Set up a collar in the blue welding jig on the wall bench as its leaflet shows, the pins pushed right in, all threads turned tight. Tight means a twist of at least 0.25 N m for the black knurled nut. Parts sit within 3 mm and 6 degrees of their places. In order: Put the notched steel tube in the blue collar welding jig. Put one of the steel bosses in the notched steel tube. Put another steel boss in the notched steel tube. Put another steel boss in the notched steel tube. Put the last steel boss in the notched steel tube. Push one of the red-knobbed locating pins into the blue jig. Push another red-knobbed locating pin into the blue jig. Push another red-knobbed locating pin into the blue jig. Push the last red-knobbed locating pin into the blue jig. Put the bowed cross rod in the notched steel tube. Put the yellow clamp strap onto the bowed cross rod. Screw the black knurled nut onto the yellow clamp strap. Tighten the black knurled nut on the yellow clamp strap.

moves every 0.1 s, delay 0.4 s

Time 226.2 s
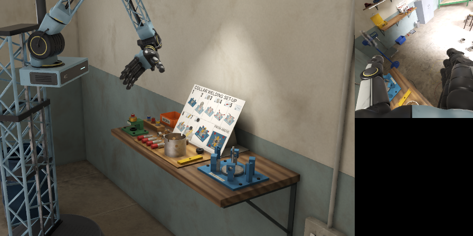C517 R462609762492539408409536523152t500408676i530590678m500590678r470590678e414483798

hold
R500502500
R500506500e500506500
R500512500e499512500
R500518500e499519500
R500523500e501523500
R500529500e504527500
R500528500e503526500
R500525500e501524500
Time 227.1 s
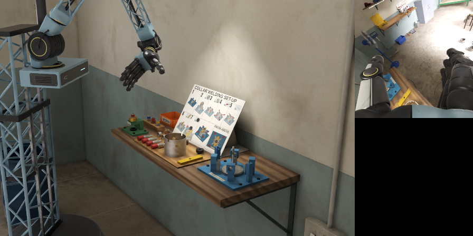C517 R462612762492539408409535523152t500408676i530590678m500590678r470590678e414486798

R499523500e500523500
R499522500e499522500
R500522500e499522500
R500522500e499522500
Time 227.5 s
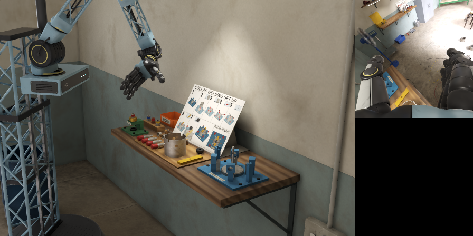C517 R462623762492539408409535523152t500408676i530590678m500590678r470590678e415496798

R500523500e500523500
R500522500e500523500
R500522500e500522500
R500522500e500522500
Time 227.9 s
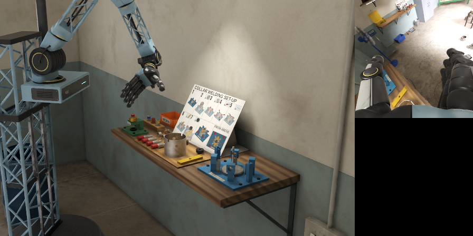C517 R462632762492539408409535523152t500408676i530590678m500590678r470590678e415505798

R500522500e500522500
R500521500e499522500
R500522500e499522500
R500521500e498522500
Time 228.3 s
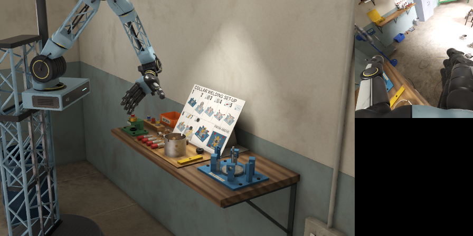C517 R462641762492539408409535523152t500408676i530590678m500590678r470590678e415514798

R500517500e495519501
R500510500e495512501
hold
hold
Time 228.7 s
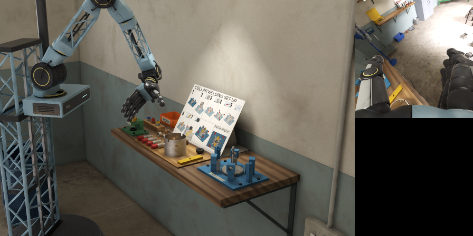C517 R462650762492539408409535523152t500408676i530590678m500590678r470590678e415523798

hold
hold
hold
hold
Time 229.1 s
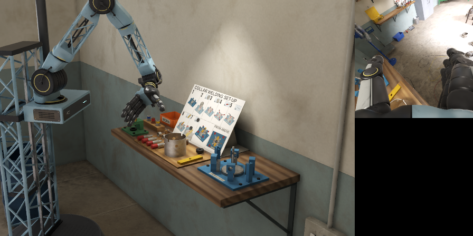C517 R462654762492539408409536523152t500408676i530590678m500590678r470590678e414528798

B502500496
B505500489
B509500481
R500501499 B513500475
R499500499 B516500468
B519499461
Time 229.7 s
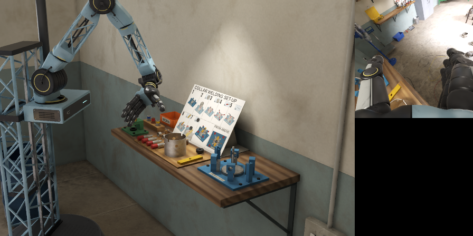C517 R462654762492539408409536523152t500408676i530590678m500590678r470590678e414528798

R500500498 B522499454
B526499449
B529499444
B531498437
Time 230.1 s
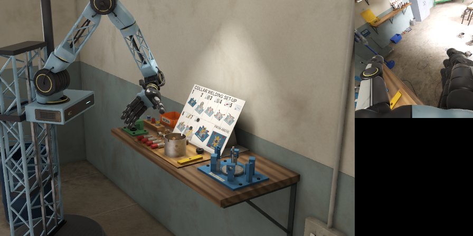C517 R462654752486539409411536529152t500408676i530590678m500590678r470590678e417528791

R499500499 B533498431
B535498428
B538497426
B540497421
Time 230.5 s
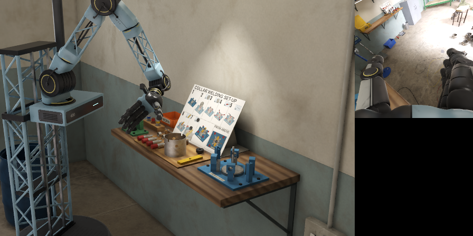C517 R461654731473539412416536541152t500408676i530590678m500590678r470590678e421528776

B541497419
B541497417
R499500500 B542496414
B543496413
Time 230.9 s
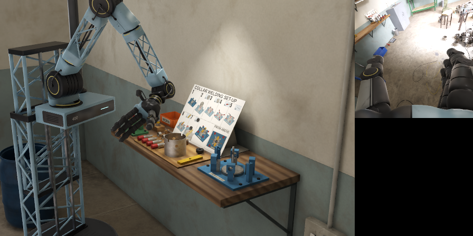C517 R454654702456539419426536557152t500408676i530590678m500590678r470590678e424528754

B544496415
B543496416
B543496415
B542496417
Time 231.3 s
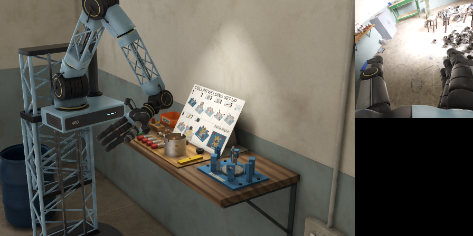C517 R438654670439539431441536573152t500408676i530590678m500590678r470590678e421528727

B541497419
B539497422
B538497424
B536497427
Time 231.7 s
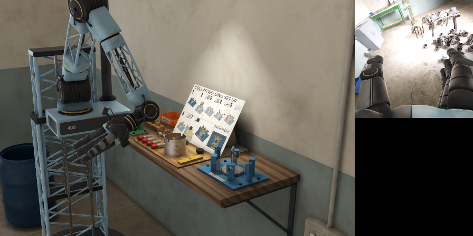C517 R415654641424539448460535585152t500408676i530590678m500590678r470590678e412528701

R500500500 B534497432
B531497437
B529498443
B526498449
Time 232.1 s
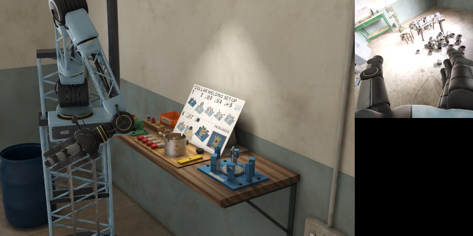C517 R388654621414539466480535591152t500408676i530590678m500590678r470590678e399528679

B524498454
R501500501 B520498459
B517499467
B513499474
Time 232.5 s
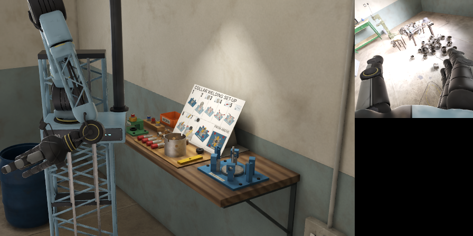C517 R363654609409539483497535593152t500408676i530590678m500590678r470590678e384528665

R501499500 B510499479
B506499485
R501499500
B501499500
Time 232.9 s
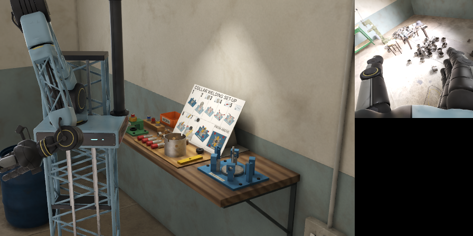C517 R346655603408539493508535593152t500408676i530590678m500590678r470590678e374528656

B500499508
B500499518
B500499528
R502500500 B500499537
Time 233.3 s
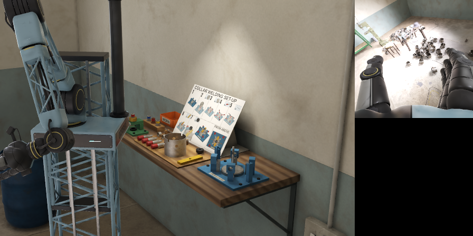C517 R341654602408539497512535593152t500408676i530590678m500590678r470590678e370528654

B500499546
B500499553
B500499560
B500499567
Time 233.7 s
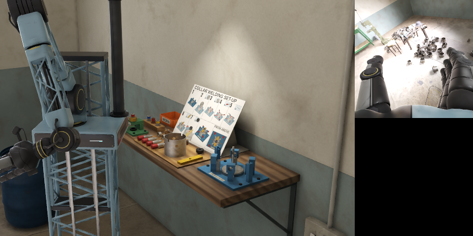C517 R347654600408539493508535593152t500408676i530590678m500590678r470590678e374528653

B500499572
R501500500 B501499576
B501499580
B501499583
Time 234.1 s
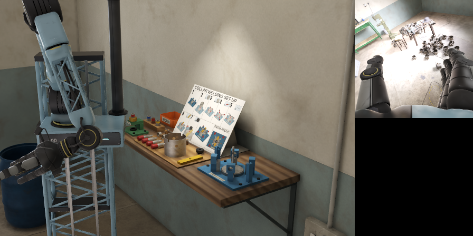C517 R368654597410539480494535593152t500408676i530590678m500590678r470590678e388529653

B500499585
R500499501 B501499584
B501499584
B501499583
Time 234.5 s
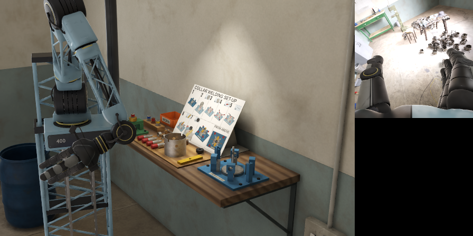C517 R399654597416539462475535590152t500408676i530590678m500590678r470590678e407529656

B501499581
B501499576
B501499573
B501499568
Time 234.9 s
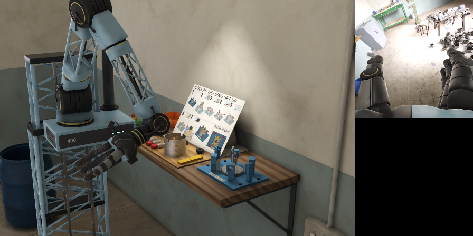C517 R433654606427539443455535582152t500408676i530590678m500590678r470590678e426529665

B501499561
R499500499 B501498554
B501498547
B501498539
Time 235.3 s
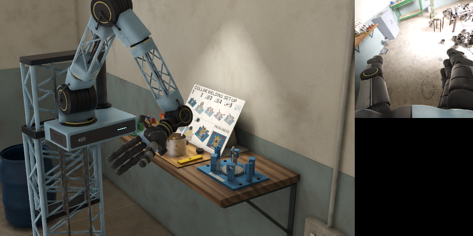C517 R462654620441539429438535570152t500408676i530590678m500590678r470590678e442529677

B501498531
R499500499 B501498522
B500498513
R499500499
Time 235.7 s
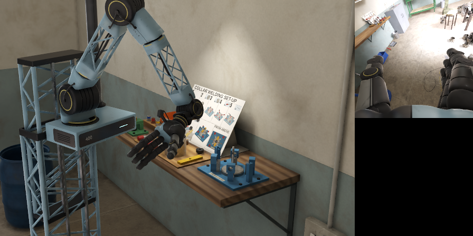C517 R480654634453539420428535560152t500408676i530590678m500590678r470590678e452529687

R499500499
hold
hold
hold
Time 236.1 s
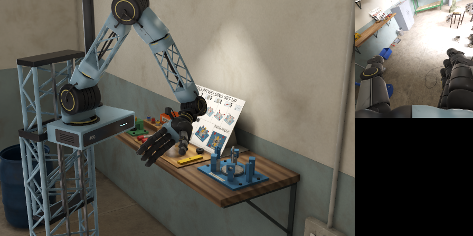C517 R488654641459539417424535554152t500408676i530590678m500590678r470590678e456528692

B500500500
Ri500505498r500505498
Ri500516492r500516492
Ri500522488r500522488
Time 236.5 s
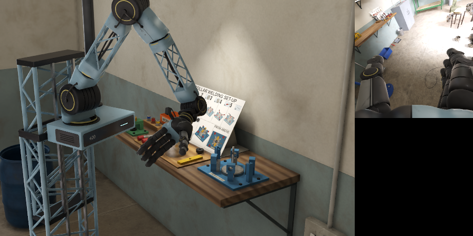C517 R487654641459539417424535554152t500408676i530590678m500590678r470590678e456528692

Ri500522486r500522486
Ri500516489r500516489
Ri500512491r500512491
Ri500508494r500508494
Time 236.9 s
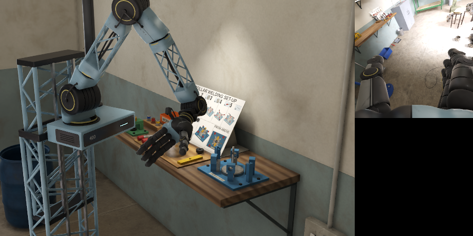C517 R488654641459539417424535554152t500408676i530596676m500590678r470596676e456528692

Ri500505496r500505496
R500500501t500502500m500499500
R501500506501502500500t500505500m500495500
R502501515503504499500t500508500i500501499m500492500r500501499
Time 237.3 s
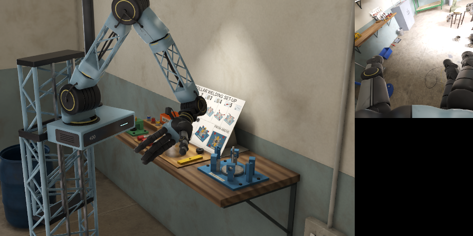C517 R488654641459539417424535554152t500407676i530619661m500590678r470619661e456528692

R504502529507510497500t500509500m500491500
R505503543510515495500t500510499m500490499
R507504556513519493500t500509499m500490499
R508506565513521492500t500508500m500496500e501499504
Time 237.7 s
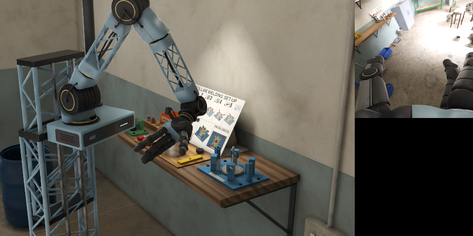C517 R487654642458539418424535555152t500410676i530624657m500588678r470624657e456528692

R507506569513521492500t500507500m500496500e502500503
R507506569512520492500t500499501m500495501e501499504
R507506569511520491500t500506502i500495504m500478501r500495504e500497506
R507506570510520490500t500498500i500500501m500499500r500500501e499496507
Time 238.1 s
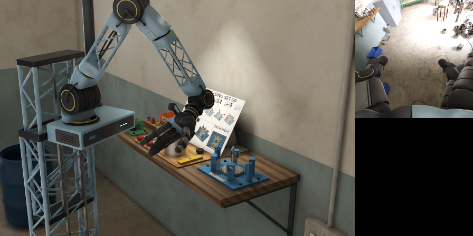C517 R489656658448551432437532571130t500422676i530625657m500575678r470625657e457528695

R507507570509519489500t500502499i500501499m500504499r500501499e498495508
R506507569508518489500t500501499
R506507570508518489500t500502499
R505507570508519488500
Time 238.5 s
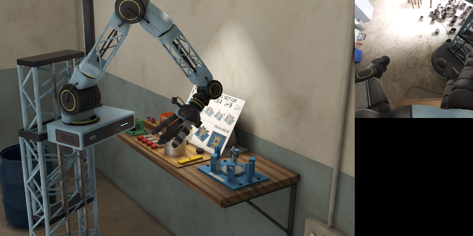C517 R491659686440567456462525589117t500425677i530624658m500566679r470624658e457527697

R505508570507519487500
R505508570505519487500
R506509570504519487500
R505510570504519486500
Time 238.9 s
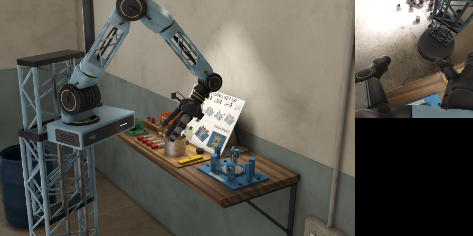C517 R494662715443579478488519597118t500428676i530624657m500569678r470624657e457525702

R505512570503520484500
R504513569502520484500
R504516564501520484500
R504519556500520485500e499496527
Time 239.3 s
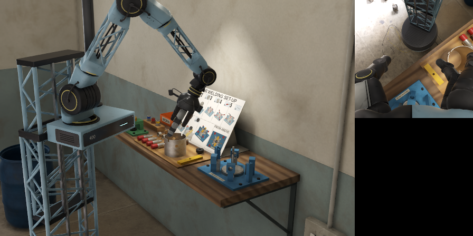C517 R496665743454589496516513598118t500428676i530625657m500569678r470625657e455522708

R502520541500515488500e505501520
R502520526500509492500
R501516512
R500512504
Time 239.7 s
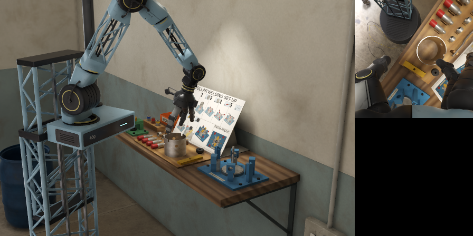C517 R498671771473596507543506590118t500428676i530625657m500569678r470625657e454519719

R500506501
hold
hold
hold
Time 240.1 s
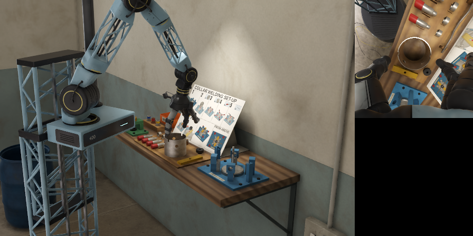C517 R499679783485598509556501583118t500428676i530625657m500569678r470625657e457520727

R499502500500502500500
R498504500500503500500
R497509501500504500500
R497513502500503500500
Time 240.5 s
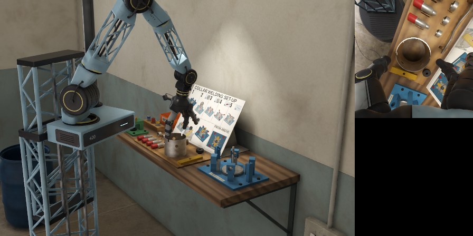C517 R499680783486598510556500583118t500428676i530625657m500569678r470625657e458521727

R497515502
R498514502
R499511501
R499509500
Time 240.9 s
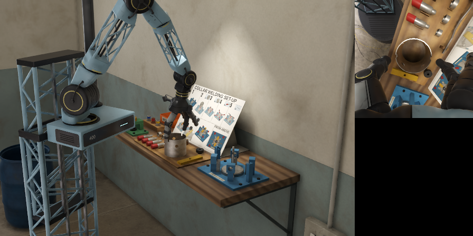C517 R498683783486598510560500580118t500428676i530625657m500569678r470625657e459521727

R500506500
R500504500
hold
hold
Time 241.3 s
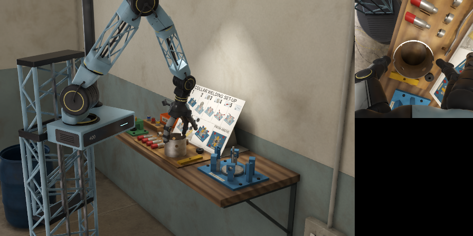C517 R497688784486598510560500580118t500428676i530625657m500569678r470625657e463524729

hold
Rt500504500m500496500
Rt500506500m500495500
Rt500505500m500494500
Rm500494500
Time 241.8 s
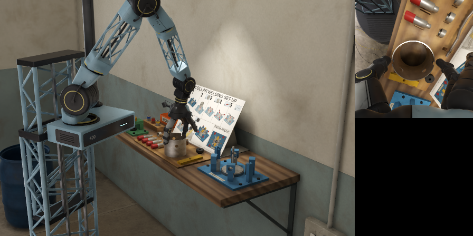C517 R497690784486598510560500580118t500428676i530625657m500569678r470625657e465525729

Rt500502500m500494500
Rt500502500m500494500
Rt500503500m500499500
Ri500499501m500494500r500500501
Rt500509501i500495504m500483500r500495504
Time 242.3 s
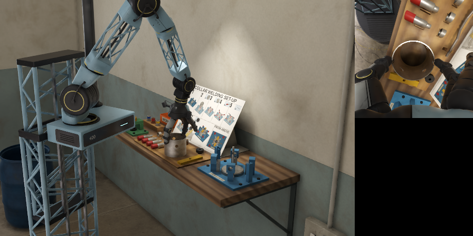C517 R497690784486598510560500580107t500433676i530625657m500563678r470625657e465525729

Rt500516501i500493506m500472499r500493506
R500500499t500518501i500492506m500470498r500493506
Rt500521500i500492506m500469497r500492506
Ri500492506r500492506
Ri500492505r500492505
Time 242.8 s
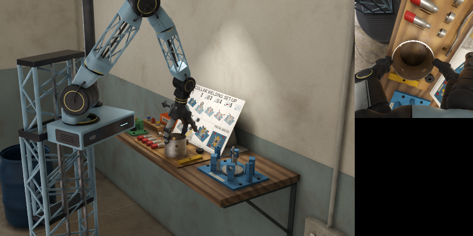C517 R497690784486598510560500580102t500434676i530622659m500559678r470622659e465525729

Ri500492505r500492505
R500500500i500492505r500492505
R500498500i500492505r500492505
R500495500i500492504r500492505
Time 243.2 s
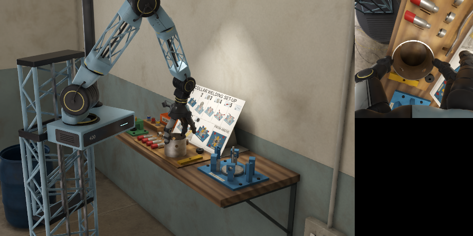C517 R497690784486598510560500580100t500435676i530612666m500559678r470613666e465525729

R500490499i500492504r500492504
R501484498500501500500i500493503r500494503
R505475495500505500500
R510466491500510500500r500497501
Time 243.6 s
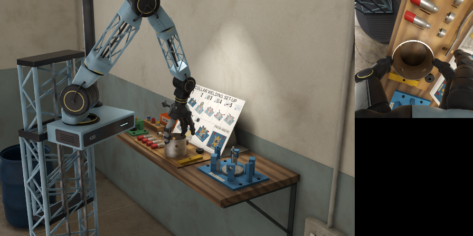C517 R497689784486598510560500580100t500435676i530602672m500559678r470603672e465525729

R517462483500519500500
R523464476500526500500
R529469471500529500500
R533473469500529500500
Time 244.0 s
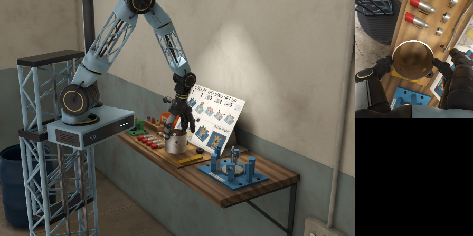C517 R499682783487599511564500577100t500436676i530595676m500559678r470596676e460522728

R534476467500530500500
R535478466500530500500
R536480464500530500500
R537482464500529500500
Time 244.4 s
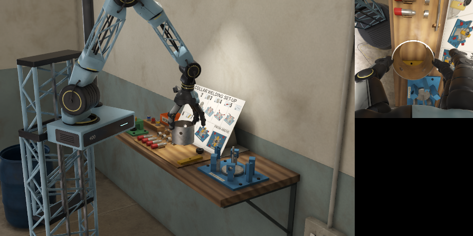C517 R509669773492599515586500550100t500435676i530595676m500558678r470594676e448515725

R538483463500529500500
R537485464500530500500
R537487464499530499500
R537489465499530499500
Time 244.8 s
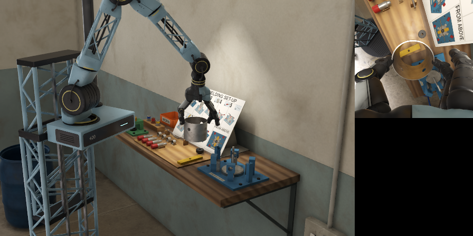C517 R523660760498598517599500510100t500435676i530595676m500558678r470594676e444513723

R536492466499529499500
R534496467500529500500
R532503469500529500500
R529510471499529499500
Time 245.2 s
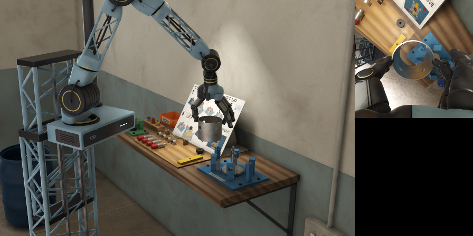C517 R539655745505598517595500469100t500435676i530594676m500558678r470594676e445514721

R525523476499527499500
R520532481499523499500
R512535489499514499500
R505529495499505499500
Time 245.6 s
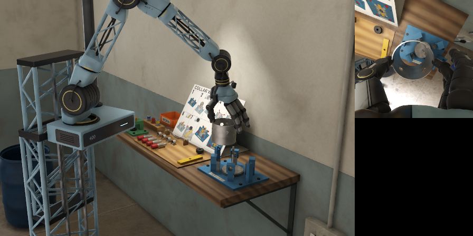C517 R553655732511598514575501433100t500435676i530594676m500558678r470594676e451517720

R500521499
R499514499
R500509500
R499504501
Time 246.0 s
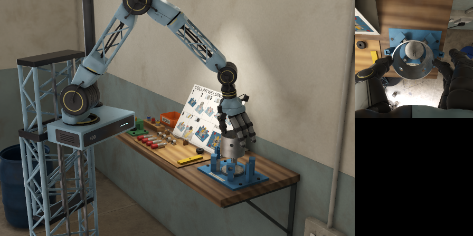C517 R560667726514599510554501416100t500436676i530594676m500558678r470594676e461523721

R499501501
hold
hold
hold
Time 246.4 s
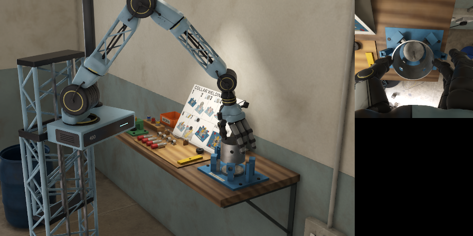C517 R561673725515598509554500416100t500436676i530594676m500558678r470594676e465526720

R499499500
R499500499
R500501499499500500500
R500503499
R500504499499500500500
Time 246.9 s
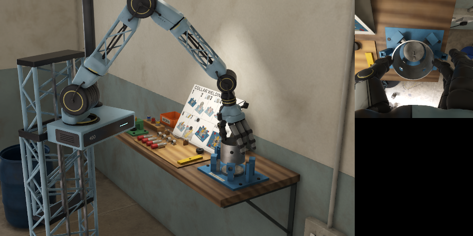C517 R560674726515598509554500416100t500436676i530594676m500558678r470594676e466526720

R500505499
R500505499
R500505500
R499504500
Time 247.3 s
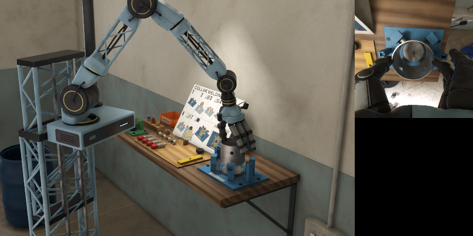C517 R561675725515599509554499416100t500436676i530594676m500558678r470594676e466527721

R499504500
R499504500
R500505500
R500504499
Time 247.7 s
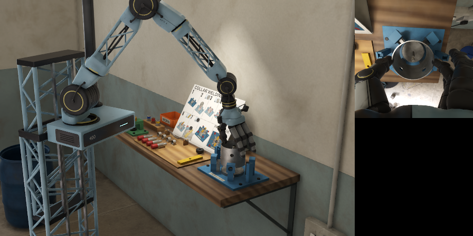C517 R561678725515599508554499416100t500435676i530594676m500558678r470594676e468528720

R500504499
R499504500
R499505500
R499505500
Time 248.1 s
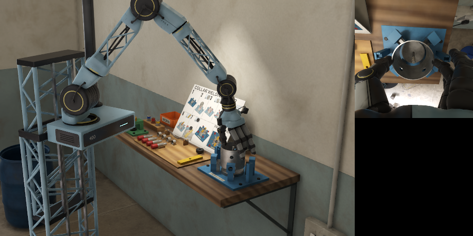C517 R561680725515599508554499416100t500436676i530594676m500558678r470594676e469529720

R500505499
R500504500
R500504500
R499504500
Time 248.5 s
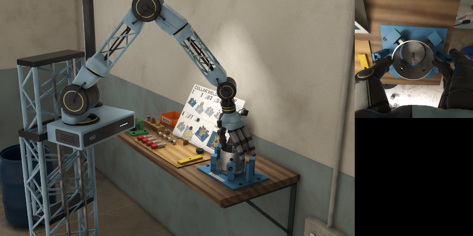C517 R560682725515599508554499416100t500435676i530594676m500558678r470594676e471530720

R499505499
R500505500
R500505500
R500504500
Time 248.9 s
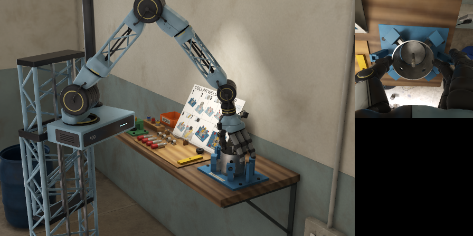C517 R561685725515599508554499416100t500435676i530594676m500558678r470594676e472531720

R499504500
R499504500
R500498500
hold
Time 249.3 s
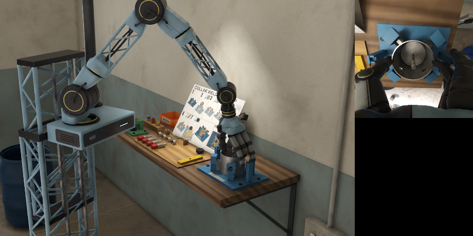C517 R561687725515599508554499416100t500436676i530594676m500558678r470594676e473532720

R500499500
R499499500
hold
hold
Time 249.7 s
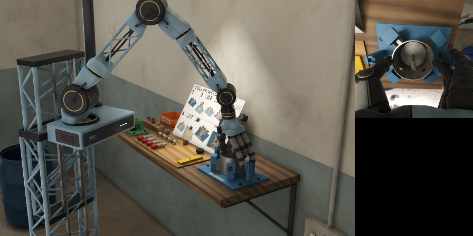C517 R561688725515599508554499416100t500436676i530594676m500558678r470594676e474533720

Rt500519499m500470497
R499500500t500509500m500486500
Rt500499500m500500501
Rm500501500
Rt500499500
Rm500500499
Rt500498501i500502499m500501500r500502499
Rt500493501i500506498m500505500r500506497
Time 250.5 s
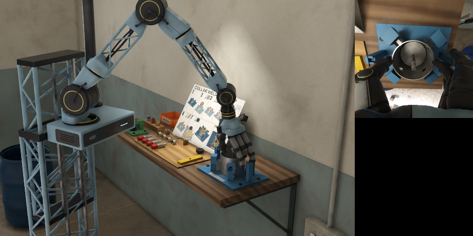C517 R561688725515599508554499416103t500434676i530594676m500560678r470594676e474533720

Rt500490500i500515492m500510500r500517491
Ri500517490m500509500r500520488
Rt500495499i500516490r500519488
R500499500i500513491r500513491
R500497500t500499499i500510492r500509493
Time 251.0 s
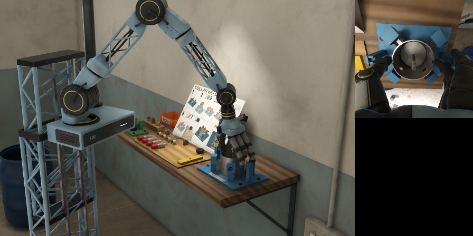C517 R560688725515599508554499416112t500430677i530599674m500564678r470598674e474533720

R500494500t500501500i500508494
R500491500t500501500i500506496m500499500r500502498
R499487501t500502500m500496500r500502498
R498482502t500505500m500493500
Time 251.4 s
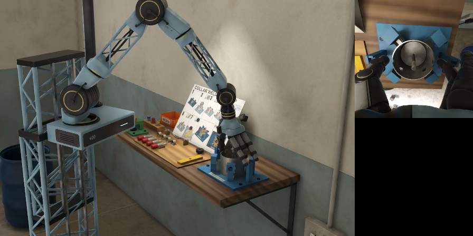C517 R560688725515599508554499416125t500423676i530618662m500571678r470621660e474533720

R493476509499500501500t500508500m500490500
R487470519t500511500m500489500
R477473534498500502500t500510500m500489500
R468481547t500508500m500489500
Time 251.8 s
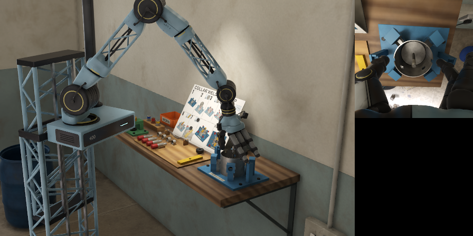C517 R560684725515599508554499416122t500424676i530624657m500569678r470622659e472531720

R463492556498500502500t500507500m500489500
R461500558498500502500t500507500m500488500
R461505558498500502500t500508500m500488500
R460509557498500502500t500509500m500488500
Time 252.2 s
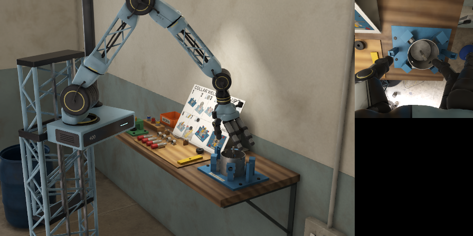C517 R554674735514599506554498416098t500435676i530625657m500556678r470622659e464524726

R461510556498500502500t500509500m500489500
R461512555t500509500m500489500
R462512555499500502500t500510500m500488500
R463513554499500502500t500511500m500495500
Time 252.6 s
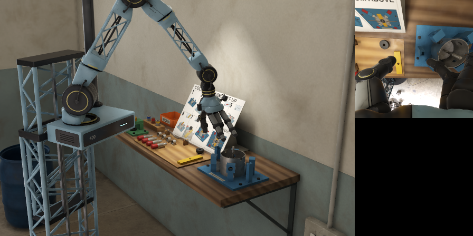C517 R538674757512599504554497416076t500443676i530625657m500542678r470622659e455518739

R464514554498500502500t500512500m500495500
R464514553t500512500m500497500
R463514552499500501500t500512500
R464514551499500502500t500501500
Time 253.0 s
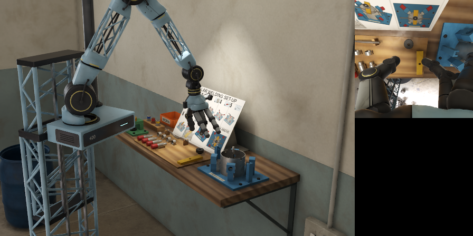C517 R522679779510600501553496416052t500453676i530625657m500529678r470622659e450517752

R465515551499500502500t500505499i500497502m500491498r500501499
R466515550499500502500t500503500i500501500m500499500r500503498
R465514550499500501500t500506500m500501501
R466514549499500501500t500502500i500502499m500503501e493511533
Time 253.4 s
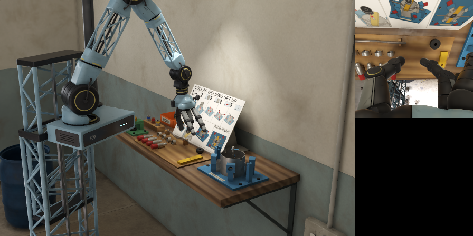C517 R507684800508600499553495416036t500467676i530625657m500525678r470622659e447518766

R467515549499499501500t500506498i500497503m500493497r500498501
R468515546499499502500t500502500i500499501m500501500r500501499
R471513542499500502500
R476511534499500501500
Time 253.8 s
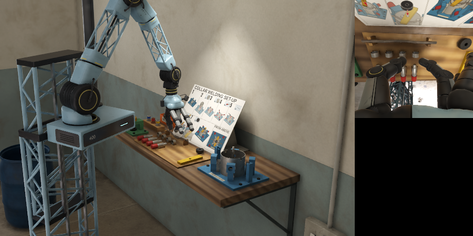C517 R493690821506600497553494416030t500470676i530625656m500523678r470624658e444522781

R483508525499500501500i500501499
R488506517
R492504511m500501500
R495504506
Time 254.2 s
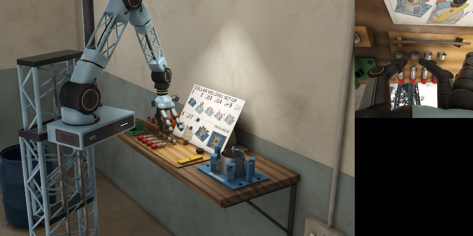C517 R480696838504600495554493416028t500472676i530624658m500523678r470624657e441527794

R497502503
hold
hold
hold
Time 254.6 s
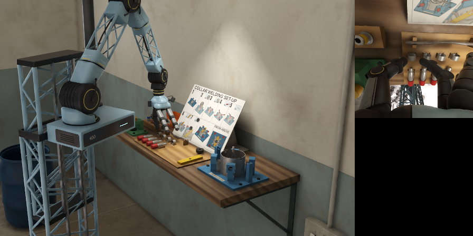C517 R475699845503600494554493416029t500472676i530625657m500525678r470625657e438530801

R499502500
R499506499
R498510499
R499512499
R499512500
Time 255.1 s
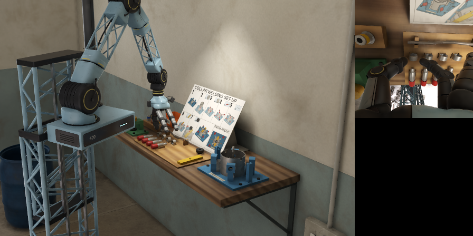C517 R475699845503600494554493416029t500472676i530625657m500525678r470625657e438530801

R499511500
R499508500
R500505499
hold
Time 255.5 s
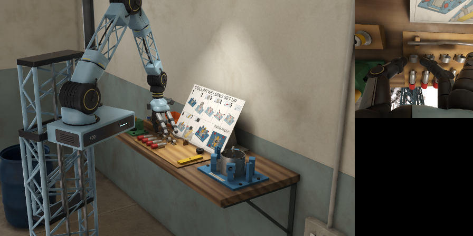C517 R474703845503600494554493416030t500472676i530625657m500525678r470625657e439532803

R500502499
Rt500502500
Rt500505500
Rt500505500
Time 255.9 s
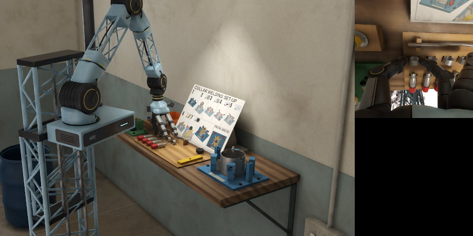C517 R474706845503600494554493416028t500472676i530625657m500523677r470625657e440534806

Rt500501500m500501501
Rt500503498i500498501m500496499r500498502
Rt500506498i500494505m500491498r500494505
Rt500509497i500493506m500488496r500493506
Ri500492506r500492506
Ri500492506r500492506
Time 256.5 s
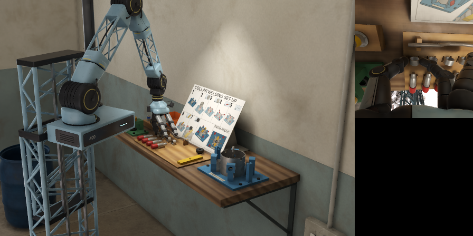C517 R474706845504600494554493416026t500474676i530625657m500524678r470625657e440534806

Rt500509497i500492506m500491497r500492506
Ri500492505r500492505
Ri500492505r500492505
Ri500492505r500492505
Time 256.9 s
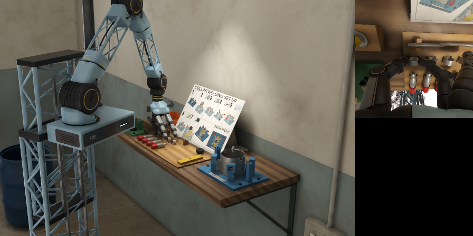C517 R474706845503600494554493416023t500474676i530617663m500520677r470618662e440534806

Ri500492505r500492505
Ri500492504r500492504
Ri500494503r500493503
Ri500495502r500495502
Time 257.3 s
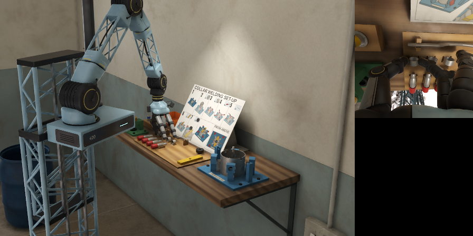C517 R474706845503600494554493416023t500474676i530607670m500520676r470608669e441534806

Ri500496502r500496502
Ri500497501
hold
hold
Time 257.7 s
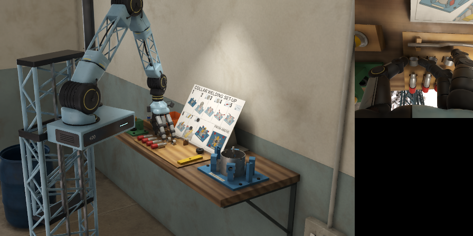C517 R474706845503600494554493416023t500474676i530598675m500520676r470598675e441534806

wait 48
R500498499
R501495499
R502491497
R503488495m500491498
R508484490500502499500
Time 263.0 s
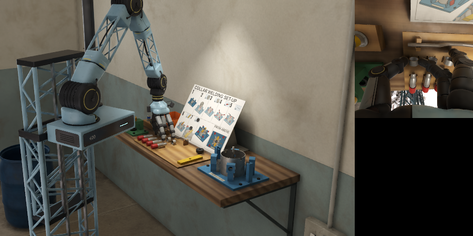C517 R474706845503600494554493416023t500474676i530594676m500520676r470594677e441534806

R514482483500504499500m500490497
R523480471499507499500
R532479460499509500500
R539480451498510500500
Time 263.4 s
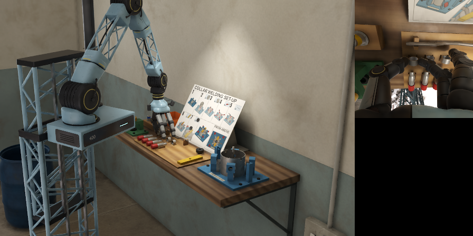C517 R475703844503600494554493416021t500476675i530594676m500520676r470594677e440532803

R543482447498510500500e514489468
R544484446498510499500e515492469
R545485446499510499500e515493470
R544486445499510499500
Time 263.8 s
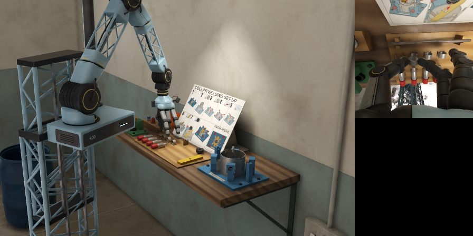C517 R484695834504600493546492412020t500476675i530594676m500520677r470594677e440527795

R545486445498509500500
R544487445498509500500
R545488445498509500500
R545489445499509499500
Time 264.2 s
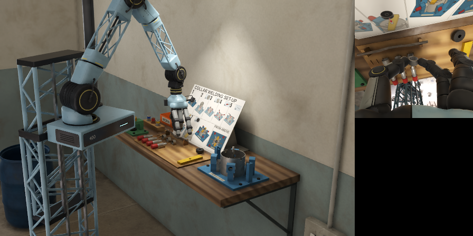C517 R502689813503600491534490406020t500476675i530594676m500520677r470594677e446524782

R545489445498509499500
R545489445498509499500
R545490445498509500500t500507498m500489496
R545491445499509500500
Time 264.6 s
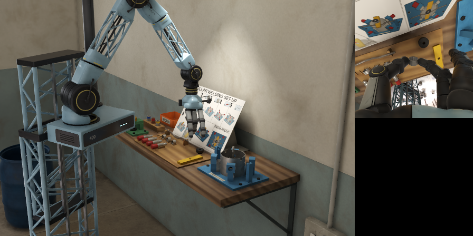C517 R520683791502599489521489403020t500476675i530594676m500520677r470594677e453523772

R545492445499509499500
R545492444498509499500
R545493444498510500500
R546496445498511500500
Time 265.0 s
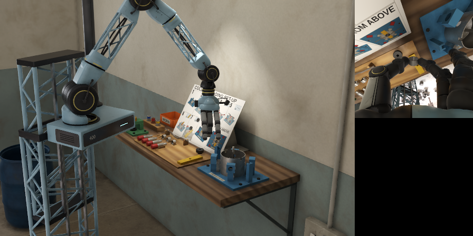C517 R538679769501599487509487401020t500476675i530594676m500519677r470594677e460525765

R545499445498511499500
R540504450498510499500
R535509457499509499500
R524515471499506499500
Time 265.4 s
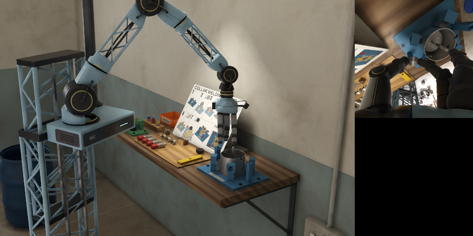C517 R557676747499599485496485401020t500476675i530594676m500519677r470594677e471531757

R514517483499503499500
R505515493
R502510498
hold
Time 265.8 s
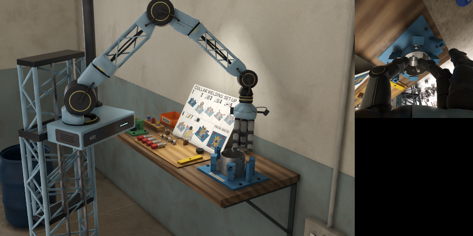C517 R574677727496599484482483403020t500476675i530594676m500519677r470594677e483541751

hold
hold
R500500500
hold
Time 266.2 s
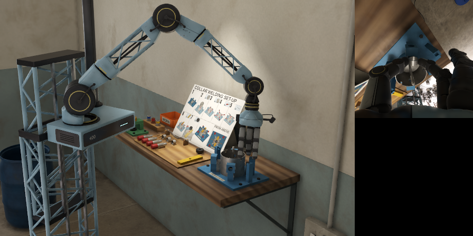C517 R577683722496598483479483404020t500476675i530594676m500519677r470594677e488546749

hold
hold
R499500500
hold
R498501500
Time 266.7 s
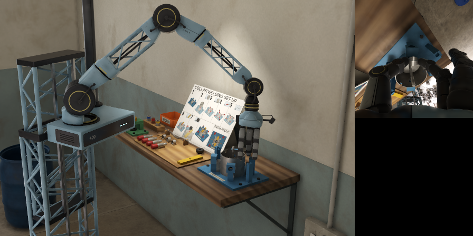C517 R577684722497598483479483404020t500476675i530594676m500519677r470594677e488546749

R497502501
R496503501
R496504501t500506499m500488496
R496505500
R498506500
R499505500
R500505500
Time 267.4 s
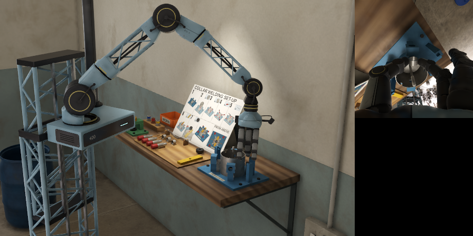C517 R577684723497598483479483404020t500476675i530594676m500519677r470594677e488546750

R501506500
R501506500t500508497m500490496
R500506500
R499506500
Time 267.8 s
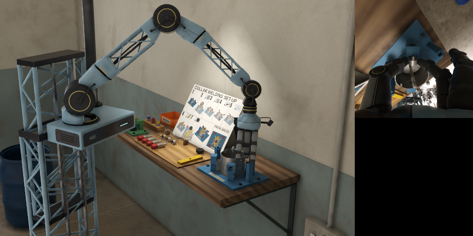C517 R576687723497598483479483404020t500475676i530594676m500518677r470594677e488546750

R499506499
R500506499
R500506500
R500506500
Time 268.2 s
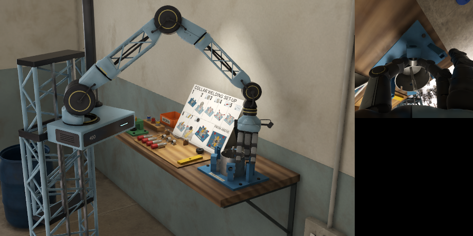C517 R576689723497598483479483404020t500475676i530594676m500518677r470594677e489548750

R501506500
R500505500
R500505500
hold
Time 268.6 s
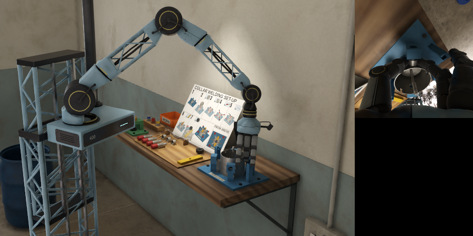C517 R576691723497598483479483404020t500475676i530594676m500518677r470594677e490549750

R500503500
R500502500
hold
hold
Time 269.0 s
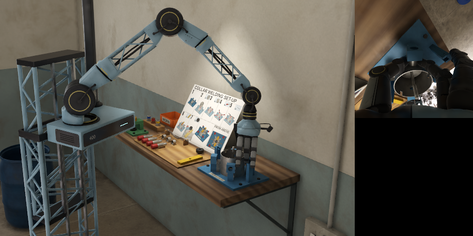C517 R576693723497598483479483404020t500475676i530596675m500518677r470594677e491550750

R500500500500500500500
hold
hold
hold
R500500500
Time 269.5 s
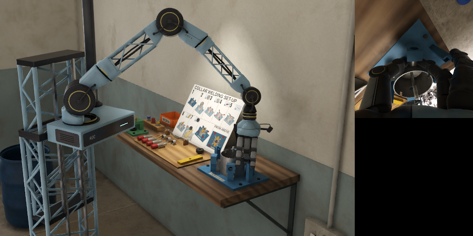C517 R576694723497598483479483404020t500476676i530596675m500519677r470594677e491550750

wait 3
Rt500505499i500499501m500491497
Rt500502500i500499500m500497499
Rt500499500i500499500m500501500
hold
Rt500499500m500501500
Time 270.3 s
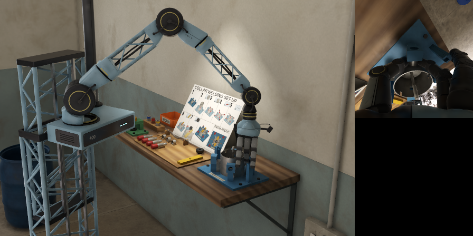C517 R576694723497598483480482404020t500476676i530596675m500519677r470594677e491550750

Rt500499500
Rt500497500m500502500
Ri500500501m500502500
Rt500497500m500502500
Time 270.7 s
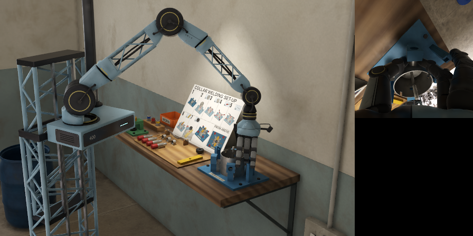C517 R576694723497598483480483404023t500474676i530596675m500521677r470594677e491550750

Rt500499500
hold
R500499500i500499500
R500498500500501500500t500501500i500500499
R500494500
R500490500i500499500
R500483500i500501500r500502499
R499477501i500514493m500501501r500515492
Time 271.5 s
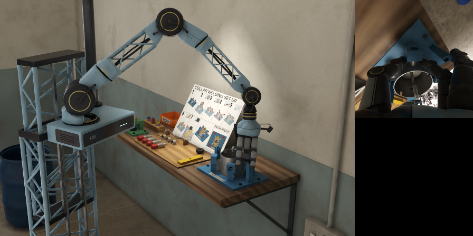C517 R576694723497598483479482404029t500471676i530597675m500523677r470594677e491550750

R498465502i500520489m500502501r500520489
R495454505t500499500i500519488m500502501r500520488
R489443512501497500500i500513490m500502500r500515489
R481442521501494500500t500501500i500509493m500500501r500511491
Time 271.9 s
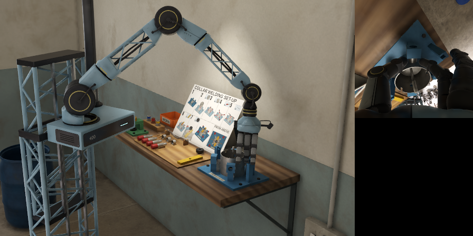C517 R576689723497598483479482404028t500472676i530598674m500523677r470595676e490548750

R471451535501491501500i500506495m500499500
R463467545501489501500m500499500
R457485553502488501500i500501499r500502498
R454498555502489501500
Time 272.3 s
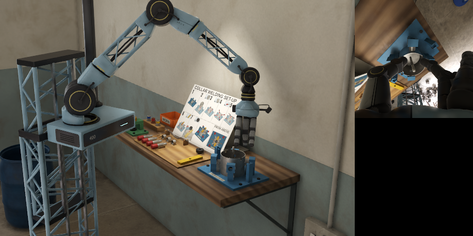C517 R573670726498599483481483403031t500471676i530620661m500526678r470619662e481539751

R454508555502490501500
R455513555501490501500i500502498
R456517554501490501500i500503497
R456518554502490501500
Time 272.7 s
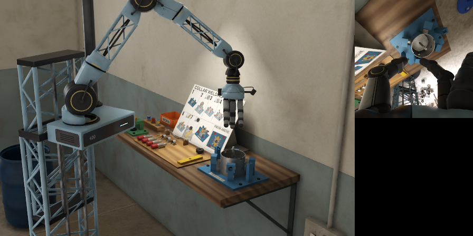C517 R558658744500599485496485401029t500473676i530624658m500525678r470624657e464525754

R456521553502491501500
R456522553502491501500i500504496
R456523552501491501500
R457524552502491501500
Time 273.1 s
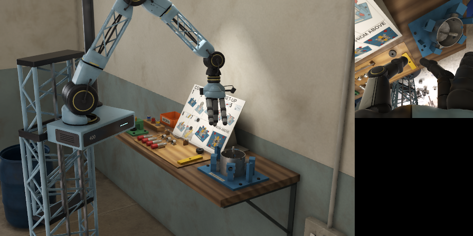C517 R540664766502599486509486401029t500473676i530622659m500525678r470624657e453520760

R457525551502491500500
R457525552502490500500
R457525552502490501500
R458526552502490501500
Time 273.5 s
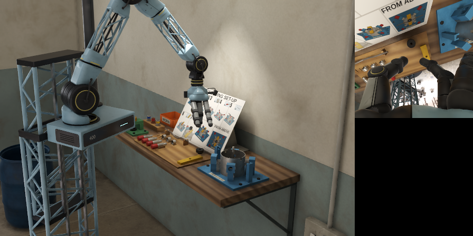C517 R522673787503599488522488403029t500473676i530622659m500525678r470624657e447518767

R458527551502490501500
R458527550502490501500
R462524546502490501500
R467522540502490501500
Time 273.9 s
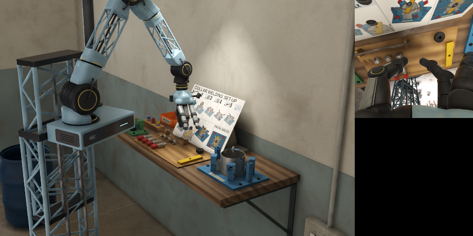C517 R504683808503600491535490407029t500473676i530622659m500525678r470624657e444520776

R476516530501492500500
R484512520501495500500
R491507510
R495505505501499501500
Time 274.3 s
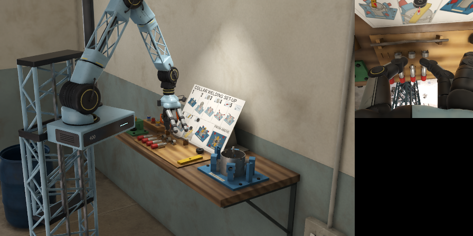C517 R488693827504600493548492413029t500473676i530622659m500525678r470624657e442525789

R498502503
hold
hold
hold
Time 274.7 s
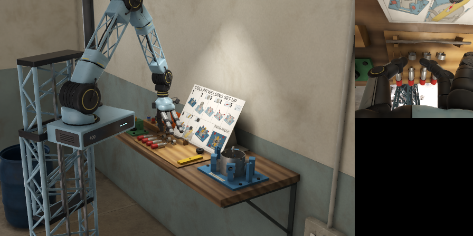C517 R482698835504600494553493416029t500473676i530622659m500525678r470624657e441528796

R499503499500499499500
R499506499500498499500
R498511499
R499513499
R499514500
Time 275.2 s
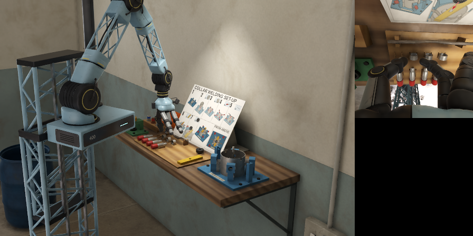C517 R481698835503600494554493416029t500473676i530622659m500525678r470624657e442528796

R500511500
R500508500
R500506500
hold
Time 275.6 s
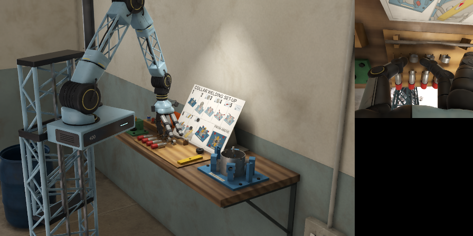C517 R481703835504600494555493417029t500473676i530622659m500525678r470624657e443531799

Rm500502501
Rt500503500i500503497m500501500
Rt500505500
hold
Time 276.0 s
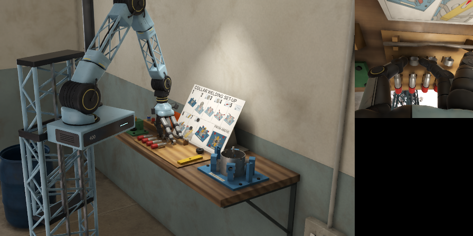C517 R481706835504600494555493417027t500473676i530622659m500524678r470624657e444533801

R500501498t500505500i500503497
Rt500505500
Rt500501500
Rt500502499i500503497m500495499r500498502
Rt500505498i500499501m500490498r500495504
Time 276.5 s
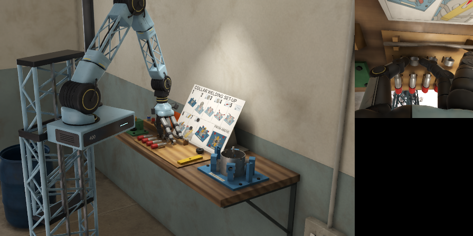C517 R481706835504600494555493417024t500477676i530621660m500524678r470624657e444533801

Rt500507497i500495504m500488496r500493506
Ri500493506m500490497r500492506
Rt500509497i500492506m500489496r500492506
R500501500i500493505m500489497r500492506
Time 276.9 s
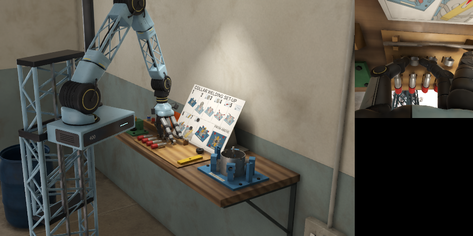C517 R481706835504600494555493417022t500478676i530620661m500523677r470623658e444533801

Rr500492505
Ri500499501r500492505
Rr500492505
Rr500492505
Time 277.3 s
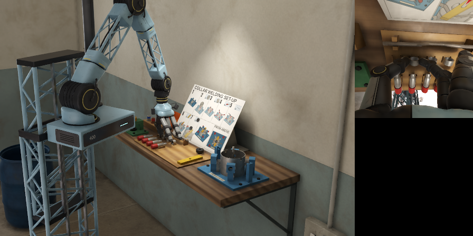C517 R481706835504600494555493417020t500479675i530611668m500522677r470614665e444533801

Rr500492504
R500499499r500492504
R500497499
R501493498
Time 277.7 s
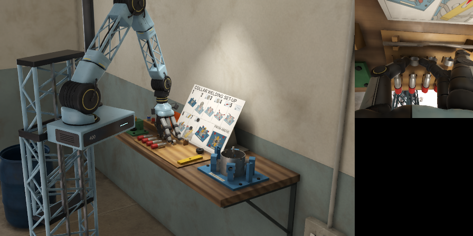C517 R481706835504600494555493417020t500479675i530608670m500522678r470605671e444533801

R502489497e500493489
R505486494500498500500
R510484489500496500500
R518481479500493500500
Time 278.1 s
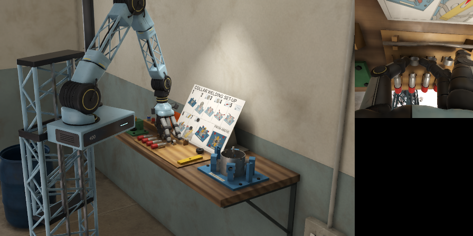C517 R481705835504600494555493417020t500479675i530608670m500522678r470596676e444533801

R526479468499491499500
R536479457499489499500
R542480451498488499500
R546482447498488499500
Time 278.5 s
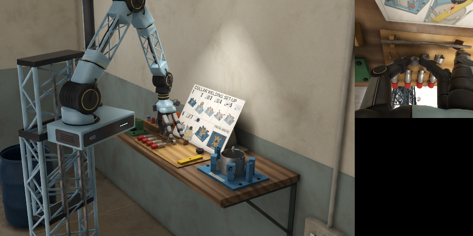C517 R484700832505600494558493419020t500479675i530608670m500522678r470595676e444529796

R546484447499488499500
R546486447499488499500
R546487446499489499500
R546488446499489499500
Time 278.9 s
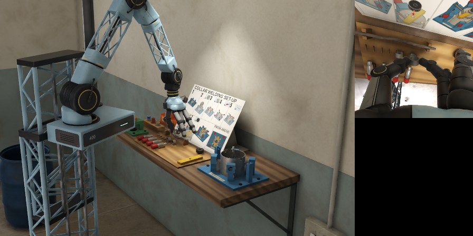C517 R499691815507600494570491429020t500479675i530608670m500522678r470595676e447524782

R545488446499489498500
R546489446499489498500
R546490447499489498500
R547491446499488498500e517505462
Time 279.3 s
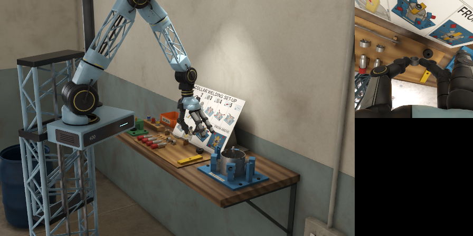C517 R518686794509599494581489442020t500479675i530608670m500522678r470595676e454522767

R547492446499488498500e517507461
R546494445499488498500
R545496448499487498500
R539500455499488498500t500507498m500488496r500499500
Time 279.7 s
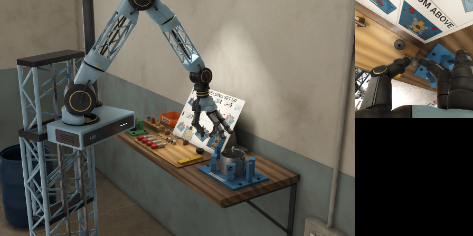C517 R537681772512599495589487456020t500479675i530608670m500522678r470595676e460522752

R531504463500490498500
R520509476500493498500
R511511486500496499500
R505510495
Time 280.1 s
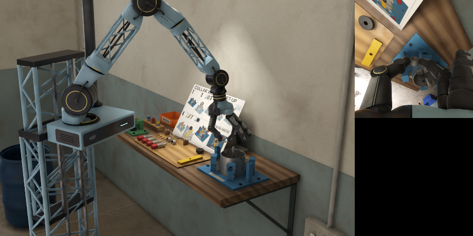C517 R556679751515599496595484473020t500479675i530608670m500522678r470595676e467526737

R501507499
hold
R499501500
hold
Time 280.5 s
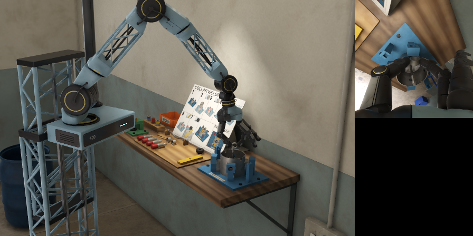C517 R563683742516599497597483481020t500479676i530608670m500522678r470594676e473531729

hold
hold
R499500499
R498501498500501499500
R497502496
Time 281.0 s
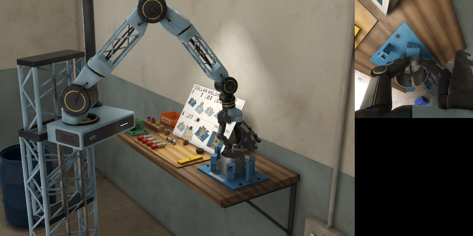C517 R564684742517599497597483481020t500479676i530608670m500522678r470594676e474532728

R497503496
R499504497
R500505499
R500506500
R500506500
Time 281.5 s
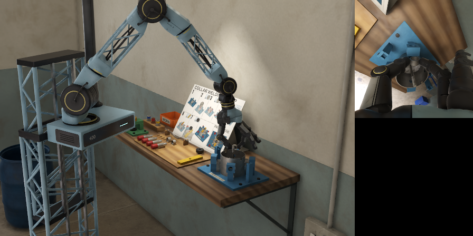C517 R563685742518598497596482480020t500479676i530608670m500522678r470594676e474531729

R500506500
R500506500
R500506500
R500506500
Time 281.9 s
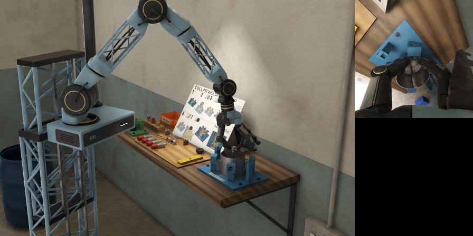C517 R563687741518598497596482480020t500479676i530608670m500522678r470594676e475532729

R500506500
R500506500
R500506500t500507498
R500506500t500503499m500493498
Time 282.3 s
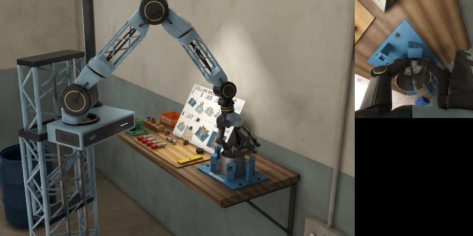C517 R563689741518598497596482480020t500479676i530608670m500522678r470594676e476533729

R500507500i500502499m500495498r500504498
R500506500t500503499i500503497r500507497
R500505500i500504497r500509496
Rm500494498
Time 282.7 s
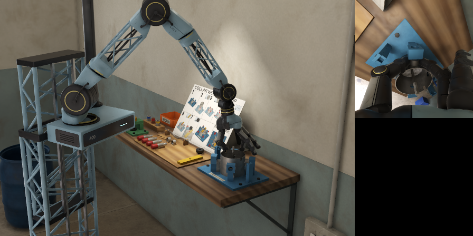C517 R563691741518598497596482480020t500479676i530608670m500522678r470594676e477535729

R500502500t500504499i500504497m500492498r500502499
R500502500t500505498i500502498m500490497r500497501
Rt500506498i500501499m500489497r500495503
Ri500501499m500488496r500495503
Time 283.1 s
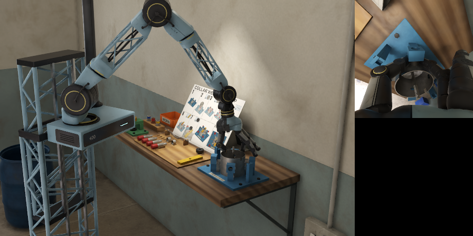C517 R563694741518598497596482480021t500478676i530608670m500523677r470601673e479536729

R500500500t500507498m500487496r500495502
Ri500503498
Rr500498501
hold
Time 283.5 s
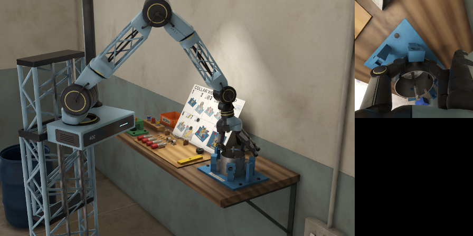C517 R563694741518598497596482480021t500479675i530606671m500523677r470600673e479536729

hold
R500500500
hold
hold
hold
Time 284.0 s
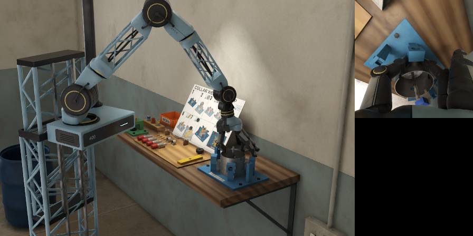C517 R563694741518598497596482480021t500479675i530605672m500523677r470595676e479536729

Rt500505499i500502499m500492498
Rt500501500i500501500m500498500
Rt500499500m500501500
hold
Rt500499500m500501500
Rt500499500
Rt500496500i500502499m500503500r500502499
Rt500496500
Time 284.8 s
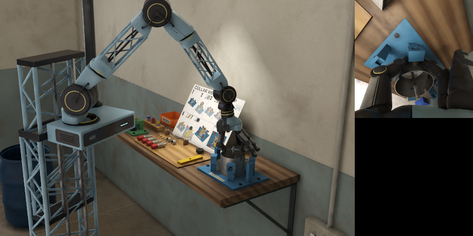C517 R563694741518598497596482480023t500478676i530605672m500524678r470595676e479536729

Rt500496499
Rt500497500i500504497r500506497
Ri500510493r500516491
R500498500t500498500i500514490m500499500r500519489
R499496500i500513490r500516489
R499492500t500499500i500506495r500512490
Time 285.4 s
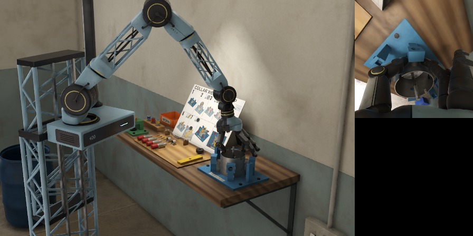C517 R563694741518598497596482480031t500474675i530606672m500527678r470597675e479536729

R498487501i500505496r500505496
R498481502i500504496
R494475507500502500500r500505496
R486469517500506501500i500503497r500505496
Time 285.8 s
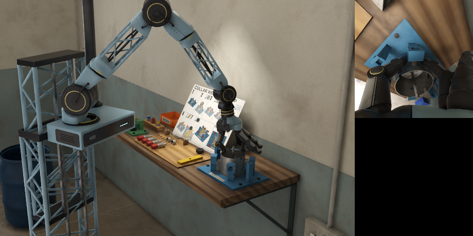C517 R563693741518598497596482480032t500472676i530619662m500527678r470617664e478535729

R475469530501510502500i500503497
R464479543501512502500r500503497
R457492550500514502500t500501500i500504496m500498500
R454503554500514502500t500502499i500504496m500497499r500502498
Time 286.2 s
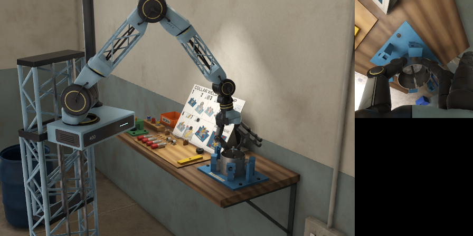C517 R561685742518598497596482478032t500471676i530620661m500527678r470621660e474531730

R454508555500514502500t500499500i500505496m500501500r500503497
R453512554501513502500t500501500m500499500
R454514554501513502500t500503500i500503497m500495499r500502498
R454515553501512502500t500506498i500498502m500490497r500498502
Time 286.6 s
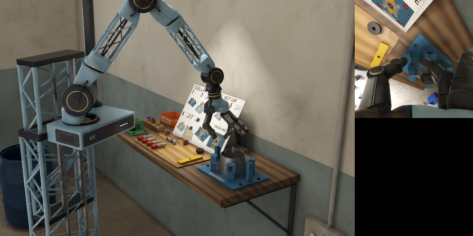C517 R546678759515599495591484461031t500472676i530620661m500526678r470621660e463523741

R454517553501512502500t500499501m500501501
R454517552501512502500t500498501i500505496r500505496
R455518552501513502500
R455518553501513502500e491507536
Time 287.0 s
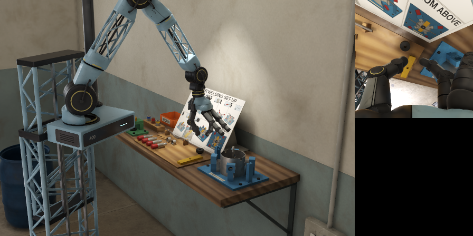C517 R527683781512599494582487445026t500474675i530621660m500523677r470620661e456521756

R456519552501513502500i500503497r500504497
R458518548502513501500
R463516542502512501500i500503497
R472513532501510501500r500501499
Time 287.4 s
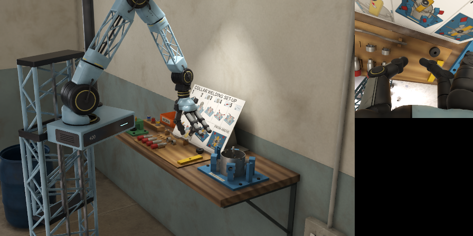C517 R509690802508599493571489431028t500473676i530622659m500524678r470622660e452522772

R482509521501507501500
R490506512501504501500
R494504506
hold
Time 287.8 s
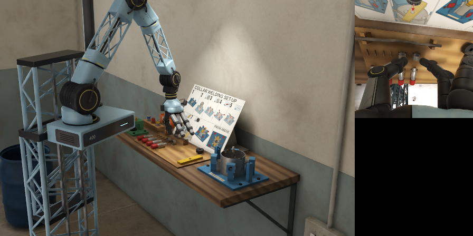C517 R492697820505600493558491419029t500473676i530622659m500525678r470625657e447526786

hold
R500499500
hold
hold
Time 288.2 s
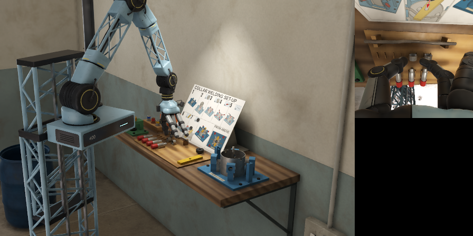C517 R488699825504600493554492416029t500473676i530622659m500525678r470625657e446528792

R500502499
R500504499501500500500
R500508499
R500510499
R499512499
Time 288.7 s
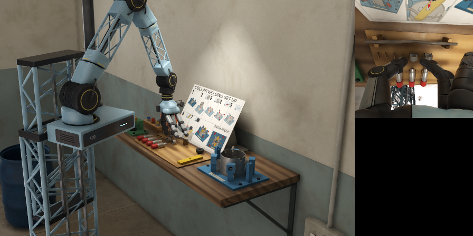C517 R488699825504600494554492416029t500473676i530622659m500525678r470625657e446528792

R499511500
R500509500
R500505500
R500503499
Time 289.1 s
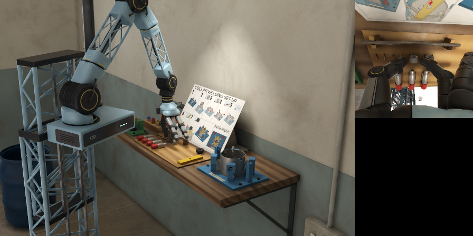C517 R488703825504600494554493416029t500473676i530622659m500525678r470625657e447530793

hold
Rm500503501
Rt500502500i500503497m500500501
Rt500505500m500497501
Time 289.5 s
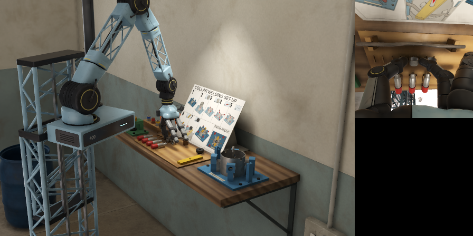C517 R488706825504600494554493416027t500473676i530622659m500523678r470625657e449532795

Rm500496500
Rt500505500m500501500
Rt500502499i500503498m500496499r500499501
Rt500505498i500499500m500491497r500494505
Rt500507497i500495504m500486495r500493506
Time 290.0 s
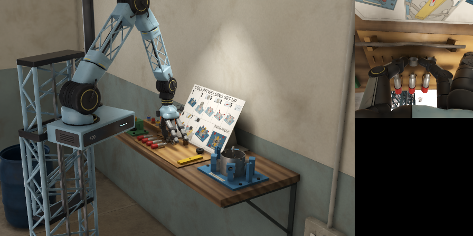C517 R488706825504600494554493416023t500475676i530622660m500521678r470625657e449532795

Ri500492506m500488495r500492506
Rt500508497i500492506m500487496r500492506
Ri500492506m500488496r500492506
Ri500492505r500492505
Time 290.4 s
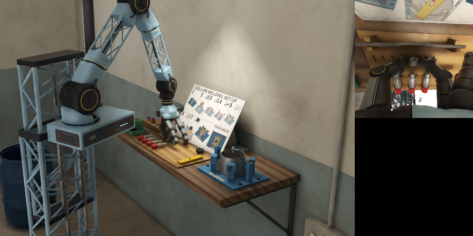C517 R488706825504600494554493416021t500476676i530621660m500520678r470622659e449532795

Ri500492505r500492505
Ri500492505r500492505
Ri500492505r500492505
R500499500i500492505r500492505
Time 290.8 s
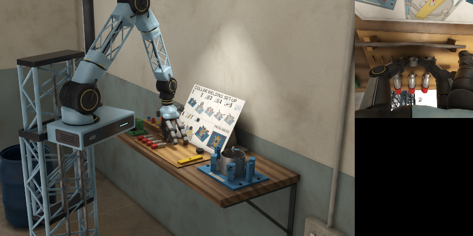C517 R488706825504600495554493416020t500476676i530612667m500519678r470612667e449532795

R500498500i500493503r500493504
R501495498
R502492497
R504489492500502500500i500493503r500499500
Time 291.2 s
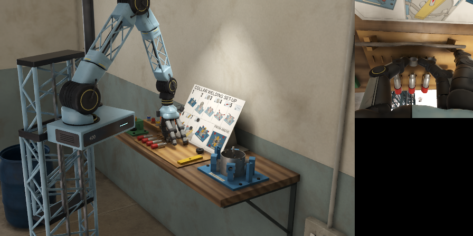C517 R488706825504600494554493416020t500476676i530604672m500519678r470602673e449532795

R507487487500504500500
R513485476499507500500
R520483466499510500500r500498500
R526482454498512500500
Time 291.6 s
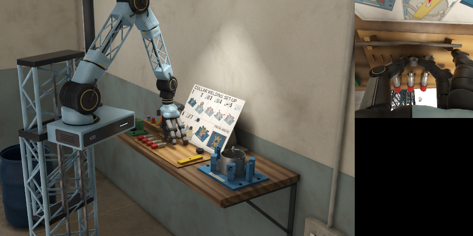C517 R489704824504600495554493416020t500476676i530599674m500519678r470597676e449531794

R531481445498513499500
R534481440498514499500
R534482440498514499500e508492469
R535483440498513500500
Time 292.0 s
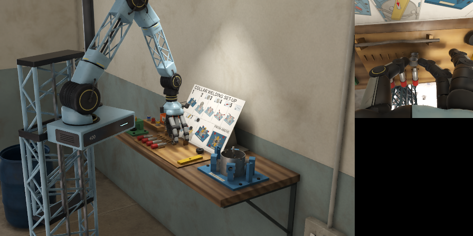C517 R495697814504600493544492411020t500476676i530595676m500519678r470595676e448527787

R535484439497513500500
R535485439497513500500
R535485439498513499500
R535486439498513499500
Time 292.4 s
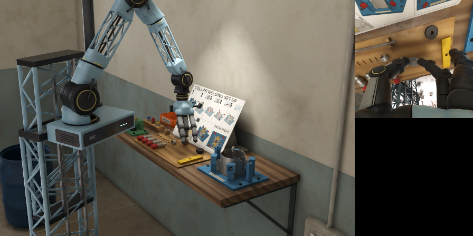C517 R509690790503599490526490404020t500476676i530594676m500519678r470594676e450523775

R535487439497513500500
R535489439497514500500
R536491439497514500500
R531495445498514500500
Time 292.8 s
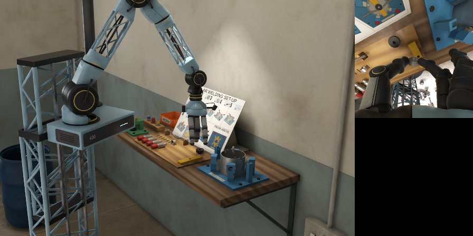C517 R523684766501599488509488401020t500476676i530594676m500519678r470594676e454522764

R526500455498512500500
R517506470498509500500
R510510482498505499500
R504510491499502499500
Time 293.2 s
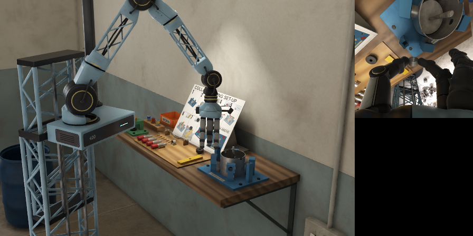C517 R538680741498599484490484402020t500476676i530594676m500519678r470594676e461524757

R501508497
hold
R500502501
hold
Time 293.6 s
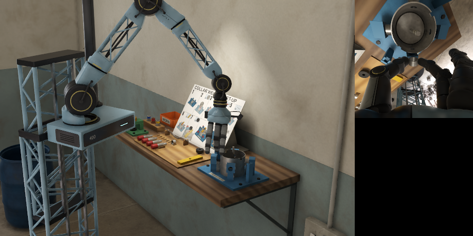C517 R544682730496598483479483404020t500476676i530594676m500519678r470594676e469529754

hold
hold
hold
R501500499
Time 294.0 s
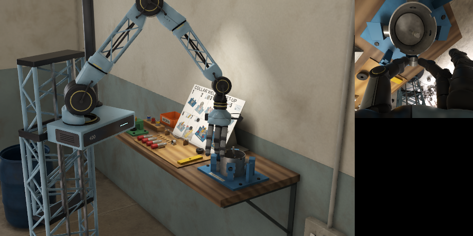C517 R544684730497598483479483404020t500476676i530594676m500519678r470594676e470530754

R503500499
R504501499
R504502499
R504503499500500499500
R503504499
R501505500
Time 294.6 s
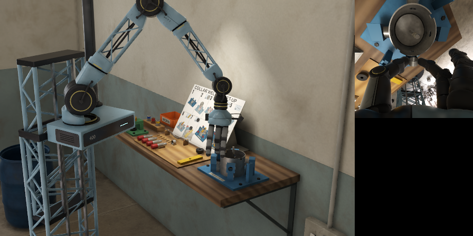C517 R545684729497598483479483404020t500476676i530594676m500519678r470594676e471530754

R500507500
R500507499
R500507499
R500506499t500507498m500489497
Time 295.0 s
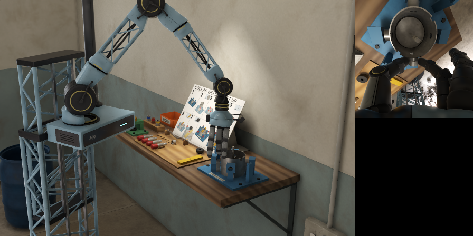C517 R546685729497599483479483404020t500476675i530594676m500520678r470594676e472531754

R500506500t500508498m500488496
R500506500t500506498m500492497
R500506500m500490497
R500506499t500504499i500502499m500494498r500502500
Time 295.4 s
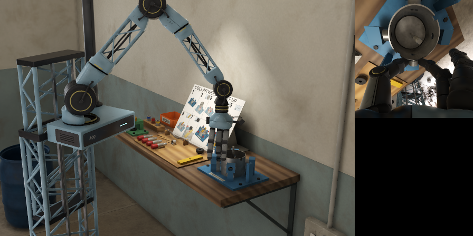C517 R546688729497599483479483404020t500476675i530594676m500519678r470594676e473532754

R500506499i500506498m500495498r500506498
R500506499i500508496m500494498r500508497
R500506500i500506497m500493498
R500506500t500506498i500501499m500491497r500501499
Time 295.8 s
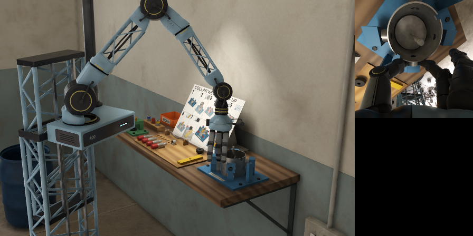C517 R546691729497599483479483404020t500476676i530595676m500520678r470594676e475533754

R500504500i500497502r500498501
R500503500t500504499i500498501m500494499r500499500
Rt500504499i500501500m500493498r500501499
Rt500505498i500501499m500491497r500501499
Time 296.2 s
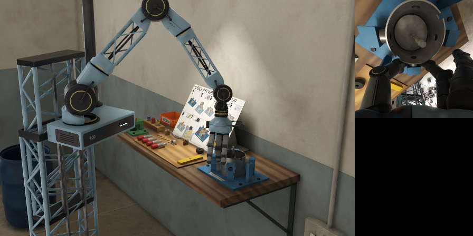C517 R546693729497599483479483404021t500476676i530602673m500520678r470602673e476535754

Rt500506498i500499500m500490496r500498501
Ri500496502m500489496r500496502
Rt500507498i500496502m500487496r500495502
Rt500505499i500498501m500492498r500498501
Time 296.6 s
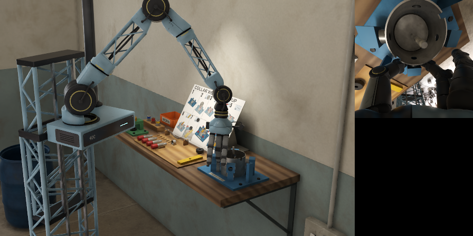C517 R546694729497599483479483404021t500476675i530601673m500520678r470601673e477535755

Rt500501500i500501499m500498500r500502499
Rt500499500i500503499m500501500r500504498
Rr500503499
Rt500499500m500501500
Rt500498500
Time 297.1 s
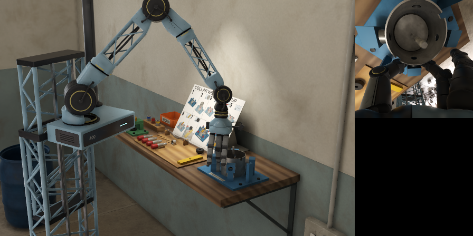C517 R546694729497599483479483404021t500476675i530597675m500521678r470598675e477535755

Rt500496500m500503500
Rt500495500
hold
Rt500499500
R500499499i500511493m500501500r500510494
R500497499i500516490m500501500r500516490
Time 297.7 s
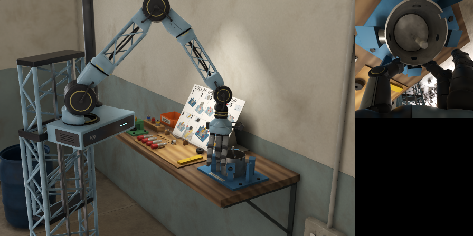C517 R546694729497599483479483404026t500474676i530600674m500523678r470601674e477535755

R500494500i500516489r500516489
R500490501i500513491r500512491
R499486501
R498480502i500505496r500505496
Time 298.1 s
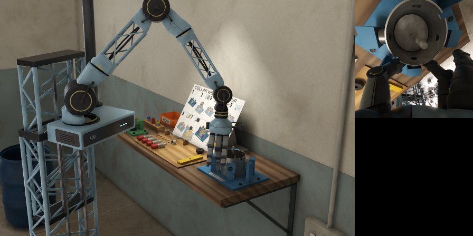C517 R546694729497598483479483404031t500471676i530605671m500525678r470606671e477535755

R495474508500498500500i500502498r500504497
R488468521501493500500i500502498r500503497
R479470536501488500500i500504496
R470482549502485501500r500500499
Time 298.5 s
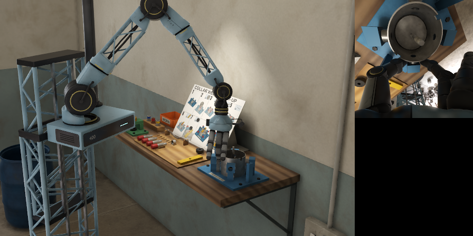C517 R546689729498599483479483404032t500471676i530622660m500526678r470620660e475533754

R465496558502484501500t500502500i500504496m500499499
R464507561502484501500i500503498m500495498r500504496e479490512
R464511561502485501500t500500501i500504497m500499500r500505495
R464514560502486501500t500501500m500499500
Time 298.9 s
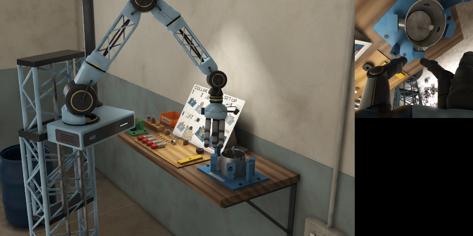C517 R540678739500599484489484402032t500471676i530621660m500526678r470620661e464525755

R464517560502486501500m500502501r500503497
R464519560503486501500t500501500
R465519560503486501500r500503497
R465519559502486501500i500502498r500503497
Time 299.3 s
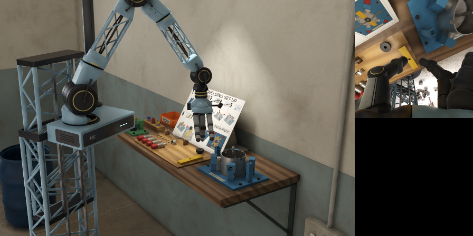C517 R526680763502599486511486402028t500472676i530624658m500524677r470619662e454521761

R466520559502486501500r500504496
R467520556503485501500
R470519549503486501500r500506495
R477514538502488501500
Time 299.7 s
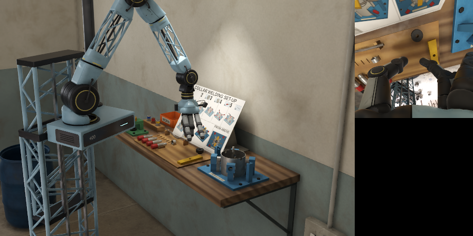C517 R511688787504599490530489405029t500473676i530623658m500525678r470617664e451521770

R484511526501491501500
R492507515502495501500r500505496
R495505508r500505496
Rr500505496
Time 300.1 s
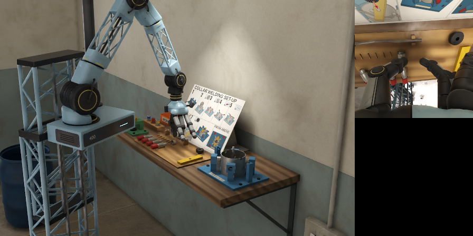C517 R498696809504600493548491413029t500473676i530623659m500525678r470617664e449525781

R499501501500500500500r500504496
hold
hold
R500503499
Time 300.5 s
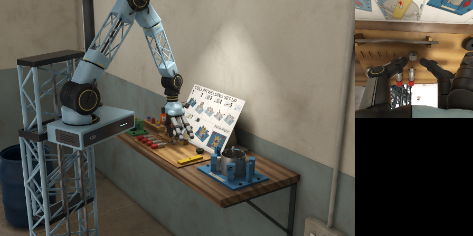C517 R495699815504600494554493416029t500473676i530623659m500525678r470621660e450527785

R500506499500499500500
R499510500
R500512500
R500513500
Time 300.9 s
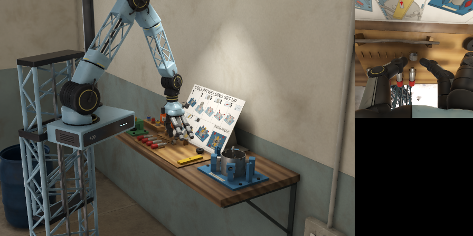C517 R495699815504600494554493416029t500473676i530623659m500525678r470624657e450527786

R500512500
R499508500
R500505500
hold
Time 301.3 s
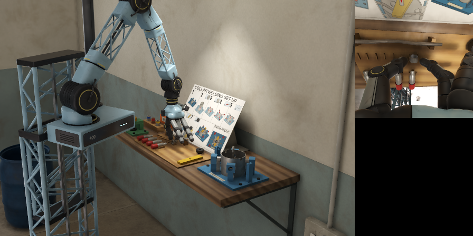C517 R495703815504600494555493417029t500473676i530623659m500525678r470624657e452529788

hold
hold
Rt500502500i500502498m500498500
Rt500505500m500495500
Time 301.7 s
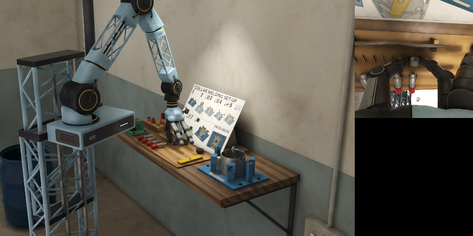C517 R494706815504600494555493417029t500473676i530623659m500525678r470624657e454531790

hold
Rt500505500m500495500
Rt500501500m500499500
Rt500503499i500502498m500494498r500499501
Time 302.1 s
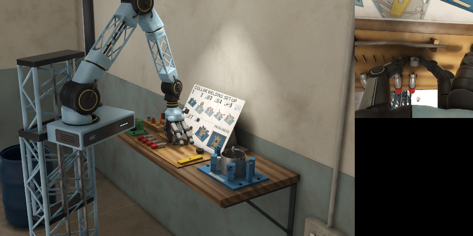C517 R494706815504600494555493417027t500474676i530623659m500524678r470624657e454531790

Rt500506498i500498501m500489496r500494505
Rt500508497i500494505m500486495r500493506
Ri500492506r500492506
Rt500508497i500494504r500492506
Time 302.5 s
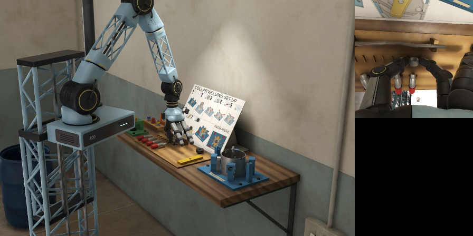C517 R495706815504600494555493417023t500476676i530622659m500522679r470624657e454531790

Ri500496503r500492506
Ri500499500r500492505
Ri500501499r500492505
Rr500492505
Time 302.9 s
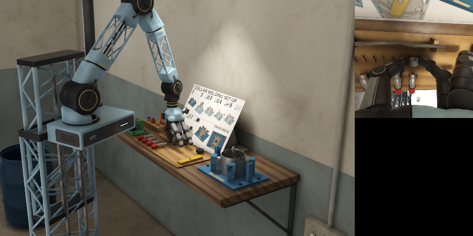C517 R495706815504600494555493417020t500477675i530612668m500521678r470617663e454531790

R500500499i500495503r500492505
R500498499r500492504
R500495499i500495503r500493504
R500491498
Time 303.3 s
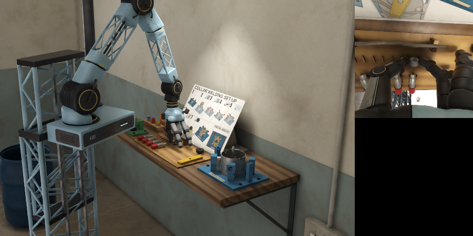C517 R495706815504600494555493417020t500477675i530608670m500521678r470607670e454531790

R502487495i500498501r500496502
R506483491500498500500
R511480482500495500500
R517478470499492500500i500498501
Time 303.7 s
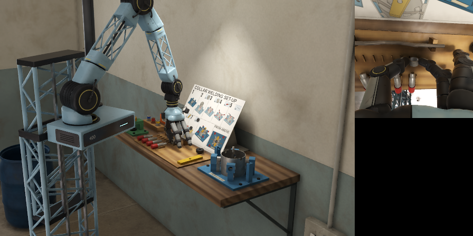C517 R495705815504600494555493417020t500477675i530603673m500521678r470598675e453531789

R524477457499489499500
R530477448499488499500
R533479441499488499500e506488454
R534481439498488499500e506491455
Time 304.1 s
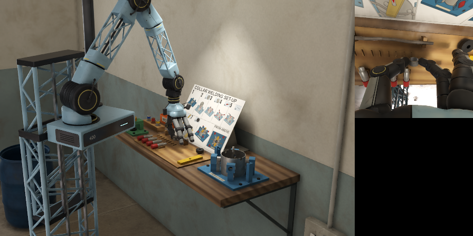C517 R498698810504600494558493419020t500477675i530601674m500521678r470594677e451527784

R534483439498488499500e505493458
R533485441499489499500
R533486442499489499500
R534486442499489499500
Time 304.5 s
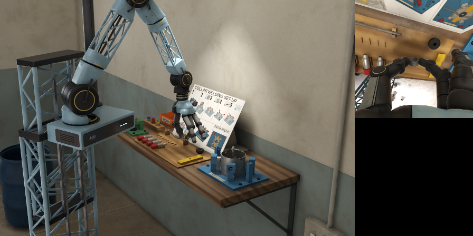C517 R510689789507600494571491430020t500477675i530600675m500521678r470594677e452521768

R533486442499489499500
R533488441499489498500
R533489440499489498500
R535490440499489498500
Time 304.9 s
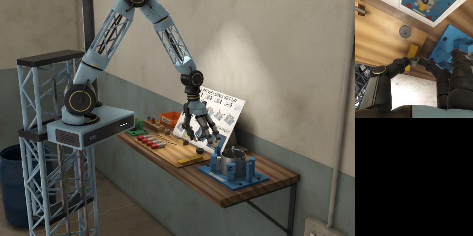C517 R524683765509599494581489443020t500477675i530600675m500521678r470594677e455519751

R535491439499488498500
R535495438499487498500
R533499441499487498500
R528507450499488498500
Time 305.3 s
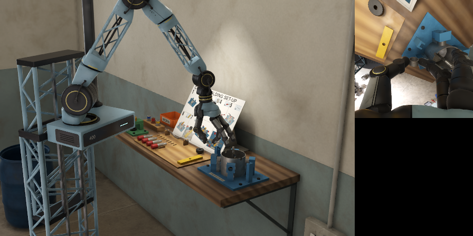C517 R538678742512599494589487456020t500477675i530600675m500521678r470594677e457519736

R521513463500490498500
R512517479
R506515490500498499500
R501512497
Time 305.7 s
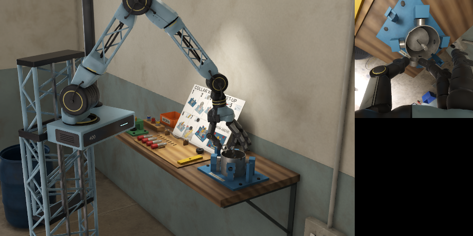C517 R552677718515599496595484473020t500477675i530600675m500521678r470594677e461523721

R500507499
hold
hold
R499500501
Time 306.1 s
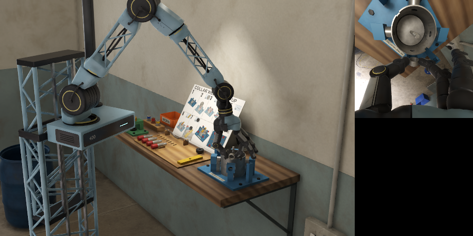C517 R557683710516599497597483480020t500477675i530600675m500521678r470594677e467529712

hold
hold
hold
hold
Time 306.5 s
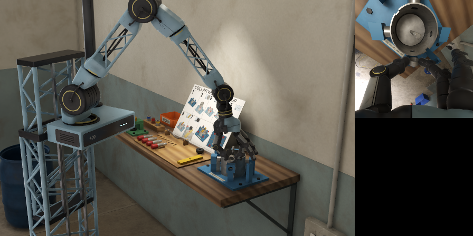C517 R557684709517599497597483480020t500477675i530600675m500521678r470594677e468530712

R500500501
R501501502
R501501504
R501502504
R500503503500500499500
R500505502
R500506501
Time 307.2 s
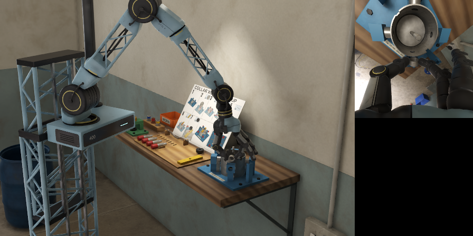C517 R557685710517599497597483480020t500477675i530600675m500521678r470594677e468530712

R500507501
R500507500
R500507500
R500506500
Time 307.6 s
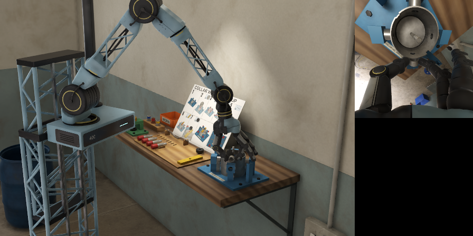C517 R557686711517598497596482480020t500477675i530600675m500521678r470594677e469530713

R500506500
R500506500
R500507500
R500507500t500506498i500499500m500489496
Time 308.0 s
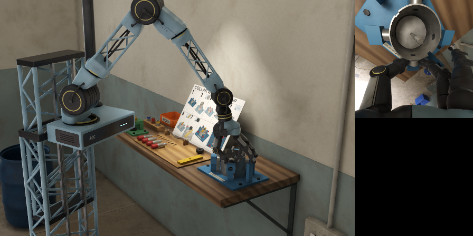C517 R557689711517598497596482480020t500477675i530600675m500521678r470594677e470531713

R500506501t500507498m500487496
R500506501i500498500
R500506501i500497501
R500506501i500496501
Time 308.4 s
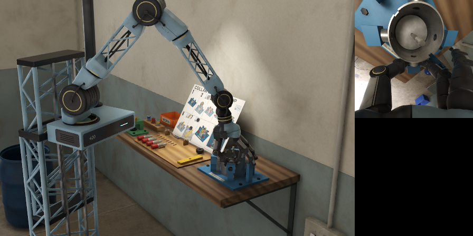C517 R557691711517598497596482480020t500477675i530600675m500521678r470595676e472533713

R500505501
hold
hold
R500500500500500500500
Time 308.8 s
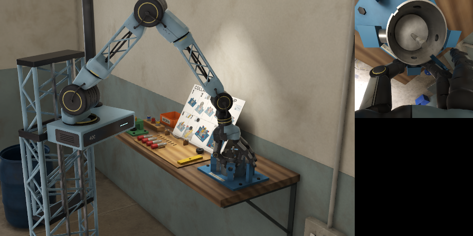C517 R557693711518598497596482480020t500477676i530597675m500520678r470597675e473534713

hold
hold
hold
R500500500
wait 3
Rt500507498m500490497
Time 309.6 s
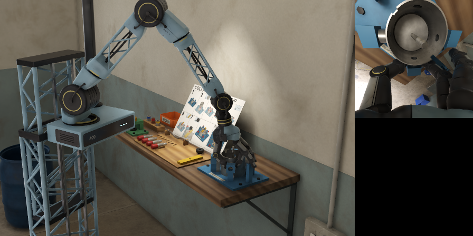C517 R557694711518598497596482480020t500477676i530594676m500520678r470597675e474534713

Rt500503499m500496499r500499500
Rt500499500m500501500r500500501
Rr500500501
Rt500499500m500501500r500499500
Rt500499500
Rt500497500i500504498m500503500r500502499
Rt500495500m500506500r500504498
Rt500495500m500505500
Rt500498500i500503499m500502500r500502498
Ri500512494r500512493
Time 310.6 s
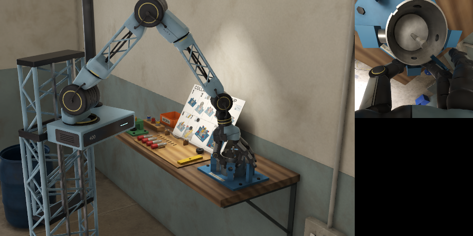C517 R557694711518598497596482480024t500475676i530594676m500522678r470598675e474534713

R500499500t500501500i500515491r500516490
R499497501500500501500i500516490r500517488
R499491501i500513491r500512491
R499485501i500509493r500508494
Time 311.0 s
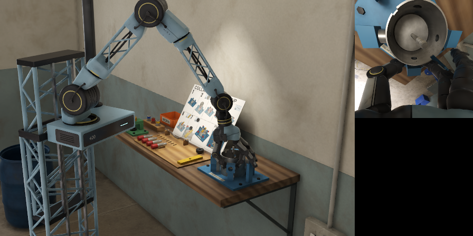C517 R557694711518598497596482480033t500470676i530599674m500527678r470602673e474534713

R499477500i500508494
R499470501r500501499
R496458505500501500500r500502498
R492446510500502500500
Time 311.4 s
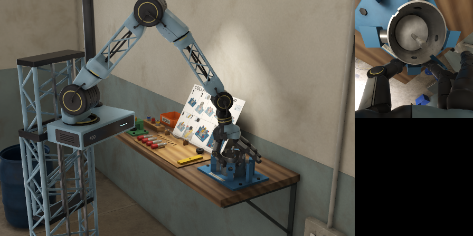C517 R557692711517598497596483480032t500471676i530618662m500527678r470622659e473533713

R482442521500505501500
R473447531500507502500t500502500i500500499m500498500r500502498
R464463543501509502500t500503499i500499500m500496499
R458479550501511502500t500501500i500501499m500498500
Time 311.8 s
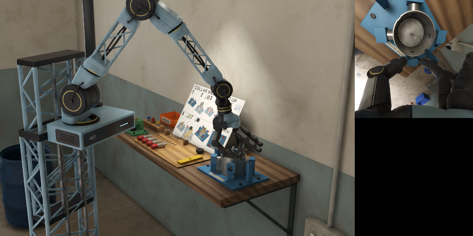C517 R556678712518598496596482479032t500471676i530624657m500527678r470623659e466527714

R454494553501511502500t500501500r500504497
R454503554500510503500
R454510555501509503500r500502498
R454514554501509502500
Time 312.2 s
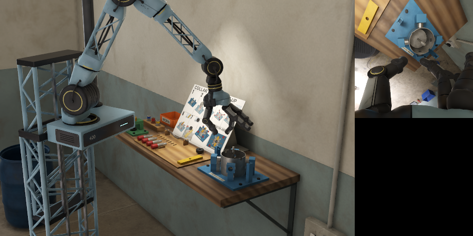C517 R544659726516599495594483469028t500473676i530623658m500524678r470622660e448515724

R454516553501509502500
R454518553501509502500
R455520552501509502500
R455521552501509502500
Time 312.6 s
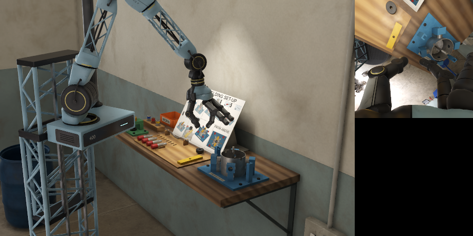C517 R526661747513599494589486456028t500473676i530625657m500524678r470625657e437510735

R456522552501508502500
R456522552502508501500
R457522550502508501500
R459522547501508501500e509507524
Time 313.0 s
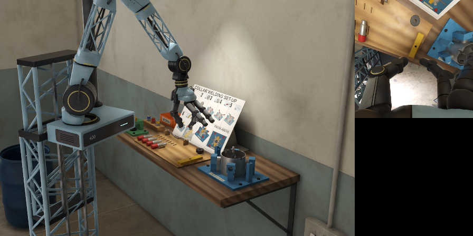C517 R507668768510599493582487445028t500473676i530625657m500524678r470625657e433509743

R460522546501508502500
R462522545502508502500
R462521545502508501500
R462522544502508501500
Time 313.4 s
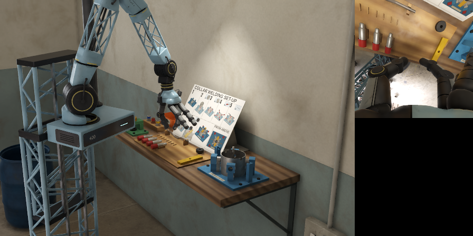C517 R489677788508599493575489435028t500473676i530625657m500524678r470625657e434510753

R462522544502508501500
R462523544502509501500
R463522543502509501500
R469519537502508501500
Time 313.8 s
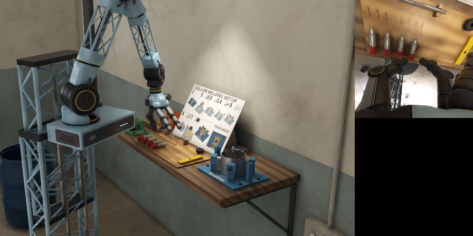C517 R473686806506600493568491427028t500473676i530625657m500524678r470625657e437514766

R476515527501507501500
R485510517
R491507510
R496504504501500500500
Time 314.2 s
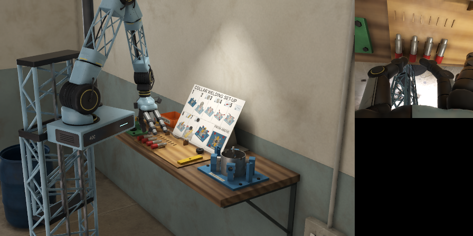C517 R458695824504600494558493419028t500473676i530625657m500524678r470625657e436519783

hold
hold
hold
hold
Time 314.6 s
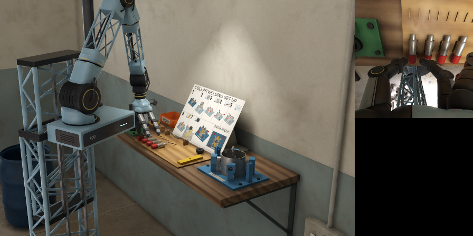C517 R452699830503600494554494416028t500473676i530625657m500524678r470625657e434523792

R499502500
R499505500501500501500
R499509500
R500511499
R499511500
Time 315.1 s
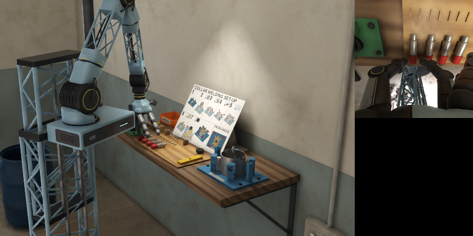C517 R452699830503600495554494416028t500473676i530625657m500524678r470625657e434523792

R499510500
R500508500
R500505499
hold
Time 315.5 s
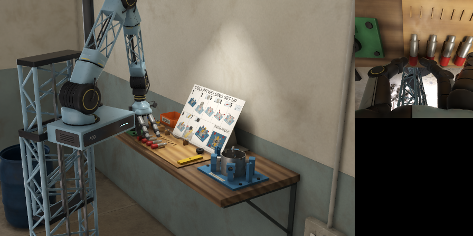C517 R452702831502600496554495416028t500473676i530625657m500524678r470625657e436525795

R500501500m500501500
hold
Rt500503500m500496500
R500500499t500505500m500495500
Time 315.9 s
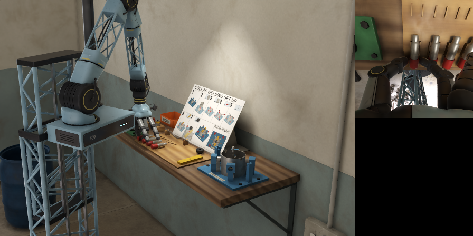C517 R451706831502600496554495416027t500473676i530625657m500524678r470625657e436527798

Rt500505500m500499500
Rt500502499m500497499
Rt500504498i500496503m500491497r500496503
Rt500504498i500493506m500490496r500493506
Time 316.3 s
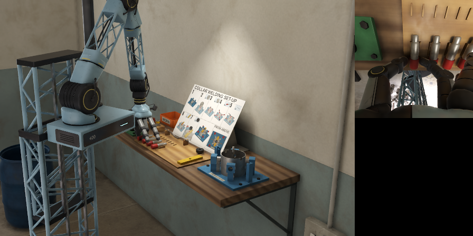C517 R451706831502600496554495416026t500474676i530625657m500523678r470625657e436527798

Rt500507498i500493506m500489496r500493506
Ri500493506m500488496r500492506
Rt500508498i500492506m500488496r500492506
Rt500509497i500492505m500486495r500493505
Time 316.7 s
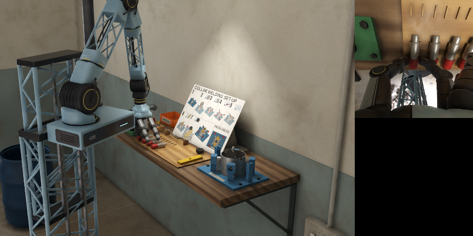C517 R451706830502600496554495416022t500476676i530624657m500521678r470624658e436527798

Ri500494504m500485495r500492505
Rt500510496i500493504m500484494r500494504
R500497500i500493504m500483494r500494503
R500494499t500511496i500493504m500482493r500494503
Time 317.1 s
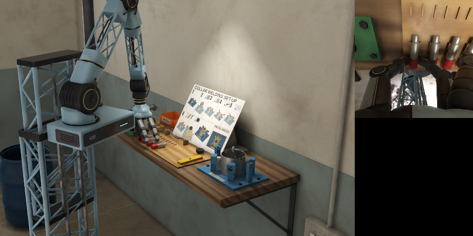C517 R452706830502600496554495416020t500477675i530615665m500520678r470614665e437527798

R502490498t500512496i500492504m500481493r500494503
R505487495500499500500i500493504m500480492r500495503e502492484
R512484491500495500500t500513495i500494503m500479491r500495503e505490478
R519481485499489499500i500495502r500495502e507489473
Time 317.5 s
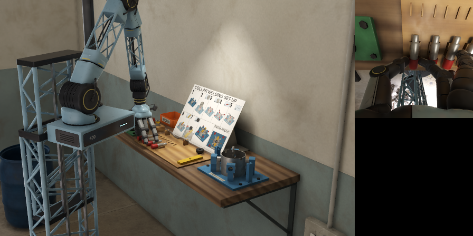C517 R452706830502600496554495416019t500477675i530608669m500520678r470606671e436527798

R528480478499483499500e509488467
R536479472498479499500e511488462
R541481467498478499500
R542482467499478499500i500499501m500479492r500499501
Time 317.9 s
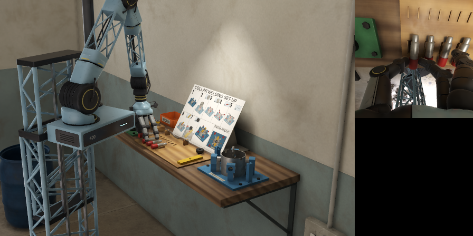C517 R454701829503600496556495417019t500477675i530599674m500520677r470599674e437524792

R541484467499479498500
R541485467499480498500
R541486467499481498500
R543486467499481498500
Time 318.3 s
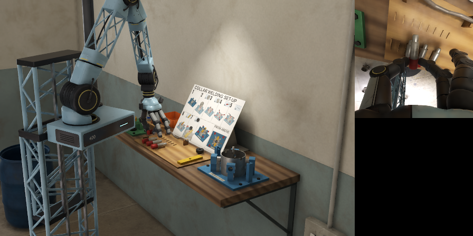C517 R467693818505600495576492435019t500477675i530595675m500520677r470596675e441519778

R543487466499481498500e502496477
R543487465499481498500e499496484
R543488466499482498500e498497488
R543488466500483498500e500498488
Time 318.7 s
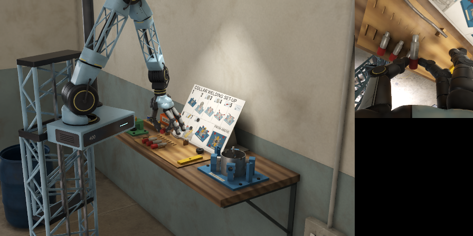C517 R484687806509600496591490460019t500477675i530595676m500519678r470595676e445517764

R542489466500483498500e502500488
R542488467500482498500e504500488
R542489466499482498500e507502488
R543489466500483498500e509503488
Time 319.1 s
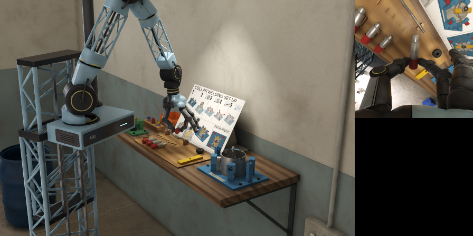C517 R502682792512599498598488485019t500477675i530594676m500519678r470595676e446515755

R543490466500483498500e511504487
R543490466500482498500e512505488
R544490465500482498500e514507488
R544491465501482498500e517509482
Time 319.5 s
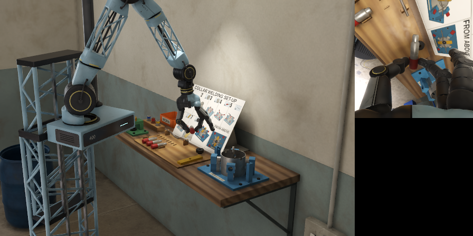C517 R519678779514599501599486509019t500477675i530594676m500519678r470595676e448515750

R545491464501481498500e520510473
R546492463501481498500
R548492462501480498500
R551493460501479498500
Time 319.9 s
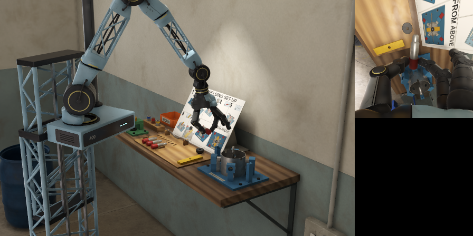C517 R537674765516599505593484533019t500477675i530594676m500519678r470595676e453517745

R554494457502477497500
R556497455502475497500
R556500455502474498500
R554504458502474498500
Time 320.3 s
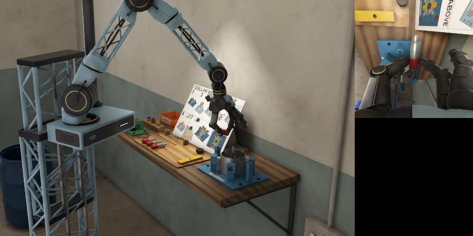C517 R556671751515598510581482556019t500477675i530594676m500519678r470595676e462522733

R552510460503474498500e536547462
R547521463503475498500e539551477
R542531467503476499500e542553492
R530538478501482499500e535546499
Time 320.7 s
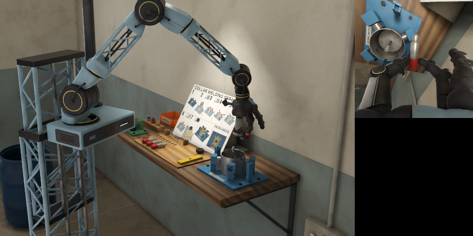C517 R578669734513598517556479580019t500477675i530594676m500519678r470595676e475534715

R518538487500491499500e524535498
R507532494e513522497
R502524498e507513498
R500516500500500499500e504507499
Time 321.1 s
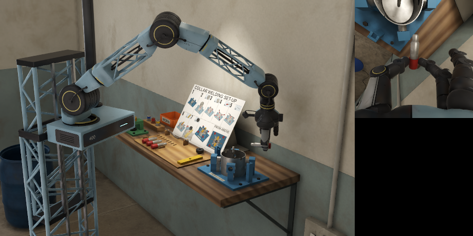C517 R597676719507597524525475593019t500477675i530594676m500519678r470595676e490555705

R500510501500500499500
R500504500
hold
hold
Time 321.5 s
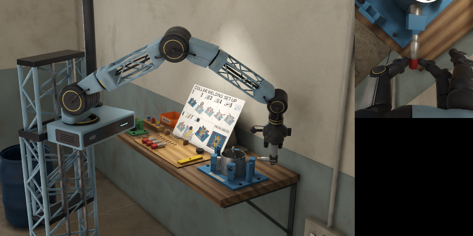C517 R602690716505597525517474595019t500477675i530594676m500519678r470595676e498566704

hold
hold
hold
R499499500
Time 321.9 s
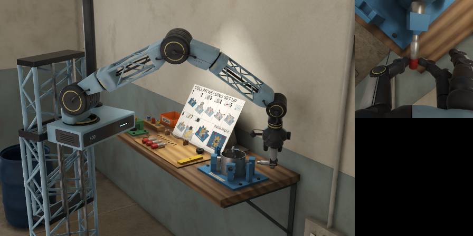C517 R602693716506597525517474595019t500477675i530594676m500519678r470595676e499567703

R498499500500500501500
R496499501
R495500502500500502500
R494500502501500502500
R494500501
R493500500
R493499501
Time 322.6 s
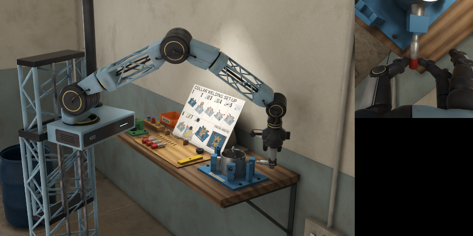C517 R601693716505597525517474595019t500477675i530594676m500519678r470595676e498567704

R493499502
R494499502
R494500501
R494500501
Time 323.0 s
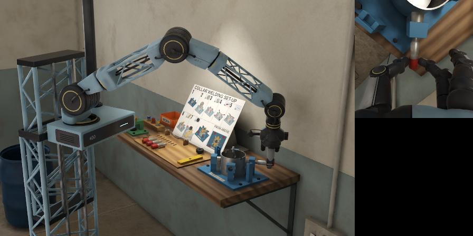C517 R599693716503597526518474595019t500477675i530594676m500519678r470595676e498566703

R494500501
R493499502
R493499501
R494499501
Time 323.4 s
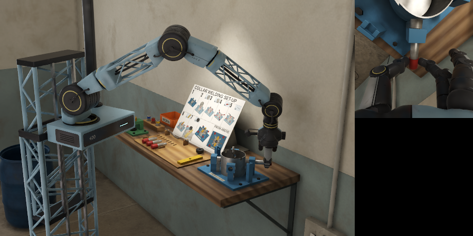C517 R596693717503597526518474595019t500477675i530594676m500519678r470595676e497564703

R494499501
R494499501
R493499501
R493500501
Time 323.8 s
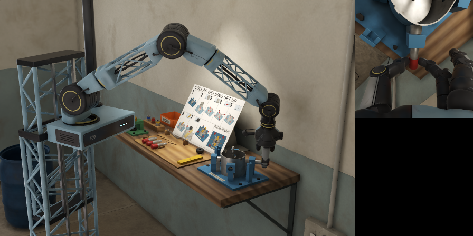C517 R594693718503597526518474595019t500477675i530594676m500519678r470595676e495562703

R493499501
R494499501
R494499501
R493499501
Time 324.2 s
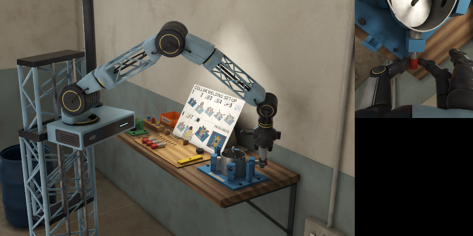C517 R592693718504597526518474595019t500477675i530594676m500519678r470595676e494560703

R493499501
R494498501
R494498502
R494499502
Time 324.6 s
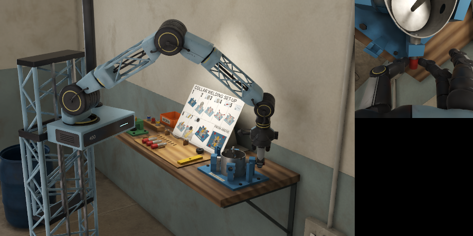C517 R589693719504597526518474595019t500477675i530594676m500519678r470595676e493559703

R494498501
R495498501
R500499500
R500499500
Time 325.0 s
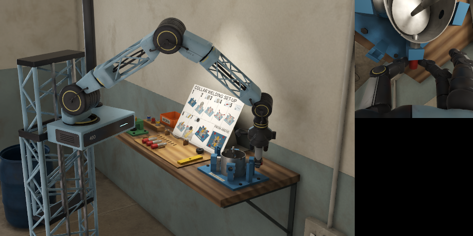C517 R587693719503597526518474595019t500477675i530594676m500519678r470595676e492557703

hold
hold
hold
hold
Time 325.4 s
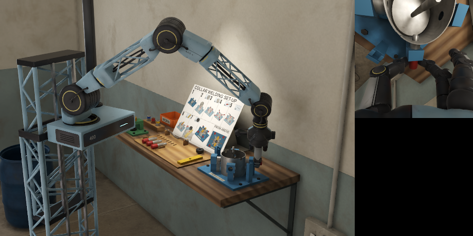C517 R587693719503597526518474595019t500477675i530594676m500519678r470595676e491557703

Rt500507498m500488496
Rt500501500m500499500
Rt500499500m500501500
hold
Rt500499499m500500499
Rt500499500m500501500
Rt500495500m500504500
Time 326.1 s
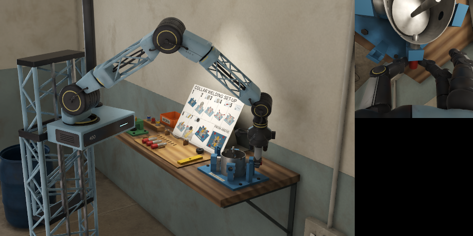C517 R587693719503597526518474595021t500477676i530594676m500520679r470595676e491557703

Rt500493500i500514492m500508500r500515492
Rt500492500i500520489m500508499r500519489
Rt500497500i500520488m500504499r500523486
R500499500t500501500i500517488m500501500r500515489
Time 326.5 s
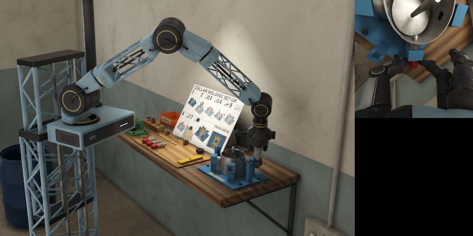C517 R587693719503597526518474595023t500475675i530594676m500522678r470595676e491557703

R500497500i500511491m500499500r500511492
R500494500i500507494r500506495
R500491500i500504497m500499500
R500487500
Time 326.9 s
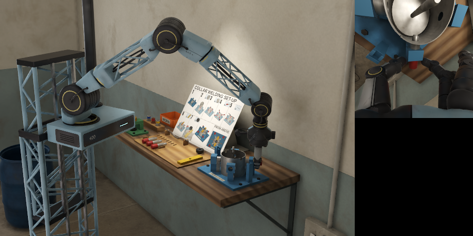C517 R586693719503597526518474595037t500468675i530614665m500529677r470616664e491557703

R499482500r500501499
R497474502
R494463504
R486454511499497500500
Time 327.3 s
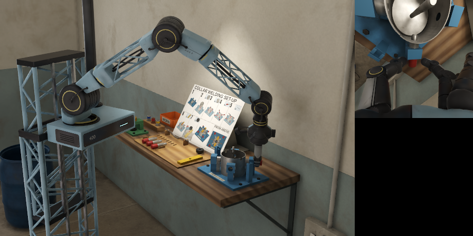C517 R587691719503597526518474595035t500470675i530625657m500528678r470624658e491556703

R472452521498493501500
R459460531497490502500
R449476537497488502500
R444492541497488502500t500502500m500498500e471469524
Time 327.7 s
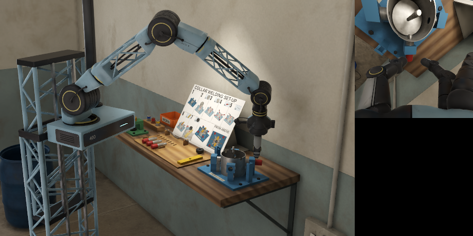C517 R585679720504597526518474595034t500471675i530625657m500528678r470624657e487550704

R441504542497488502500t500501500m500499500
R442509542497489502500t500505499i500498502m500492498r500497503
R442513542497490502500t500501501i500500499m500499501r500500499
R443516541497490502500t500502500i500500499m500497500r500499500
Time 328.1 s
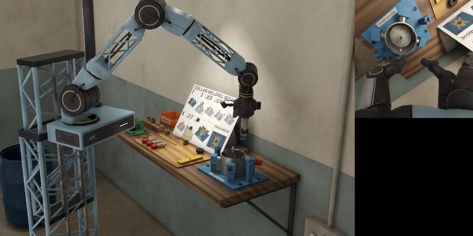C517 R568665732500598522504478597034t500471675i530625657m500528678r470625657e474535710

R443518542497490501500t500507498i500498502m500490497r500497502
R443519541497490501500t500500501i500505496m500500501r500505496
R443519540497490501500t500499501i500505496r500505496
R444520541498490501500t500497501i500504496m500506502e491493525
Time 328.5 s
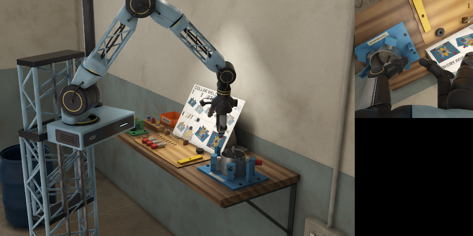C517 R545669749495598517490482598028t500473675i530622659m500524677r470623659e464525719

R445521540498490501500r500504496
R444522540497490501500
R444522540497490500500
R445522540497490500500r500504496
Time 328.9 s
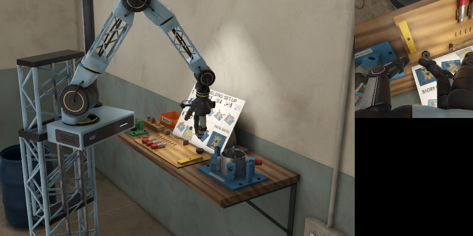C517 R522677765493599512477487596025t500475676i530624658m500523678r470622660e458520727

R446522539497490500500r500503497e503503530
R449522537498490500500e507506528
R453521534498490500500e510508525
R460518528498490500500r500503497e510509523
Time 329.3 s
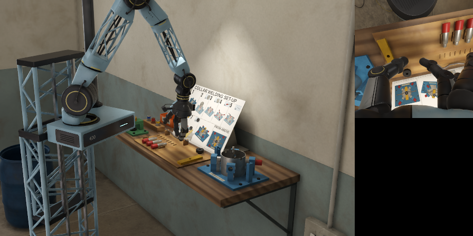C517 R499686781491599507464490593028t500474676i530625657m500524678r470621660e456519739

R471513520498492500500e507507520
R482509513499495500500e503504516
R489506507500498500500r500503497e502503511
R494504504e501502506
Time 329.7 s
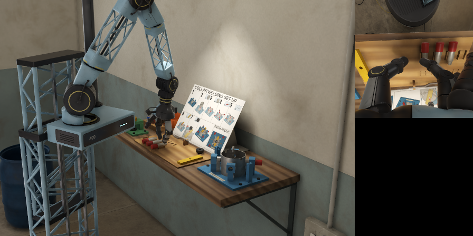C517 R479695795491600502451494587028t500474676i530625657m500525678r470620661e457521751

Rr500503497e501501502
Rr500503497
Rr500503497
hold
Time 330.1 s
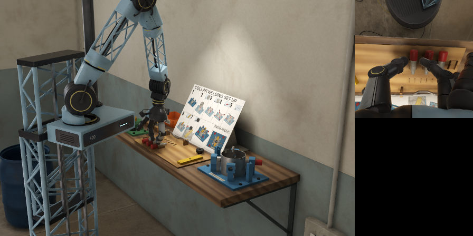C517 R472699800491600499446496584028t500474676i530625657m500525678r470619662e459523759

Rr500505496
R499502499
R499505498
R500509498r500505496
R500512498r500505496
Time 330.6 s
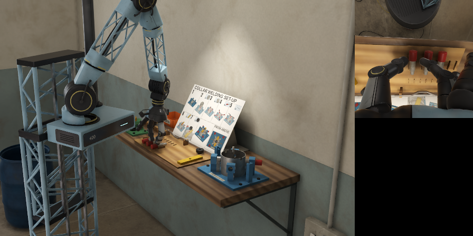C517 R471699800491600500446495584028t500474676i530625657m500525678r470616665e459523759

R500513499
R500511499
R500508500500499499500
R500506499r500502498
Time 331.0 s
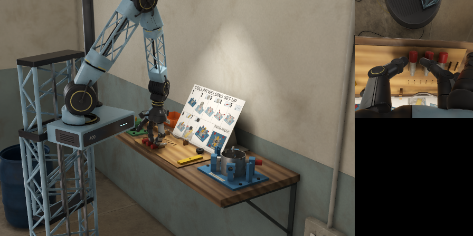C517 R471701800491600500446495584028t500474676i530625657m500525678r470621660e460524760

hold
hold
Rm500503501r500503497
R499501501t500503500m500499501r500502498
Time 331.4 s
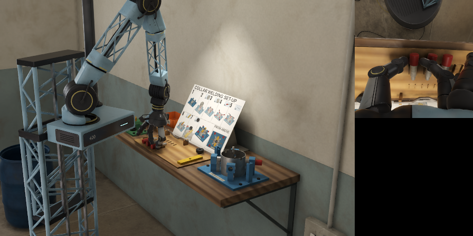C517 R471705799491600500446495584027t500474676i530625657m500524678r470623659e463527764

Rt500505500m500497501
Rm500497501
Rt500501500m500499500
Rt500506498i500496504m500490496r500501499
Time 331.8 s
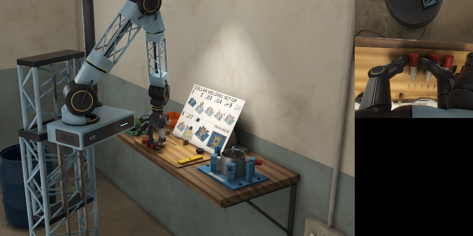C517 R471706799492600500445495583026t500474676i530625657m500522677r470623659e464527764

Rt500511496i500493506m500482493r500497503
Rt500514495i500493506m500479491r500493506
Ri500492506r500492506
Rt500515495i500492506m500479492r500492506
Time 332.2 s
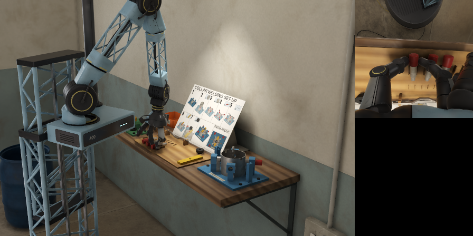C517 R471706799492600500445495583022t500476676i530625657m500521678r470622660e464527764

Ri500492506r500493505
Rt500514495i500492505r500493505
Ri500492505r500495503
R500499500500501500500i500492505m500479491r500497502
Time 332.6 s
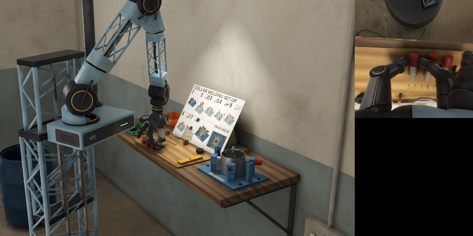C517 R471706800492600500445495583019t500477676i530617663m500519677r470615665e464527764

R501496500500502500500i500492505r500499501
R504493499501510501500r500497502
R507489497502519501500r500499501
R512487494504528501500
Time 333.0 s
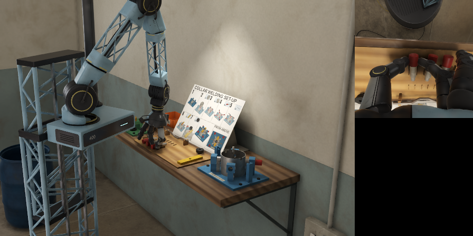C517 R471706800492600500445495583019t500477676i530607670m500519678r470609670e464527764

R516487493505534501500
R521487491506537501500
R525488490506537501500
R527489489506536500500
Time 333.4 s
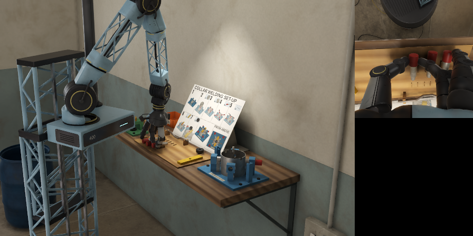C517 R473704799491600503457493590019t500477676i530600675m500519678r470606672e463526760

R529489489506536499500
R531489488506537497500
R533489488505537497500
R535489487505537496500
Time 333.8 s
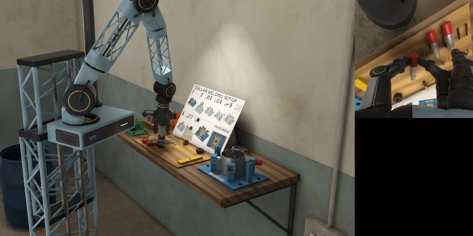C517 R481698796494599514504486599019t500477676i530599675m500519678r470607671e462523749

R537488487504537495500
R539488486504536495500
R540488487503536495500
R538489487502532495500
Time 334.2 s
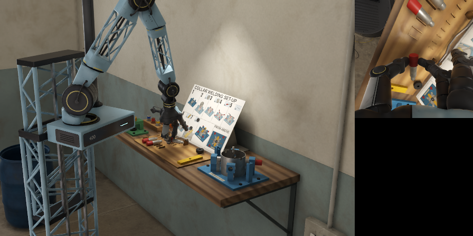C517 R493694792505597522552478583019t500477676i530599675m500519678r470607671e459521742

R533491490501526495500
R529492491500522496500
R528493490499520496500
R529493491499519496500
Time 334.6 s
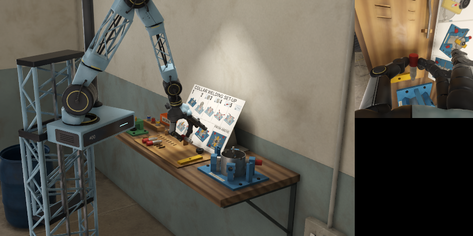C517 R510690787522595521584471545019t500477676i530599675m500519678r470607671e455518744

R529494491499518496500
R530494491499518496500
R535493489499518497500
R548491485499517497500e506514536
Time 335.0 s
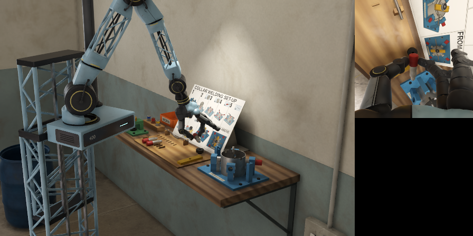C517 R523686782532594513593466514019t500477676i530599675m500519678r470607671e451518755

R562493480498514497500e518519527
R567499477498508498500e531522511
R561506479e537523498
R545515483e536522493
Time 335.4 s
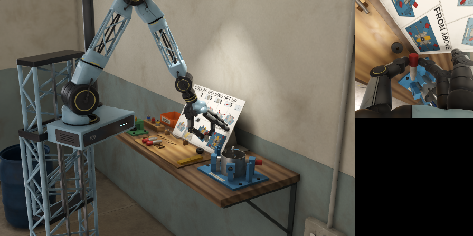C517 R535684778538592504592462490019t500477676i530599675m500519678r470607671e450520768

R528522490
R513523496
R505519499
R500513500
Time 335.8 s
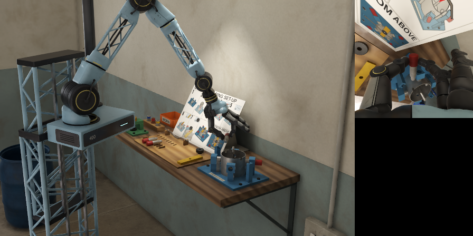C517 R560683770540591498589460478019t500477676i530599675m500519678r470607671e461528773

R500507500
R500503500
hold
hold
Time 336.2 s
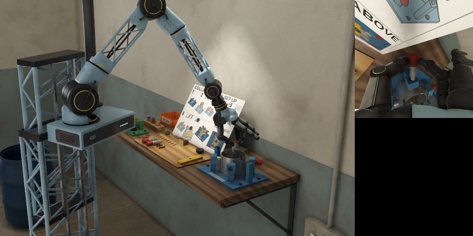C517 R568691768540591497589460479019t500477676i530599675m500519678r470608671e471535771

hold
R499499499
R499499498500499500500
R499499497501499500500
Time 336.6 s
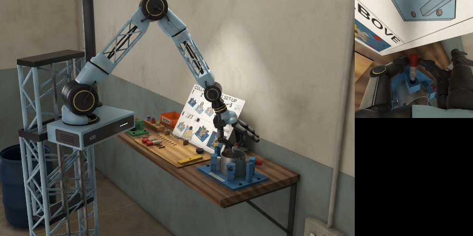C517 R569693768541591498589459479019t500477676i530599675m500519678r470608671e472536771

R499498495501499501500
R499498494501499502500
R499498494501499502500
R499500493501499503500
R499500493501500504500
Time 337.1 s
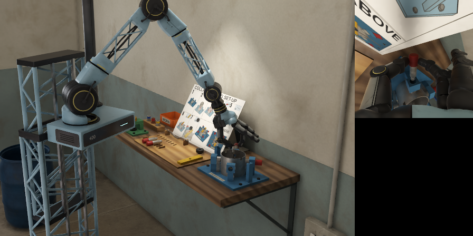C517 R568693767541591499589460479019t500477676i530599675m500519678r470608671e473536769

R499499494501500504500
R499499494501500504500
R499499493501500504500
R500500493501500504500
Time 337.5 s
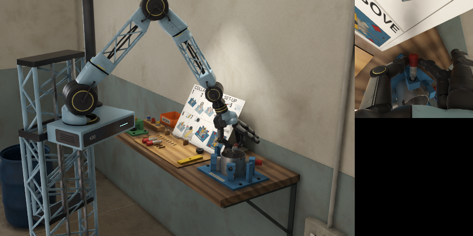C517 R568693764538593500591463480019t500477676i530599675m500519678r470608671e473535765

R499500494501500504500
R499499494501500504500
R499499494501500504500
R499499493501500504500
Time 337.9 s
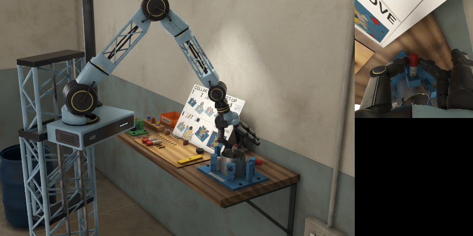C517 R568693762532595501593469479019t500477676i530599675m500519678r470608671e475535762

R499500493501500504500
R499499493501500503500
R499499494
R499499494500500502500
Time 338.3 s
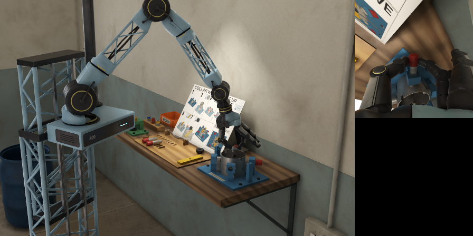C517 R567693760527596503594474479019t500477676i530599675m500519678r470608671e476536760

R498500494500500502500
R499500494
R498500493
R498499494
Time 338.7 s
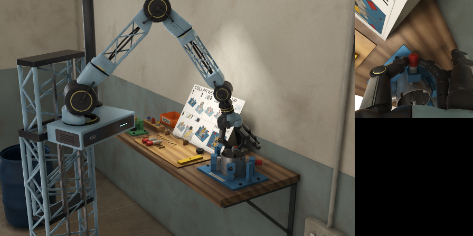C517 R567693757524597504595478479019t500477676i530599675m500519678r470608671e477536758

R498499494
R499499494
R499499493
R498499494
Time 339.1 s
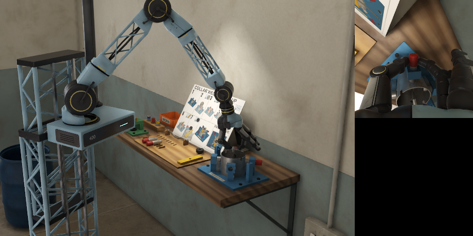C517 R566693754522597504595479479019t500477676i530599675m500519678r470608671e477536756

R499499495
R499499496
hold
hold
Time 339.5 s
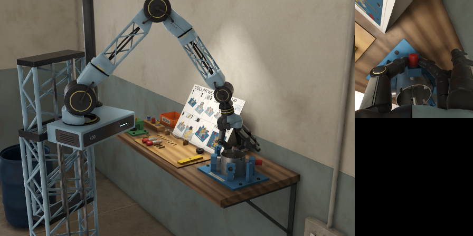C517 R566693752522597504595479479019t500477676i530599675m500519678r470608671e477536755

R500499500
hold
hold
hold
hold
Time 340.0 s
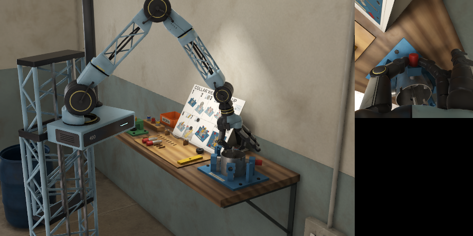C517 R566693752522597504595479479019t500477676i530599675m500519678r470608671e477536754

hold
Rt500508497m500487495
Rt500501499m500498499
Rt500499500m500501500
hold
R499500499t500499500m500501500
hold
Rt500496500m500504500
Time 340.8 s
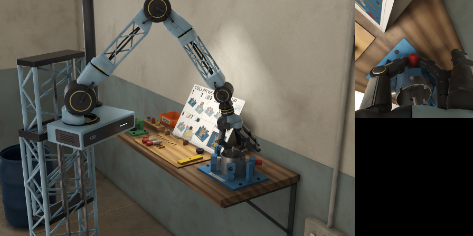C517 R566693752522597504595479479020t500477676i530599675m500520678r470608671e477536754

Rt500493500i500511493m500507500r500508494
Rt500495500i500515491
Rt500498500i500515490m500503500r500509493
R500499500i500513491r500510491
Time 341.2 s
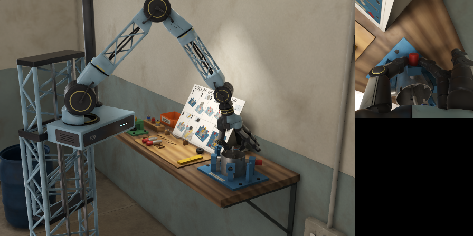C517 R566693752522597503595479479023t500475676i530599675m500522678r470608671e477536754

R500496500i500505495r500509492
R499493500i500507494
R497488501r500504497
R494485504500501500500
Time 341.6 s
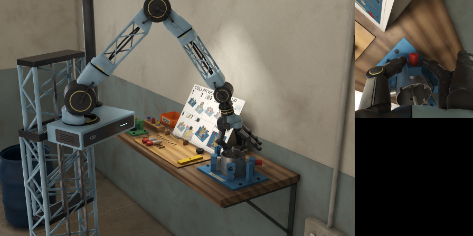C517 R566693752522597503595479479035t500470676i530614666m500528678r470615665e477536754

R487484509500503501500
R476486516500507502500i500505496
R463489525499510503500
R452493532499512503500i500505496e469483523
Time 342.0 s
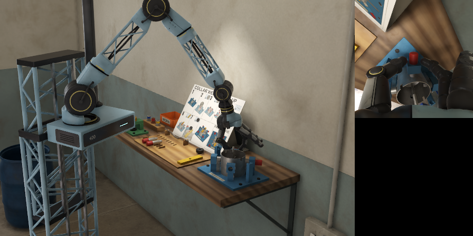C517 R565691752522597504595479479034t500470676i530616664m500528678r470624657e476534754

R444498537499512503500i500505495e469482515
R441502537499512503500t500502500m500498500e471484509
R440505539500512503500t500502499i500503497m500496499r500499501e474487509
R440507540500512504500t500501500m500499500r500499500e477489509
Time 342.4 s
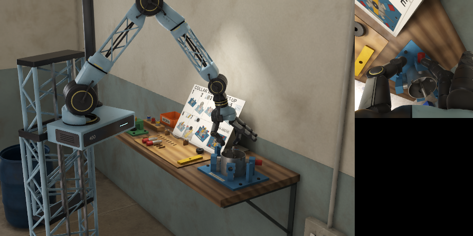C517 R556685757521598502594481471034t500470676i530620662m500528678r470625657e467529760

R440508539500511504500t500501500m500499500r500499500e480491509
R440508539500511503500t500506499i500502498m500491498r500497502e482493508
R440509539500511503500t500501500i500504496m500499500r500502499e485494508
R441509539501511503500i500505496r500501499e487496509
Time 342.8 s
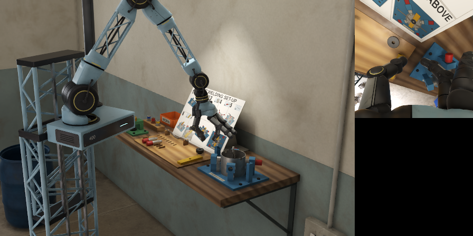C517 R533685772518598498588483455032t500471676i530620661m500526678r470625657e455522765

R442510538501511503500i500505496r500502499e490498510
R442510538501511503500i500505496e488500515
R442510538501512504500e484501523
R441510538501512504500i500501499e481502528
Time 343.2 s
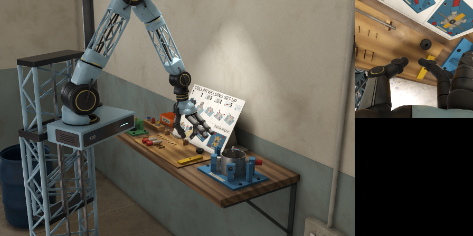C517 R509689787513599496580486442023t500474675i530620662m500521677r470623658e447519769

R443511537501513503500e481503528
R446511534501513503500e483504526
R456509528502511503500e489504519
R468507521502508503500e497503510
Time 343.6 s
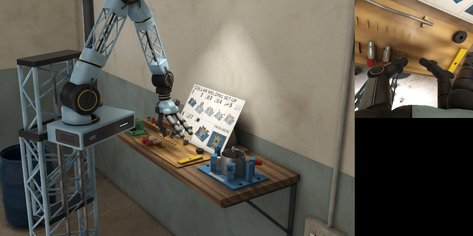C517 R485693803509599495571490430028t500473675i530624657m500524678r470625656e441519776

R481505513501505502500e503503504
R489504507e505503501
R495502503501501501500
hold
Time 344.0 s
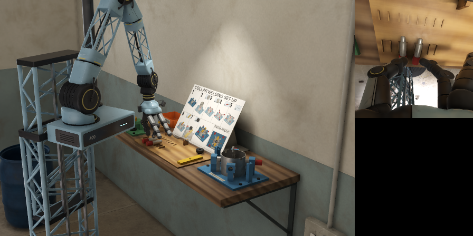C517 R463697816505600495558493419028t500473675i530625657m500524678r470625657e433520787

hold
R500502501500498500500
R500505502500496500500
R500510502500496500500
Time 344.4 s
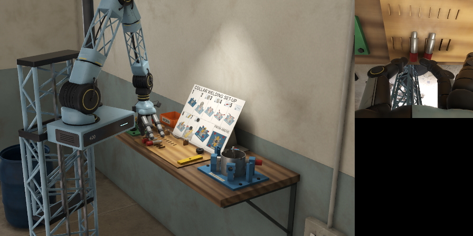C517 R457699820503600495554494416028t500473675i530625657m500524678r470625657e433521789

R501512501
R500513500
R500512501
R500509500
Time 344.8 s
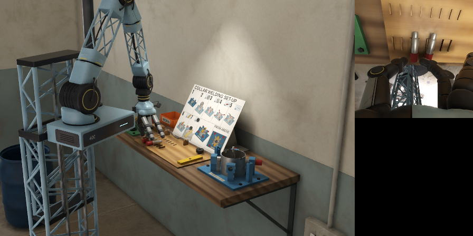C517 R457699820503600496556495417028t500473675i530625657m500524678r470625657e434522789

R500506500
hold
hold
hold
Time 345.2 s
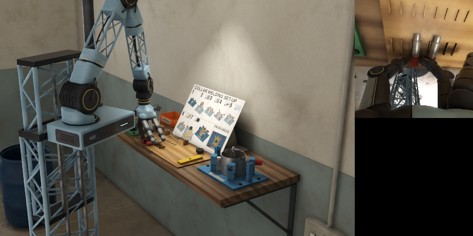C517 R458704821503600496557495418028t500473675i530625657m500524678r470625657e436525794

Rt500503500m500497500
Rt500504500m500496500
R500500499m500496500
Rt500504500m500501500
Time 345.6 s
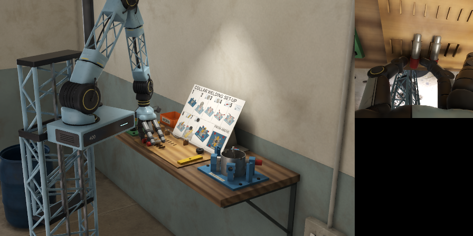C517 R458706821503600496557495418028t500473675i530625657m500524678r470625657e437526796

Rt500499500m500499500
Rt500504498i500498502m500491497r500498502
R500500500t500509497i500494505m500482494r500494505
Rt500514495i500493506m500478491r500492507
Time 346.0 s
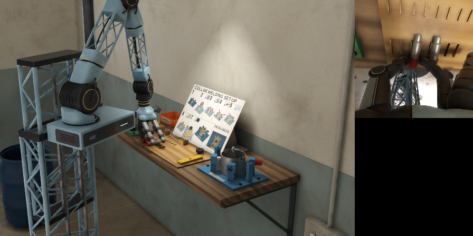C517 R458706820503600496557495418023t500476675i530625657m500522678r470625657e437526795

Ri500493506m500480492r500493506
Ri500492506m500480492r500492506
Ri500492506r500491506
Ri500492506r500493505
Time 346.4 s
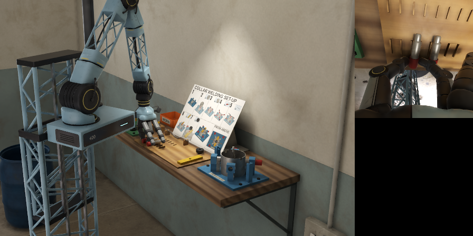C517 R458706820503600496557495418020t500477675i530623659m500520677r470623659e437526795

Ri500492505r500492505
R500499500i500494504r500492505
R500497500
R500494499i500497502r500495502
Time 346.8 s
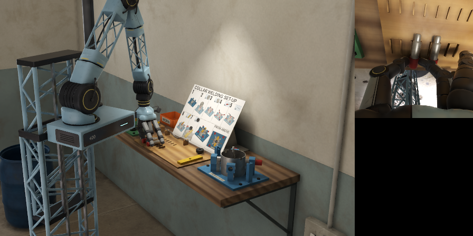C517 R458706820503600496557495418019t500478675i530613666m500520677r470612667e437526795

R501490498
R503486495i500499501r500496502
R507484488499503500500r500495502
R513482480498506499500i500501499r500495502
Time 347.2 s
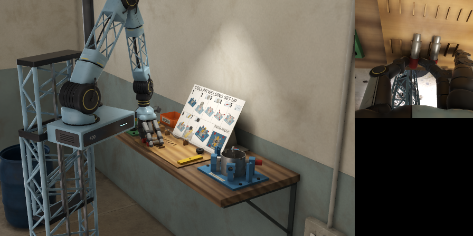C517 R458706820503600496557495418019t500478675i530606671m500520677r470604673e437526795

R522483467497510499500i500503498
R530485455497512498500
R536489446496514499500
R539491443496514499500
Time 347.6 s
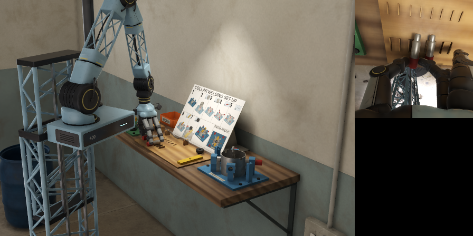C517 R459701818503600495556495417019t500478675i530605672m500520677r470598675e435522790

R540493441496514499500
R541495440496513498500
R541496441495512499500e518502481
R541497442495512499500e521504482
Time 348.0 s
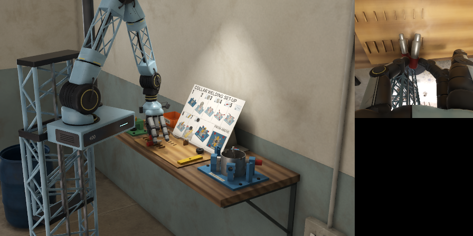C517 R470695802504600491542490410019t500478675i530605672m500520677r470595676e436518780

R541497441495513499500
R541498441495513499500
R541499441495514499500
R541499444495513499500
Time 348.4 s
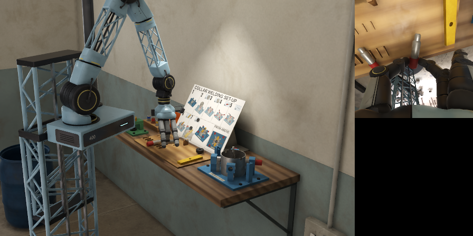C517 R487693779502599486525486404019t500478675i530605672m500520677r470595676e443518771

R535500452496512500500
R528500462496510500500
R520502474497508500500
R515502482497506499500
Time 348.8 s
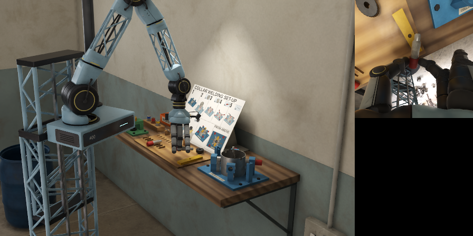C517 R504692755499598480507480402019t500478675i530605672m500520677r470595676e453521764

R510503490
R507503494
hold
hold
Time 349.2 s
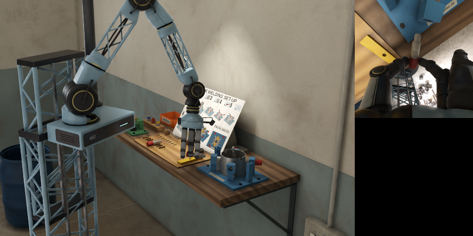C517 R516692739495597476493476403019t500478675i530605672m500520677r470595676e461525760

hold
hold
hold
R501499500
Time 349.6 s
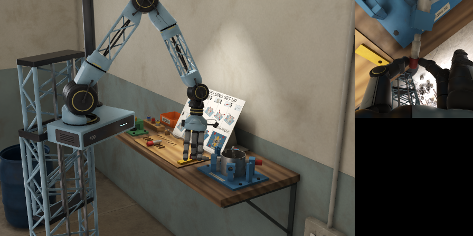C517 R519694736495597475490474404019t500478675i530605672m500520677r470595676e464527761

R502499500500501500500
R504499499500502500500
R505499499500502500500
R506498499500502500500
R506499499
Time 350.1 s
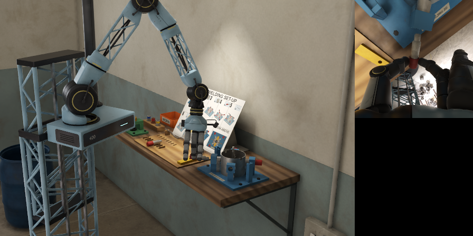C517 R519693736495597475490474404019t500478675i530605672m500520677r470595676e464527761

R506499498
R506500498
R506499499
R506500499
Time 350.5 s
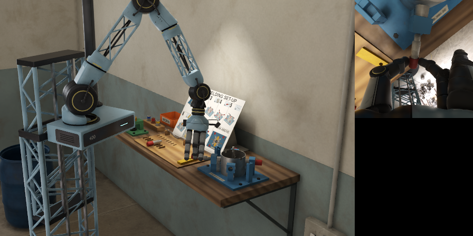C517 R521693735494597475488474404019t500478675i530605672m500520677r470595676e465527761

R506500499
R506500498
R506499498
R506499498
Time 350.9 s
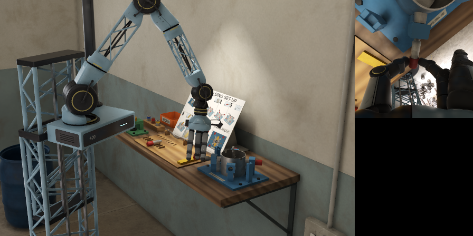C517 R523693735494597475487474404019t500478675i530605672m500520677r470595676e466528760

R506500499
R505500499
R505500499
R506499498
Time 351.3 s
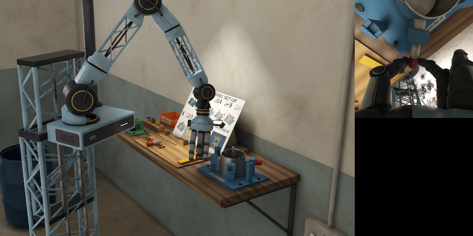C517 R525693734494597475487474404019t500478675i530605672m500520677r470595676e467529760

R506500498
R506499498
R506499499
R506499499
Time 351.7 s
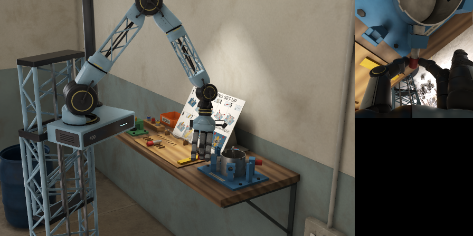C517 R528693734494597475487474404019t500478675i530605672m500520677r470595676e468530760

R506500499
R506500499
R506499499
R507499498
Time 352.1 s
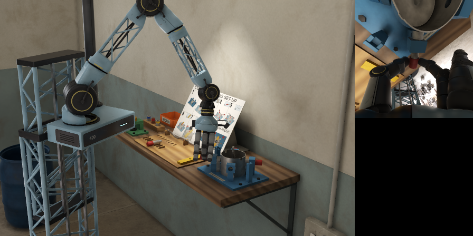C517 R530693733494597475487474404019t500478675i530605672m500520677r470595676e470531759

R507499498e503502494
R506499499e503502495
R505499499
R504499499
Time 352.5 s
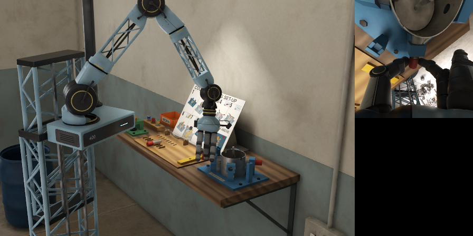C517 R532693733494597475487474404019t500478675i530605672m500520677r470595676e471531759

R504499499
hold
R500499500
hold
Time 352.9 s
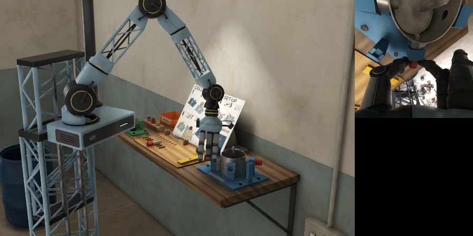C517 R535693732494597475487474404019t500478675i530605672m500520677r470595676e472532757

hold
hold
hold
hold
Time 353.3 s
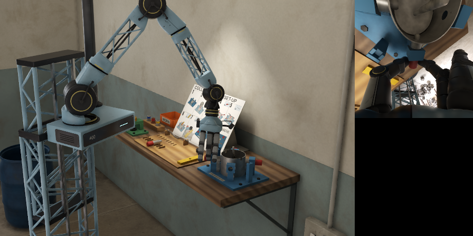C517 R535693732494597475487474404019t500478675i530605672m500519677r470595676e472532757

R501500501t500509497i500502499m500487496
Rt500502499i500501500m500497499
Rt500499500m500501500
hold
Rt500499500
Rt500498500m500500499
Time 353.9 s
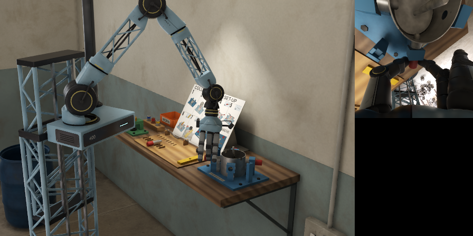C517 R535693732494597475487474404019t500478675i530605672m500520677r470595676e472532757

Rt500495500m500503499
Rt500495500i500508494m500506500r500512494
Ri500507495m500507500r500520489
Ri500513490m500506501r500520488
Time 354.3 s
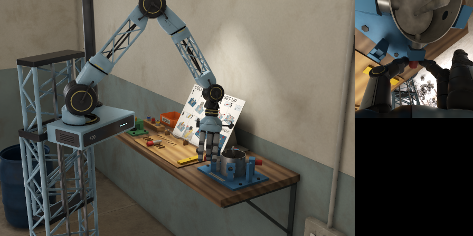C517 R535693732494597475487474404022t500477675i530605672m500522678r470595676e472532758

R500499499t500498501i500512491r500516489
R499497500m500500501r500511491
R499495500i500514489m500498500r500507494
R499491501r500504496
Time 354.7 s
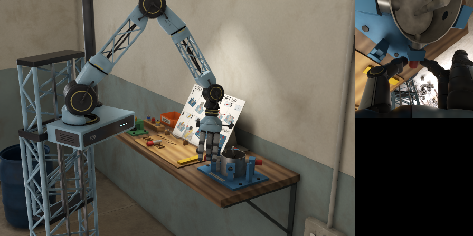C517 R535693732494597475487474404032t500472675i530607671m500527677r470605671e472532758

R497488502
R493484507501498500500
R487483514502495500500
R476486526503492500500r500501500
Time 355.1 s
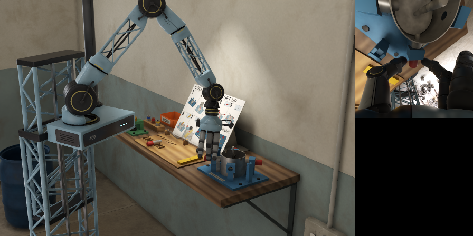C517 R535692732494597475487474404036t500470676i530616664m500529678r470622659e471532757

R466491537504489500500
R458497548504487500500
R454502551504487500500t500503500i500501499m500498500
R453507553504487500500t500503499m500497499
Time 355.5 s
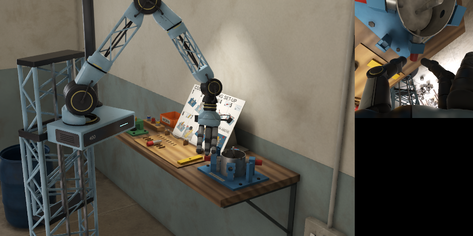C517 R532687735495597476490475404035t500470676i530623658m500528678r470624657e466527757

R452509553505488500500t500501500m500499500
R453509553505488500500t500501500
R453510553505488501500t500506498i500500499m500492498r500498501
R453511553505488501500t500501500i500502498m500499500r500499500
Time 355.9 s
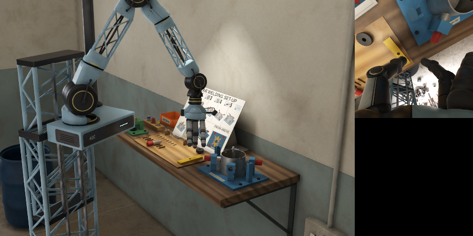C517 R517685752500598480506480402034t500470676i530623658m500527678r470625657e454520760

R453512553505488502500t500504499i500502498m500495499r500499500
R453512553505488502500t500499501i500503497m500502501r500502499
R455513552505487502500i500505496m500502501e494503518
R457513549505487502500e496504518
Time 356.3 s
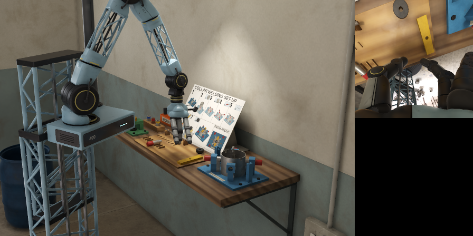C517 R498689774503599486523486404029t500473676i530622660m500525677r470624658e445517766

R462511542504488502500t500499500e498505516
R472509532504490502500
R482507522503493501500
R490505512
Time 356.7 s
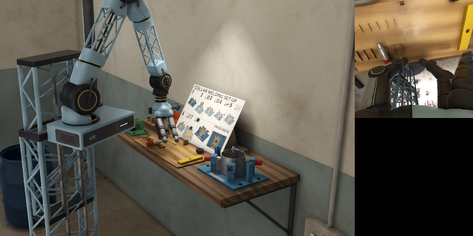C517 R479694795503600492540492409026t500474676i530620661m500523678r470625656e440518775

R494503507502499501500
R497502503
hold
R500500500500500500500
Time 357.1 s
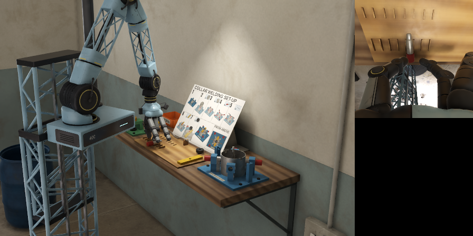C517 R466698809502600496552496415027t500474676i530623659m500524678r470624658e439520781

hold
hold
R501502499500497500500
R501504498500494500500
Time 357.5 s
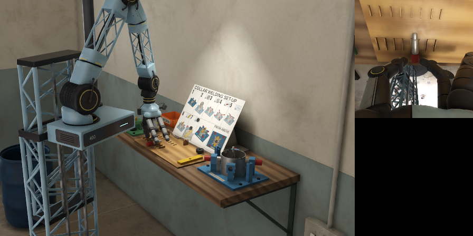C517 R464699810501600498553498415028t500473676i530623659m500524678r470624658e440520781

R501509497500494500500
R501513497
R501515498500499500500
R501513500
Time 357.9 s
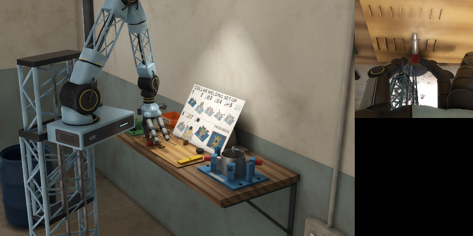C517 R465699810502600498554497416028t500473676i530623659m500524678r470624658e440520782

R500510500
R500506500
hold
hold
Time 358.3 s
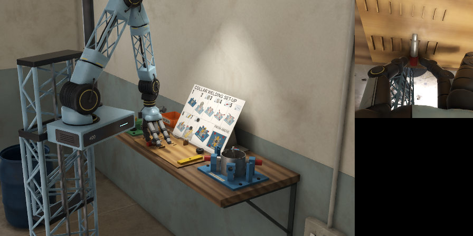C517 R465703810501600498559497419028t500473676i530623659m500524678r470624658e443523785

hold
Rt500503500i500502498m500497500
Rt500504500m500495500
Rt500504500
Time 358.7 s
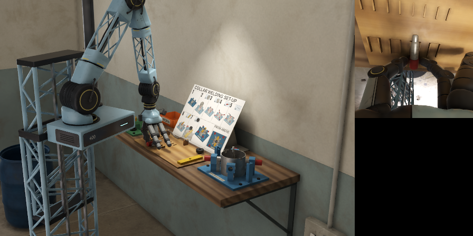C517 R465706810501600498559498419028t500474676i530623659m500524678r470624658e445525787

Rt500504500i500502498m500495500
Rt500502499m500495498
R500501499t500507497i500499501m500487495r500497502
Rt500512495i500495504m500480491r500493506
Rt500514495i500492506m500479491r500491507
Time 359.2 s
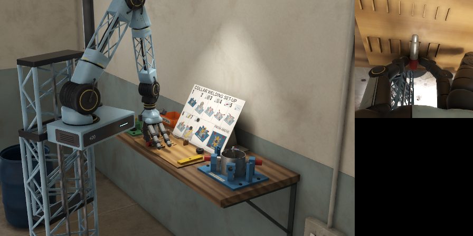C517 R465706810502600498559498419022t500476676i530622659m500521678r470624658e445525787

Ri500491507r500493505
Ri500492506m500480492r500495504
Ri500492505r500498501
hold
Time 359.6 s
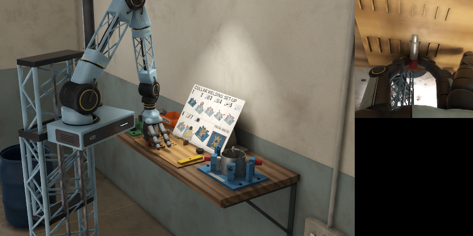C517 R465706809501600498559498419019t500477675i530619662m500519677r470617664e445525787

Ri500495503r500499500
R500500500i500493504r500495503
R500498500r500493504
R501496499
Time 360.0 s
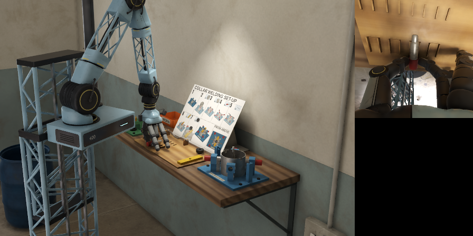C517 R465706809501600498559498419019t500477675i530608670m500519677r470608670e445525787

R502493496500499500500i500497501r500496502
R504490492r500497502
R508488487499497500500i500497501r500497501
R513487480499496499500i500496501
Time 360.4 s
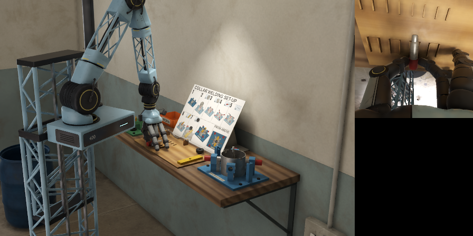C517 R465706810501600498559498419019t500477675i530601674m500519677r470603673e445525787

R521486468498493498500
R528485457498492498500i500498501r500497501
R533484450498491498500
R536484446497491498500
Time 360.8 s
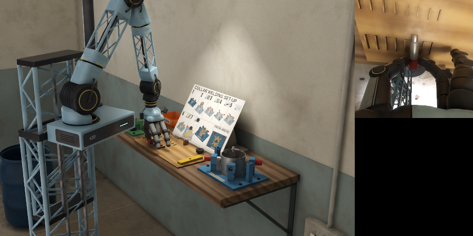C517 R468702806502600497561497421019t500477675i530597675m500519677r470599675e444523783

R537485444497490498500
R537486442497491498500e499493474
R538487441498491498500e497495482
R539487442498491497500e498496486
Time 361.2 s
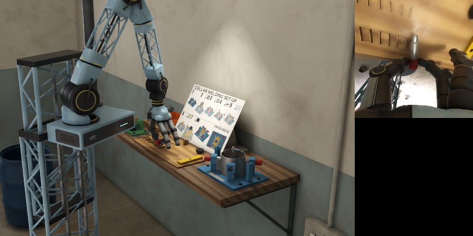C517 R480696789505600496570494428019t500477675i530595676m500519677r470596676e445519770

R540487441498491497500e501498486
R539487440497492497500e503500487
R539488441497492497500e506502487
R538489441498492497500e509503487
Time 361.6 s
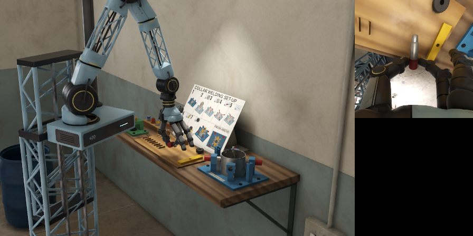C517 R495691766508599494578490439019t500477675i530595676m500519677r470596676e446516758

R539490441498491497500e513505488
R540490441498491497500e515506487
R540491441498491497500e518508486
R539493440498491496500e520510486
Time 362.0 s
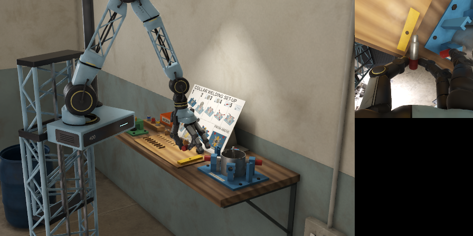C517 R511686742512599492584486448019t500477675i530595676m500519677r470596676e447515751

R539494440498490496500e522512485
R539497441498490496500e526515484
R539502442499489496500e530519483
R538508445499489496500e532523481
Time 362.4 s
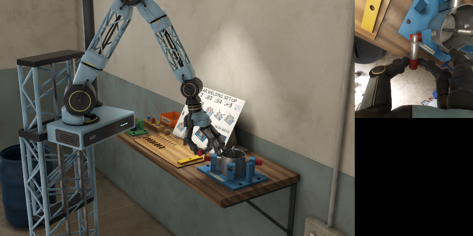C517 R528682718516598492590482460019t500477675i530595676m500519677r470596676e454518745

R530515457499491496500e528522478
R520520472499494497500e522518475
R510521487e514512476
R505518496
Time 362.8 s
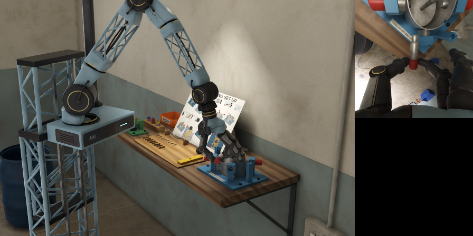C517 R544682695522597494594477473019t500477675i530595676m500519677r470596676e464524738

R502513500500499499500
R500508501
R499504501
hold
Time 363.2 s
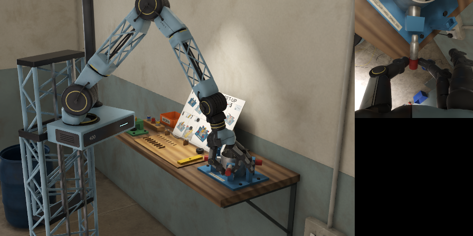C517 R552690684524597494595475480019t500477675i530595676m500519677r470596676e474532730

hold
hold
hold
hold
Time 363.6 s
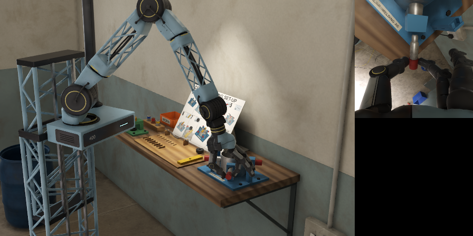C517 R552693684525597495595474481019t500477675i530595676m500519677r470596676e476534727

R500499502500501500500
R500499503
R500500505499501500500
R500500505499501500500
R500500507
R501499507500501500500
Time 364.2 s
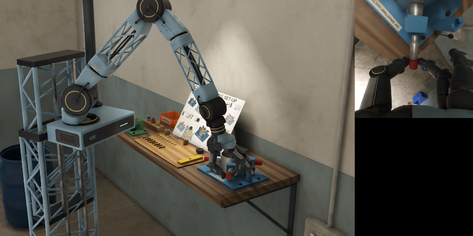C517 R552693685525597494595474481019t500477675i530595676m500519677r470596676e476534727

R501500506
R501500506
R501500506
R501500506
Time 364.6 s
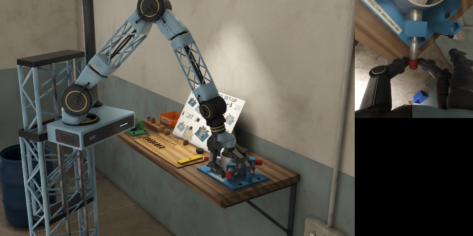C517 R552693687525597493594474480019t500477675i530595676m500519677r470596676e476533729

R501500506
R501500506
R501499506
R501499506
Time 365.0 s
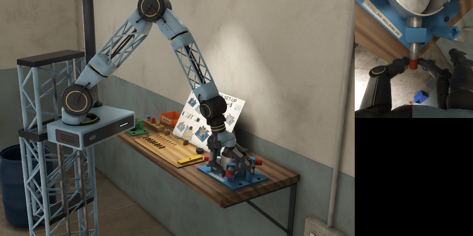C517 R552693689525597493594474479019t500477675i530595676m500519677r470596676e476534731

R501499506
R501500506
R501500506
R501500506
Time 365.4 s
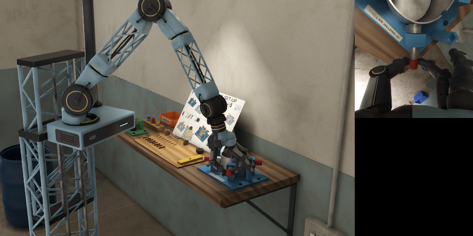C517 R553693692525597493594474479019t500477675i530595676m500519677r470596676e476534733

R501499505
R501499506
R502499506
R502499507
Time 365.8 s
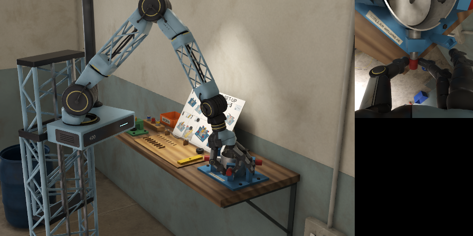C517 R553693694525597493594474479019t500477675i530595676m500519677r470596676e477534735

R501499508
R501499508
R501498509
R500499500500499500500
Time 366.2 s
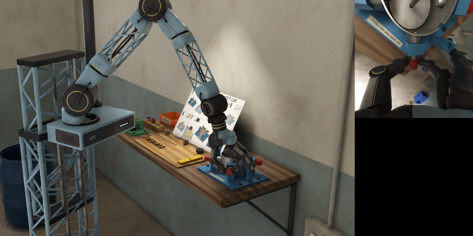C517 R554693696525597493594474479019t500477675i530595676m500519677r470596676e477534736

Rt500515495m500481493r500499501
hold
hold
hold
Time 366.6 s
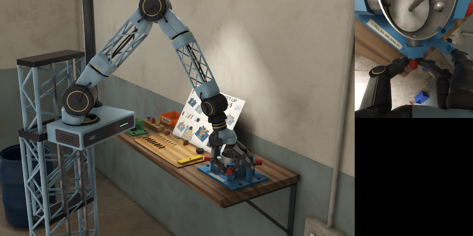C517 R554694698525597493594474478019t500477675i530598675m500519677r470596676e477534738

R499499500
R499499499500499499500
R498499500500499497500
R498498501499498495500
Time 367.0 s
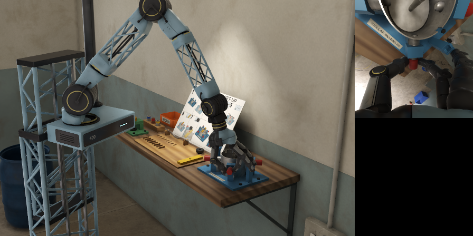C517 R554694697525597493594474478019t500477675i530598675m500519678r470595677e477534737

R499498501499498494500
R499499501498499493500
R498499501499499492500
R497500502499499492500
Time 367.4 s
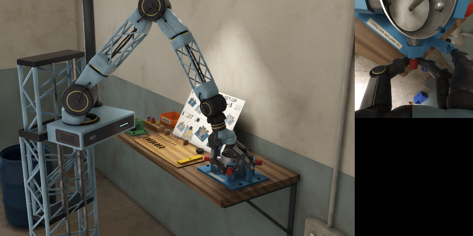C517 R554694697527596493594472479019t500477675i530598675m500519678r470595677e476533735

R498500502499500493500
R499499505498500493500
R501498507499500494500
R501498506
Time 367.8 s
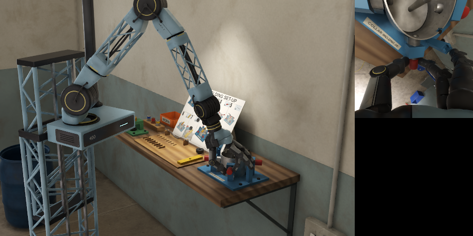C517 R554694698536593491591463481019t500477675i530595676m500519678r470595677e472531726

R501498506
R501498507
R500499500500500500500
hold
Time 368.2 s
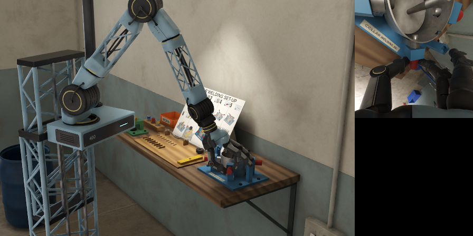C517 R554694699544589489587455481019t500478675i530595676m500520678r470595677e468530712

hold
hold
hold
hold
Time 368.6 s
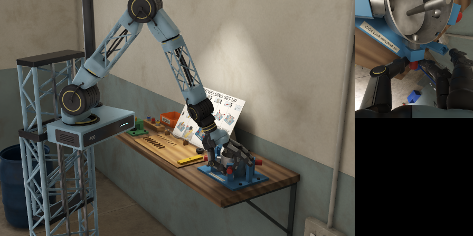C517 R554694699544589489587454482019t500477676i530595676m500520678r470595677e468530712

Rt500513495m500481492
R500498501t500506498m500491497
Rt500499500m500500501
Rm500501500
hold
Rt500500499m500501499
Rt500499500m500502500
Rt500495500i500504498m500506500r500504498
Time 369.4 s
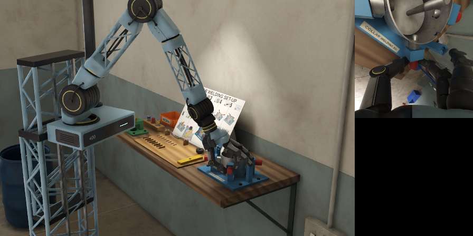C517 R554693700544589489587454482022t500476676i530595676m500521679r470595677e468530712

Rt500493500i500516491m500508500r500516491
Rt500492500i500520489m500508499r500517491
Rt500496500i500520488m500504499r500516490
R500499500t500501500i500514489m500500499r500513490
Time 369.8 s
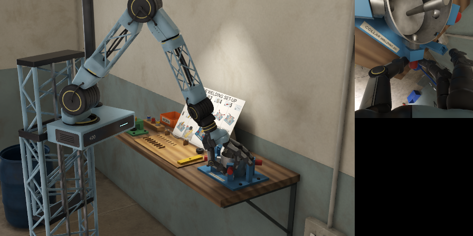C517 R554693700544589489587454482024t500475676i530595676m500522678r470595677e468530712

R500497500i500508493m500498500r500506495
R500493500r500507494
R499488500
R499484500
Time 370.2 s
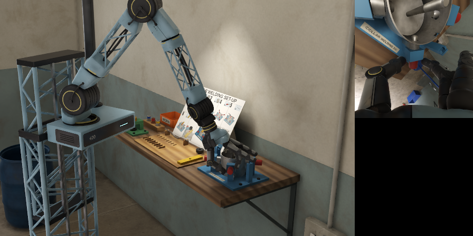C517 R554693700544589489587454481039t500468676i530618663m500530678r470613666e468530712

R499480500
R499482501i500505496
R500484501
R500490501i500505496
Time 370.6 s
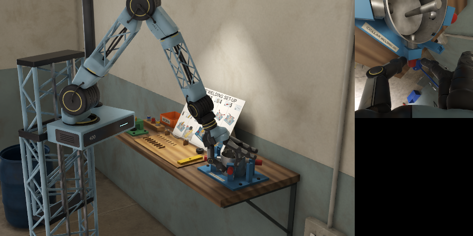C517 R554690700544589489587454481035t500470676i530619662m500528678r470615665e467528714

Ri500504496
hold
hold
Rt500499501m500501501r500505496
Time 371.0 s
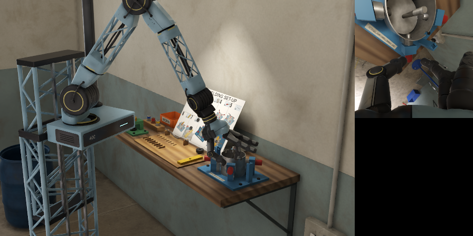C517 R554683700545589490587454481034t500470676i530622660m500528678r470615665e462524721

Rt500489504m500510504
Rt500468507m500531506r500505496
Rt500449503m500550502r500505496
Rt500452497m500550496r500505496
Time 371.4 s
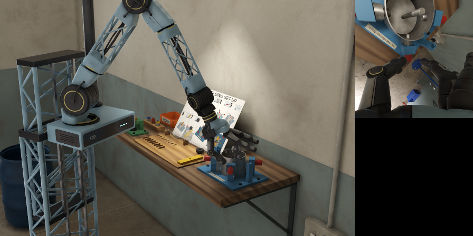C517 R554682701544589489587454481034t500470676i530625657m500528678r470615665e462523723

Rt500467494m500533494r500505496
Rt500480494r500504496
Rt500488496r500503497
hold
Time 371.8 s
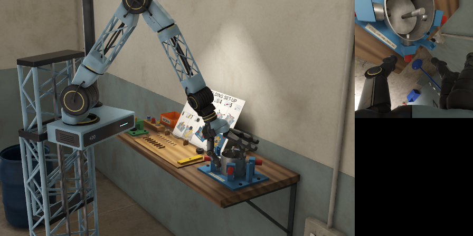C517 R554682701544589489587454481110t500434683i530625657m500567684r470620662e462523723

R499498500t500500499m500499499
R498490501t500506500m500495500
R497479505500499500500t500509500m500492500
R492464515500497499500t500510500m500490500
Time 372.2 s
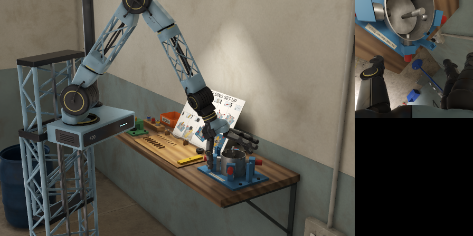C517 R554682701544589489587454481152t500408676i530625657m500590678r470624658e462523723

R487456527500494498500t500510499m500490499
R479459541500492498500t500509499m500490499
R474470551500490498500t500507500m500490500
R472484557499490497500t500506500m500490500
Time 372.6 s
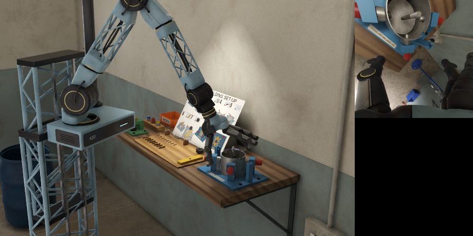C517 R553677702545589490587454482145t500415676i530625657m500583679r470624657e459521726

R471492558500490497500t500506500m500489500
R471499558500491498500t500507500m500489500
R472502557500491498500t500508499m500489500
R473506556500491498500t500508499m500489500
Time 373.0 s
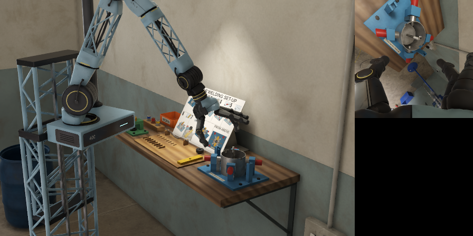C517 R544662719549587495587451493122t500425676i530625656m500570678r470624657e442512735

R475507552501492498500t500508500m500488500
R477508551501492498500t500509500m500488495
R479509551501492498500t500509500m500488489
R481509550501493499500t500510500m500489485
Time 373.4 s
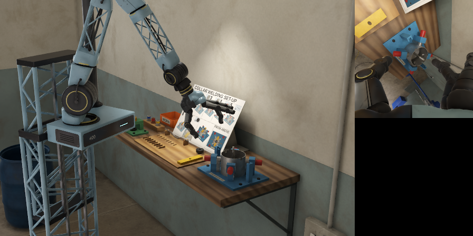C517 R533662742553585501585447504100t500433676i530625656m500556678r470624657e431508737

R483509548501494499500t500509500m500491487
R484509547501494499500t500509498m500491493
R484510545501493498500t500510492m500490497
R484509542501493498500t500511487m500490499
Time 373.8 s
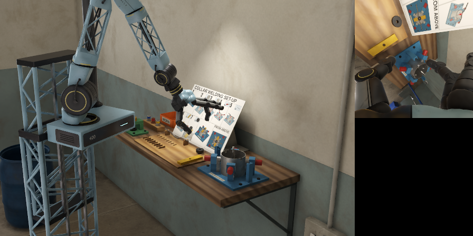C517 R523665762555583507582445512074t500442676i530625656m500540670r470624657e429508737

R483510541501494498500t500511484m500489499
R483509540501495499500t500510489m500494500
R483510538501495499500t500509494m500495500
R483509536501494499500t500507498m500496500
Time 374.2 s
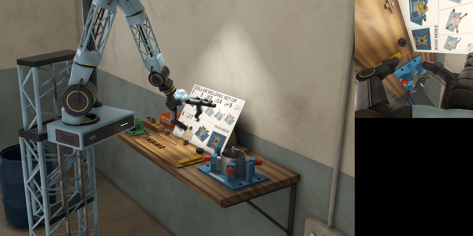C517 R516669781556582512580443519050t500455672i530625656m500528660r470624657e433509742

R483510535501494498500t500506500
R483509534501495498500t500505501
R484510532501495499500t500506501
R484510531501495499500t500506500
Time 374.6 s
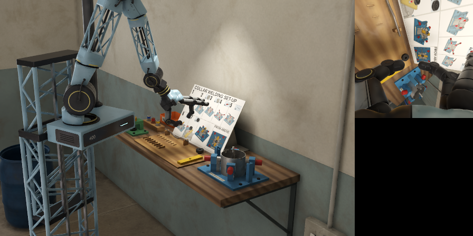C517 R509673797556581516577441524029t500467657i530625656m500520660r470624657e438511748

R484510530501495499500t500505500
R484510529501495499500t500505500
R483510528501495499500t500505500
R483510527501495499500t500501499i500499501m500498499
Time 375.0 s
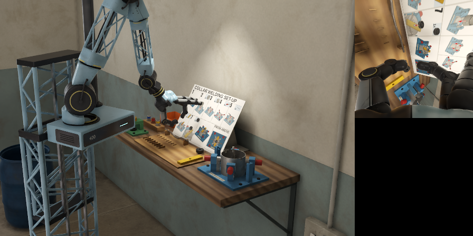C517 R503677810557580521574439529020t500474658i530625656m500517660r470624657e444514754

R484511525501495499500t500503498i500495504m500493497r500496504
R484511524501495498500t500500499i500500501m500500501r500501500
R484512523501495498500t500503499i500499501m500497499r500498502
R485512523501495499500t500501501i500502498m500503502r500501499e518516516
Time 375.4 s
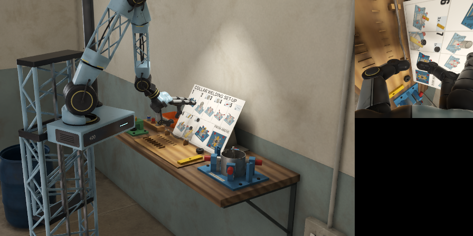C517 R496681822556578526571438533015t500479658i530625656m500517660r470624657e450518761

R488513522501495499500r500501499
R491512519501496499500
R492512517501496499500i500501499r500502498
R494511514501497499500
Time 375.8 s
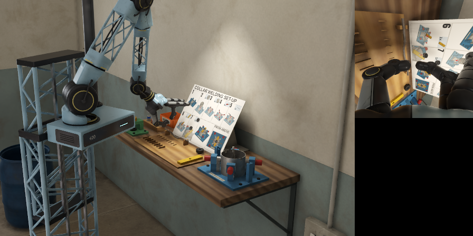C517 R489685832556577530567436537010t500481657i530623658m500514659r470623659e455523769

R496510510501497499500
R498509508r500503497
R499508506
R499508505
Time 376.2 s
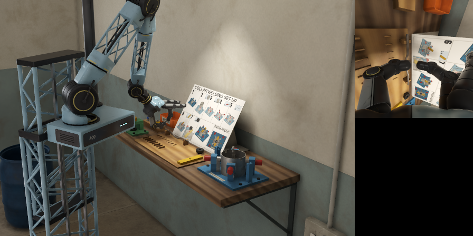C517 R485690840555576534565435540012t500481658i530624657m500516660r470623659e462530775

R500508504
R500507503
R501507501
R500505501
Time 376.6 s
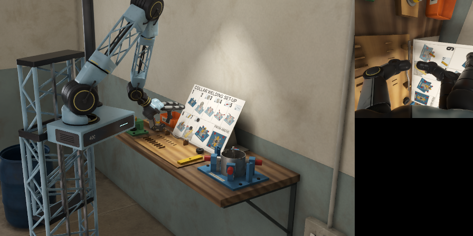C517 R485694843555575536563434541012t500481658i530624657m500516660r470622659e466534779

R500503501
hold
hold
R500501500
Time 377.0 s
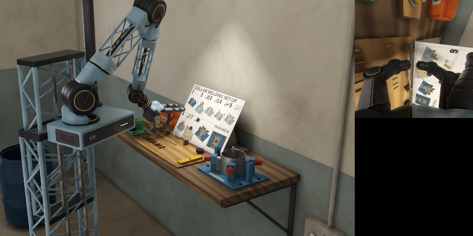C517 R485697844555575536563434541012t500481658i530624657m500516660r470622659e468537781

R501504500
R502508501
R505512502
R506513504
R507512504
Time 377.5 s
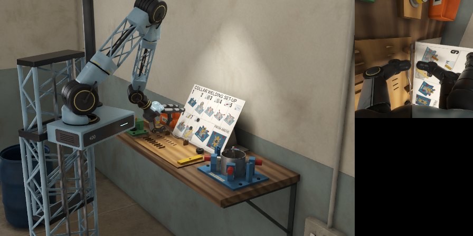C517 R485698844555575536563434541012t500481658i530624657m500516660r470622659e469538782

R506511503
R505507503
R503505502
Rt500501500m500498500r500503497
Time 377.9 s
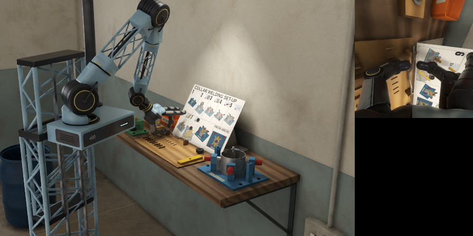C517 R486702845555575536563434541012t500481658i530624657m500516660r470622659e473543784

Rt500504501m500495500
Rt500504501
Rt500504501m500495500r500503497
Rt500501501m500499500
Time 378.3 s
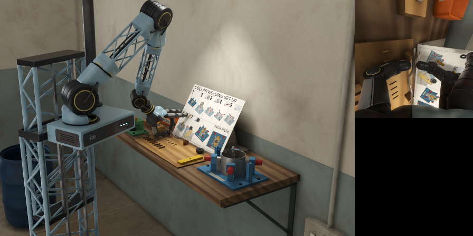C517 R488705846555576535563434541011t500482657i530624657m500516660r470622659e475546785

Rt500502498i500498502m500493496r500502498
Rt500506495i500496504m500486491r500498501
Rt500510493i500493506m500481488r500495504
Rt500509494i500492506m500484490r500493505
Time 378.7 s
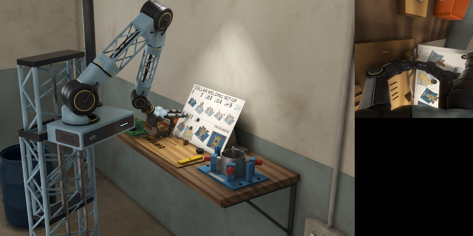C517 R489706846555576535564435541003t500486658i530624657m500512661r470621660e475546785

R499499500t500507496i500492506m500486493r500496503
R499498500t500508496i500492506m500486492
R499496499i500492505m500485492r500502499
R499496499t500509495i500492505m500485491r500502499
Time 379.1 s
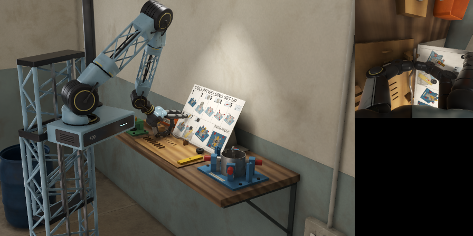C517 R489705846555575536563434541000t500487656i530621660m500510659r470616665e475546785

R499496499i500492505m500484490r500501499
R499497500t500510494i500492504r500499500
R499497499i500492504m500483489r500499500
R499497499i500492504
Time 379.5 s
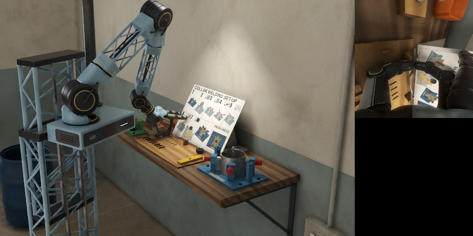C517 R488705846555575536563434541000t500487657i530611668m500510659r470609670e475545785

hold
hold
hold
hold
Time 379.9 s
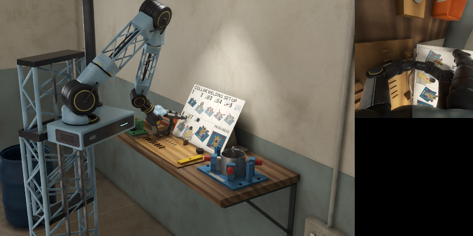C517 R488704846555575536563434541000t500487657i530601673m500509659r470605672e474544785

hold
R499498499
R498497498
R498495495
R499493491499500501500
R502490486498500503500
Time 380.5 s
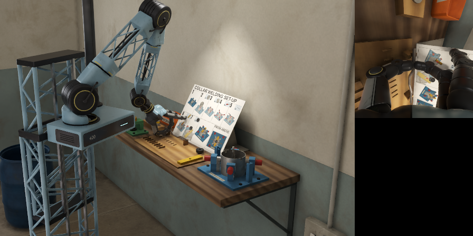C517 R488703846555575536563434541000t500487657i530595676m500509659r470602674e474544784

R505488480497500504500
R513486469496500507500
R519483459494499509500
R527480449493500511500
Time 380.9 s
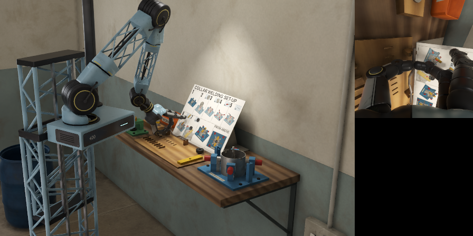C517 R487702844555576536564435541000t500487657i530595676m500509659r470602674e472542783

R531479443493500511500
R534480442493500511500
R533481443493500511500
R528484452494500509500
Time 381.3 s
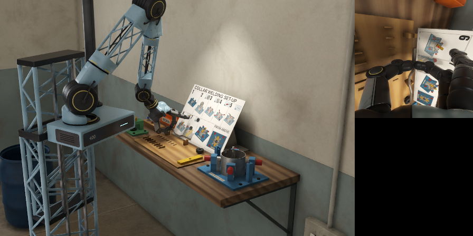C517 R492697833548582531569443545000t500487657i530595676m500509659r470602674e467532770

R523487462495500507500
R521491467496500506500
R521490468496500505500
R525488458494500507500e490499515
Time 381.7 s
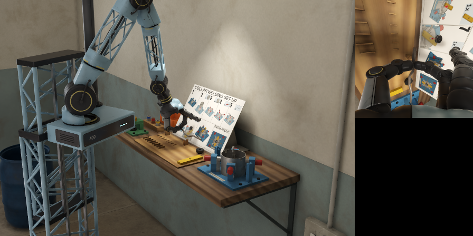C517 R505689810535591523576458550000t500487657i530595676m500509659r470602674e454520757

R532486449493500508500
R537485441492501510500
R538486439492501510500
R538487439492500510500
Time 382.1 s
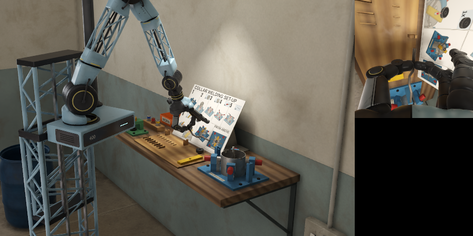C517 R513684796527594519579467552000t500487657i530595676m500510659r470602674e446516760

R539488439491500511500
R541492439491500512500e536522505
R541497442491500512500e542527506
R536507452491500511500e544531506
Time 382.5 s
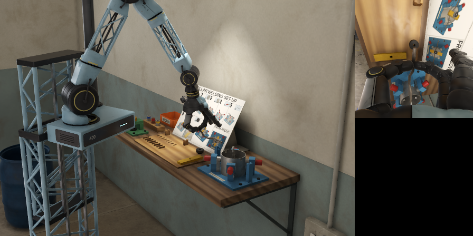C517 R527679774515598511582482554000t500487657i530595676m500510659r470602674e448517761

R530516464493500509500e541532506
R519520480495500505500
R511518492
R503513499
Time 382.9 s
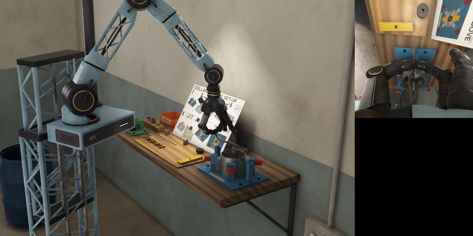C517 R542675750499600500583501556000t500487657i530595676m500510660r470602674e461525761

R501508501
R501504501
hold
hold
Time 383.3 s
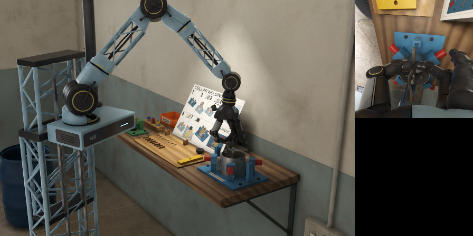C517 R551682740490599493582513555000t500487657i530595676m500510660r470602674e474535763

R500500500
R500502500500500499500
R499504500501500498500
R499505500501500498500
R500505500501500498500
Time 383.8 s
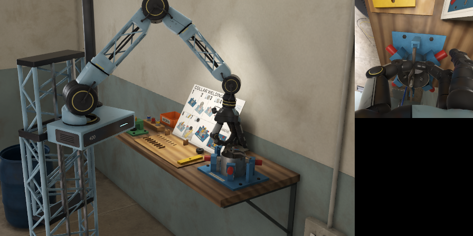C517 R552684741490599493582512555000t500487657i530595676m500510660r470602674e475537763

R500506501
R500506501
R500505500
R500503500
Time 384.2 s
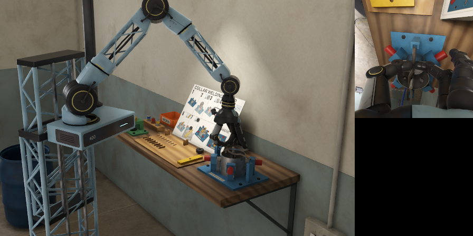C517 R552686741492599494583510555000t500487657i530595676m500510660r470602674e475536762

hold
R500500500
hold
hold
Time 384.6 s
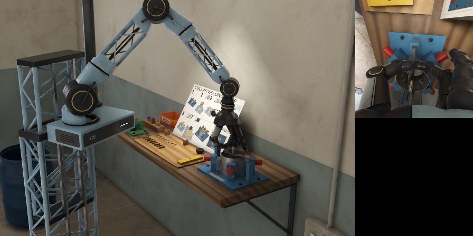C517 R552688741493600494583509555000t500487657i530595676m500510660r470602674e476537762

hold
R500500500t500511493i500499501m500483489r500505497
R500501500
R500502500
R500502500
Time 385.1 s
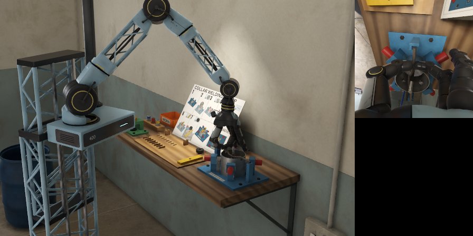C517 R552689741493600494583509555000t500487657i530595676m500510660r470602674e477537762

R500502500
R500502500
R500503500
R500503500
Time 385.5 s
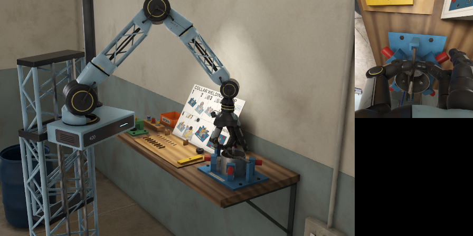C517 R552689741493600494583509555000t500487657i530595677m500510660r470606672e477538762

R500502500
R500503500
R501504500
R501504500
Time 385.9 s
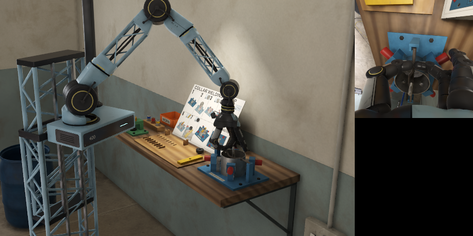C517 R552690741493600494583509555000t500487657i530594677m500510660r470606671e477538762

R501504500
R500500500
hold
hold
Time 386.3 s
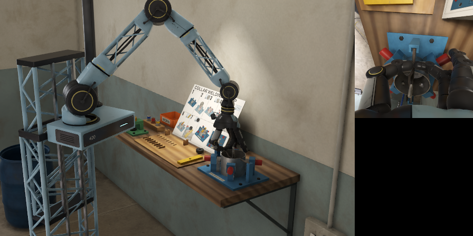C517 R552691741493600494583509555000t500487657i530594677m500510660r470606671e478539762

hold
hold
hold
R501500500
hold
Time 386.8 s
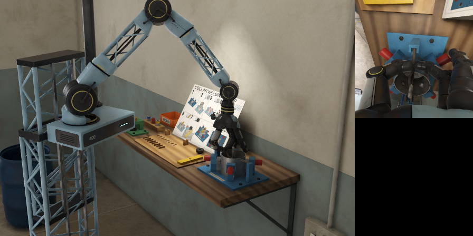C517 R552691741493600494583509555000t500487657i530594677m500510660r470606671e478539762

R502499501
hold
R503499501
R503499502
R500500500
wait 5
Rt500511493m500484490
Rt500505497m500492496
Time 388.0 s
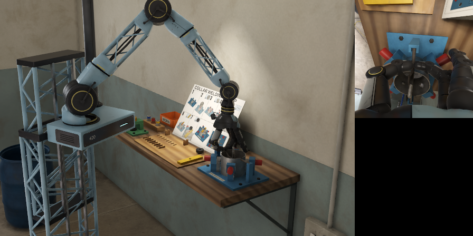C517 R552691741493600494583509555000t500487657i530594677m500509660r470606671e478539762

Rt500499500m500499500r500501500
Rm500501500
Rt500499500
Rt500499500m500502500r500500501
Rt500498500m500502500r500498502
Rt500494500i500504498m500507500r500502499
Rt500491501i500517491m500508500r500509493
Rt500495500i500519489m500506500r500513491
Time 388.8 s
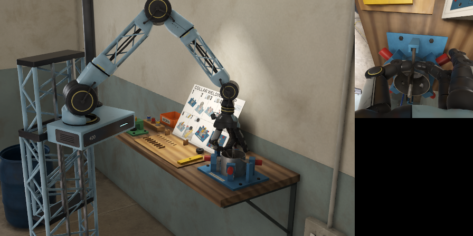C517 R552691741493600494583509555002t500485657i530594677m500510660r470607671e478539762

Rt500499500i500516490r500512490
Rt500501500i500513490r500510492
Ri500511491r500507494
R500499500i500508493
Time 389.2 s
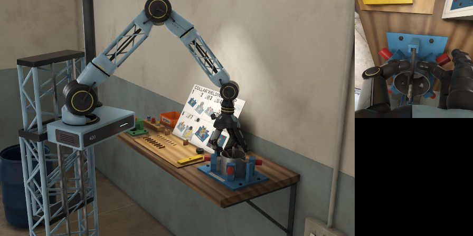C517 R552691741493600494583509555015t500479658i530605672m500517660r470611668e478539762

R500497500i500505496r500502498
R500493500
R499489500
R496484501500495500500
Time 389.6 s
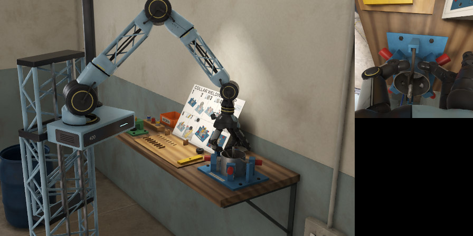C517 R552691741493600494583509555016t500479658i530621660m500518660r470623658e478539762

R491481504501488500500
R484484508501478500500t500496500m500504500
R477492511501469499500t500493500m500508500
R472502515502464499500t500490501m500510500
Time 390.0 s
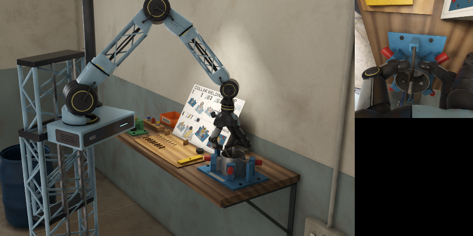C517 R552688741493600494583509556016t500479658i530625657m500518660r470624657e477538762

R468508516502463499500t500489501m500510500
R467513517502463500500t500492501e487489491
R466515517502463500500e491492491
R466518518503463501500t500498500e495495490
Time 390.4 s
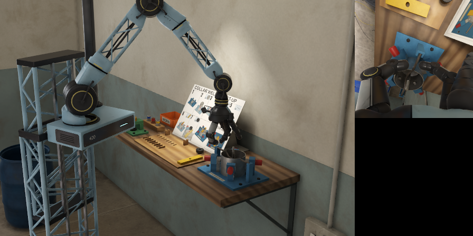C517 R545684744496600494559507580025t500475658i530625657m500523660r470624657e470531759

R466519517503463501500
R467520516503463501500
R469521515503463501500
R474522513503467501500
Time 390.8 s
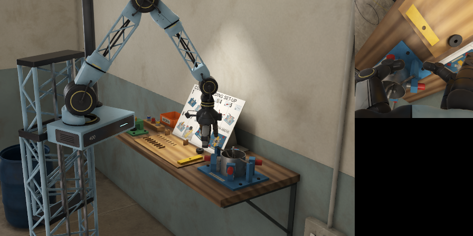C517 R531689751500600495511505599042t500466658i530625657m500531660r470624657e464526755

R480522510502472501500
R488517507501482500500
R494512503501492500500
R498507500
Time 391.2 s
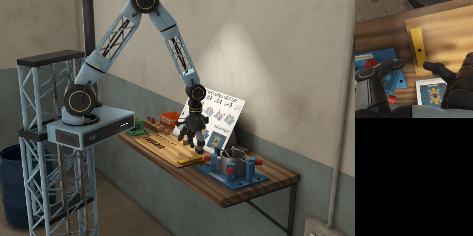C517 R519697758500600499460501592043t500466658i530625657m500532660r470624657e465525750

hold
hold
R500500500500500500500
R500500500
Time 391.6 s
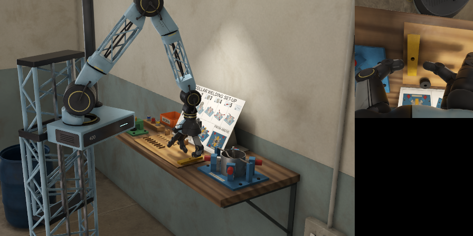C517 R514704760500600500441500581043t500466658i530625657m500532660r470624657e469528748

hold
R500500500
R500501500
R500503500
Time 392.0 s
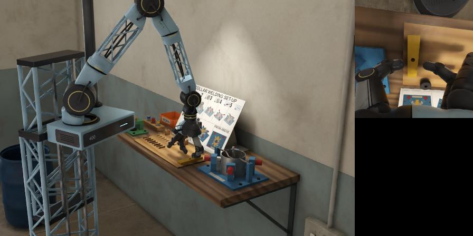C517 R514704760500600500441500581043t500466658i530625657m500532660r470624657e470529747

R500504500
R500505499
R501506499
R501506500
R500506500
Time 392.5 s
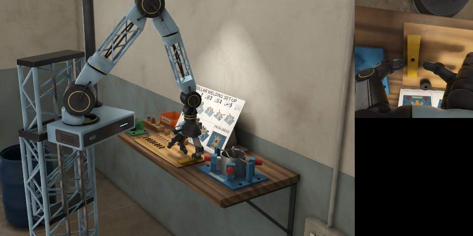C517 R514705760500600500441500581043t500466658i530625657m500532660r470624657e470529748

R500506500
R500506499
R500506500
R500506500
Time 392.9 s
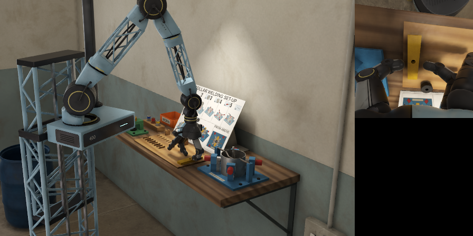C517 R515707760500600500441500581043t500466658i530625657m500532660r470624657e472531748

R500506500
R500506500
R500505500
R500500500
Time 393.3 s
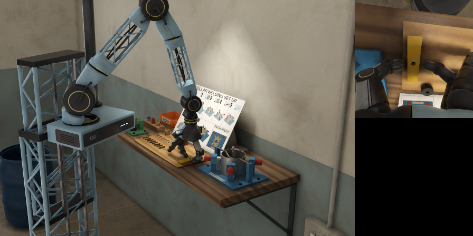C517 R514710760500600500441500581043t500466658i530625657m500532660r470624657e474532748

hold
hold
hold
Rt500501500
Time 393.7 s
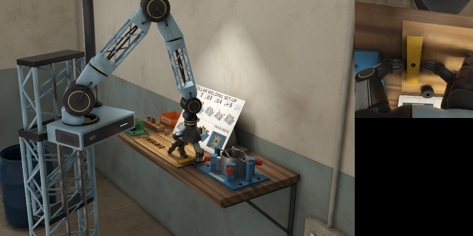C517 R515712760500600500441500581043t500466658i530625657m500532659r470624657e476534749

hold
R499500500t500503500m500499501
Rt500506500m500496500
Rm500495500
Rm500495500
R500499500t500503500m500495500
R500499500m500495500
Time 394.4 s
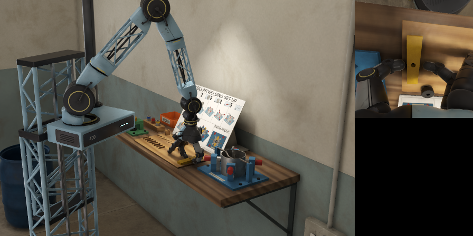C517 R514711760500600500441500581040t500468658i530625657m500531660r470624657e476534749

Rt500498500m500495500
Rm500495500
Rt500501499m500498499
Rt500506497i500497502m500492496r500495504
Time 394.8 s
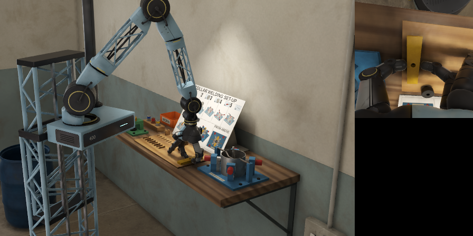C517 R514711760500600500441500581030t500472658i530625657m500525660r470624657e475534749

Rt500511495i500493506m500486492r500493506
Rt500511495i500493506m500484491r500492506
Rt500512496i500492506m500483492r500492506
Ri500492506r500492506
Ri500492506m500483492r500492506
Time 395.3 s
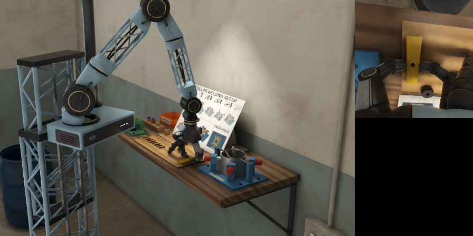C517 R514711760500600500441500581026t500472657i530622659m500521659r470622659e475534749

Rt500511495i500492506r500492505
Ri500492505r500492505
Ri500492505r500492505
R500500500500500500500i500492505r500492505
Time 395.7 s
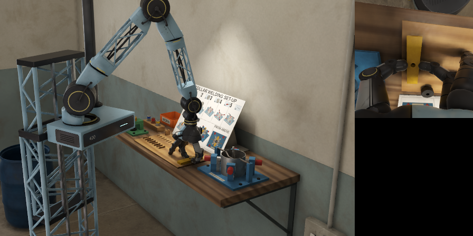C517 R514711760499600501441499581024t500474658i530616664m500521659r470616664e475534748

R500500499499500499500
R501499498498500498500i500492505r500492505
R500497499497500498500i500492505r500492505
R500495499
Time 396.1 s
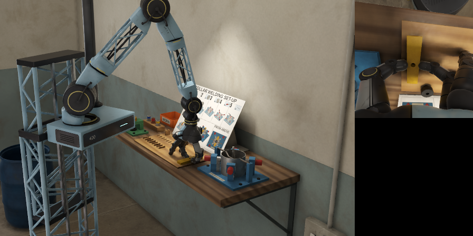C517 R514711760499600502441498581024t500474658i530613666m500521659r470613666e476534746

R500494499i500492505r500492505
R500493499i500492505r500492505
R500492500i500493503r500491504
R501489500i500496502r500492504
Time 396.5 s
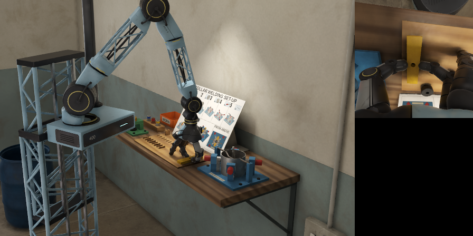C517 R514710760499600501441498581024t500474658i530609669m500521659r470608669e475533746

R502485499i500497501
R504479497i500496502
R508472493
R517466487500501500500
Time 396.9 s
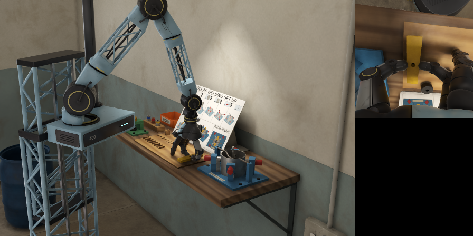C517 R515707760500600500441500581024t500474658i530599674m500521659r470598675e473531747

R530462477500502500500
R541461469e490492481
R549464463499502500500e497498482
R552469461e504503482
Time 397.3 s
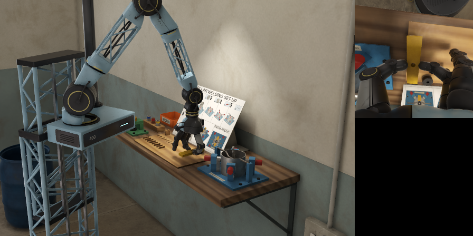C517 R517699758500600500441500581024t500474658i530596676m500521659r470595676e467527745

R554473459499502499500e510508481
R552476460500502499500e513510483
R545481466500502499500
R536486473
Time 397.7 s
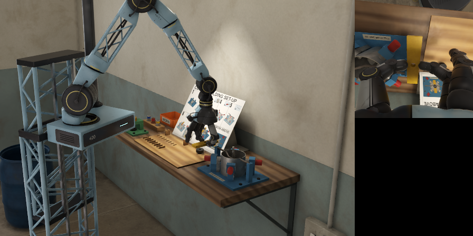C517 R534684746500600499443501582024t500474658i530595676m500521659r470595676e463523738

R526491481499501499500
R517495487
R509499493
R505501496
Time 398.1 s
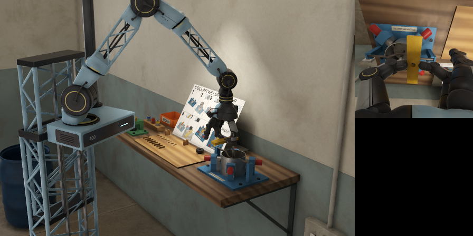C517 R554675731500600499445501584024t500474658i530595676m500521659r470595676e467527731

hold
hold
hold
hold
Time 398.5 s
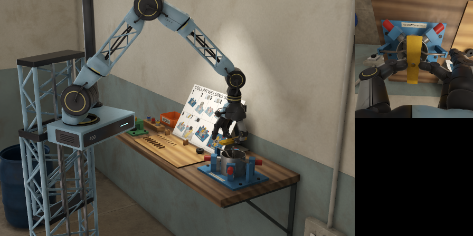C517 R560674726501600499446501584024t500474658i530595676m500521659r470595676e471530728

hold
R500500500
R500501500
R500502500
R500503500
R499504500499500500500
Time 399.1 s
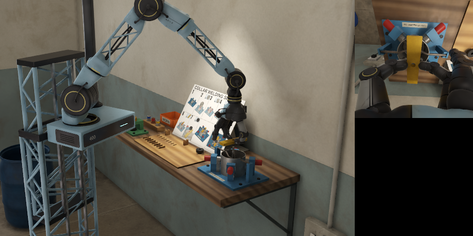C517 R560674726501600499446502584024t500474658i530595676m500521659r470595676e471530728

R499505499
R500505500499500499500
R500505500
R500505500
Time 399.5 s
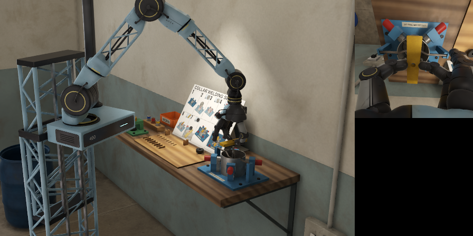C517 R561676726501600499446502584024t500474658i530595676m500521659r470595676e472531728

R500505500
R499505500
R499505500
R499505500
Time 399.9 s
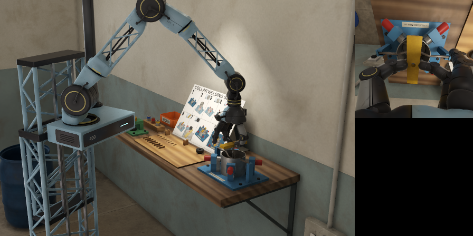C517 R561678726502600497446503584024t500474658i530595676m500521659r470595676e473531728

R500505500
R500505500
R500504500
R500504500
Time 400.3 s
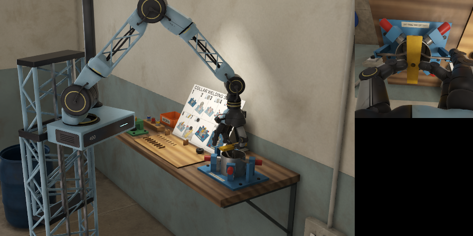C517 R560681726502600497446503584024t500474658i530595676m500521659r470595676e474532728

R500504499
R500505500
R499505500
R499505500
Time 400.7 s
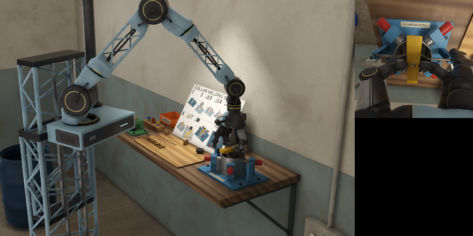C517 R561683726502600497446503584024t500474658i530595676m500521659r470595676e476534728

R499505500
R500505500
R500504500
R500502500
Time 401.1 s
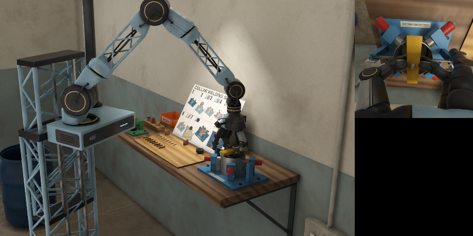C517 R561686726502600497446503584024t500474658i530595676m500521659r470595676e477535728

hold
R500501500
R500499500
hold
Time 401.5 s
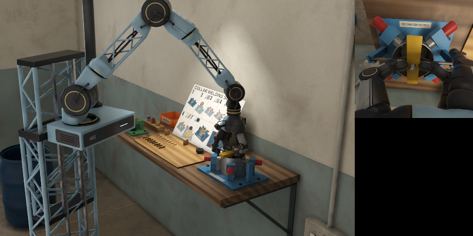C517 R560688726502600497446503584024t500474658i530595676m500521659r470595676e478536728

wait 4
R500500500t500507497m500490496
Rt500501500m500498500
Rt500499500m500500501
Rm500500499
Rt500499499m500500499
Rm500501499
Rt500496500m500504500
Rt500494500i500513493m500508500r500513493
Ri500517491r500517491
Rt500499500i500518489m500503500r500520488
Ri500517488r500516489
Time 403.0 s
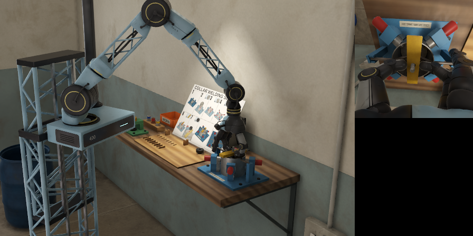C517 R561688726502600497446503584028t500472658i530595676m500523659r470595676e478536728

Ri500512490r500512490
Ri500509493r500508493
R500497500r500505496
R500494500i500502498
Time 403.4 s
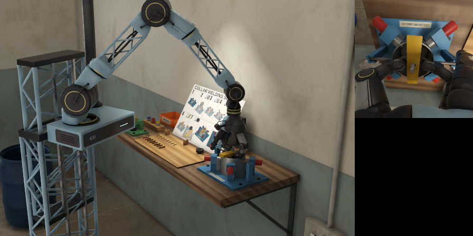C517 R561688726502600497446503584040t500467658i530611668m500530660r470611668e478536728

R500489500i500501499
R499484500
R498478502
R494474509500497500500t500497500m500503500
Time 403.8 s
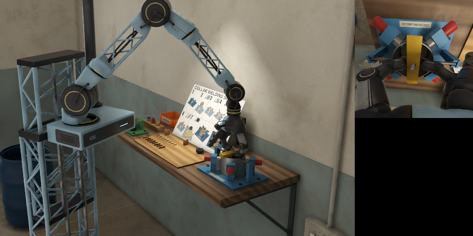C517 R561688726502600497446503584038t500468658i530624658m500529660r470624658e478536728

R487471522500493501500t500494502m500506502
R479479537500489501500
R472498550501487501500
R469517556501486501500
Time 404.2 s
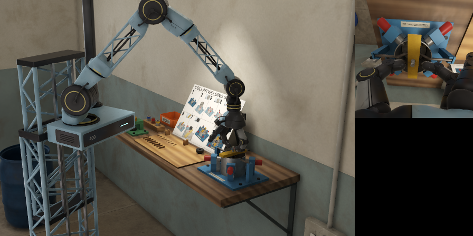C517 R560682726502600497446503584038t500468658i530625657m500529660r470625657e475533728

R468528557501486501500e502501523
R468531557501487501500
R468534556501487501500
R470535553501487501500
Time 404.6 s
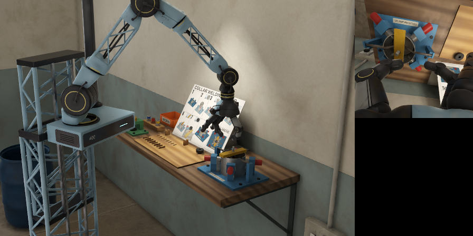C517 R553674739502600498435503576049t500463659i530625657m500535661r470625657e467526732

R471535550501487501500
R474531545501488501500
R480525534501490501500
R487517523501493500500
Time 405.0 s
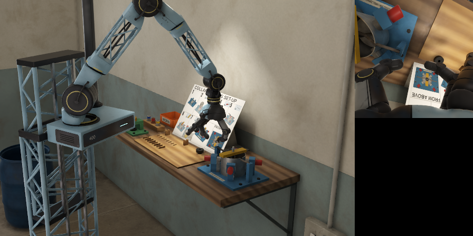C517 R540687762501600499422502563050t500462660i530625657m500535661r470625657e469528741

R492511513
R496506507500498500500
R498503502
hold
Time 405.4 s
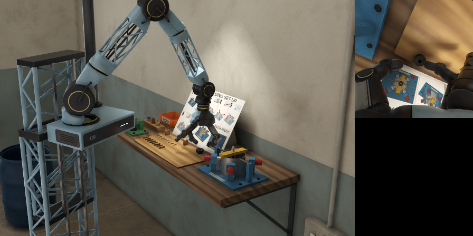C517 R529699780500600499413500549050t500462660i530625657m500535661r470625657e474533750

hold
R500500500
hold
R500502500
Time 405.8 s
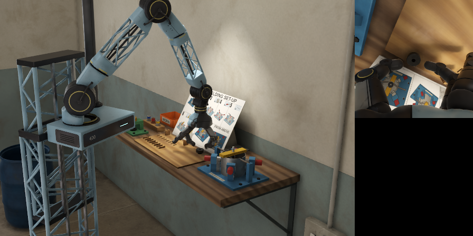C517 R527703784500600499411500545050t500462660i530625657m500535661r470625657e475534753

R500504499501501500500
R500508499
R500511500e505506506
R499512500e506507509
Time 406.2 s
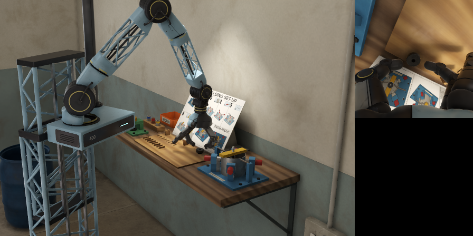C517 R527703784500600500411500545050t500462660i530625657m500535661r470625657e476534753

R499511500e506506506
R500509499e505505503
R500506500e503504502
R500503501e501502501
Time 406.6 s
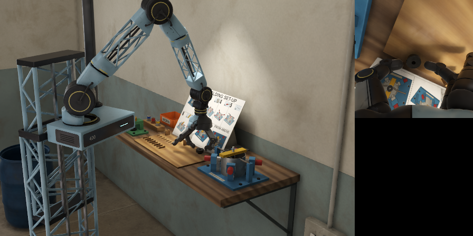C517 R527706784500600500411499546050t500462660i530625657m500535661r470625657e477536754

hold
hold
Rt500501498m500499498
Rt500505498m500496498
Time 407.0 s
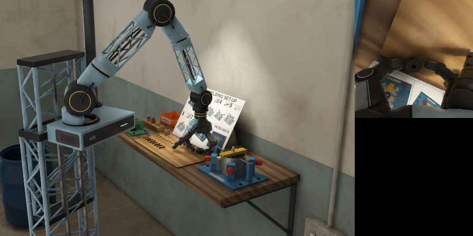C517 R527710784500600500411499546050t500462660i530625657m500535661r470625657e479539755

Rm500495499
Rm500495500
Rm500495500
Rt500504500m500495500
Rt500506500m500495500
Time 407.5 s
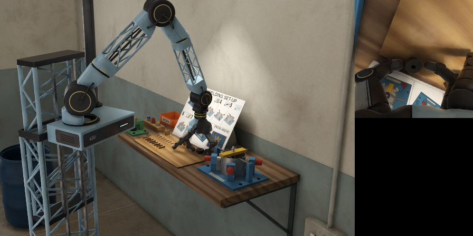C517 R527710784500600500411500546047t500464658i530625657m500534660r470625657e479539756

Rm500499500
Rt500500499m500498499
Rt500501499i500495504m500494498r500498502
Rt500503498i500493506m500491496r500493506
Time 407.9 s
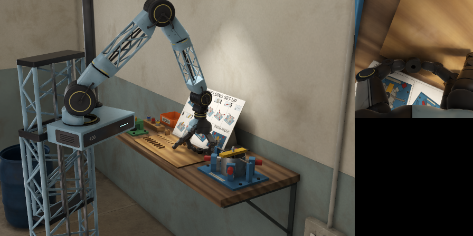C517 R527710784500600500411500546037t500468658i530625657m500528660r470625657e479539756

Ri500493506r500491508
Rt500505498i500492506m500491497r500491507
Ri500492506r500491507
Ri500492506r500494504
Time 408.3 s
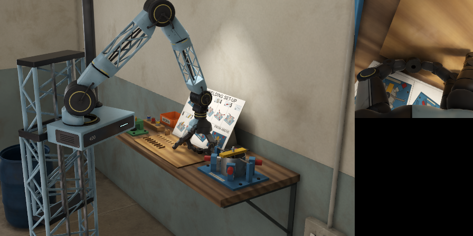C517 R527710784500600500411500546034t500469658i530622659m500526660r470623658e479539756

Ri500492505m500492497r500496502
R500499500i500492505r500497502
R500496499i500492505r500494504
R501493499i500492505r500492505
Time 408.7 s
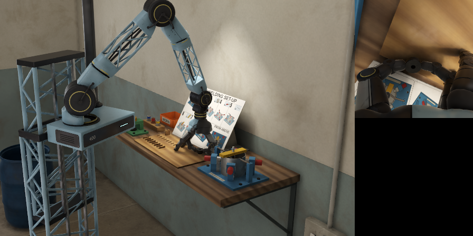C517 R527710784500600500411499546033t500470657i530613666m500525660r470612668e479539756

R501488498i500492504r500496503
R501484497500499499500
R504477492500497499500
R509472483500495500500i500496502r500503498
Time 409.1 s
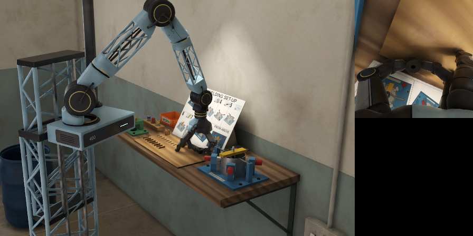C517 R527709784499600501411499546033t500470657i530605671m500526660r470607671e479538755

R516467470500491500500
R523466457500488500500
R529467448500486500500
R532470443500486501500
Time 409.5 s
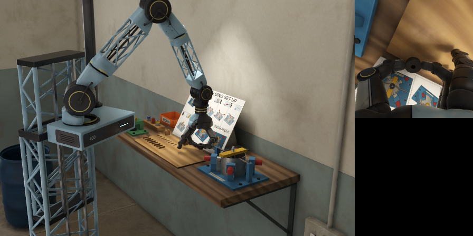C517 R528702782501600500410500544033t500470657i530599675m500526660r470605672e476535752

R533473441500486501500e496498461
R533475441500486500500
R532477442500486500500
R530481445500486500500
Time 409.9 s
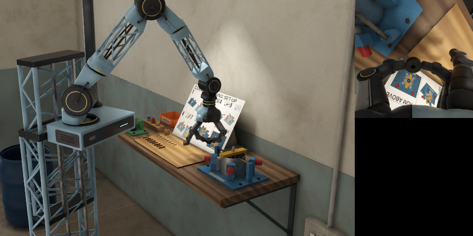C517 R538689764501600500404500528033t500470657i530595676m500526660r470606672e471529738

R526485453500488500500e501509462
R520489465500490499500e501511461
R514494475500492499500e502511465
R510499483500494499500e502510473
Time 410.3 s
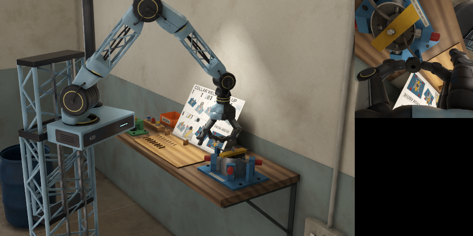C517 R551679741500600500400500508033t500470657i530595676m500526660r470606672e470529722

R506502490e503509481
R502503495e502506489
Re501503495
R500500501500500500500
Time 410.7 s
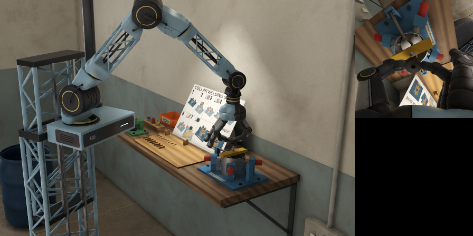C517 R559675727500600501400500494033t500470657i530595676m500526660r470606672e471534707

hold
hold
hold
hold
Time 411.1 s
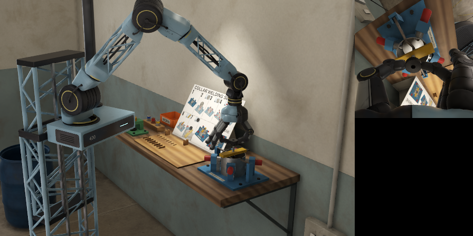C517 R560676726500600501400500493033t500470657i530595676m500526660r470606672e471536701

R500500499
R500501499e501502495
R500502498499500500500e501504491
R500503498e502505491
R500504499e502505494
R500505500
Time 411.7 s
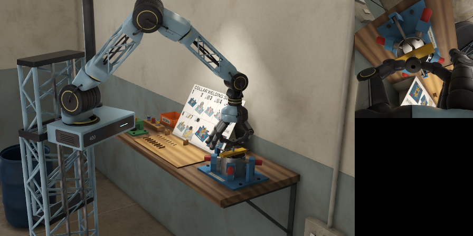C517 R560676725500600500400500493033t500470657i530595676m500526660r470606672e471536701

R500506500
R500506500
R499506500
R499506500
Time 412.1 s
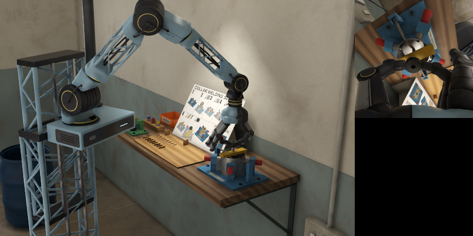C517 R560678725500600500400500493033t500470657i530595676m500526660r470606672e472538698

R500505500
R500505500
R500505500
R499504499
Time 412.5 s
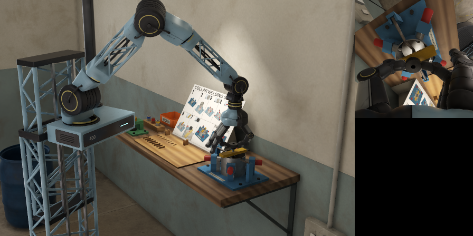C517 R560680725500600500400500493033t500470657i530595676m500526660r470606672e473539698

R500499500
hold
hold
hold
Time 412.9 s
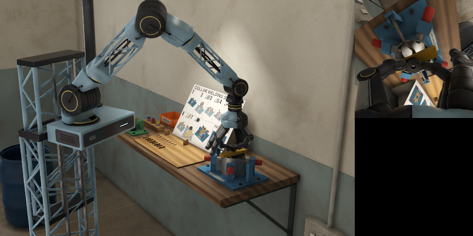C517 R560682725500600500400500493032t500470657i530595676m500525660r470606672e475540697

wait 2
R500500499500511500500
R500500499500524500500t500506498i500499500m500490496
R500499500500537500500
R500500499500546499500m500489495
R500500499500551499500t500506498
R500499499500552500500
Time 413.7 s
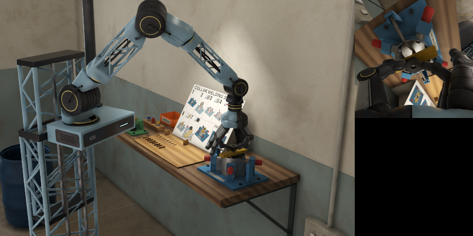C517 R560682725500600500400500497033t500470657i530595676m500526660r470606672e475540698

R500500499500553500500
R500500499499554500500
R500499499499554500500
R500500499500554500500e502496527
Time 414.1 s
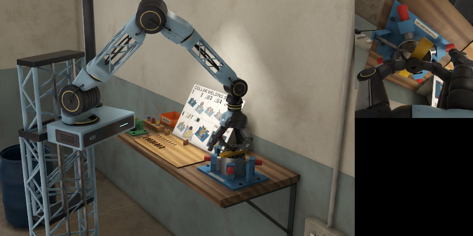C517 R560682725501600500416501554032t500470657i530594676m500526660r470606672e475537706

R500499498500554500500
R500499498500555500500
R500500498500555500500
R500500497500554500500
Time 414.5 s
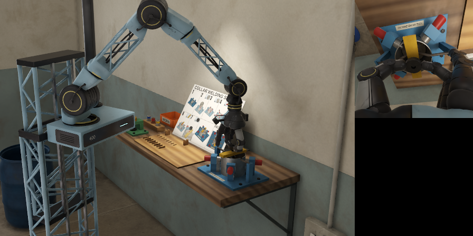C517 R560682726500600500474500597032t500471657i530594676m500526660r470606672e475535715

R500500497499554500500
R500499497499555500500
R500499497500555500500e503501527
R499500497500554500500
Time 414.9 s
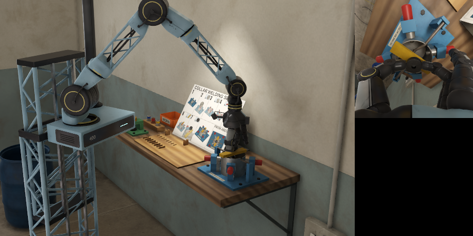C517 R561682726500600500548500588032t500471657i530594676m500526660r470606671e476534725

R499500497500554500500
R499500497500554500500
R499500497500555500500
R499500497500555500500
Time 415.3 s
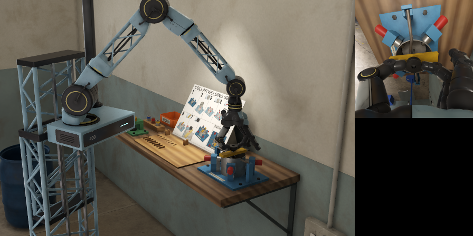C517 R561683726500600500595500530032t500471657i530594676m500526660r470606672e477534735

R499500498500554500500
R499500498500554500500
R498500498499554500500
R498500499499554500500e503509529
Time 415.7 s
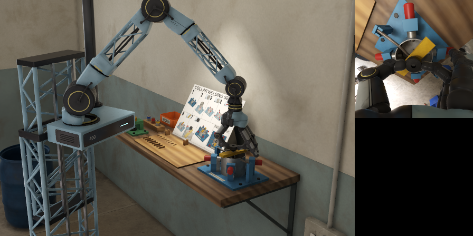C517 R561683725500600500590500456032t500471658i530594676m500526659r470606672e478535745

R499500499500553500500
R499500499500552500500
R499500499500551500500
R499499499499551500500
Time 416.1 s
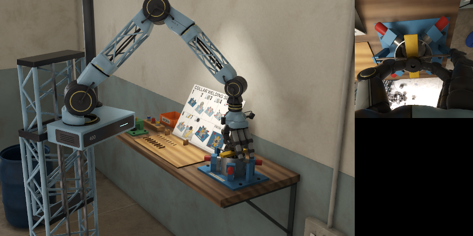C517 R561683725500600500535500406032t500470658i530594676m500525659r470606672e478537754

R499500499500552500500e504513528
R500500499500552500500
R500499499500552500500m500491496
R500499499499551500500
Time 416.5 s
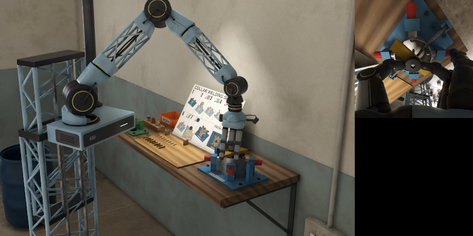C517 R561683725500600500463500407032t500469658i530594676m500524659r470606671e479541765

R500500498499551500500
R500500498500550500500
R500500498500550500500
R500499498500549500500e504520522
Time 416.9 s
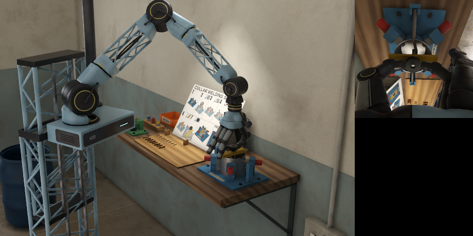C517 R560683725500600500411500455032t500470658i530594676m500525659r470606672e480546775

R500500499500542500500t500504499m500494498r500501499
R500500499500524500500t500501500m500498500r500501500
Rt500499500m500499500r500501500
R500500498500501501500t500498500m500500499
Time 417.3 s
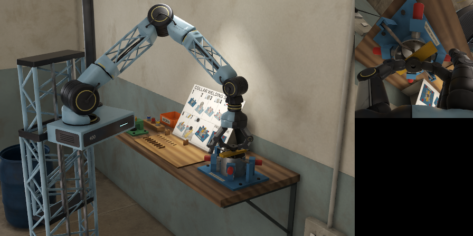C517 R560683725501600500403501524032t500470658i530594676m500525660r470606672e481552784

Rm500500499
Rt500498500m500500499
Rt500495500m500502499
Ri500514493m500505499r500509494
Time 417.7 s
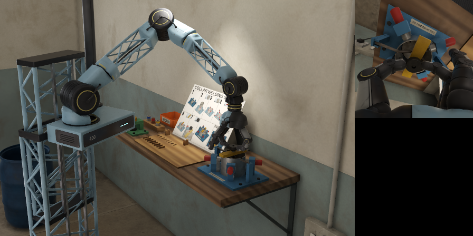C517 R561683725501600500419501559034t500470658i530594676m500527661r470606672e482557789

Rt500497500i500517491m500505500r500511492
Ri500517490r500508494
R499500500500495500500i500516489m500501500r500511491
R499500500500485500500i500514490r500511491
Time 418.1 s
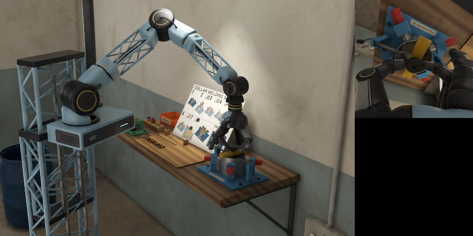C517 R561683725500600499419500559038t500468658i530594676m500529660r470605672e482557789

R499500500500473500500i500510492
R500499499501462500500r500506495
R500500500500454500500i500502498r500505496e497484481
R500500500500451500500i500503497r500505496
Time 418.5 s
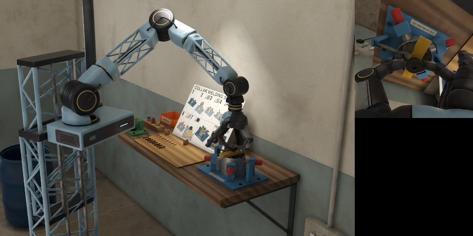C517 R561683725500600499418500557046t500465658i530614665m500534660r470612667e482557789

R499500501500450500500r500505496
R500499499501450500500e497485477
R500499499501449500500
R500500500500449500500
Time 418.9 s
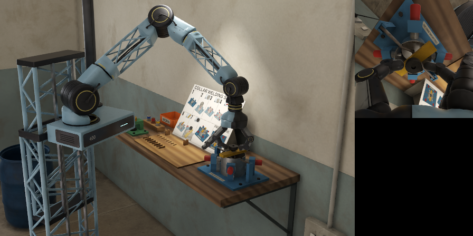C517 R561683725500600500401500513046t500465658i530622659m500533660r470620661e482551783

R500500500500449500500
R499499499500449500500
R500499500501449500500
R500499500501449500500
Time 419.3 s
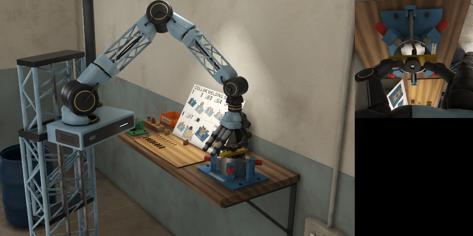C517 R560683725500600500417500445046t500465658i530622659m500533660r470624657e481546774

R500500500500448500500e497492478
R500500499500448500500
R499500501500448500500
R500499499501447500500
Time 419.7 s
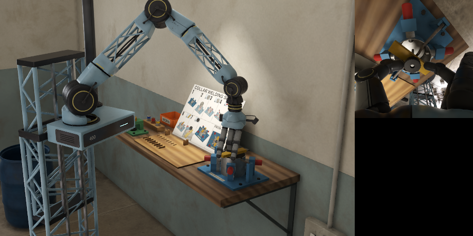C517 R560683725500600500474500404046t500465658i530622659m500533660r470625657e479540763

R500499499501446500500
R500500500500446501500
R500500501500447500500
R500500501500447500500e498497478
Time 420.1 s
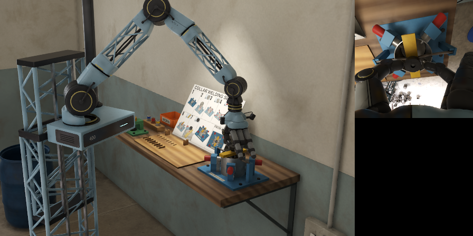C517 R561683725500600499545499411046t500465658i530622659m500533660r470625657e478537754

R500500499501446500500
R499500500501446501500
R499500500500446501500
R500499500500446500500
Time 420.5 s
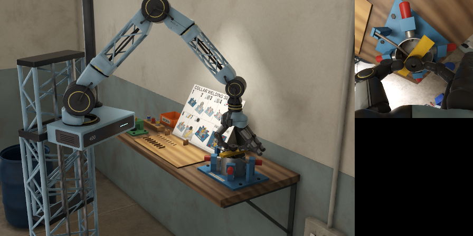C517 R561683725500600499594500466046t500465658i530622659m500533660r470625657e477535744

R500500500501446500500e498499478
R500500499501447500500
R499500500500447500500
R500500500500446500500
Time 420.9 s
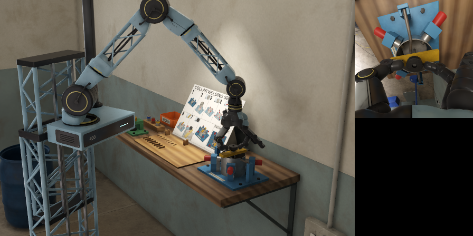C517 R561683725500600499592500540046t500465658i530622659m500533660r470625657e477534734

R499500500500446501500
R500500499500446501500
R500500500501446500500
R500500500501446500500
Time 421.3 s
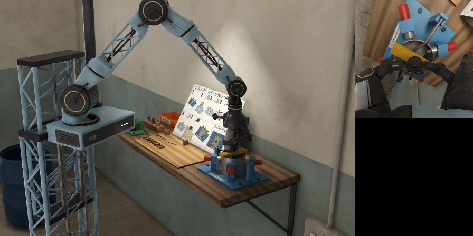C517 R561683725500600500539500592046t500465658i530622659m500533660r470625657e476534725

R499500499501447500500
R500500500500447500500e499506478
R500500500500448500500
R500500501500449500500
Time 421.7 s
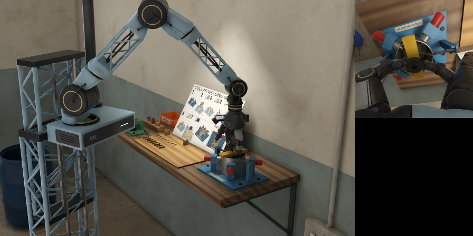C517 R561683725500600499464501593046t500465658i530622659m500533660r470625657e475535714

R499500500500449501500
R499500499500461501500
R500500500501481500500
hold
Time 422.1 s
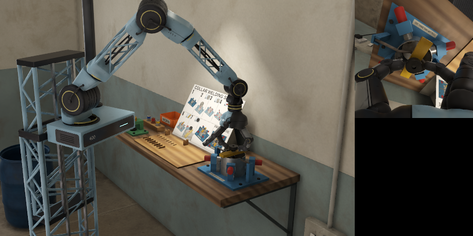C517 R561683725500600499410501544046t500465658i530622659m500533660r470625657e475538705

hold
hold
R501500501
R501499502i500502498m500499500
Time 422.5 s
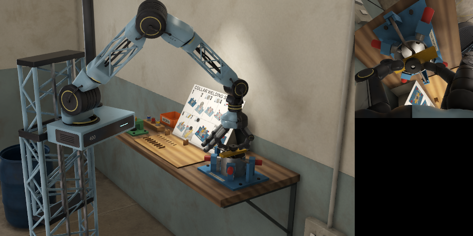C517 R560683725500600499400500492046t500465658i530622659m500533660r470625657e475541697

Rt500503500m500496500
hold
Rt500504500i500503497m500496500
Rt500506500m500496500
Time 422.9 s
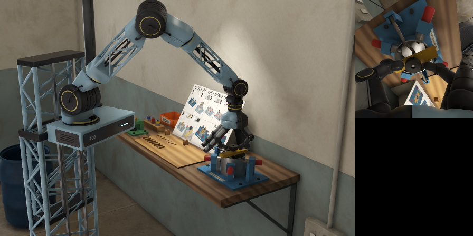C517 R560683725500600500400500493046t500465658i530622659m500533660r470625657e475541697

Rm500496500
Rt500504500m500496500
Rt500500499m500498499r500499501
Rt500502498i500501499m500494497r500495504
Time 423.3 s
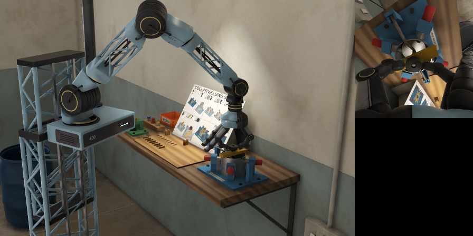C517 R561682726500600500400500493039t500467658i530621660m500530660r470625657e475541697

Rt500505498i500496503m500490496r500493506
R500500500500501500500t500505498i500493505r500493506
R500499500500511500500t500506498i500493505m500490497r500492506
R500499500500523500500i500496503r500492506
R500499500500537500500t500507498r500492506
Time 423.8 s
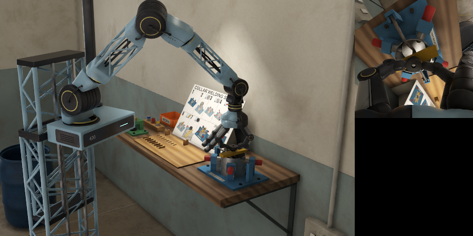C517 R561683726500600500400500493034t500470657i530619662m500527659r470622659e475541697

R500500500500546500500i500501499m500490496r500492505
R500500500499551500500r500492505
R500500500499551500500e502492528
R500500500500552500500r500494503
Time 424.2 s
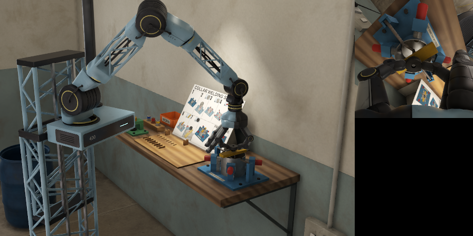C517 R561683726500600500401500514032t500471658i530607671m500526660r470613667e475540699

R500500500500553500500
R500500500500554500500i500504497r500496502
R500500500499554500500r500495502
R500500500499554500500
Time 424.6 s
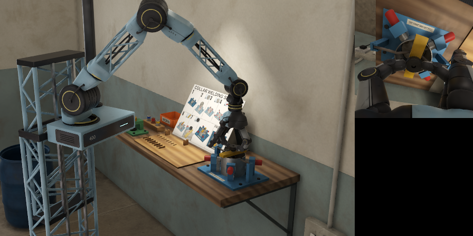C517 R561683726500600500433500575032t500471658i530604673m500526660r470604672e475537708

R500500500499554500500e502497528
R500500500500549500500r500498501
R500499500500536500500
R500500500500524500500
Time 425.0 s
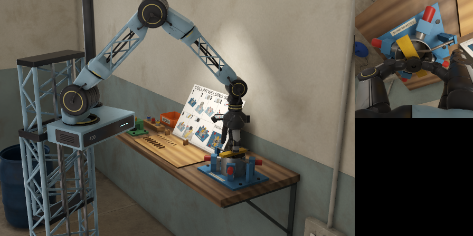C517 R561683726500600500503500600032t500471658i530602674m500526660r470598675e476535718

R500500499500490500500
hold
hold
hold
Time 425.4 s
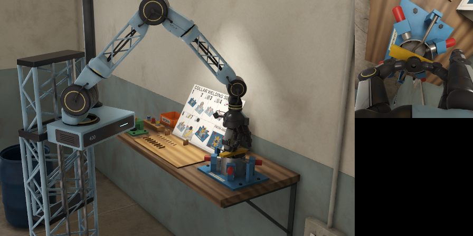C517 R561683726500600500559500581032t500471658i530602674m500526660r470595676e476534727

R500500500
R500500500500505500500
R500500500500515500500
R500500500500528500500
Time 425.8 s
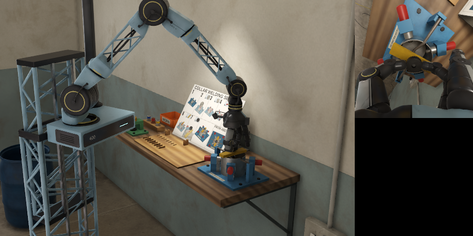C517 R561683726500600500549500587032t500471658i530602674m500526660r470595676e476534725

R500500500500541500500
R500500500500549500500
R500500500499552500500
R500500499499552500500e503502527
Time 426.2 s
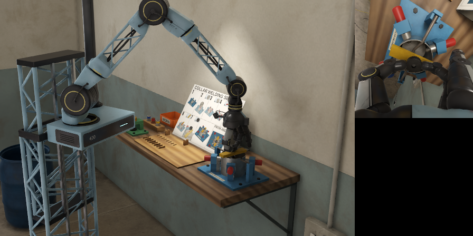C517 R561683726500600500560500580032t500471658i530602674m500526660r470595676e476534726

R500500499500552500500
R500500499500553500500
R500500499500553500500
R500500500500552501500
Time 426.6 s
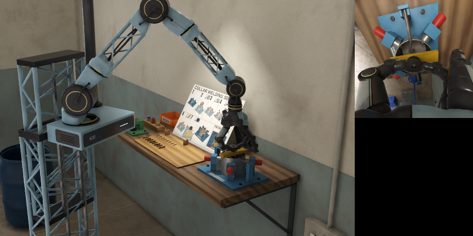C517 R561683725500600500597500525032t500471658i530602674m500526660r470595676e477534734

R500500499500552500500
R500500499500552500500e503507528
R500500499499552500500
R500500500500552501500
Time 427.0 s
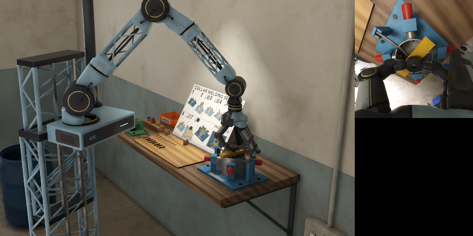C517 R561683725500600500588500453032t500471658i530602674m500526660r470595676e477535744

R500500499500553500500
R500500499500553500500
R500500499499552500500
R500500499499552501500
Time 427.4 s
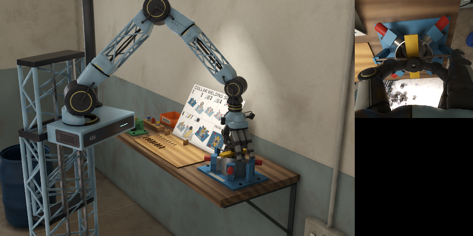C517 R561683725500600500535500406032t500471658i530602674m500526659r470595676e478537754

R500500499500552500500
R500500499500553500500
R500500499500552500500e504514527
R500500499500551501500
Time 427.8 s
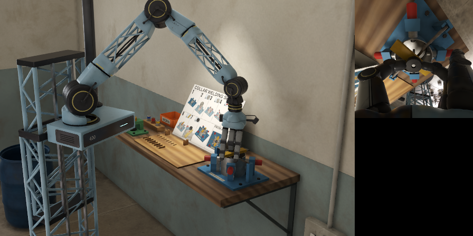C517 R561683725500600500463500407032t500471658i530602674m500526659r470595676e479541764

R500500499499550501500
R500500499499550500500
R500500499500550500500
R500500499500550500500
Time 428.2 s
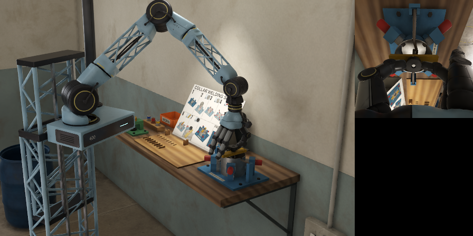C517 R561683726500600501410501456032t500471658i530602674m500526660r470595676e480545773

R500500499500548501500t500505498i500506497m500491497e504519522
R500500499500532500500t500502499i500502499m500496499
R500500499500514500500t500499500i500499500m500499500
Rm500501500
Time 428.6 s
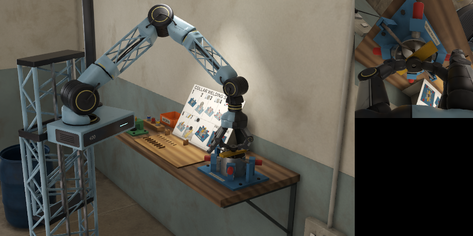C517 R561683726500600500403500525032t500471658i530602674m500526660r470595676e482551783

Rt500499500i500498501
Rt500498500m500500499
Rt500497500i500505498m500502500r500505497
Rt500494500i500508495m500505500r500512494
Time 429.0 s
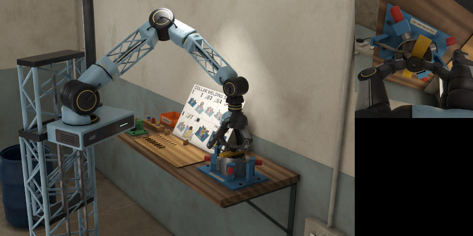C517 R561683725500600500419500559034t500470658i530602674m500528660r470595676e483556789

Rt500496500i500513491m500505500r500519489
Ri500512491m500503500r500519488
Ri500509493r500516489
Rr500511492
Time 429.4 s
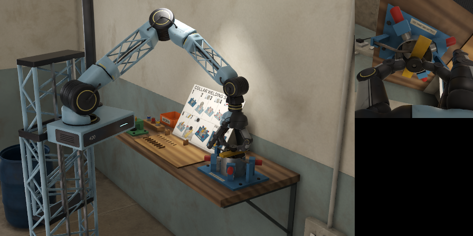C517 R561683725500600500419500559038t500468658i530605672m500530660r470597675e483557789

R499500500500499500500i500511490r500506495
R499500500500490500500i500512490
R500500500500478500500r500502498
R500499499500465500500r500503497
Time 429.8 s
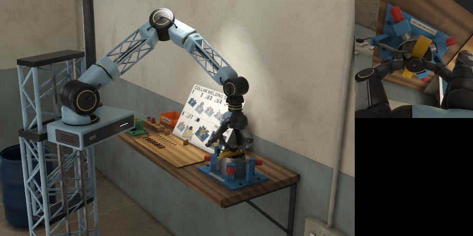C517 R561683725500600500419500559045t500465658i530613667m500534660r470620661e483557789

R500500500500456500500
R499500500500452500500i500504496r500504496e497485481
R500500500500451500500
R500499500501450500500
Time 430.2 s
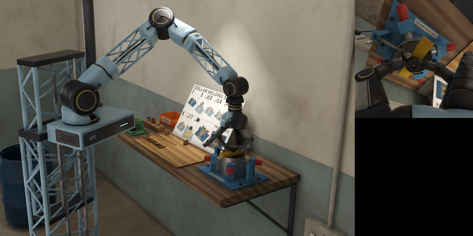C517 R561683725500600500409500542045t500465658i530621660m500534660r470622660e482555787

R500499500501449500500
R500499499500449500500i500504496
R500500500500449500500e496489479
R500500500500449500500
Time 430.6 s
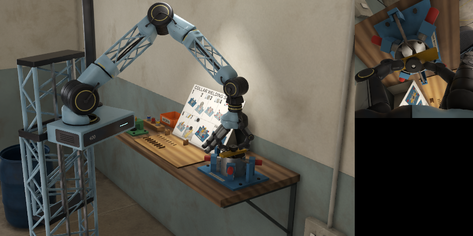C517 R561683725500600500403500476045t500465658i530622659m500534660r470622660e481549779

R499500500501449500500i500503497
R500499499501449500500
R500499499501449500500
R500499500501448500500i500503497
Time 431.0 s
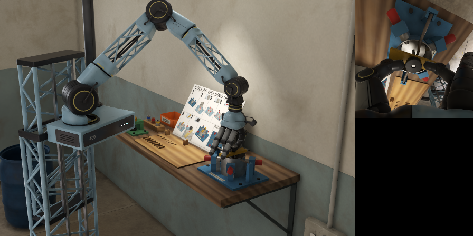C517 R561683725500600500443500418045t500465658i530622659m500534660r470622660e480543769

R500500500500448499500e497492478
R500500500500447499500
R500500501501447500500
R499500500501446501500i500503497
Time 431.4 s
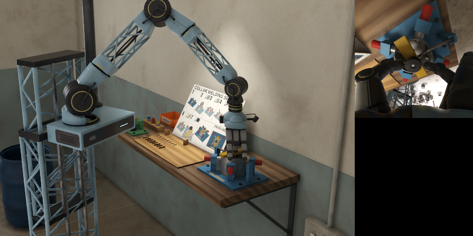C517 R561683725500600500512500401045t500465658i530621660m500534660r470622660e479539759

R499500499500446500500
R500499500500446500500
R500499500501447500500i500503497
R500500499501447500500e499498478
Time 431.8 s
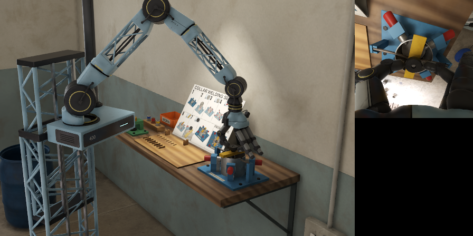C517 R561683725500600500576500435045t500465658i530621661m500534660r470622660e478536750

R500500499501446500500i500503497
R500500501500446500500i500503497
R500500500500446500500i500503497
R499500500500446500500i500503497
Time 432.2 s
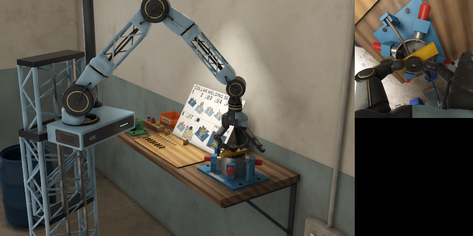C517 R561683725500600500600500505045t500465658i530619662m500534660r470622660e477535739

R499499500501446500500i500504496
R500500500501446500500
R500500499500447500500i500506495
R500501500500447500500
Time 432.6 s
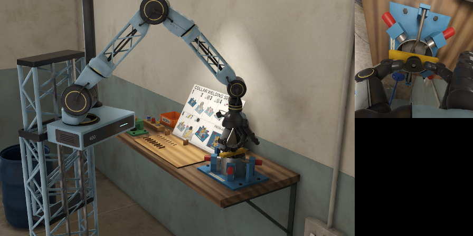C517 R561683725500600500569500573045t500465658i530616664m500534660r470622660e477534730

R499500501500446500500
R500500499501446500500i500505496e498505477
R500499499501446500500i500505496
R500500500500447500500i500505496
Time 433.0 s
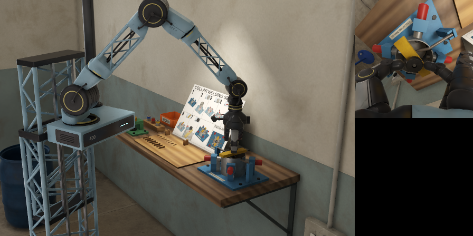C517 R561683725500600500500500600045t500465658i530616664m500534660r470622660e476535720

R500500500500448500500i500504496
R499501500501448500500i500503497
R499500500501449500500
R499500500500455500500
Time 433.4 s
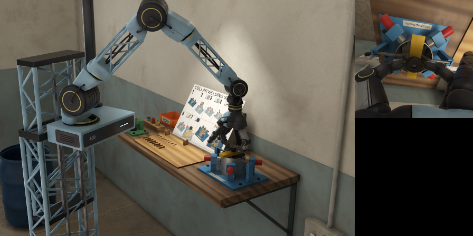C517 R561683725500600500431500572045t500465658i530621660m500534660r470622660e475537710

R500500500500473500500
R500500500500490500500
hold
hold
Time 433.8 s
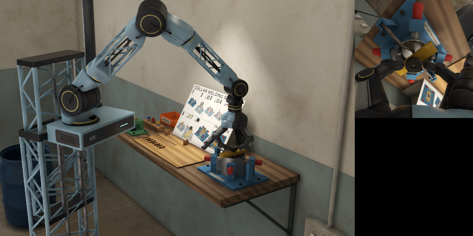C517 R561683725500600500400500508045t500465658i530624657m500534660r470622660e475540700

hold
Rt500503500m500498500r500503497
Rt500507500m500495500
Rm500495500
Rt500505500m500495500
Rt500499500m500495500
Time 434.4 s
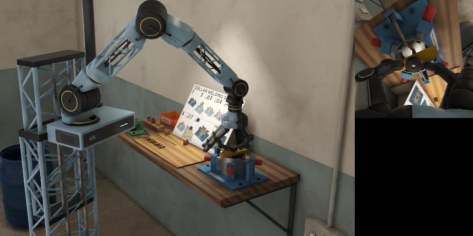C517 R561683725500600500400500492045t500465658i530625657m500534660r470622660e475541697

Rm500499500
Rt500501499i500498502m500496498r500503498
Rt500505498i500493506m500493497r500499501
R500500500500502500500t500507497m500490496r500494505
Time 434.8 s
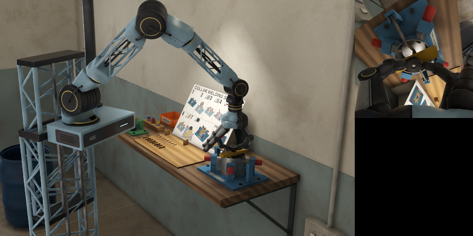C517 R561683725500600500400500493036t500470658i530625657m500529660r470621660e475541697

R500499500500511500500t500504498i500492506m500494497r500492506
R500499500500523500500t500503499i500492506m500496499r500491507
R500499501500536500500t500504499i500492506r500494505
R500499500500546500500t500505499i500492505m500494498r500492505
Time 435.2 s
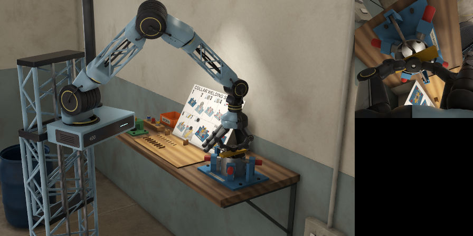C517 R561683725500600500400500493034t500470658i530621660m500527660r470621660e475541697

R500499501500551500500t500506498i500492505m500492497r500496503e502491527
R500500500500552500500i500492505m500491496
R500499500499552500500t500506498i500492505m500490496r500503498
R500499500499553500500t500507497i500493504
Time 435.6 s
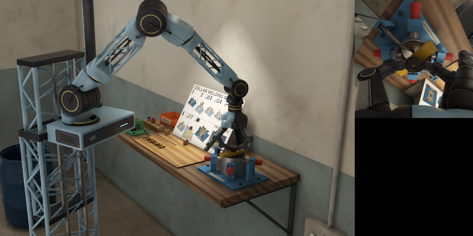C517 R561683725500600500404500529034t500470658i530611667m500527660r470612667e475540700

R500500500499554500500
R500499500500554500500m500489496r500499500
R500499500500554500500
R500499500500554500500i500498501r500497502
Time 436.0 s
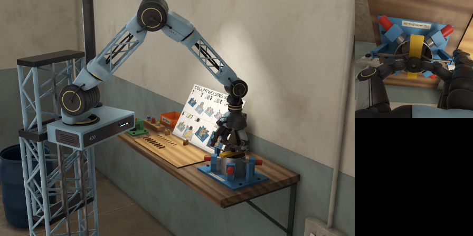C517 R561683726500600500448500586033t500471658i530602673m500527660r470608670e475537710

R500499500499554500500r500495503
R500499500499554500500e503499529
R500499500499554500500r500498501
R500499500500554500500i500499500r500498501
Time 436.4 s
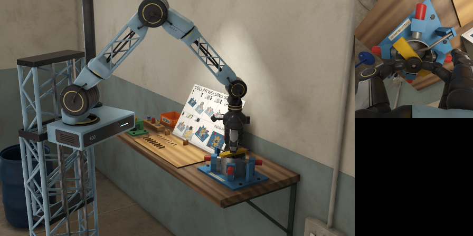C517 R561683726500600501522499598033t500471658i530599675m500527660r470606671e476535720

R500499499500554500500
R500500499500554501500
R500500500500554501500i500498500r500498501
R500499499500554500500e503503528
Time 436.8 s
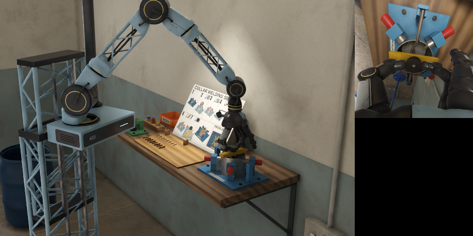C517 R561683726500600500583500556033t500471658i530597676m500526660r470602673e477534730

R500499499499554500500
R500499500499554500500
R500499499500554500500
R500499499500553500500
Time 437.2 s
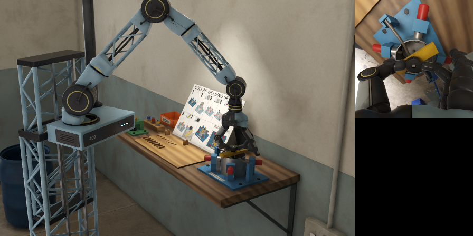C517 R561683726500600501599500483033t500471658i530595676m500526660r470601674e478535739

R500500500500552501500
R499500500500552500500
R499499500500552500500
R499499500499552500500
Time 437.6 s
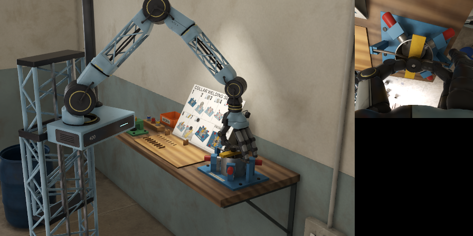C517 R561683725500600500560500420033t500470658i530594676m500526660r470600675e478536750

R500500500500551501500e503512528
R499499500500551500500
R499499500500552500500
R500499500499552500500
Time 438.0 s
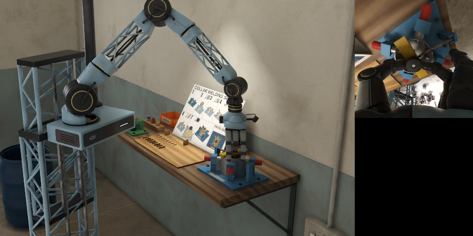C517 R561683725500600501491501400033t500470658i530594676m500526660r470600675e479539759

R500500500499551500500
R500499500500550500500
R500499500500549500500
R500499500500549500500e503517524
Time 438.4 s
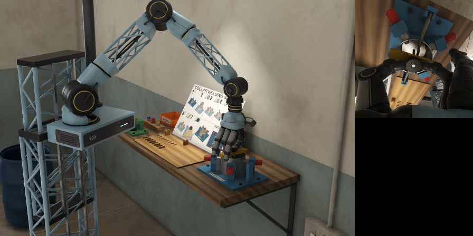C517 R561683725500600501427500431033t500470658i530594676m500526660r470600675e480544770

R500499500500549500500
R500499500500549500500
R500499500500545500500t500504498m500492496
R500499500500528500500t500501499m500498499
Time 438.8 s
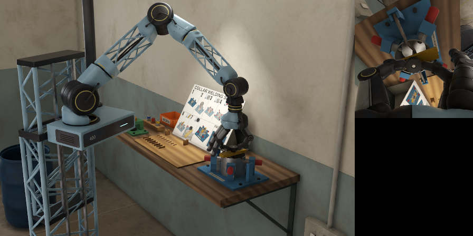C517 R561683725500600500400500494033t500471658i530594676m500526660r470600675e481549779

R500499500500511500500t500499500m500501500
hold
Rt500499500
Rt500499500m500501500
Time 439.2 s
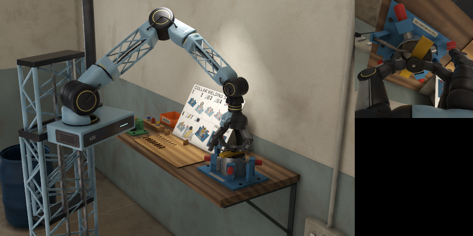C517 R561683726500600501417500556033t500470658i530594676m500527660r470600675e482556787

Rt500496500i500504498m500504500r500503498
Rt500494500i500513494m500506499r500511493
Rt500496500i500520489m500504499r500515490
Rt500498500i500516490r500516489
R500500500500497500500i500515490r500514490
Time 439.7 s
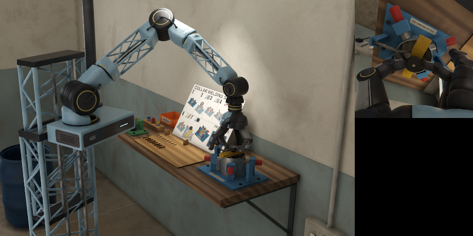C517 R561683726500600501419500559037t500469658i530594676m500529661r470600675e482556788

R500500500500488500500i500511492r500510492
R500500499500476500500i500508493
R499500499500464500500r500502498e499489488
R499500499500455500500i500505496r500505496
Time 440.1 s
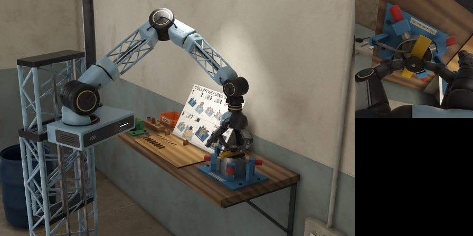C517 R561683726500600501419500558046t500464658i530613666m500533660r470616664e482556788

R499500501500451500500i500505496
R500499500500450500500r500503497
R500499499500450500500
R500500500500450500500
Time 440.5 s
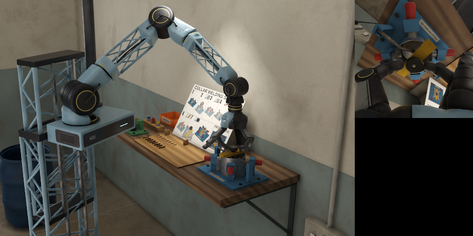C517 R561683725500600500403500524046t500464658i530619662m500533660r470621660e482554785

R500500500500449499500e496487478
R500500500501449500500
R500499500501449500500
R500499499500449500500
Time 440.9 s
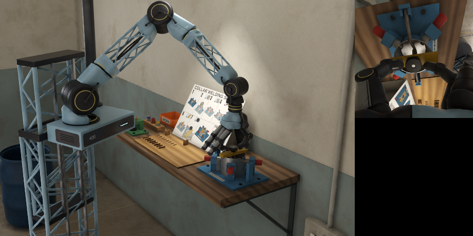C517 R561683725500600500410500456046t500464658i530624658m500533660r470625657e481547776

R500499499500448499500
R499500500500448500500
R500500500501449500500e498492477
R500500500501448500500
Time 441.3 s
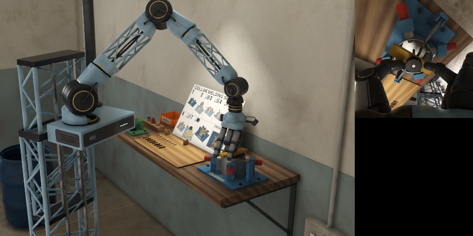C517 R561684725500600500462500408046t500464658i530624657m500533660r470625656e480542767

R500499500501447500500
R500499499500446500500
R500500499500447500500
R499500500500447500500
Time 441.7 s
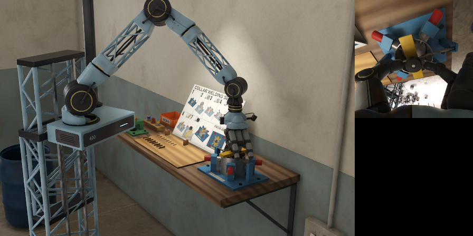C517 R561684725500600500533500406046t500464658i530624657m500533660r470625656e479538757

R500500500501446500500
R500499500501446500500
R500500500501446500500e498498478
R500500500500446500500
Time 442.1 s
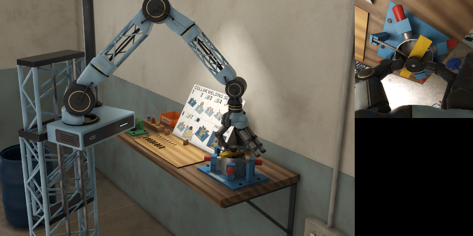C517 R561684725500600500589500454046t500464658i530624657m500533660r470625656e478536747

R499500500500446500500
R499500500500447500500
R499500500501447500500
R500500500501446500500
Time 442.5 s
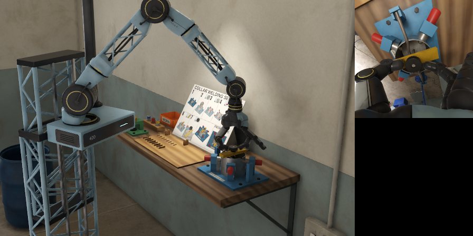C517 R561683725500600500596500528046t500464658i530624657m500533660r470625656e477534737

R500500499500446500500
R500500499500446500500
R499500501500446500500
R500500500501447500500e498504477
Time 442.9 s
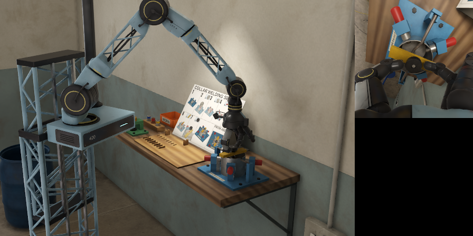C517 R561683726500600500551500586046t500464658i530624657m500533660r470625656e477534727

R500500500501447500500
R500500500500446500500
R500500500500447500500
R499500499500448500500
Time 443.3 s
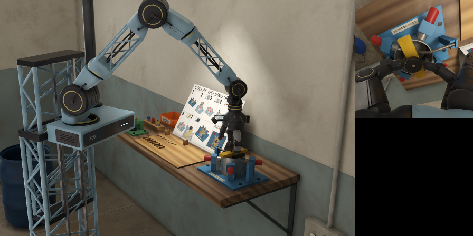C517 R561683726500600500477500597046t500464658i530624657m500533660r470625656e476535717

R500500499501449500500
R500500500501449500500
R500500500500458500500
R500500500500476500500
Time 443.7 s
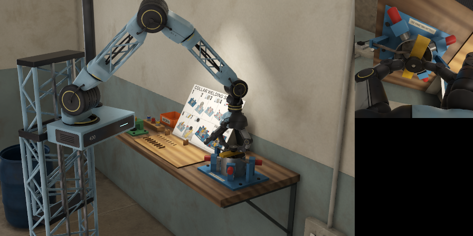C517 R561683726500600500417500555046t500464658i530624657m500533660r470625656e476537708

hold
hold
hold
R499499500
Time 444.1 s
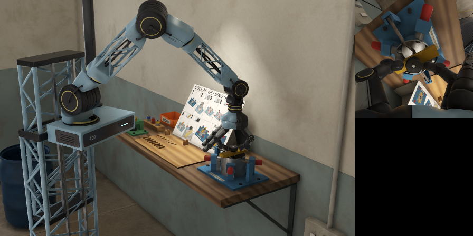C517 R561683725500600500400500494046t500464658i530624657m500533660r470625656e475541697

Rm500498500
R499499500t500503500m500495500
hold
Rt500503500m500495500
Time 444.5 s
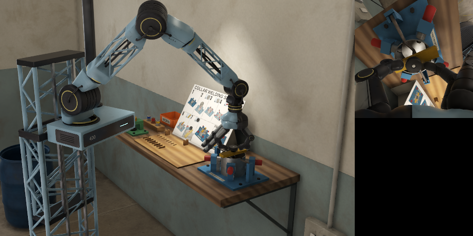C517 R561683725500600500400500492046t500464658i530624657m500533660r470625656e475541696

Rt500505500m500495500
Rt500505500m500495500
Rt500501500m500499500r500499501
Rt500502499i500498502m500495498r500496504
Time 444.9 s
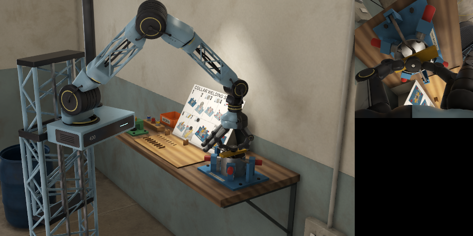C517 R560683725500600500400500493040t500466658i530624657m500529660r470625656e475541696

Rt500505497i500494505m500491495r500493506
Rt500506497i500492507m500489495r500493506
R500499500500502500500t500507497i500492506r500492506
R500499500500511500500i500492506m500489496r500492506
R500499500500524500500i500492506r500492506
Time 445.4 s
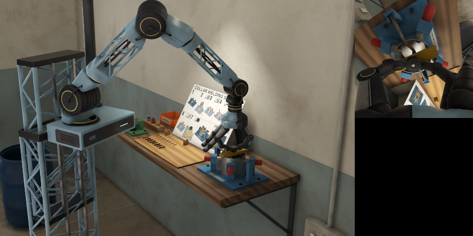C517 R560683725500600500400500493035t500468658i530624658m500527660r470623658e475541696

R500499501499538500500i500492505r500492505
R500499500499547500500i500492505r500492505e501490527
R500499500500552500500i500495503r500493504
R500499500500553500500i500494503r500492504
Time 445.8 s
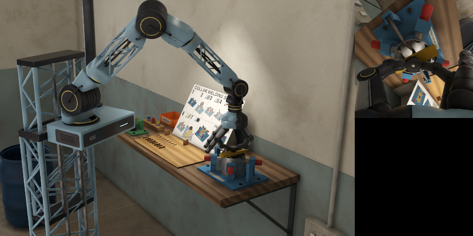C517 R560683726500600500400500502034t500469657i530613666m500526659r470613666e475541697

R500499500500553500500
R500499500499553500500i500496502r500494503
R499499500499553500500i500495502r500494503
R499499500499553500500
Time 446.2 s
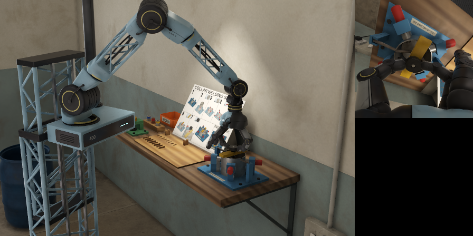C517 R561683726500600500422500563033t500469658i530605672m500526659r470604672e475538706

R499499500500553500500
R499499500500553500500i500497501e501497527
R499499499499553500500
R499499500499553500500
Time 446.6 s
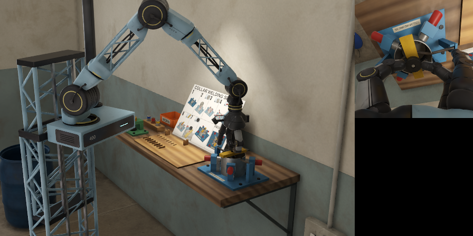C517 R561683726500600500485500599033t500469658i530598675m500526660r470596676e476536716

R499499500499553500500
R499499499500553500500
R499499500500553500500
R499499500500553500500
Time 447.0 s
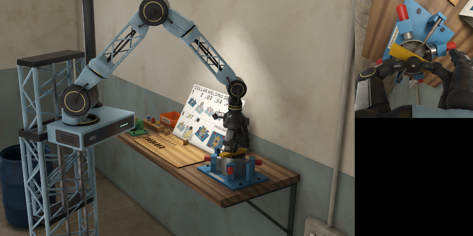C517 R561683726500600500556500583034t500469658i530595676m500526660r470595677e476534726

R498499500499553500500
R498499500499552500500
R498499500500552500500e503503528
R499499500500553500500
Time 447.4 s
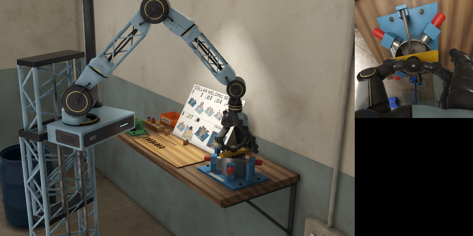C517 R561683726500600501597500522034t500469658i530595676m500526660r470595677e477534735

R499499500500553500500
R499499500500553500500
R499500500500553501500
R499500501499553501500
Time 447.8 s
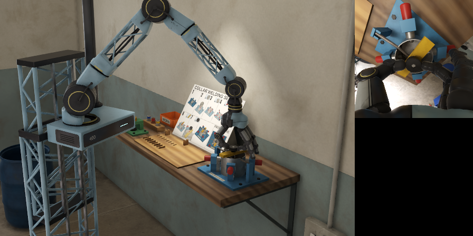C517 R561683725500600500587500451034t500470658i530595676m500526660r470595677e478535745

R499499501499553500500
R499499501500553500500
R499499500500540500500
R499499500500520500500
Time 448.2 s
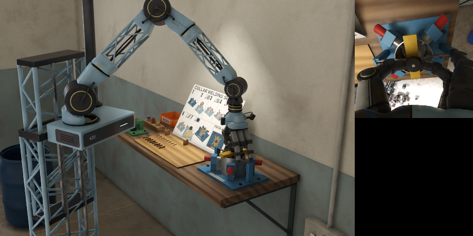C517 R561683725500600500531500405033t500470658i530595676m500526660r470595677e479538755

hold
hold
Rt500508497i500502500m500486494r500502499
Rt500514494i500504499m500478488r500504498
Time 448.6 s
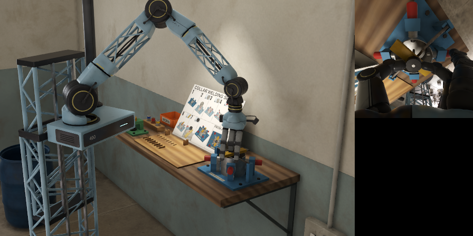C517 R561683725500600500469500405034t500470658i530595676m500526660r470595677e480541764

Rt500517492i500502499m500472484r500502499
R500499501500501500500i500499500
R500499501500504500500t500518492m500472485r500498501
R500499501500508500500i500498501
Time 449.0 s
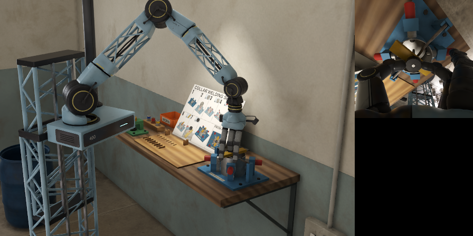C517 R561683725500600500468500405033t500470658i530596676m500526660r470595676e480541764

R499499500500510500500
R499499500500510500500
R499499500500510500500e500503509
R499499500500510500500
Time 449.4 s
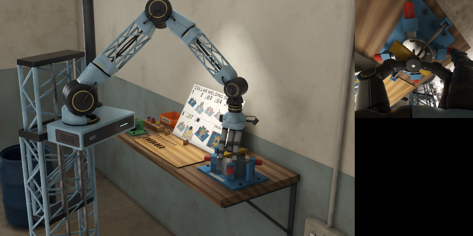C517 R561684725500600500465500406032t500471657i530596676m500526660r470596676e480541764

R500499500499510500500
R500499500499511500500
R499499500500511500500
R499499500500511500500
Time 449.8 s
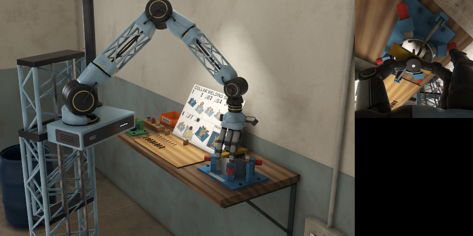C517 R561684725500600500452500412032t500471658i530595676m500526660r470596676e480542767

R499499500500510500500
R499499500500510500500
R500499500500511500500
R500499500500511500500
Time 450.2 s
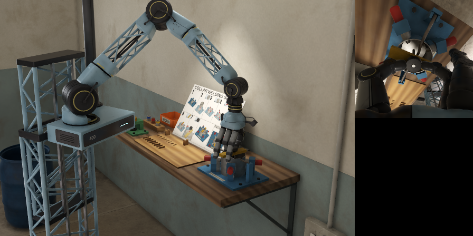C517 R561684726500600500441500420032t500471658i530595676m500526660r470596676e480543769

R500499500500508499500
R499499500500505499500
R499499500500504500500
R500500500500499501500
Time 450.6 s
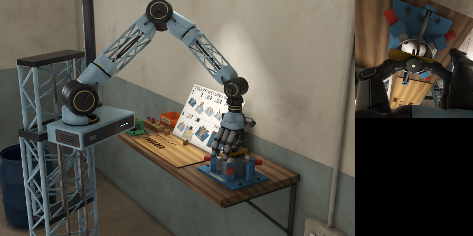C517 R561684726500600500430500428032t500471658i530595676m500526660r470596676e481544771

hold
hold
hold
hold
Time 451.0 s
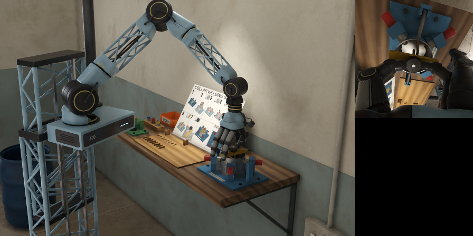C517 R561684726500600500426500433032t500471658i530595676m500526660r470596676e480544772

R500499500500503499500
R500499500500506499500
R500500500500505500500
hold
hold
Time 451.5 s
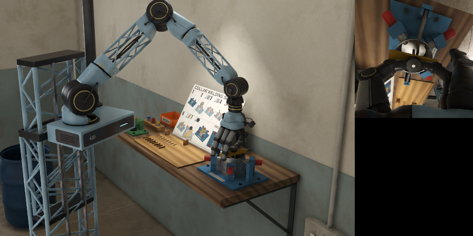C517 R561684726500600500428500431032t500471658i530595676m500526660r470596676e481545771

Rt500513494m500477489r500499500
Rt500505498m500491497
Rt500499500m500499500r500501500
Rm500499500r500501500
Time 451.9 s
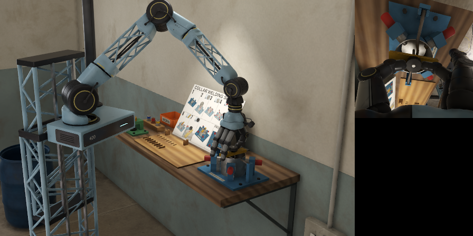C517 R561684726500600500425500434032t500471658i530595676m500526660r470595676e481545772

Rt500499500m500499500
Rm500500499
Rt500497500m500502500
Rt500493500i500510495m500507500r500509495
Rt500491503i500517491m500509502r500517490
Rt500495502i500517490m500507501r500520487
R499499500i500516489m500502501r500516489
R499498500t500501500i500513490r500512491
R500496499i500510492r500508494
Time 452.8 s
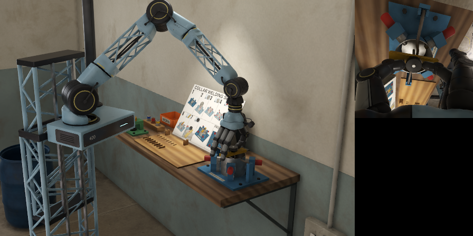C517 R561684726500600500424500435041t500467658i530597675m500530660r470597675e481545772

R500492499i500506495r500506496
R500489500
R499483500r500501499
R497477500500500499500t500498503i500501499m500502503
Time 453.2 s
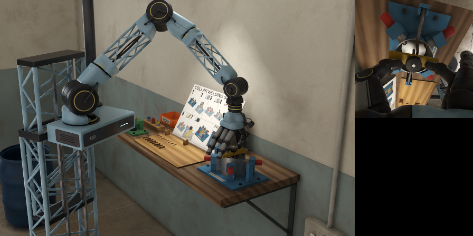C517 R561683726500600500424500435051t500462660i530618662m500536662r470619662e480545772

R493466500499500496500t500494508m500505508r500502498
R487457502499500492500t500492512m500508513e460467502
R483458503498500484500t500493511m500507511e447461506
R481464502497499478500e439460507
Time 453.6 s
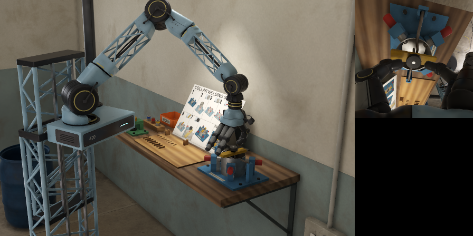C517 R561679726500600500424500435050t500462660i530624658m500536662r470624658e479543772

R481472502496500476500e441463502
R486480501497500480500m500500501e453472495
R491488500498500485500e467480489
R494493499499500488500t500501500e475485485
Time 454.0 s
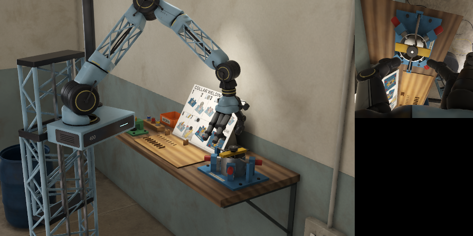C517 R557664726512599499425508435067t500454671i530624657m500545674r470623659e464531772

R493492501499500488500t500499500e476484479
R493492501499500487500t500499500e476483470
R494492501499500488500e477483465
R496494500500500491500e484488470
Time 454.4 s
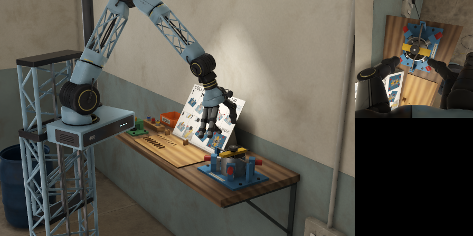C517 R552655726539592496430527434070t500452674i530624657m500546677r470623659e445519770

R497496501500500494500
R498498500500500495500t500501500e494495484
R497499500500500496500e495497489
R496499499500500496500e496499498
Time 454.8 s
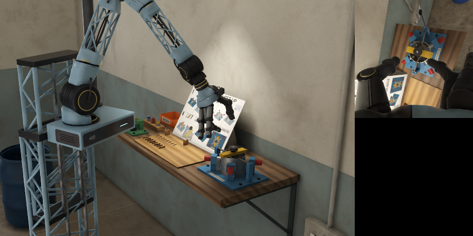C517 R550652727554584495436538433071t500452674i530624657m500546677r470623659e436512759

R497499501500500496500e498501507
R499499501500500496500e499502512
R499498499499500495500e499502513
R499498499500500495500
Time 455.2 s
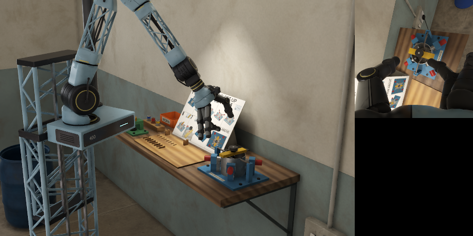C517 R549651727560580495438542434071t500452674i530624657m500546677r470623659e432510752

R499497500500500495500
R499498500500500495500
R498499500500500494500
R498499500500500492500
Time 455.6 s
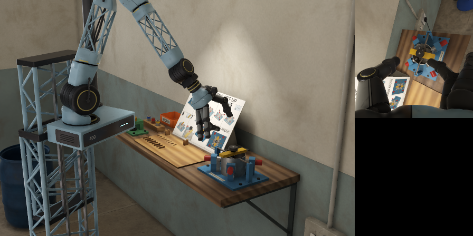C517 R548650727564576495441546433070t500452674i530624657m500546677r470623659e431510756

R499499499499500493500
hold
hold
hold
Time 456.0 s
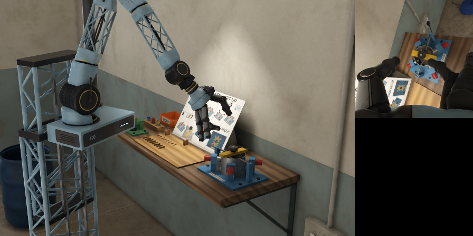C517 R547649727570571495444550433070t500452674i530624657m500546677r470623659e432511761

hold
hold
hold
hold
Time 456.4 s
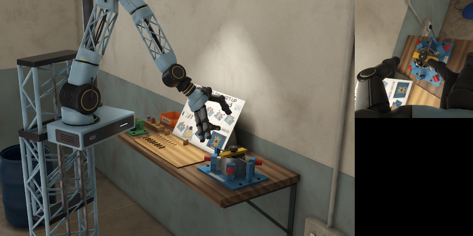C517 R547649726574567495448553433070t500452674i530624657m500546677r470623658e433513767

hold
hold
hold
hold
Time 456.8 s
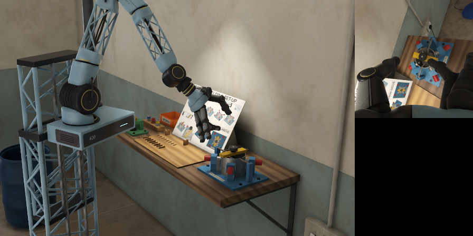C517 R547649726574567495448553433070t500452674i530624657m500546677r470623658e433513767

hold
hold
hold
hold
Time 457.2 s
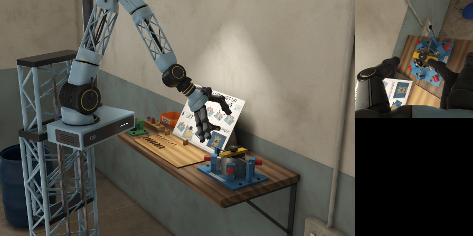C517 R547649726574567495448553433070t500452674i530624657m500546677r470623658e433513767

hold
hold
hold
hold
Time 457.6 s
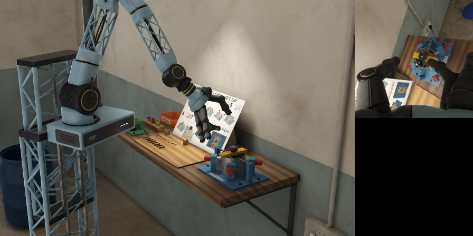C517 R547649726574567495448553433070t500452674i530624657m500546677r470623658e433513767

done
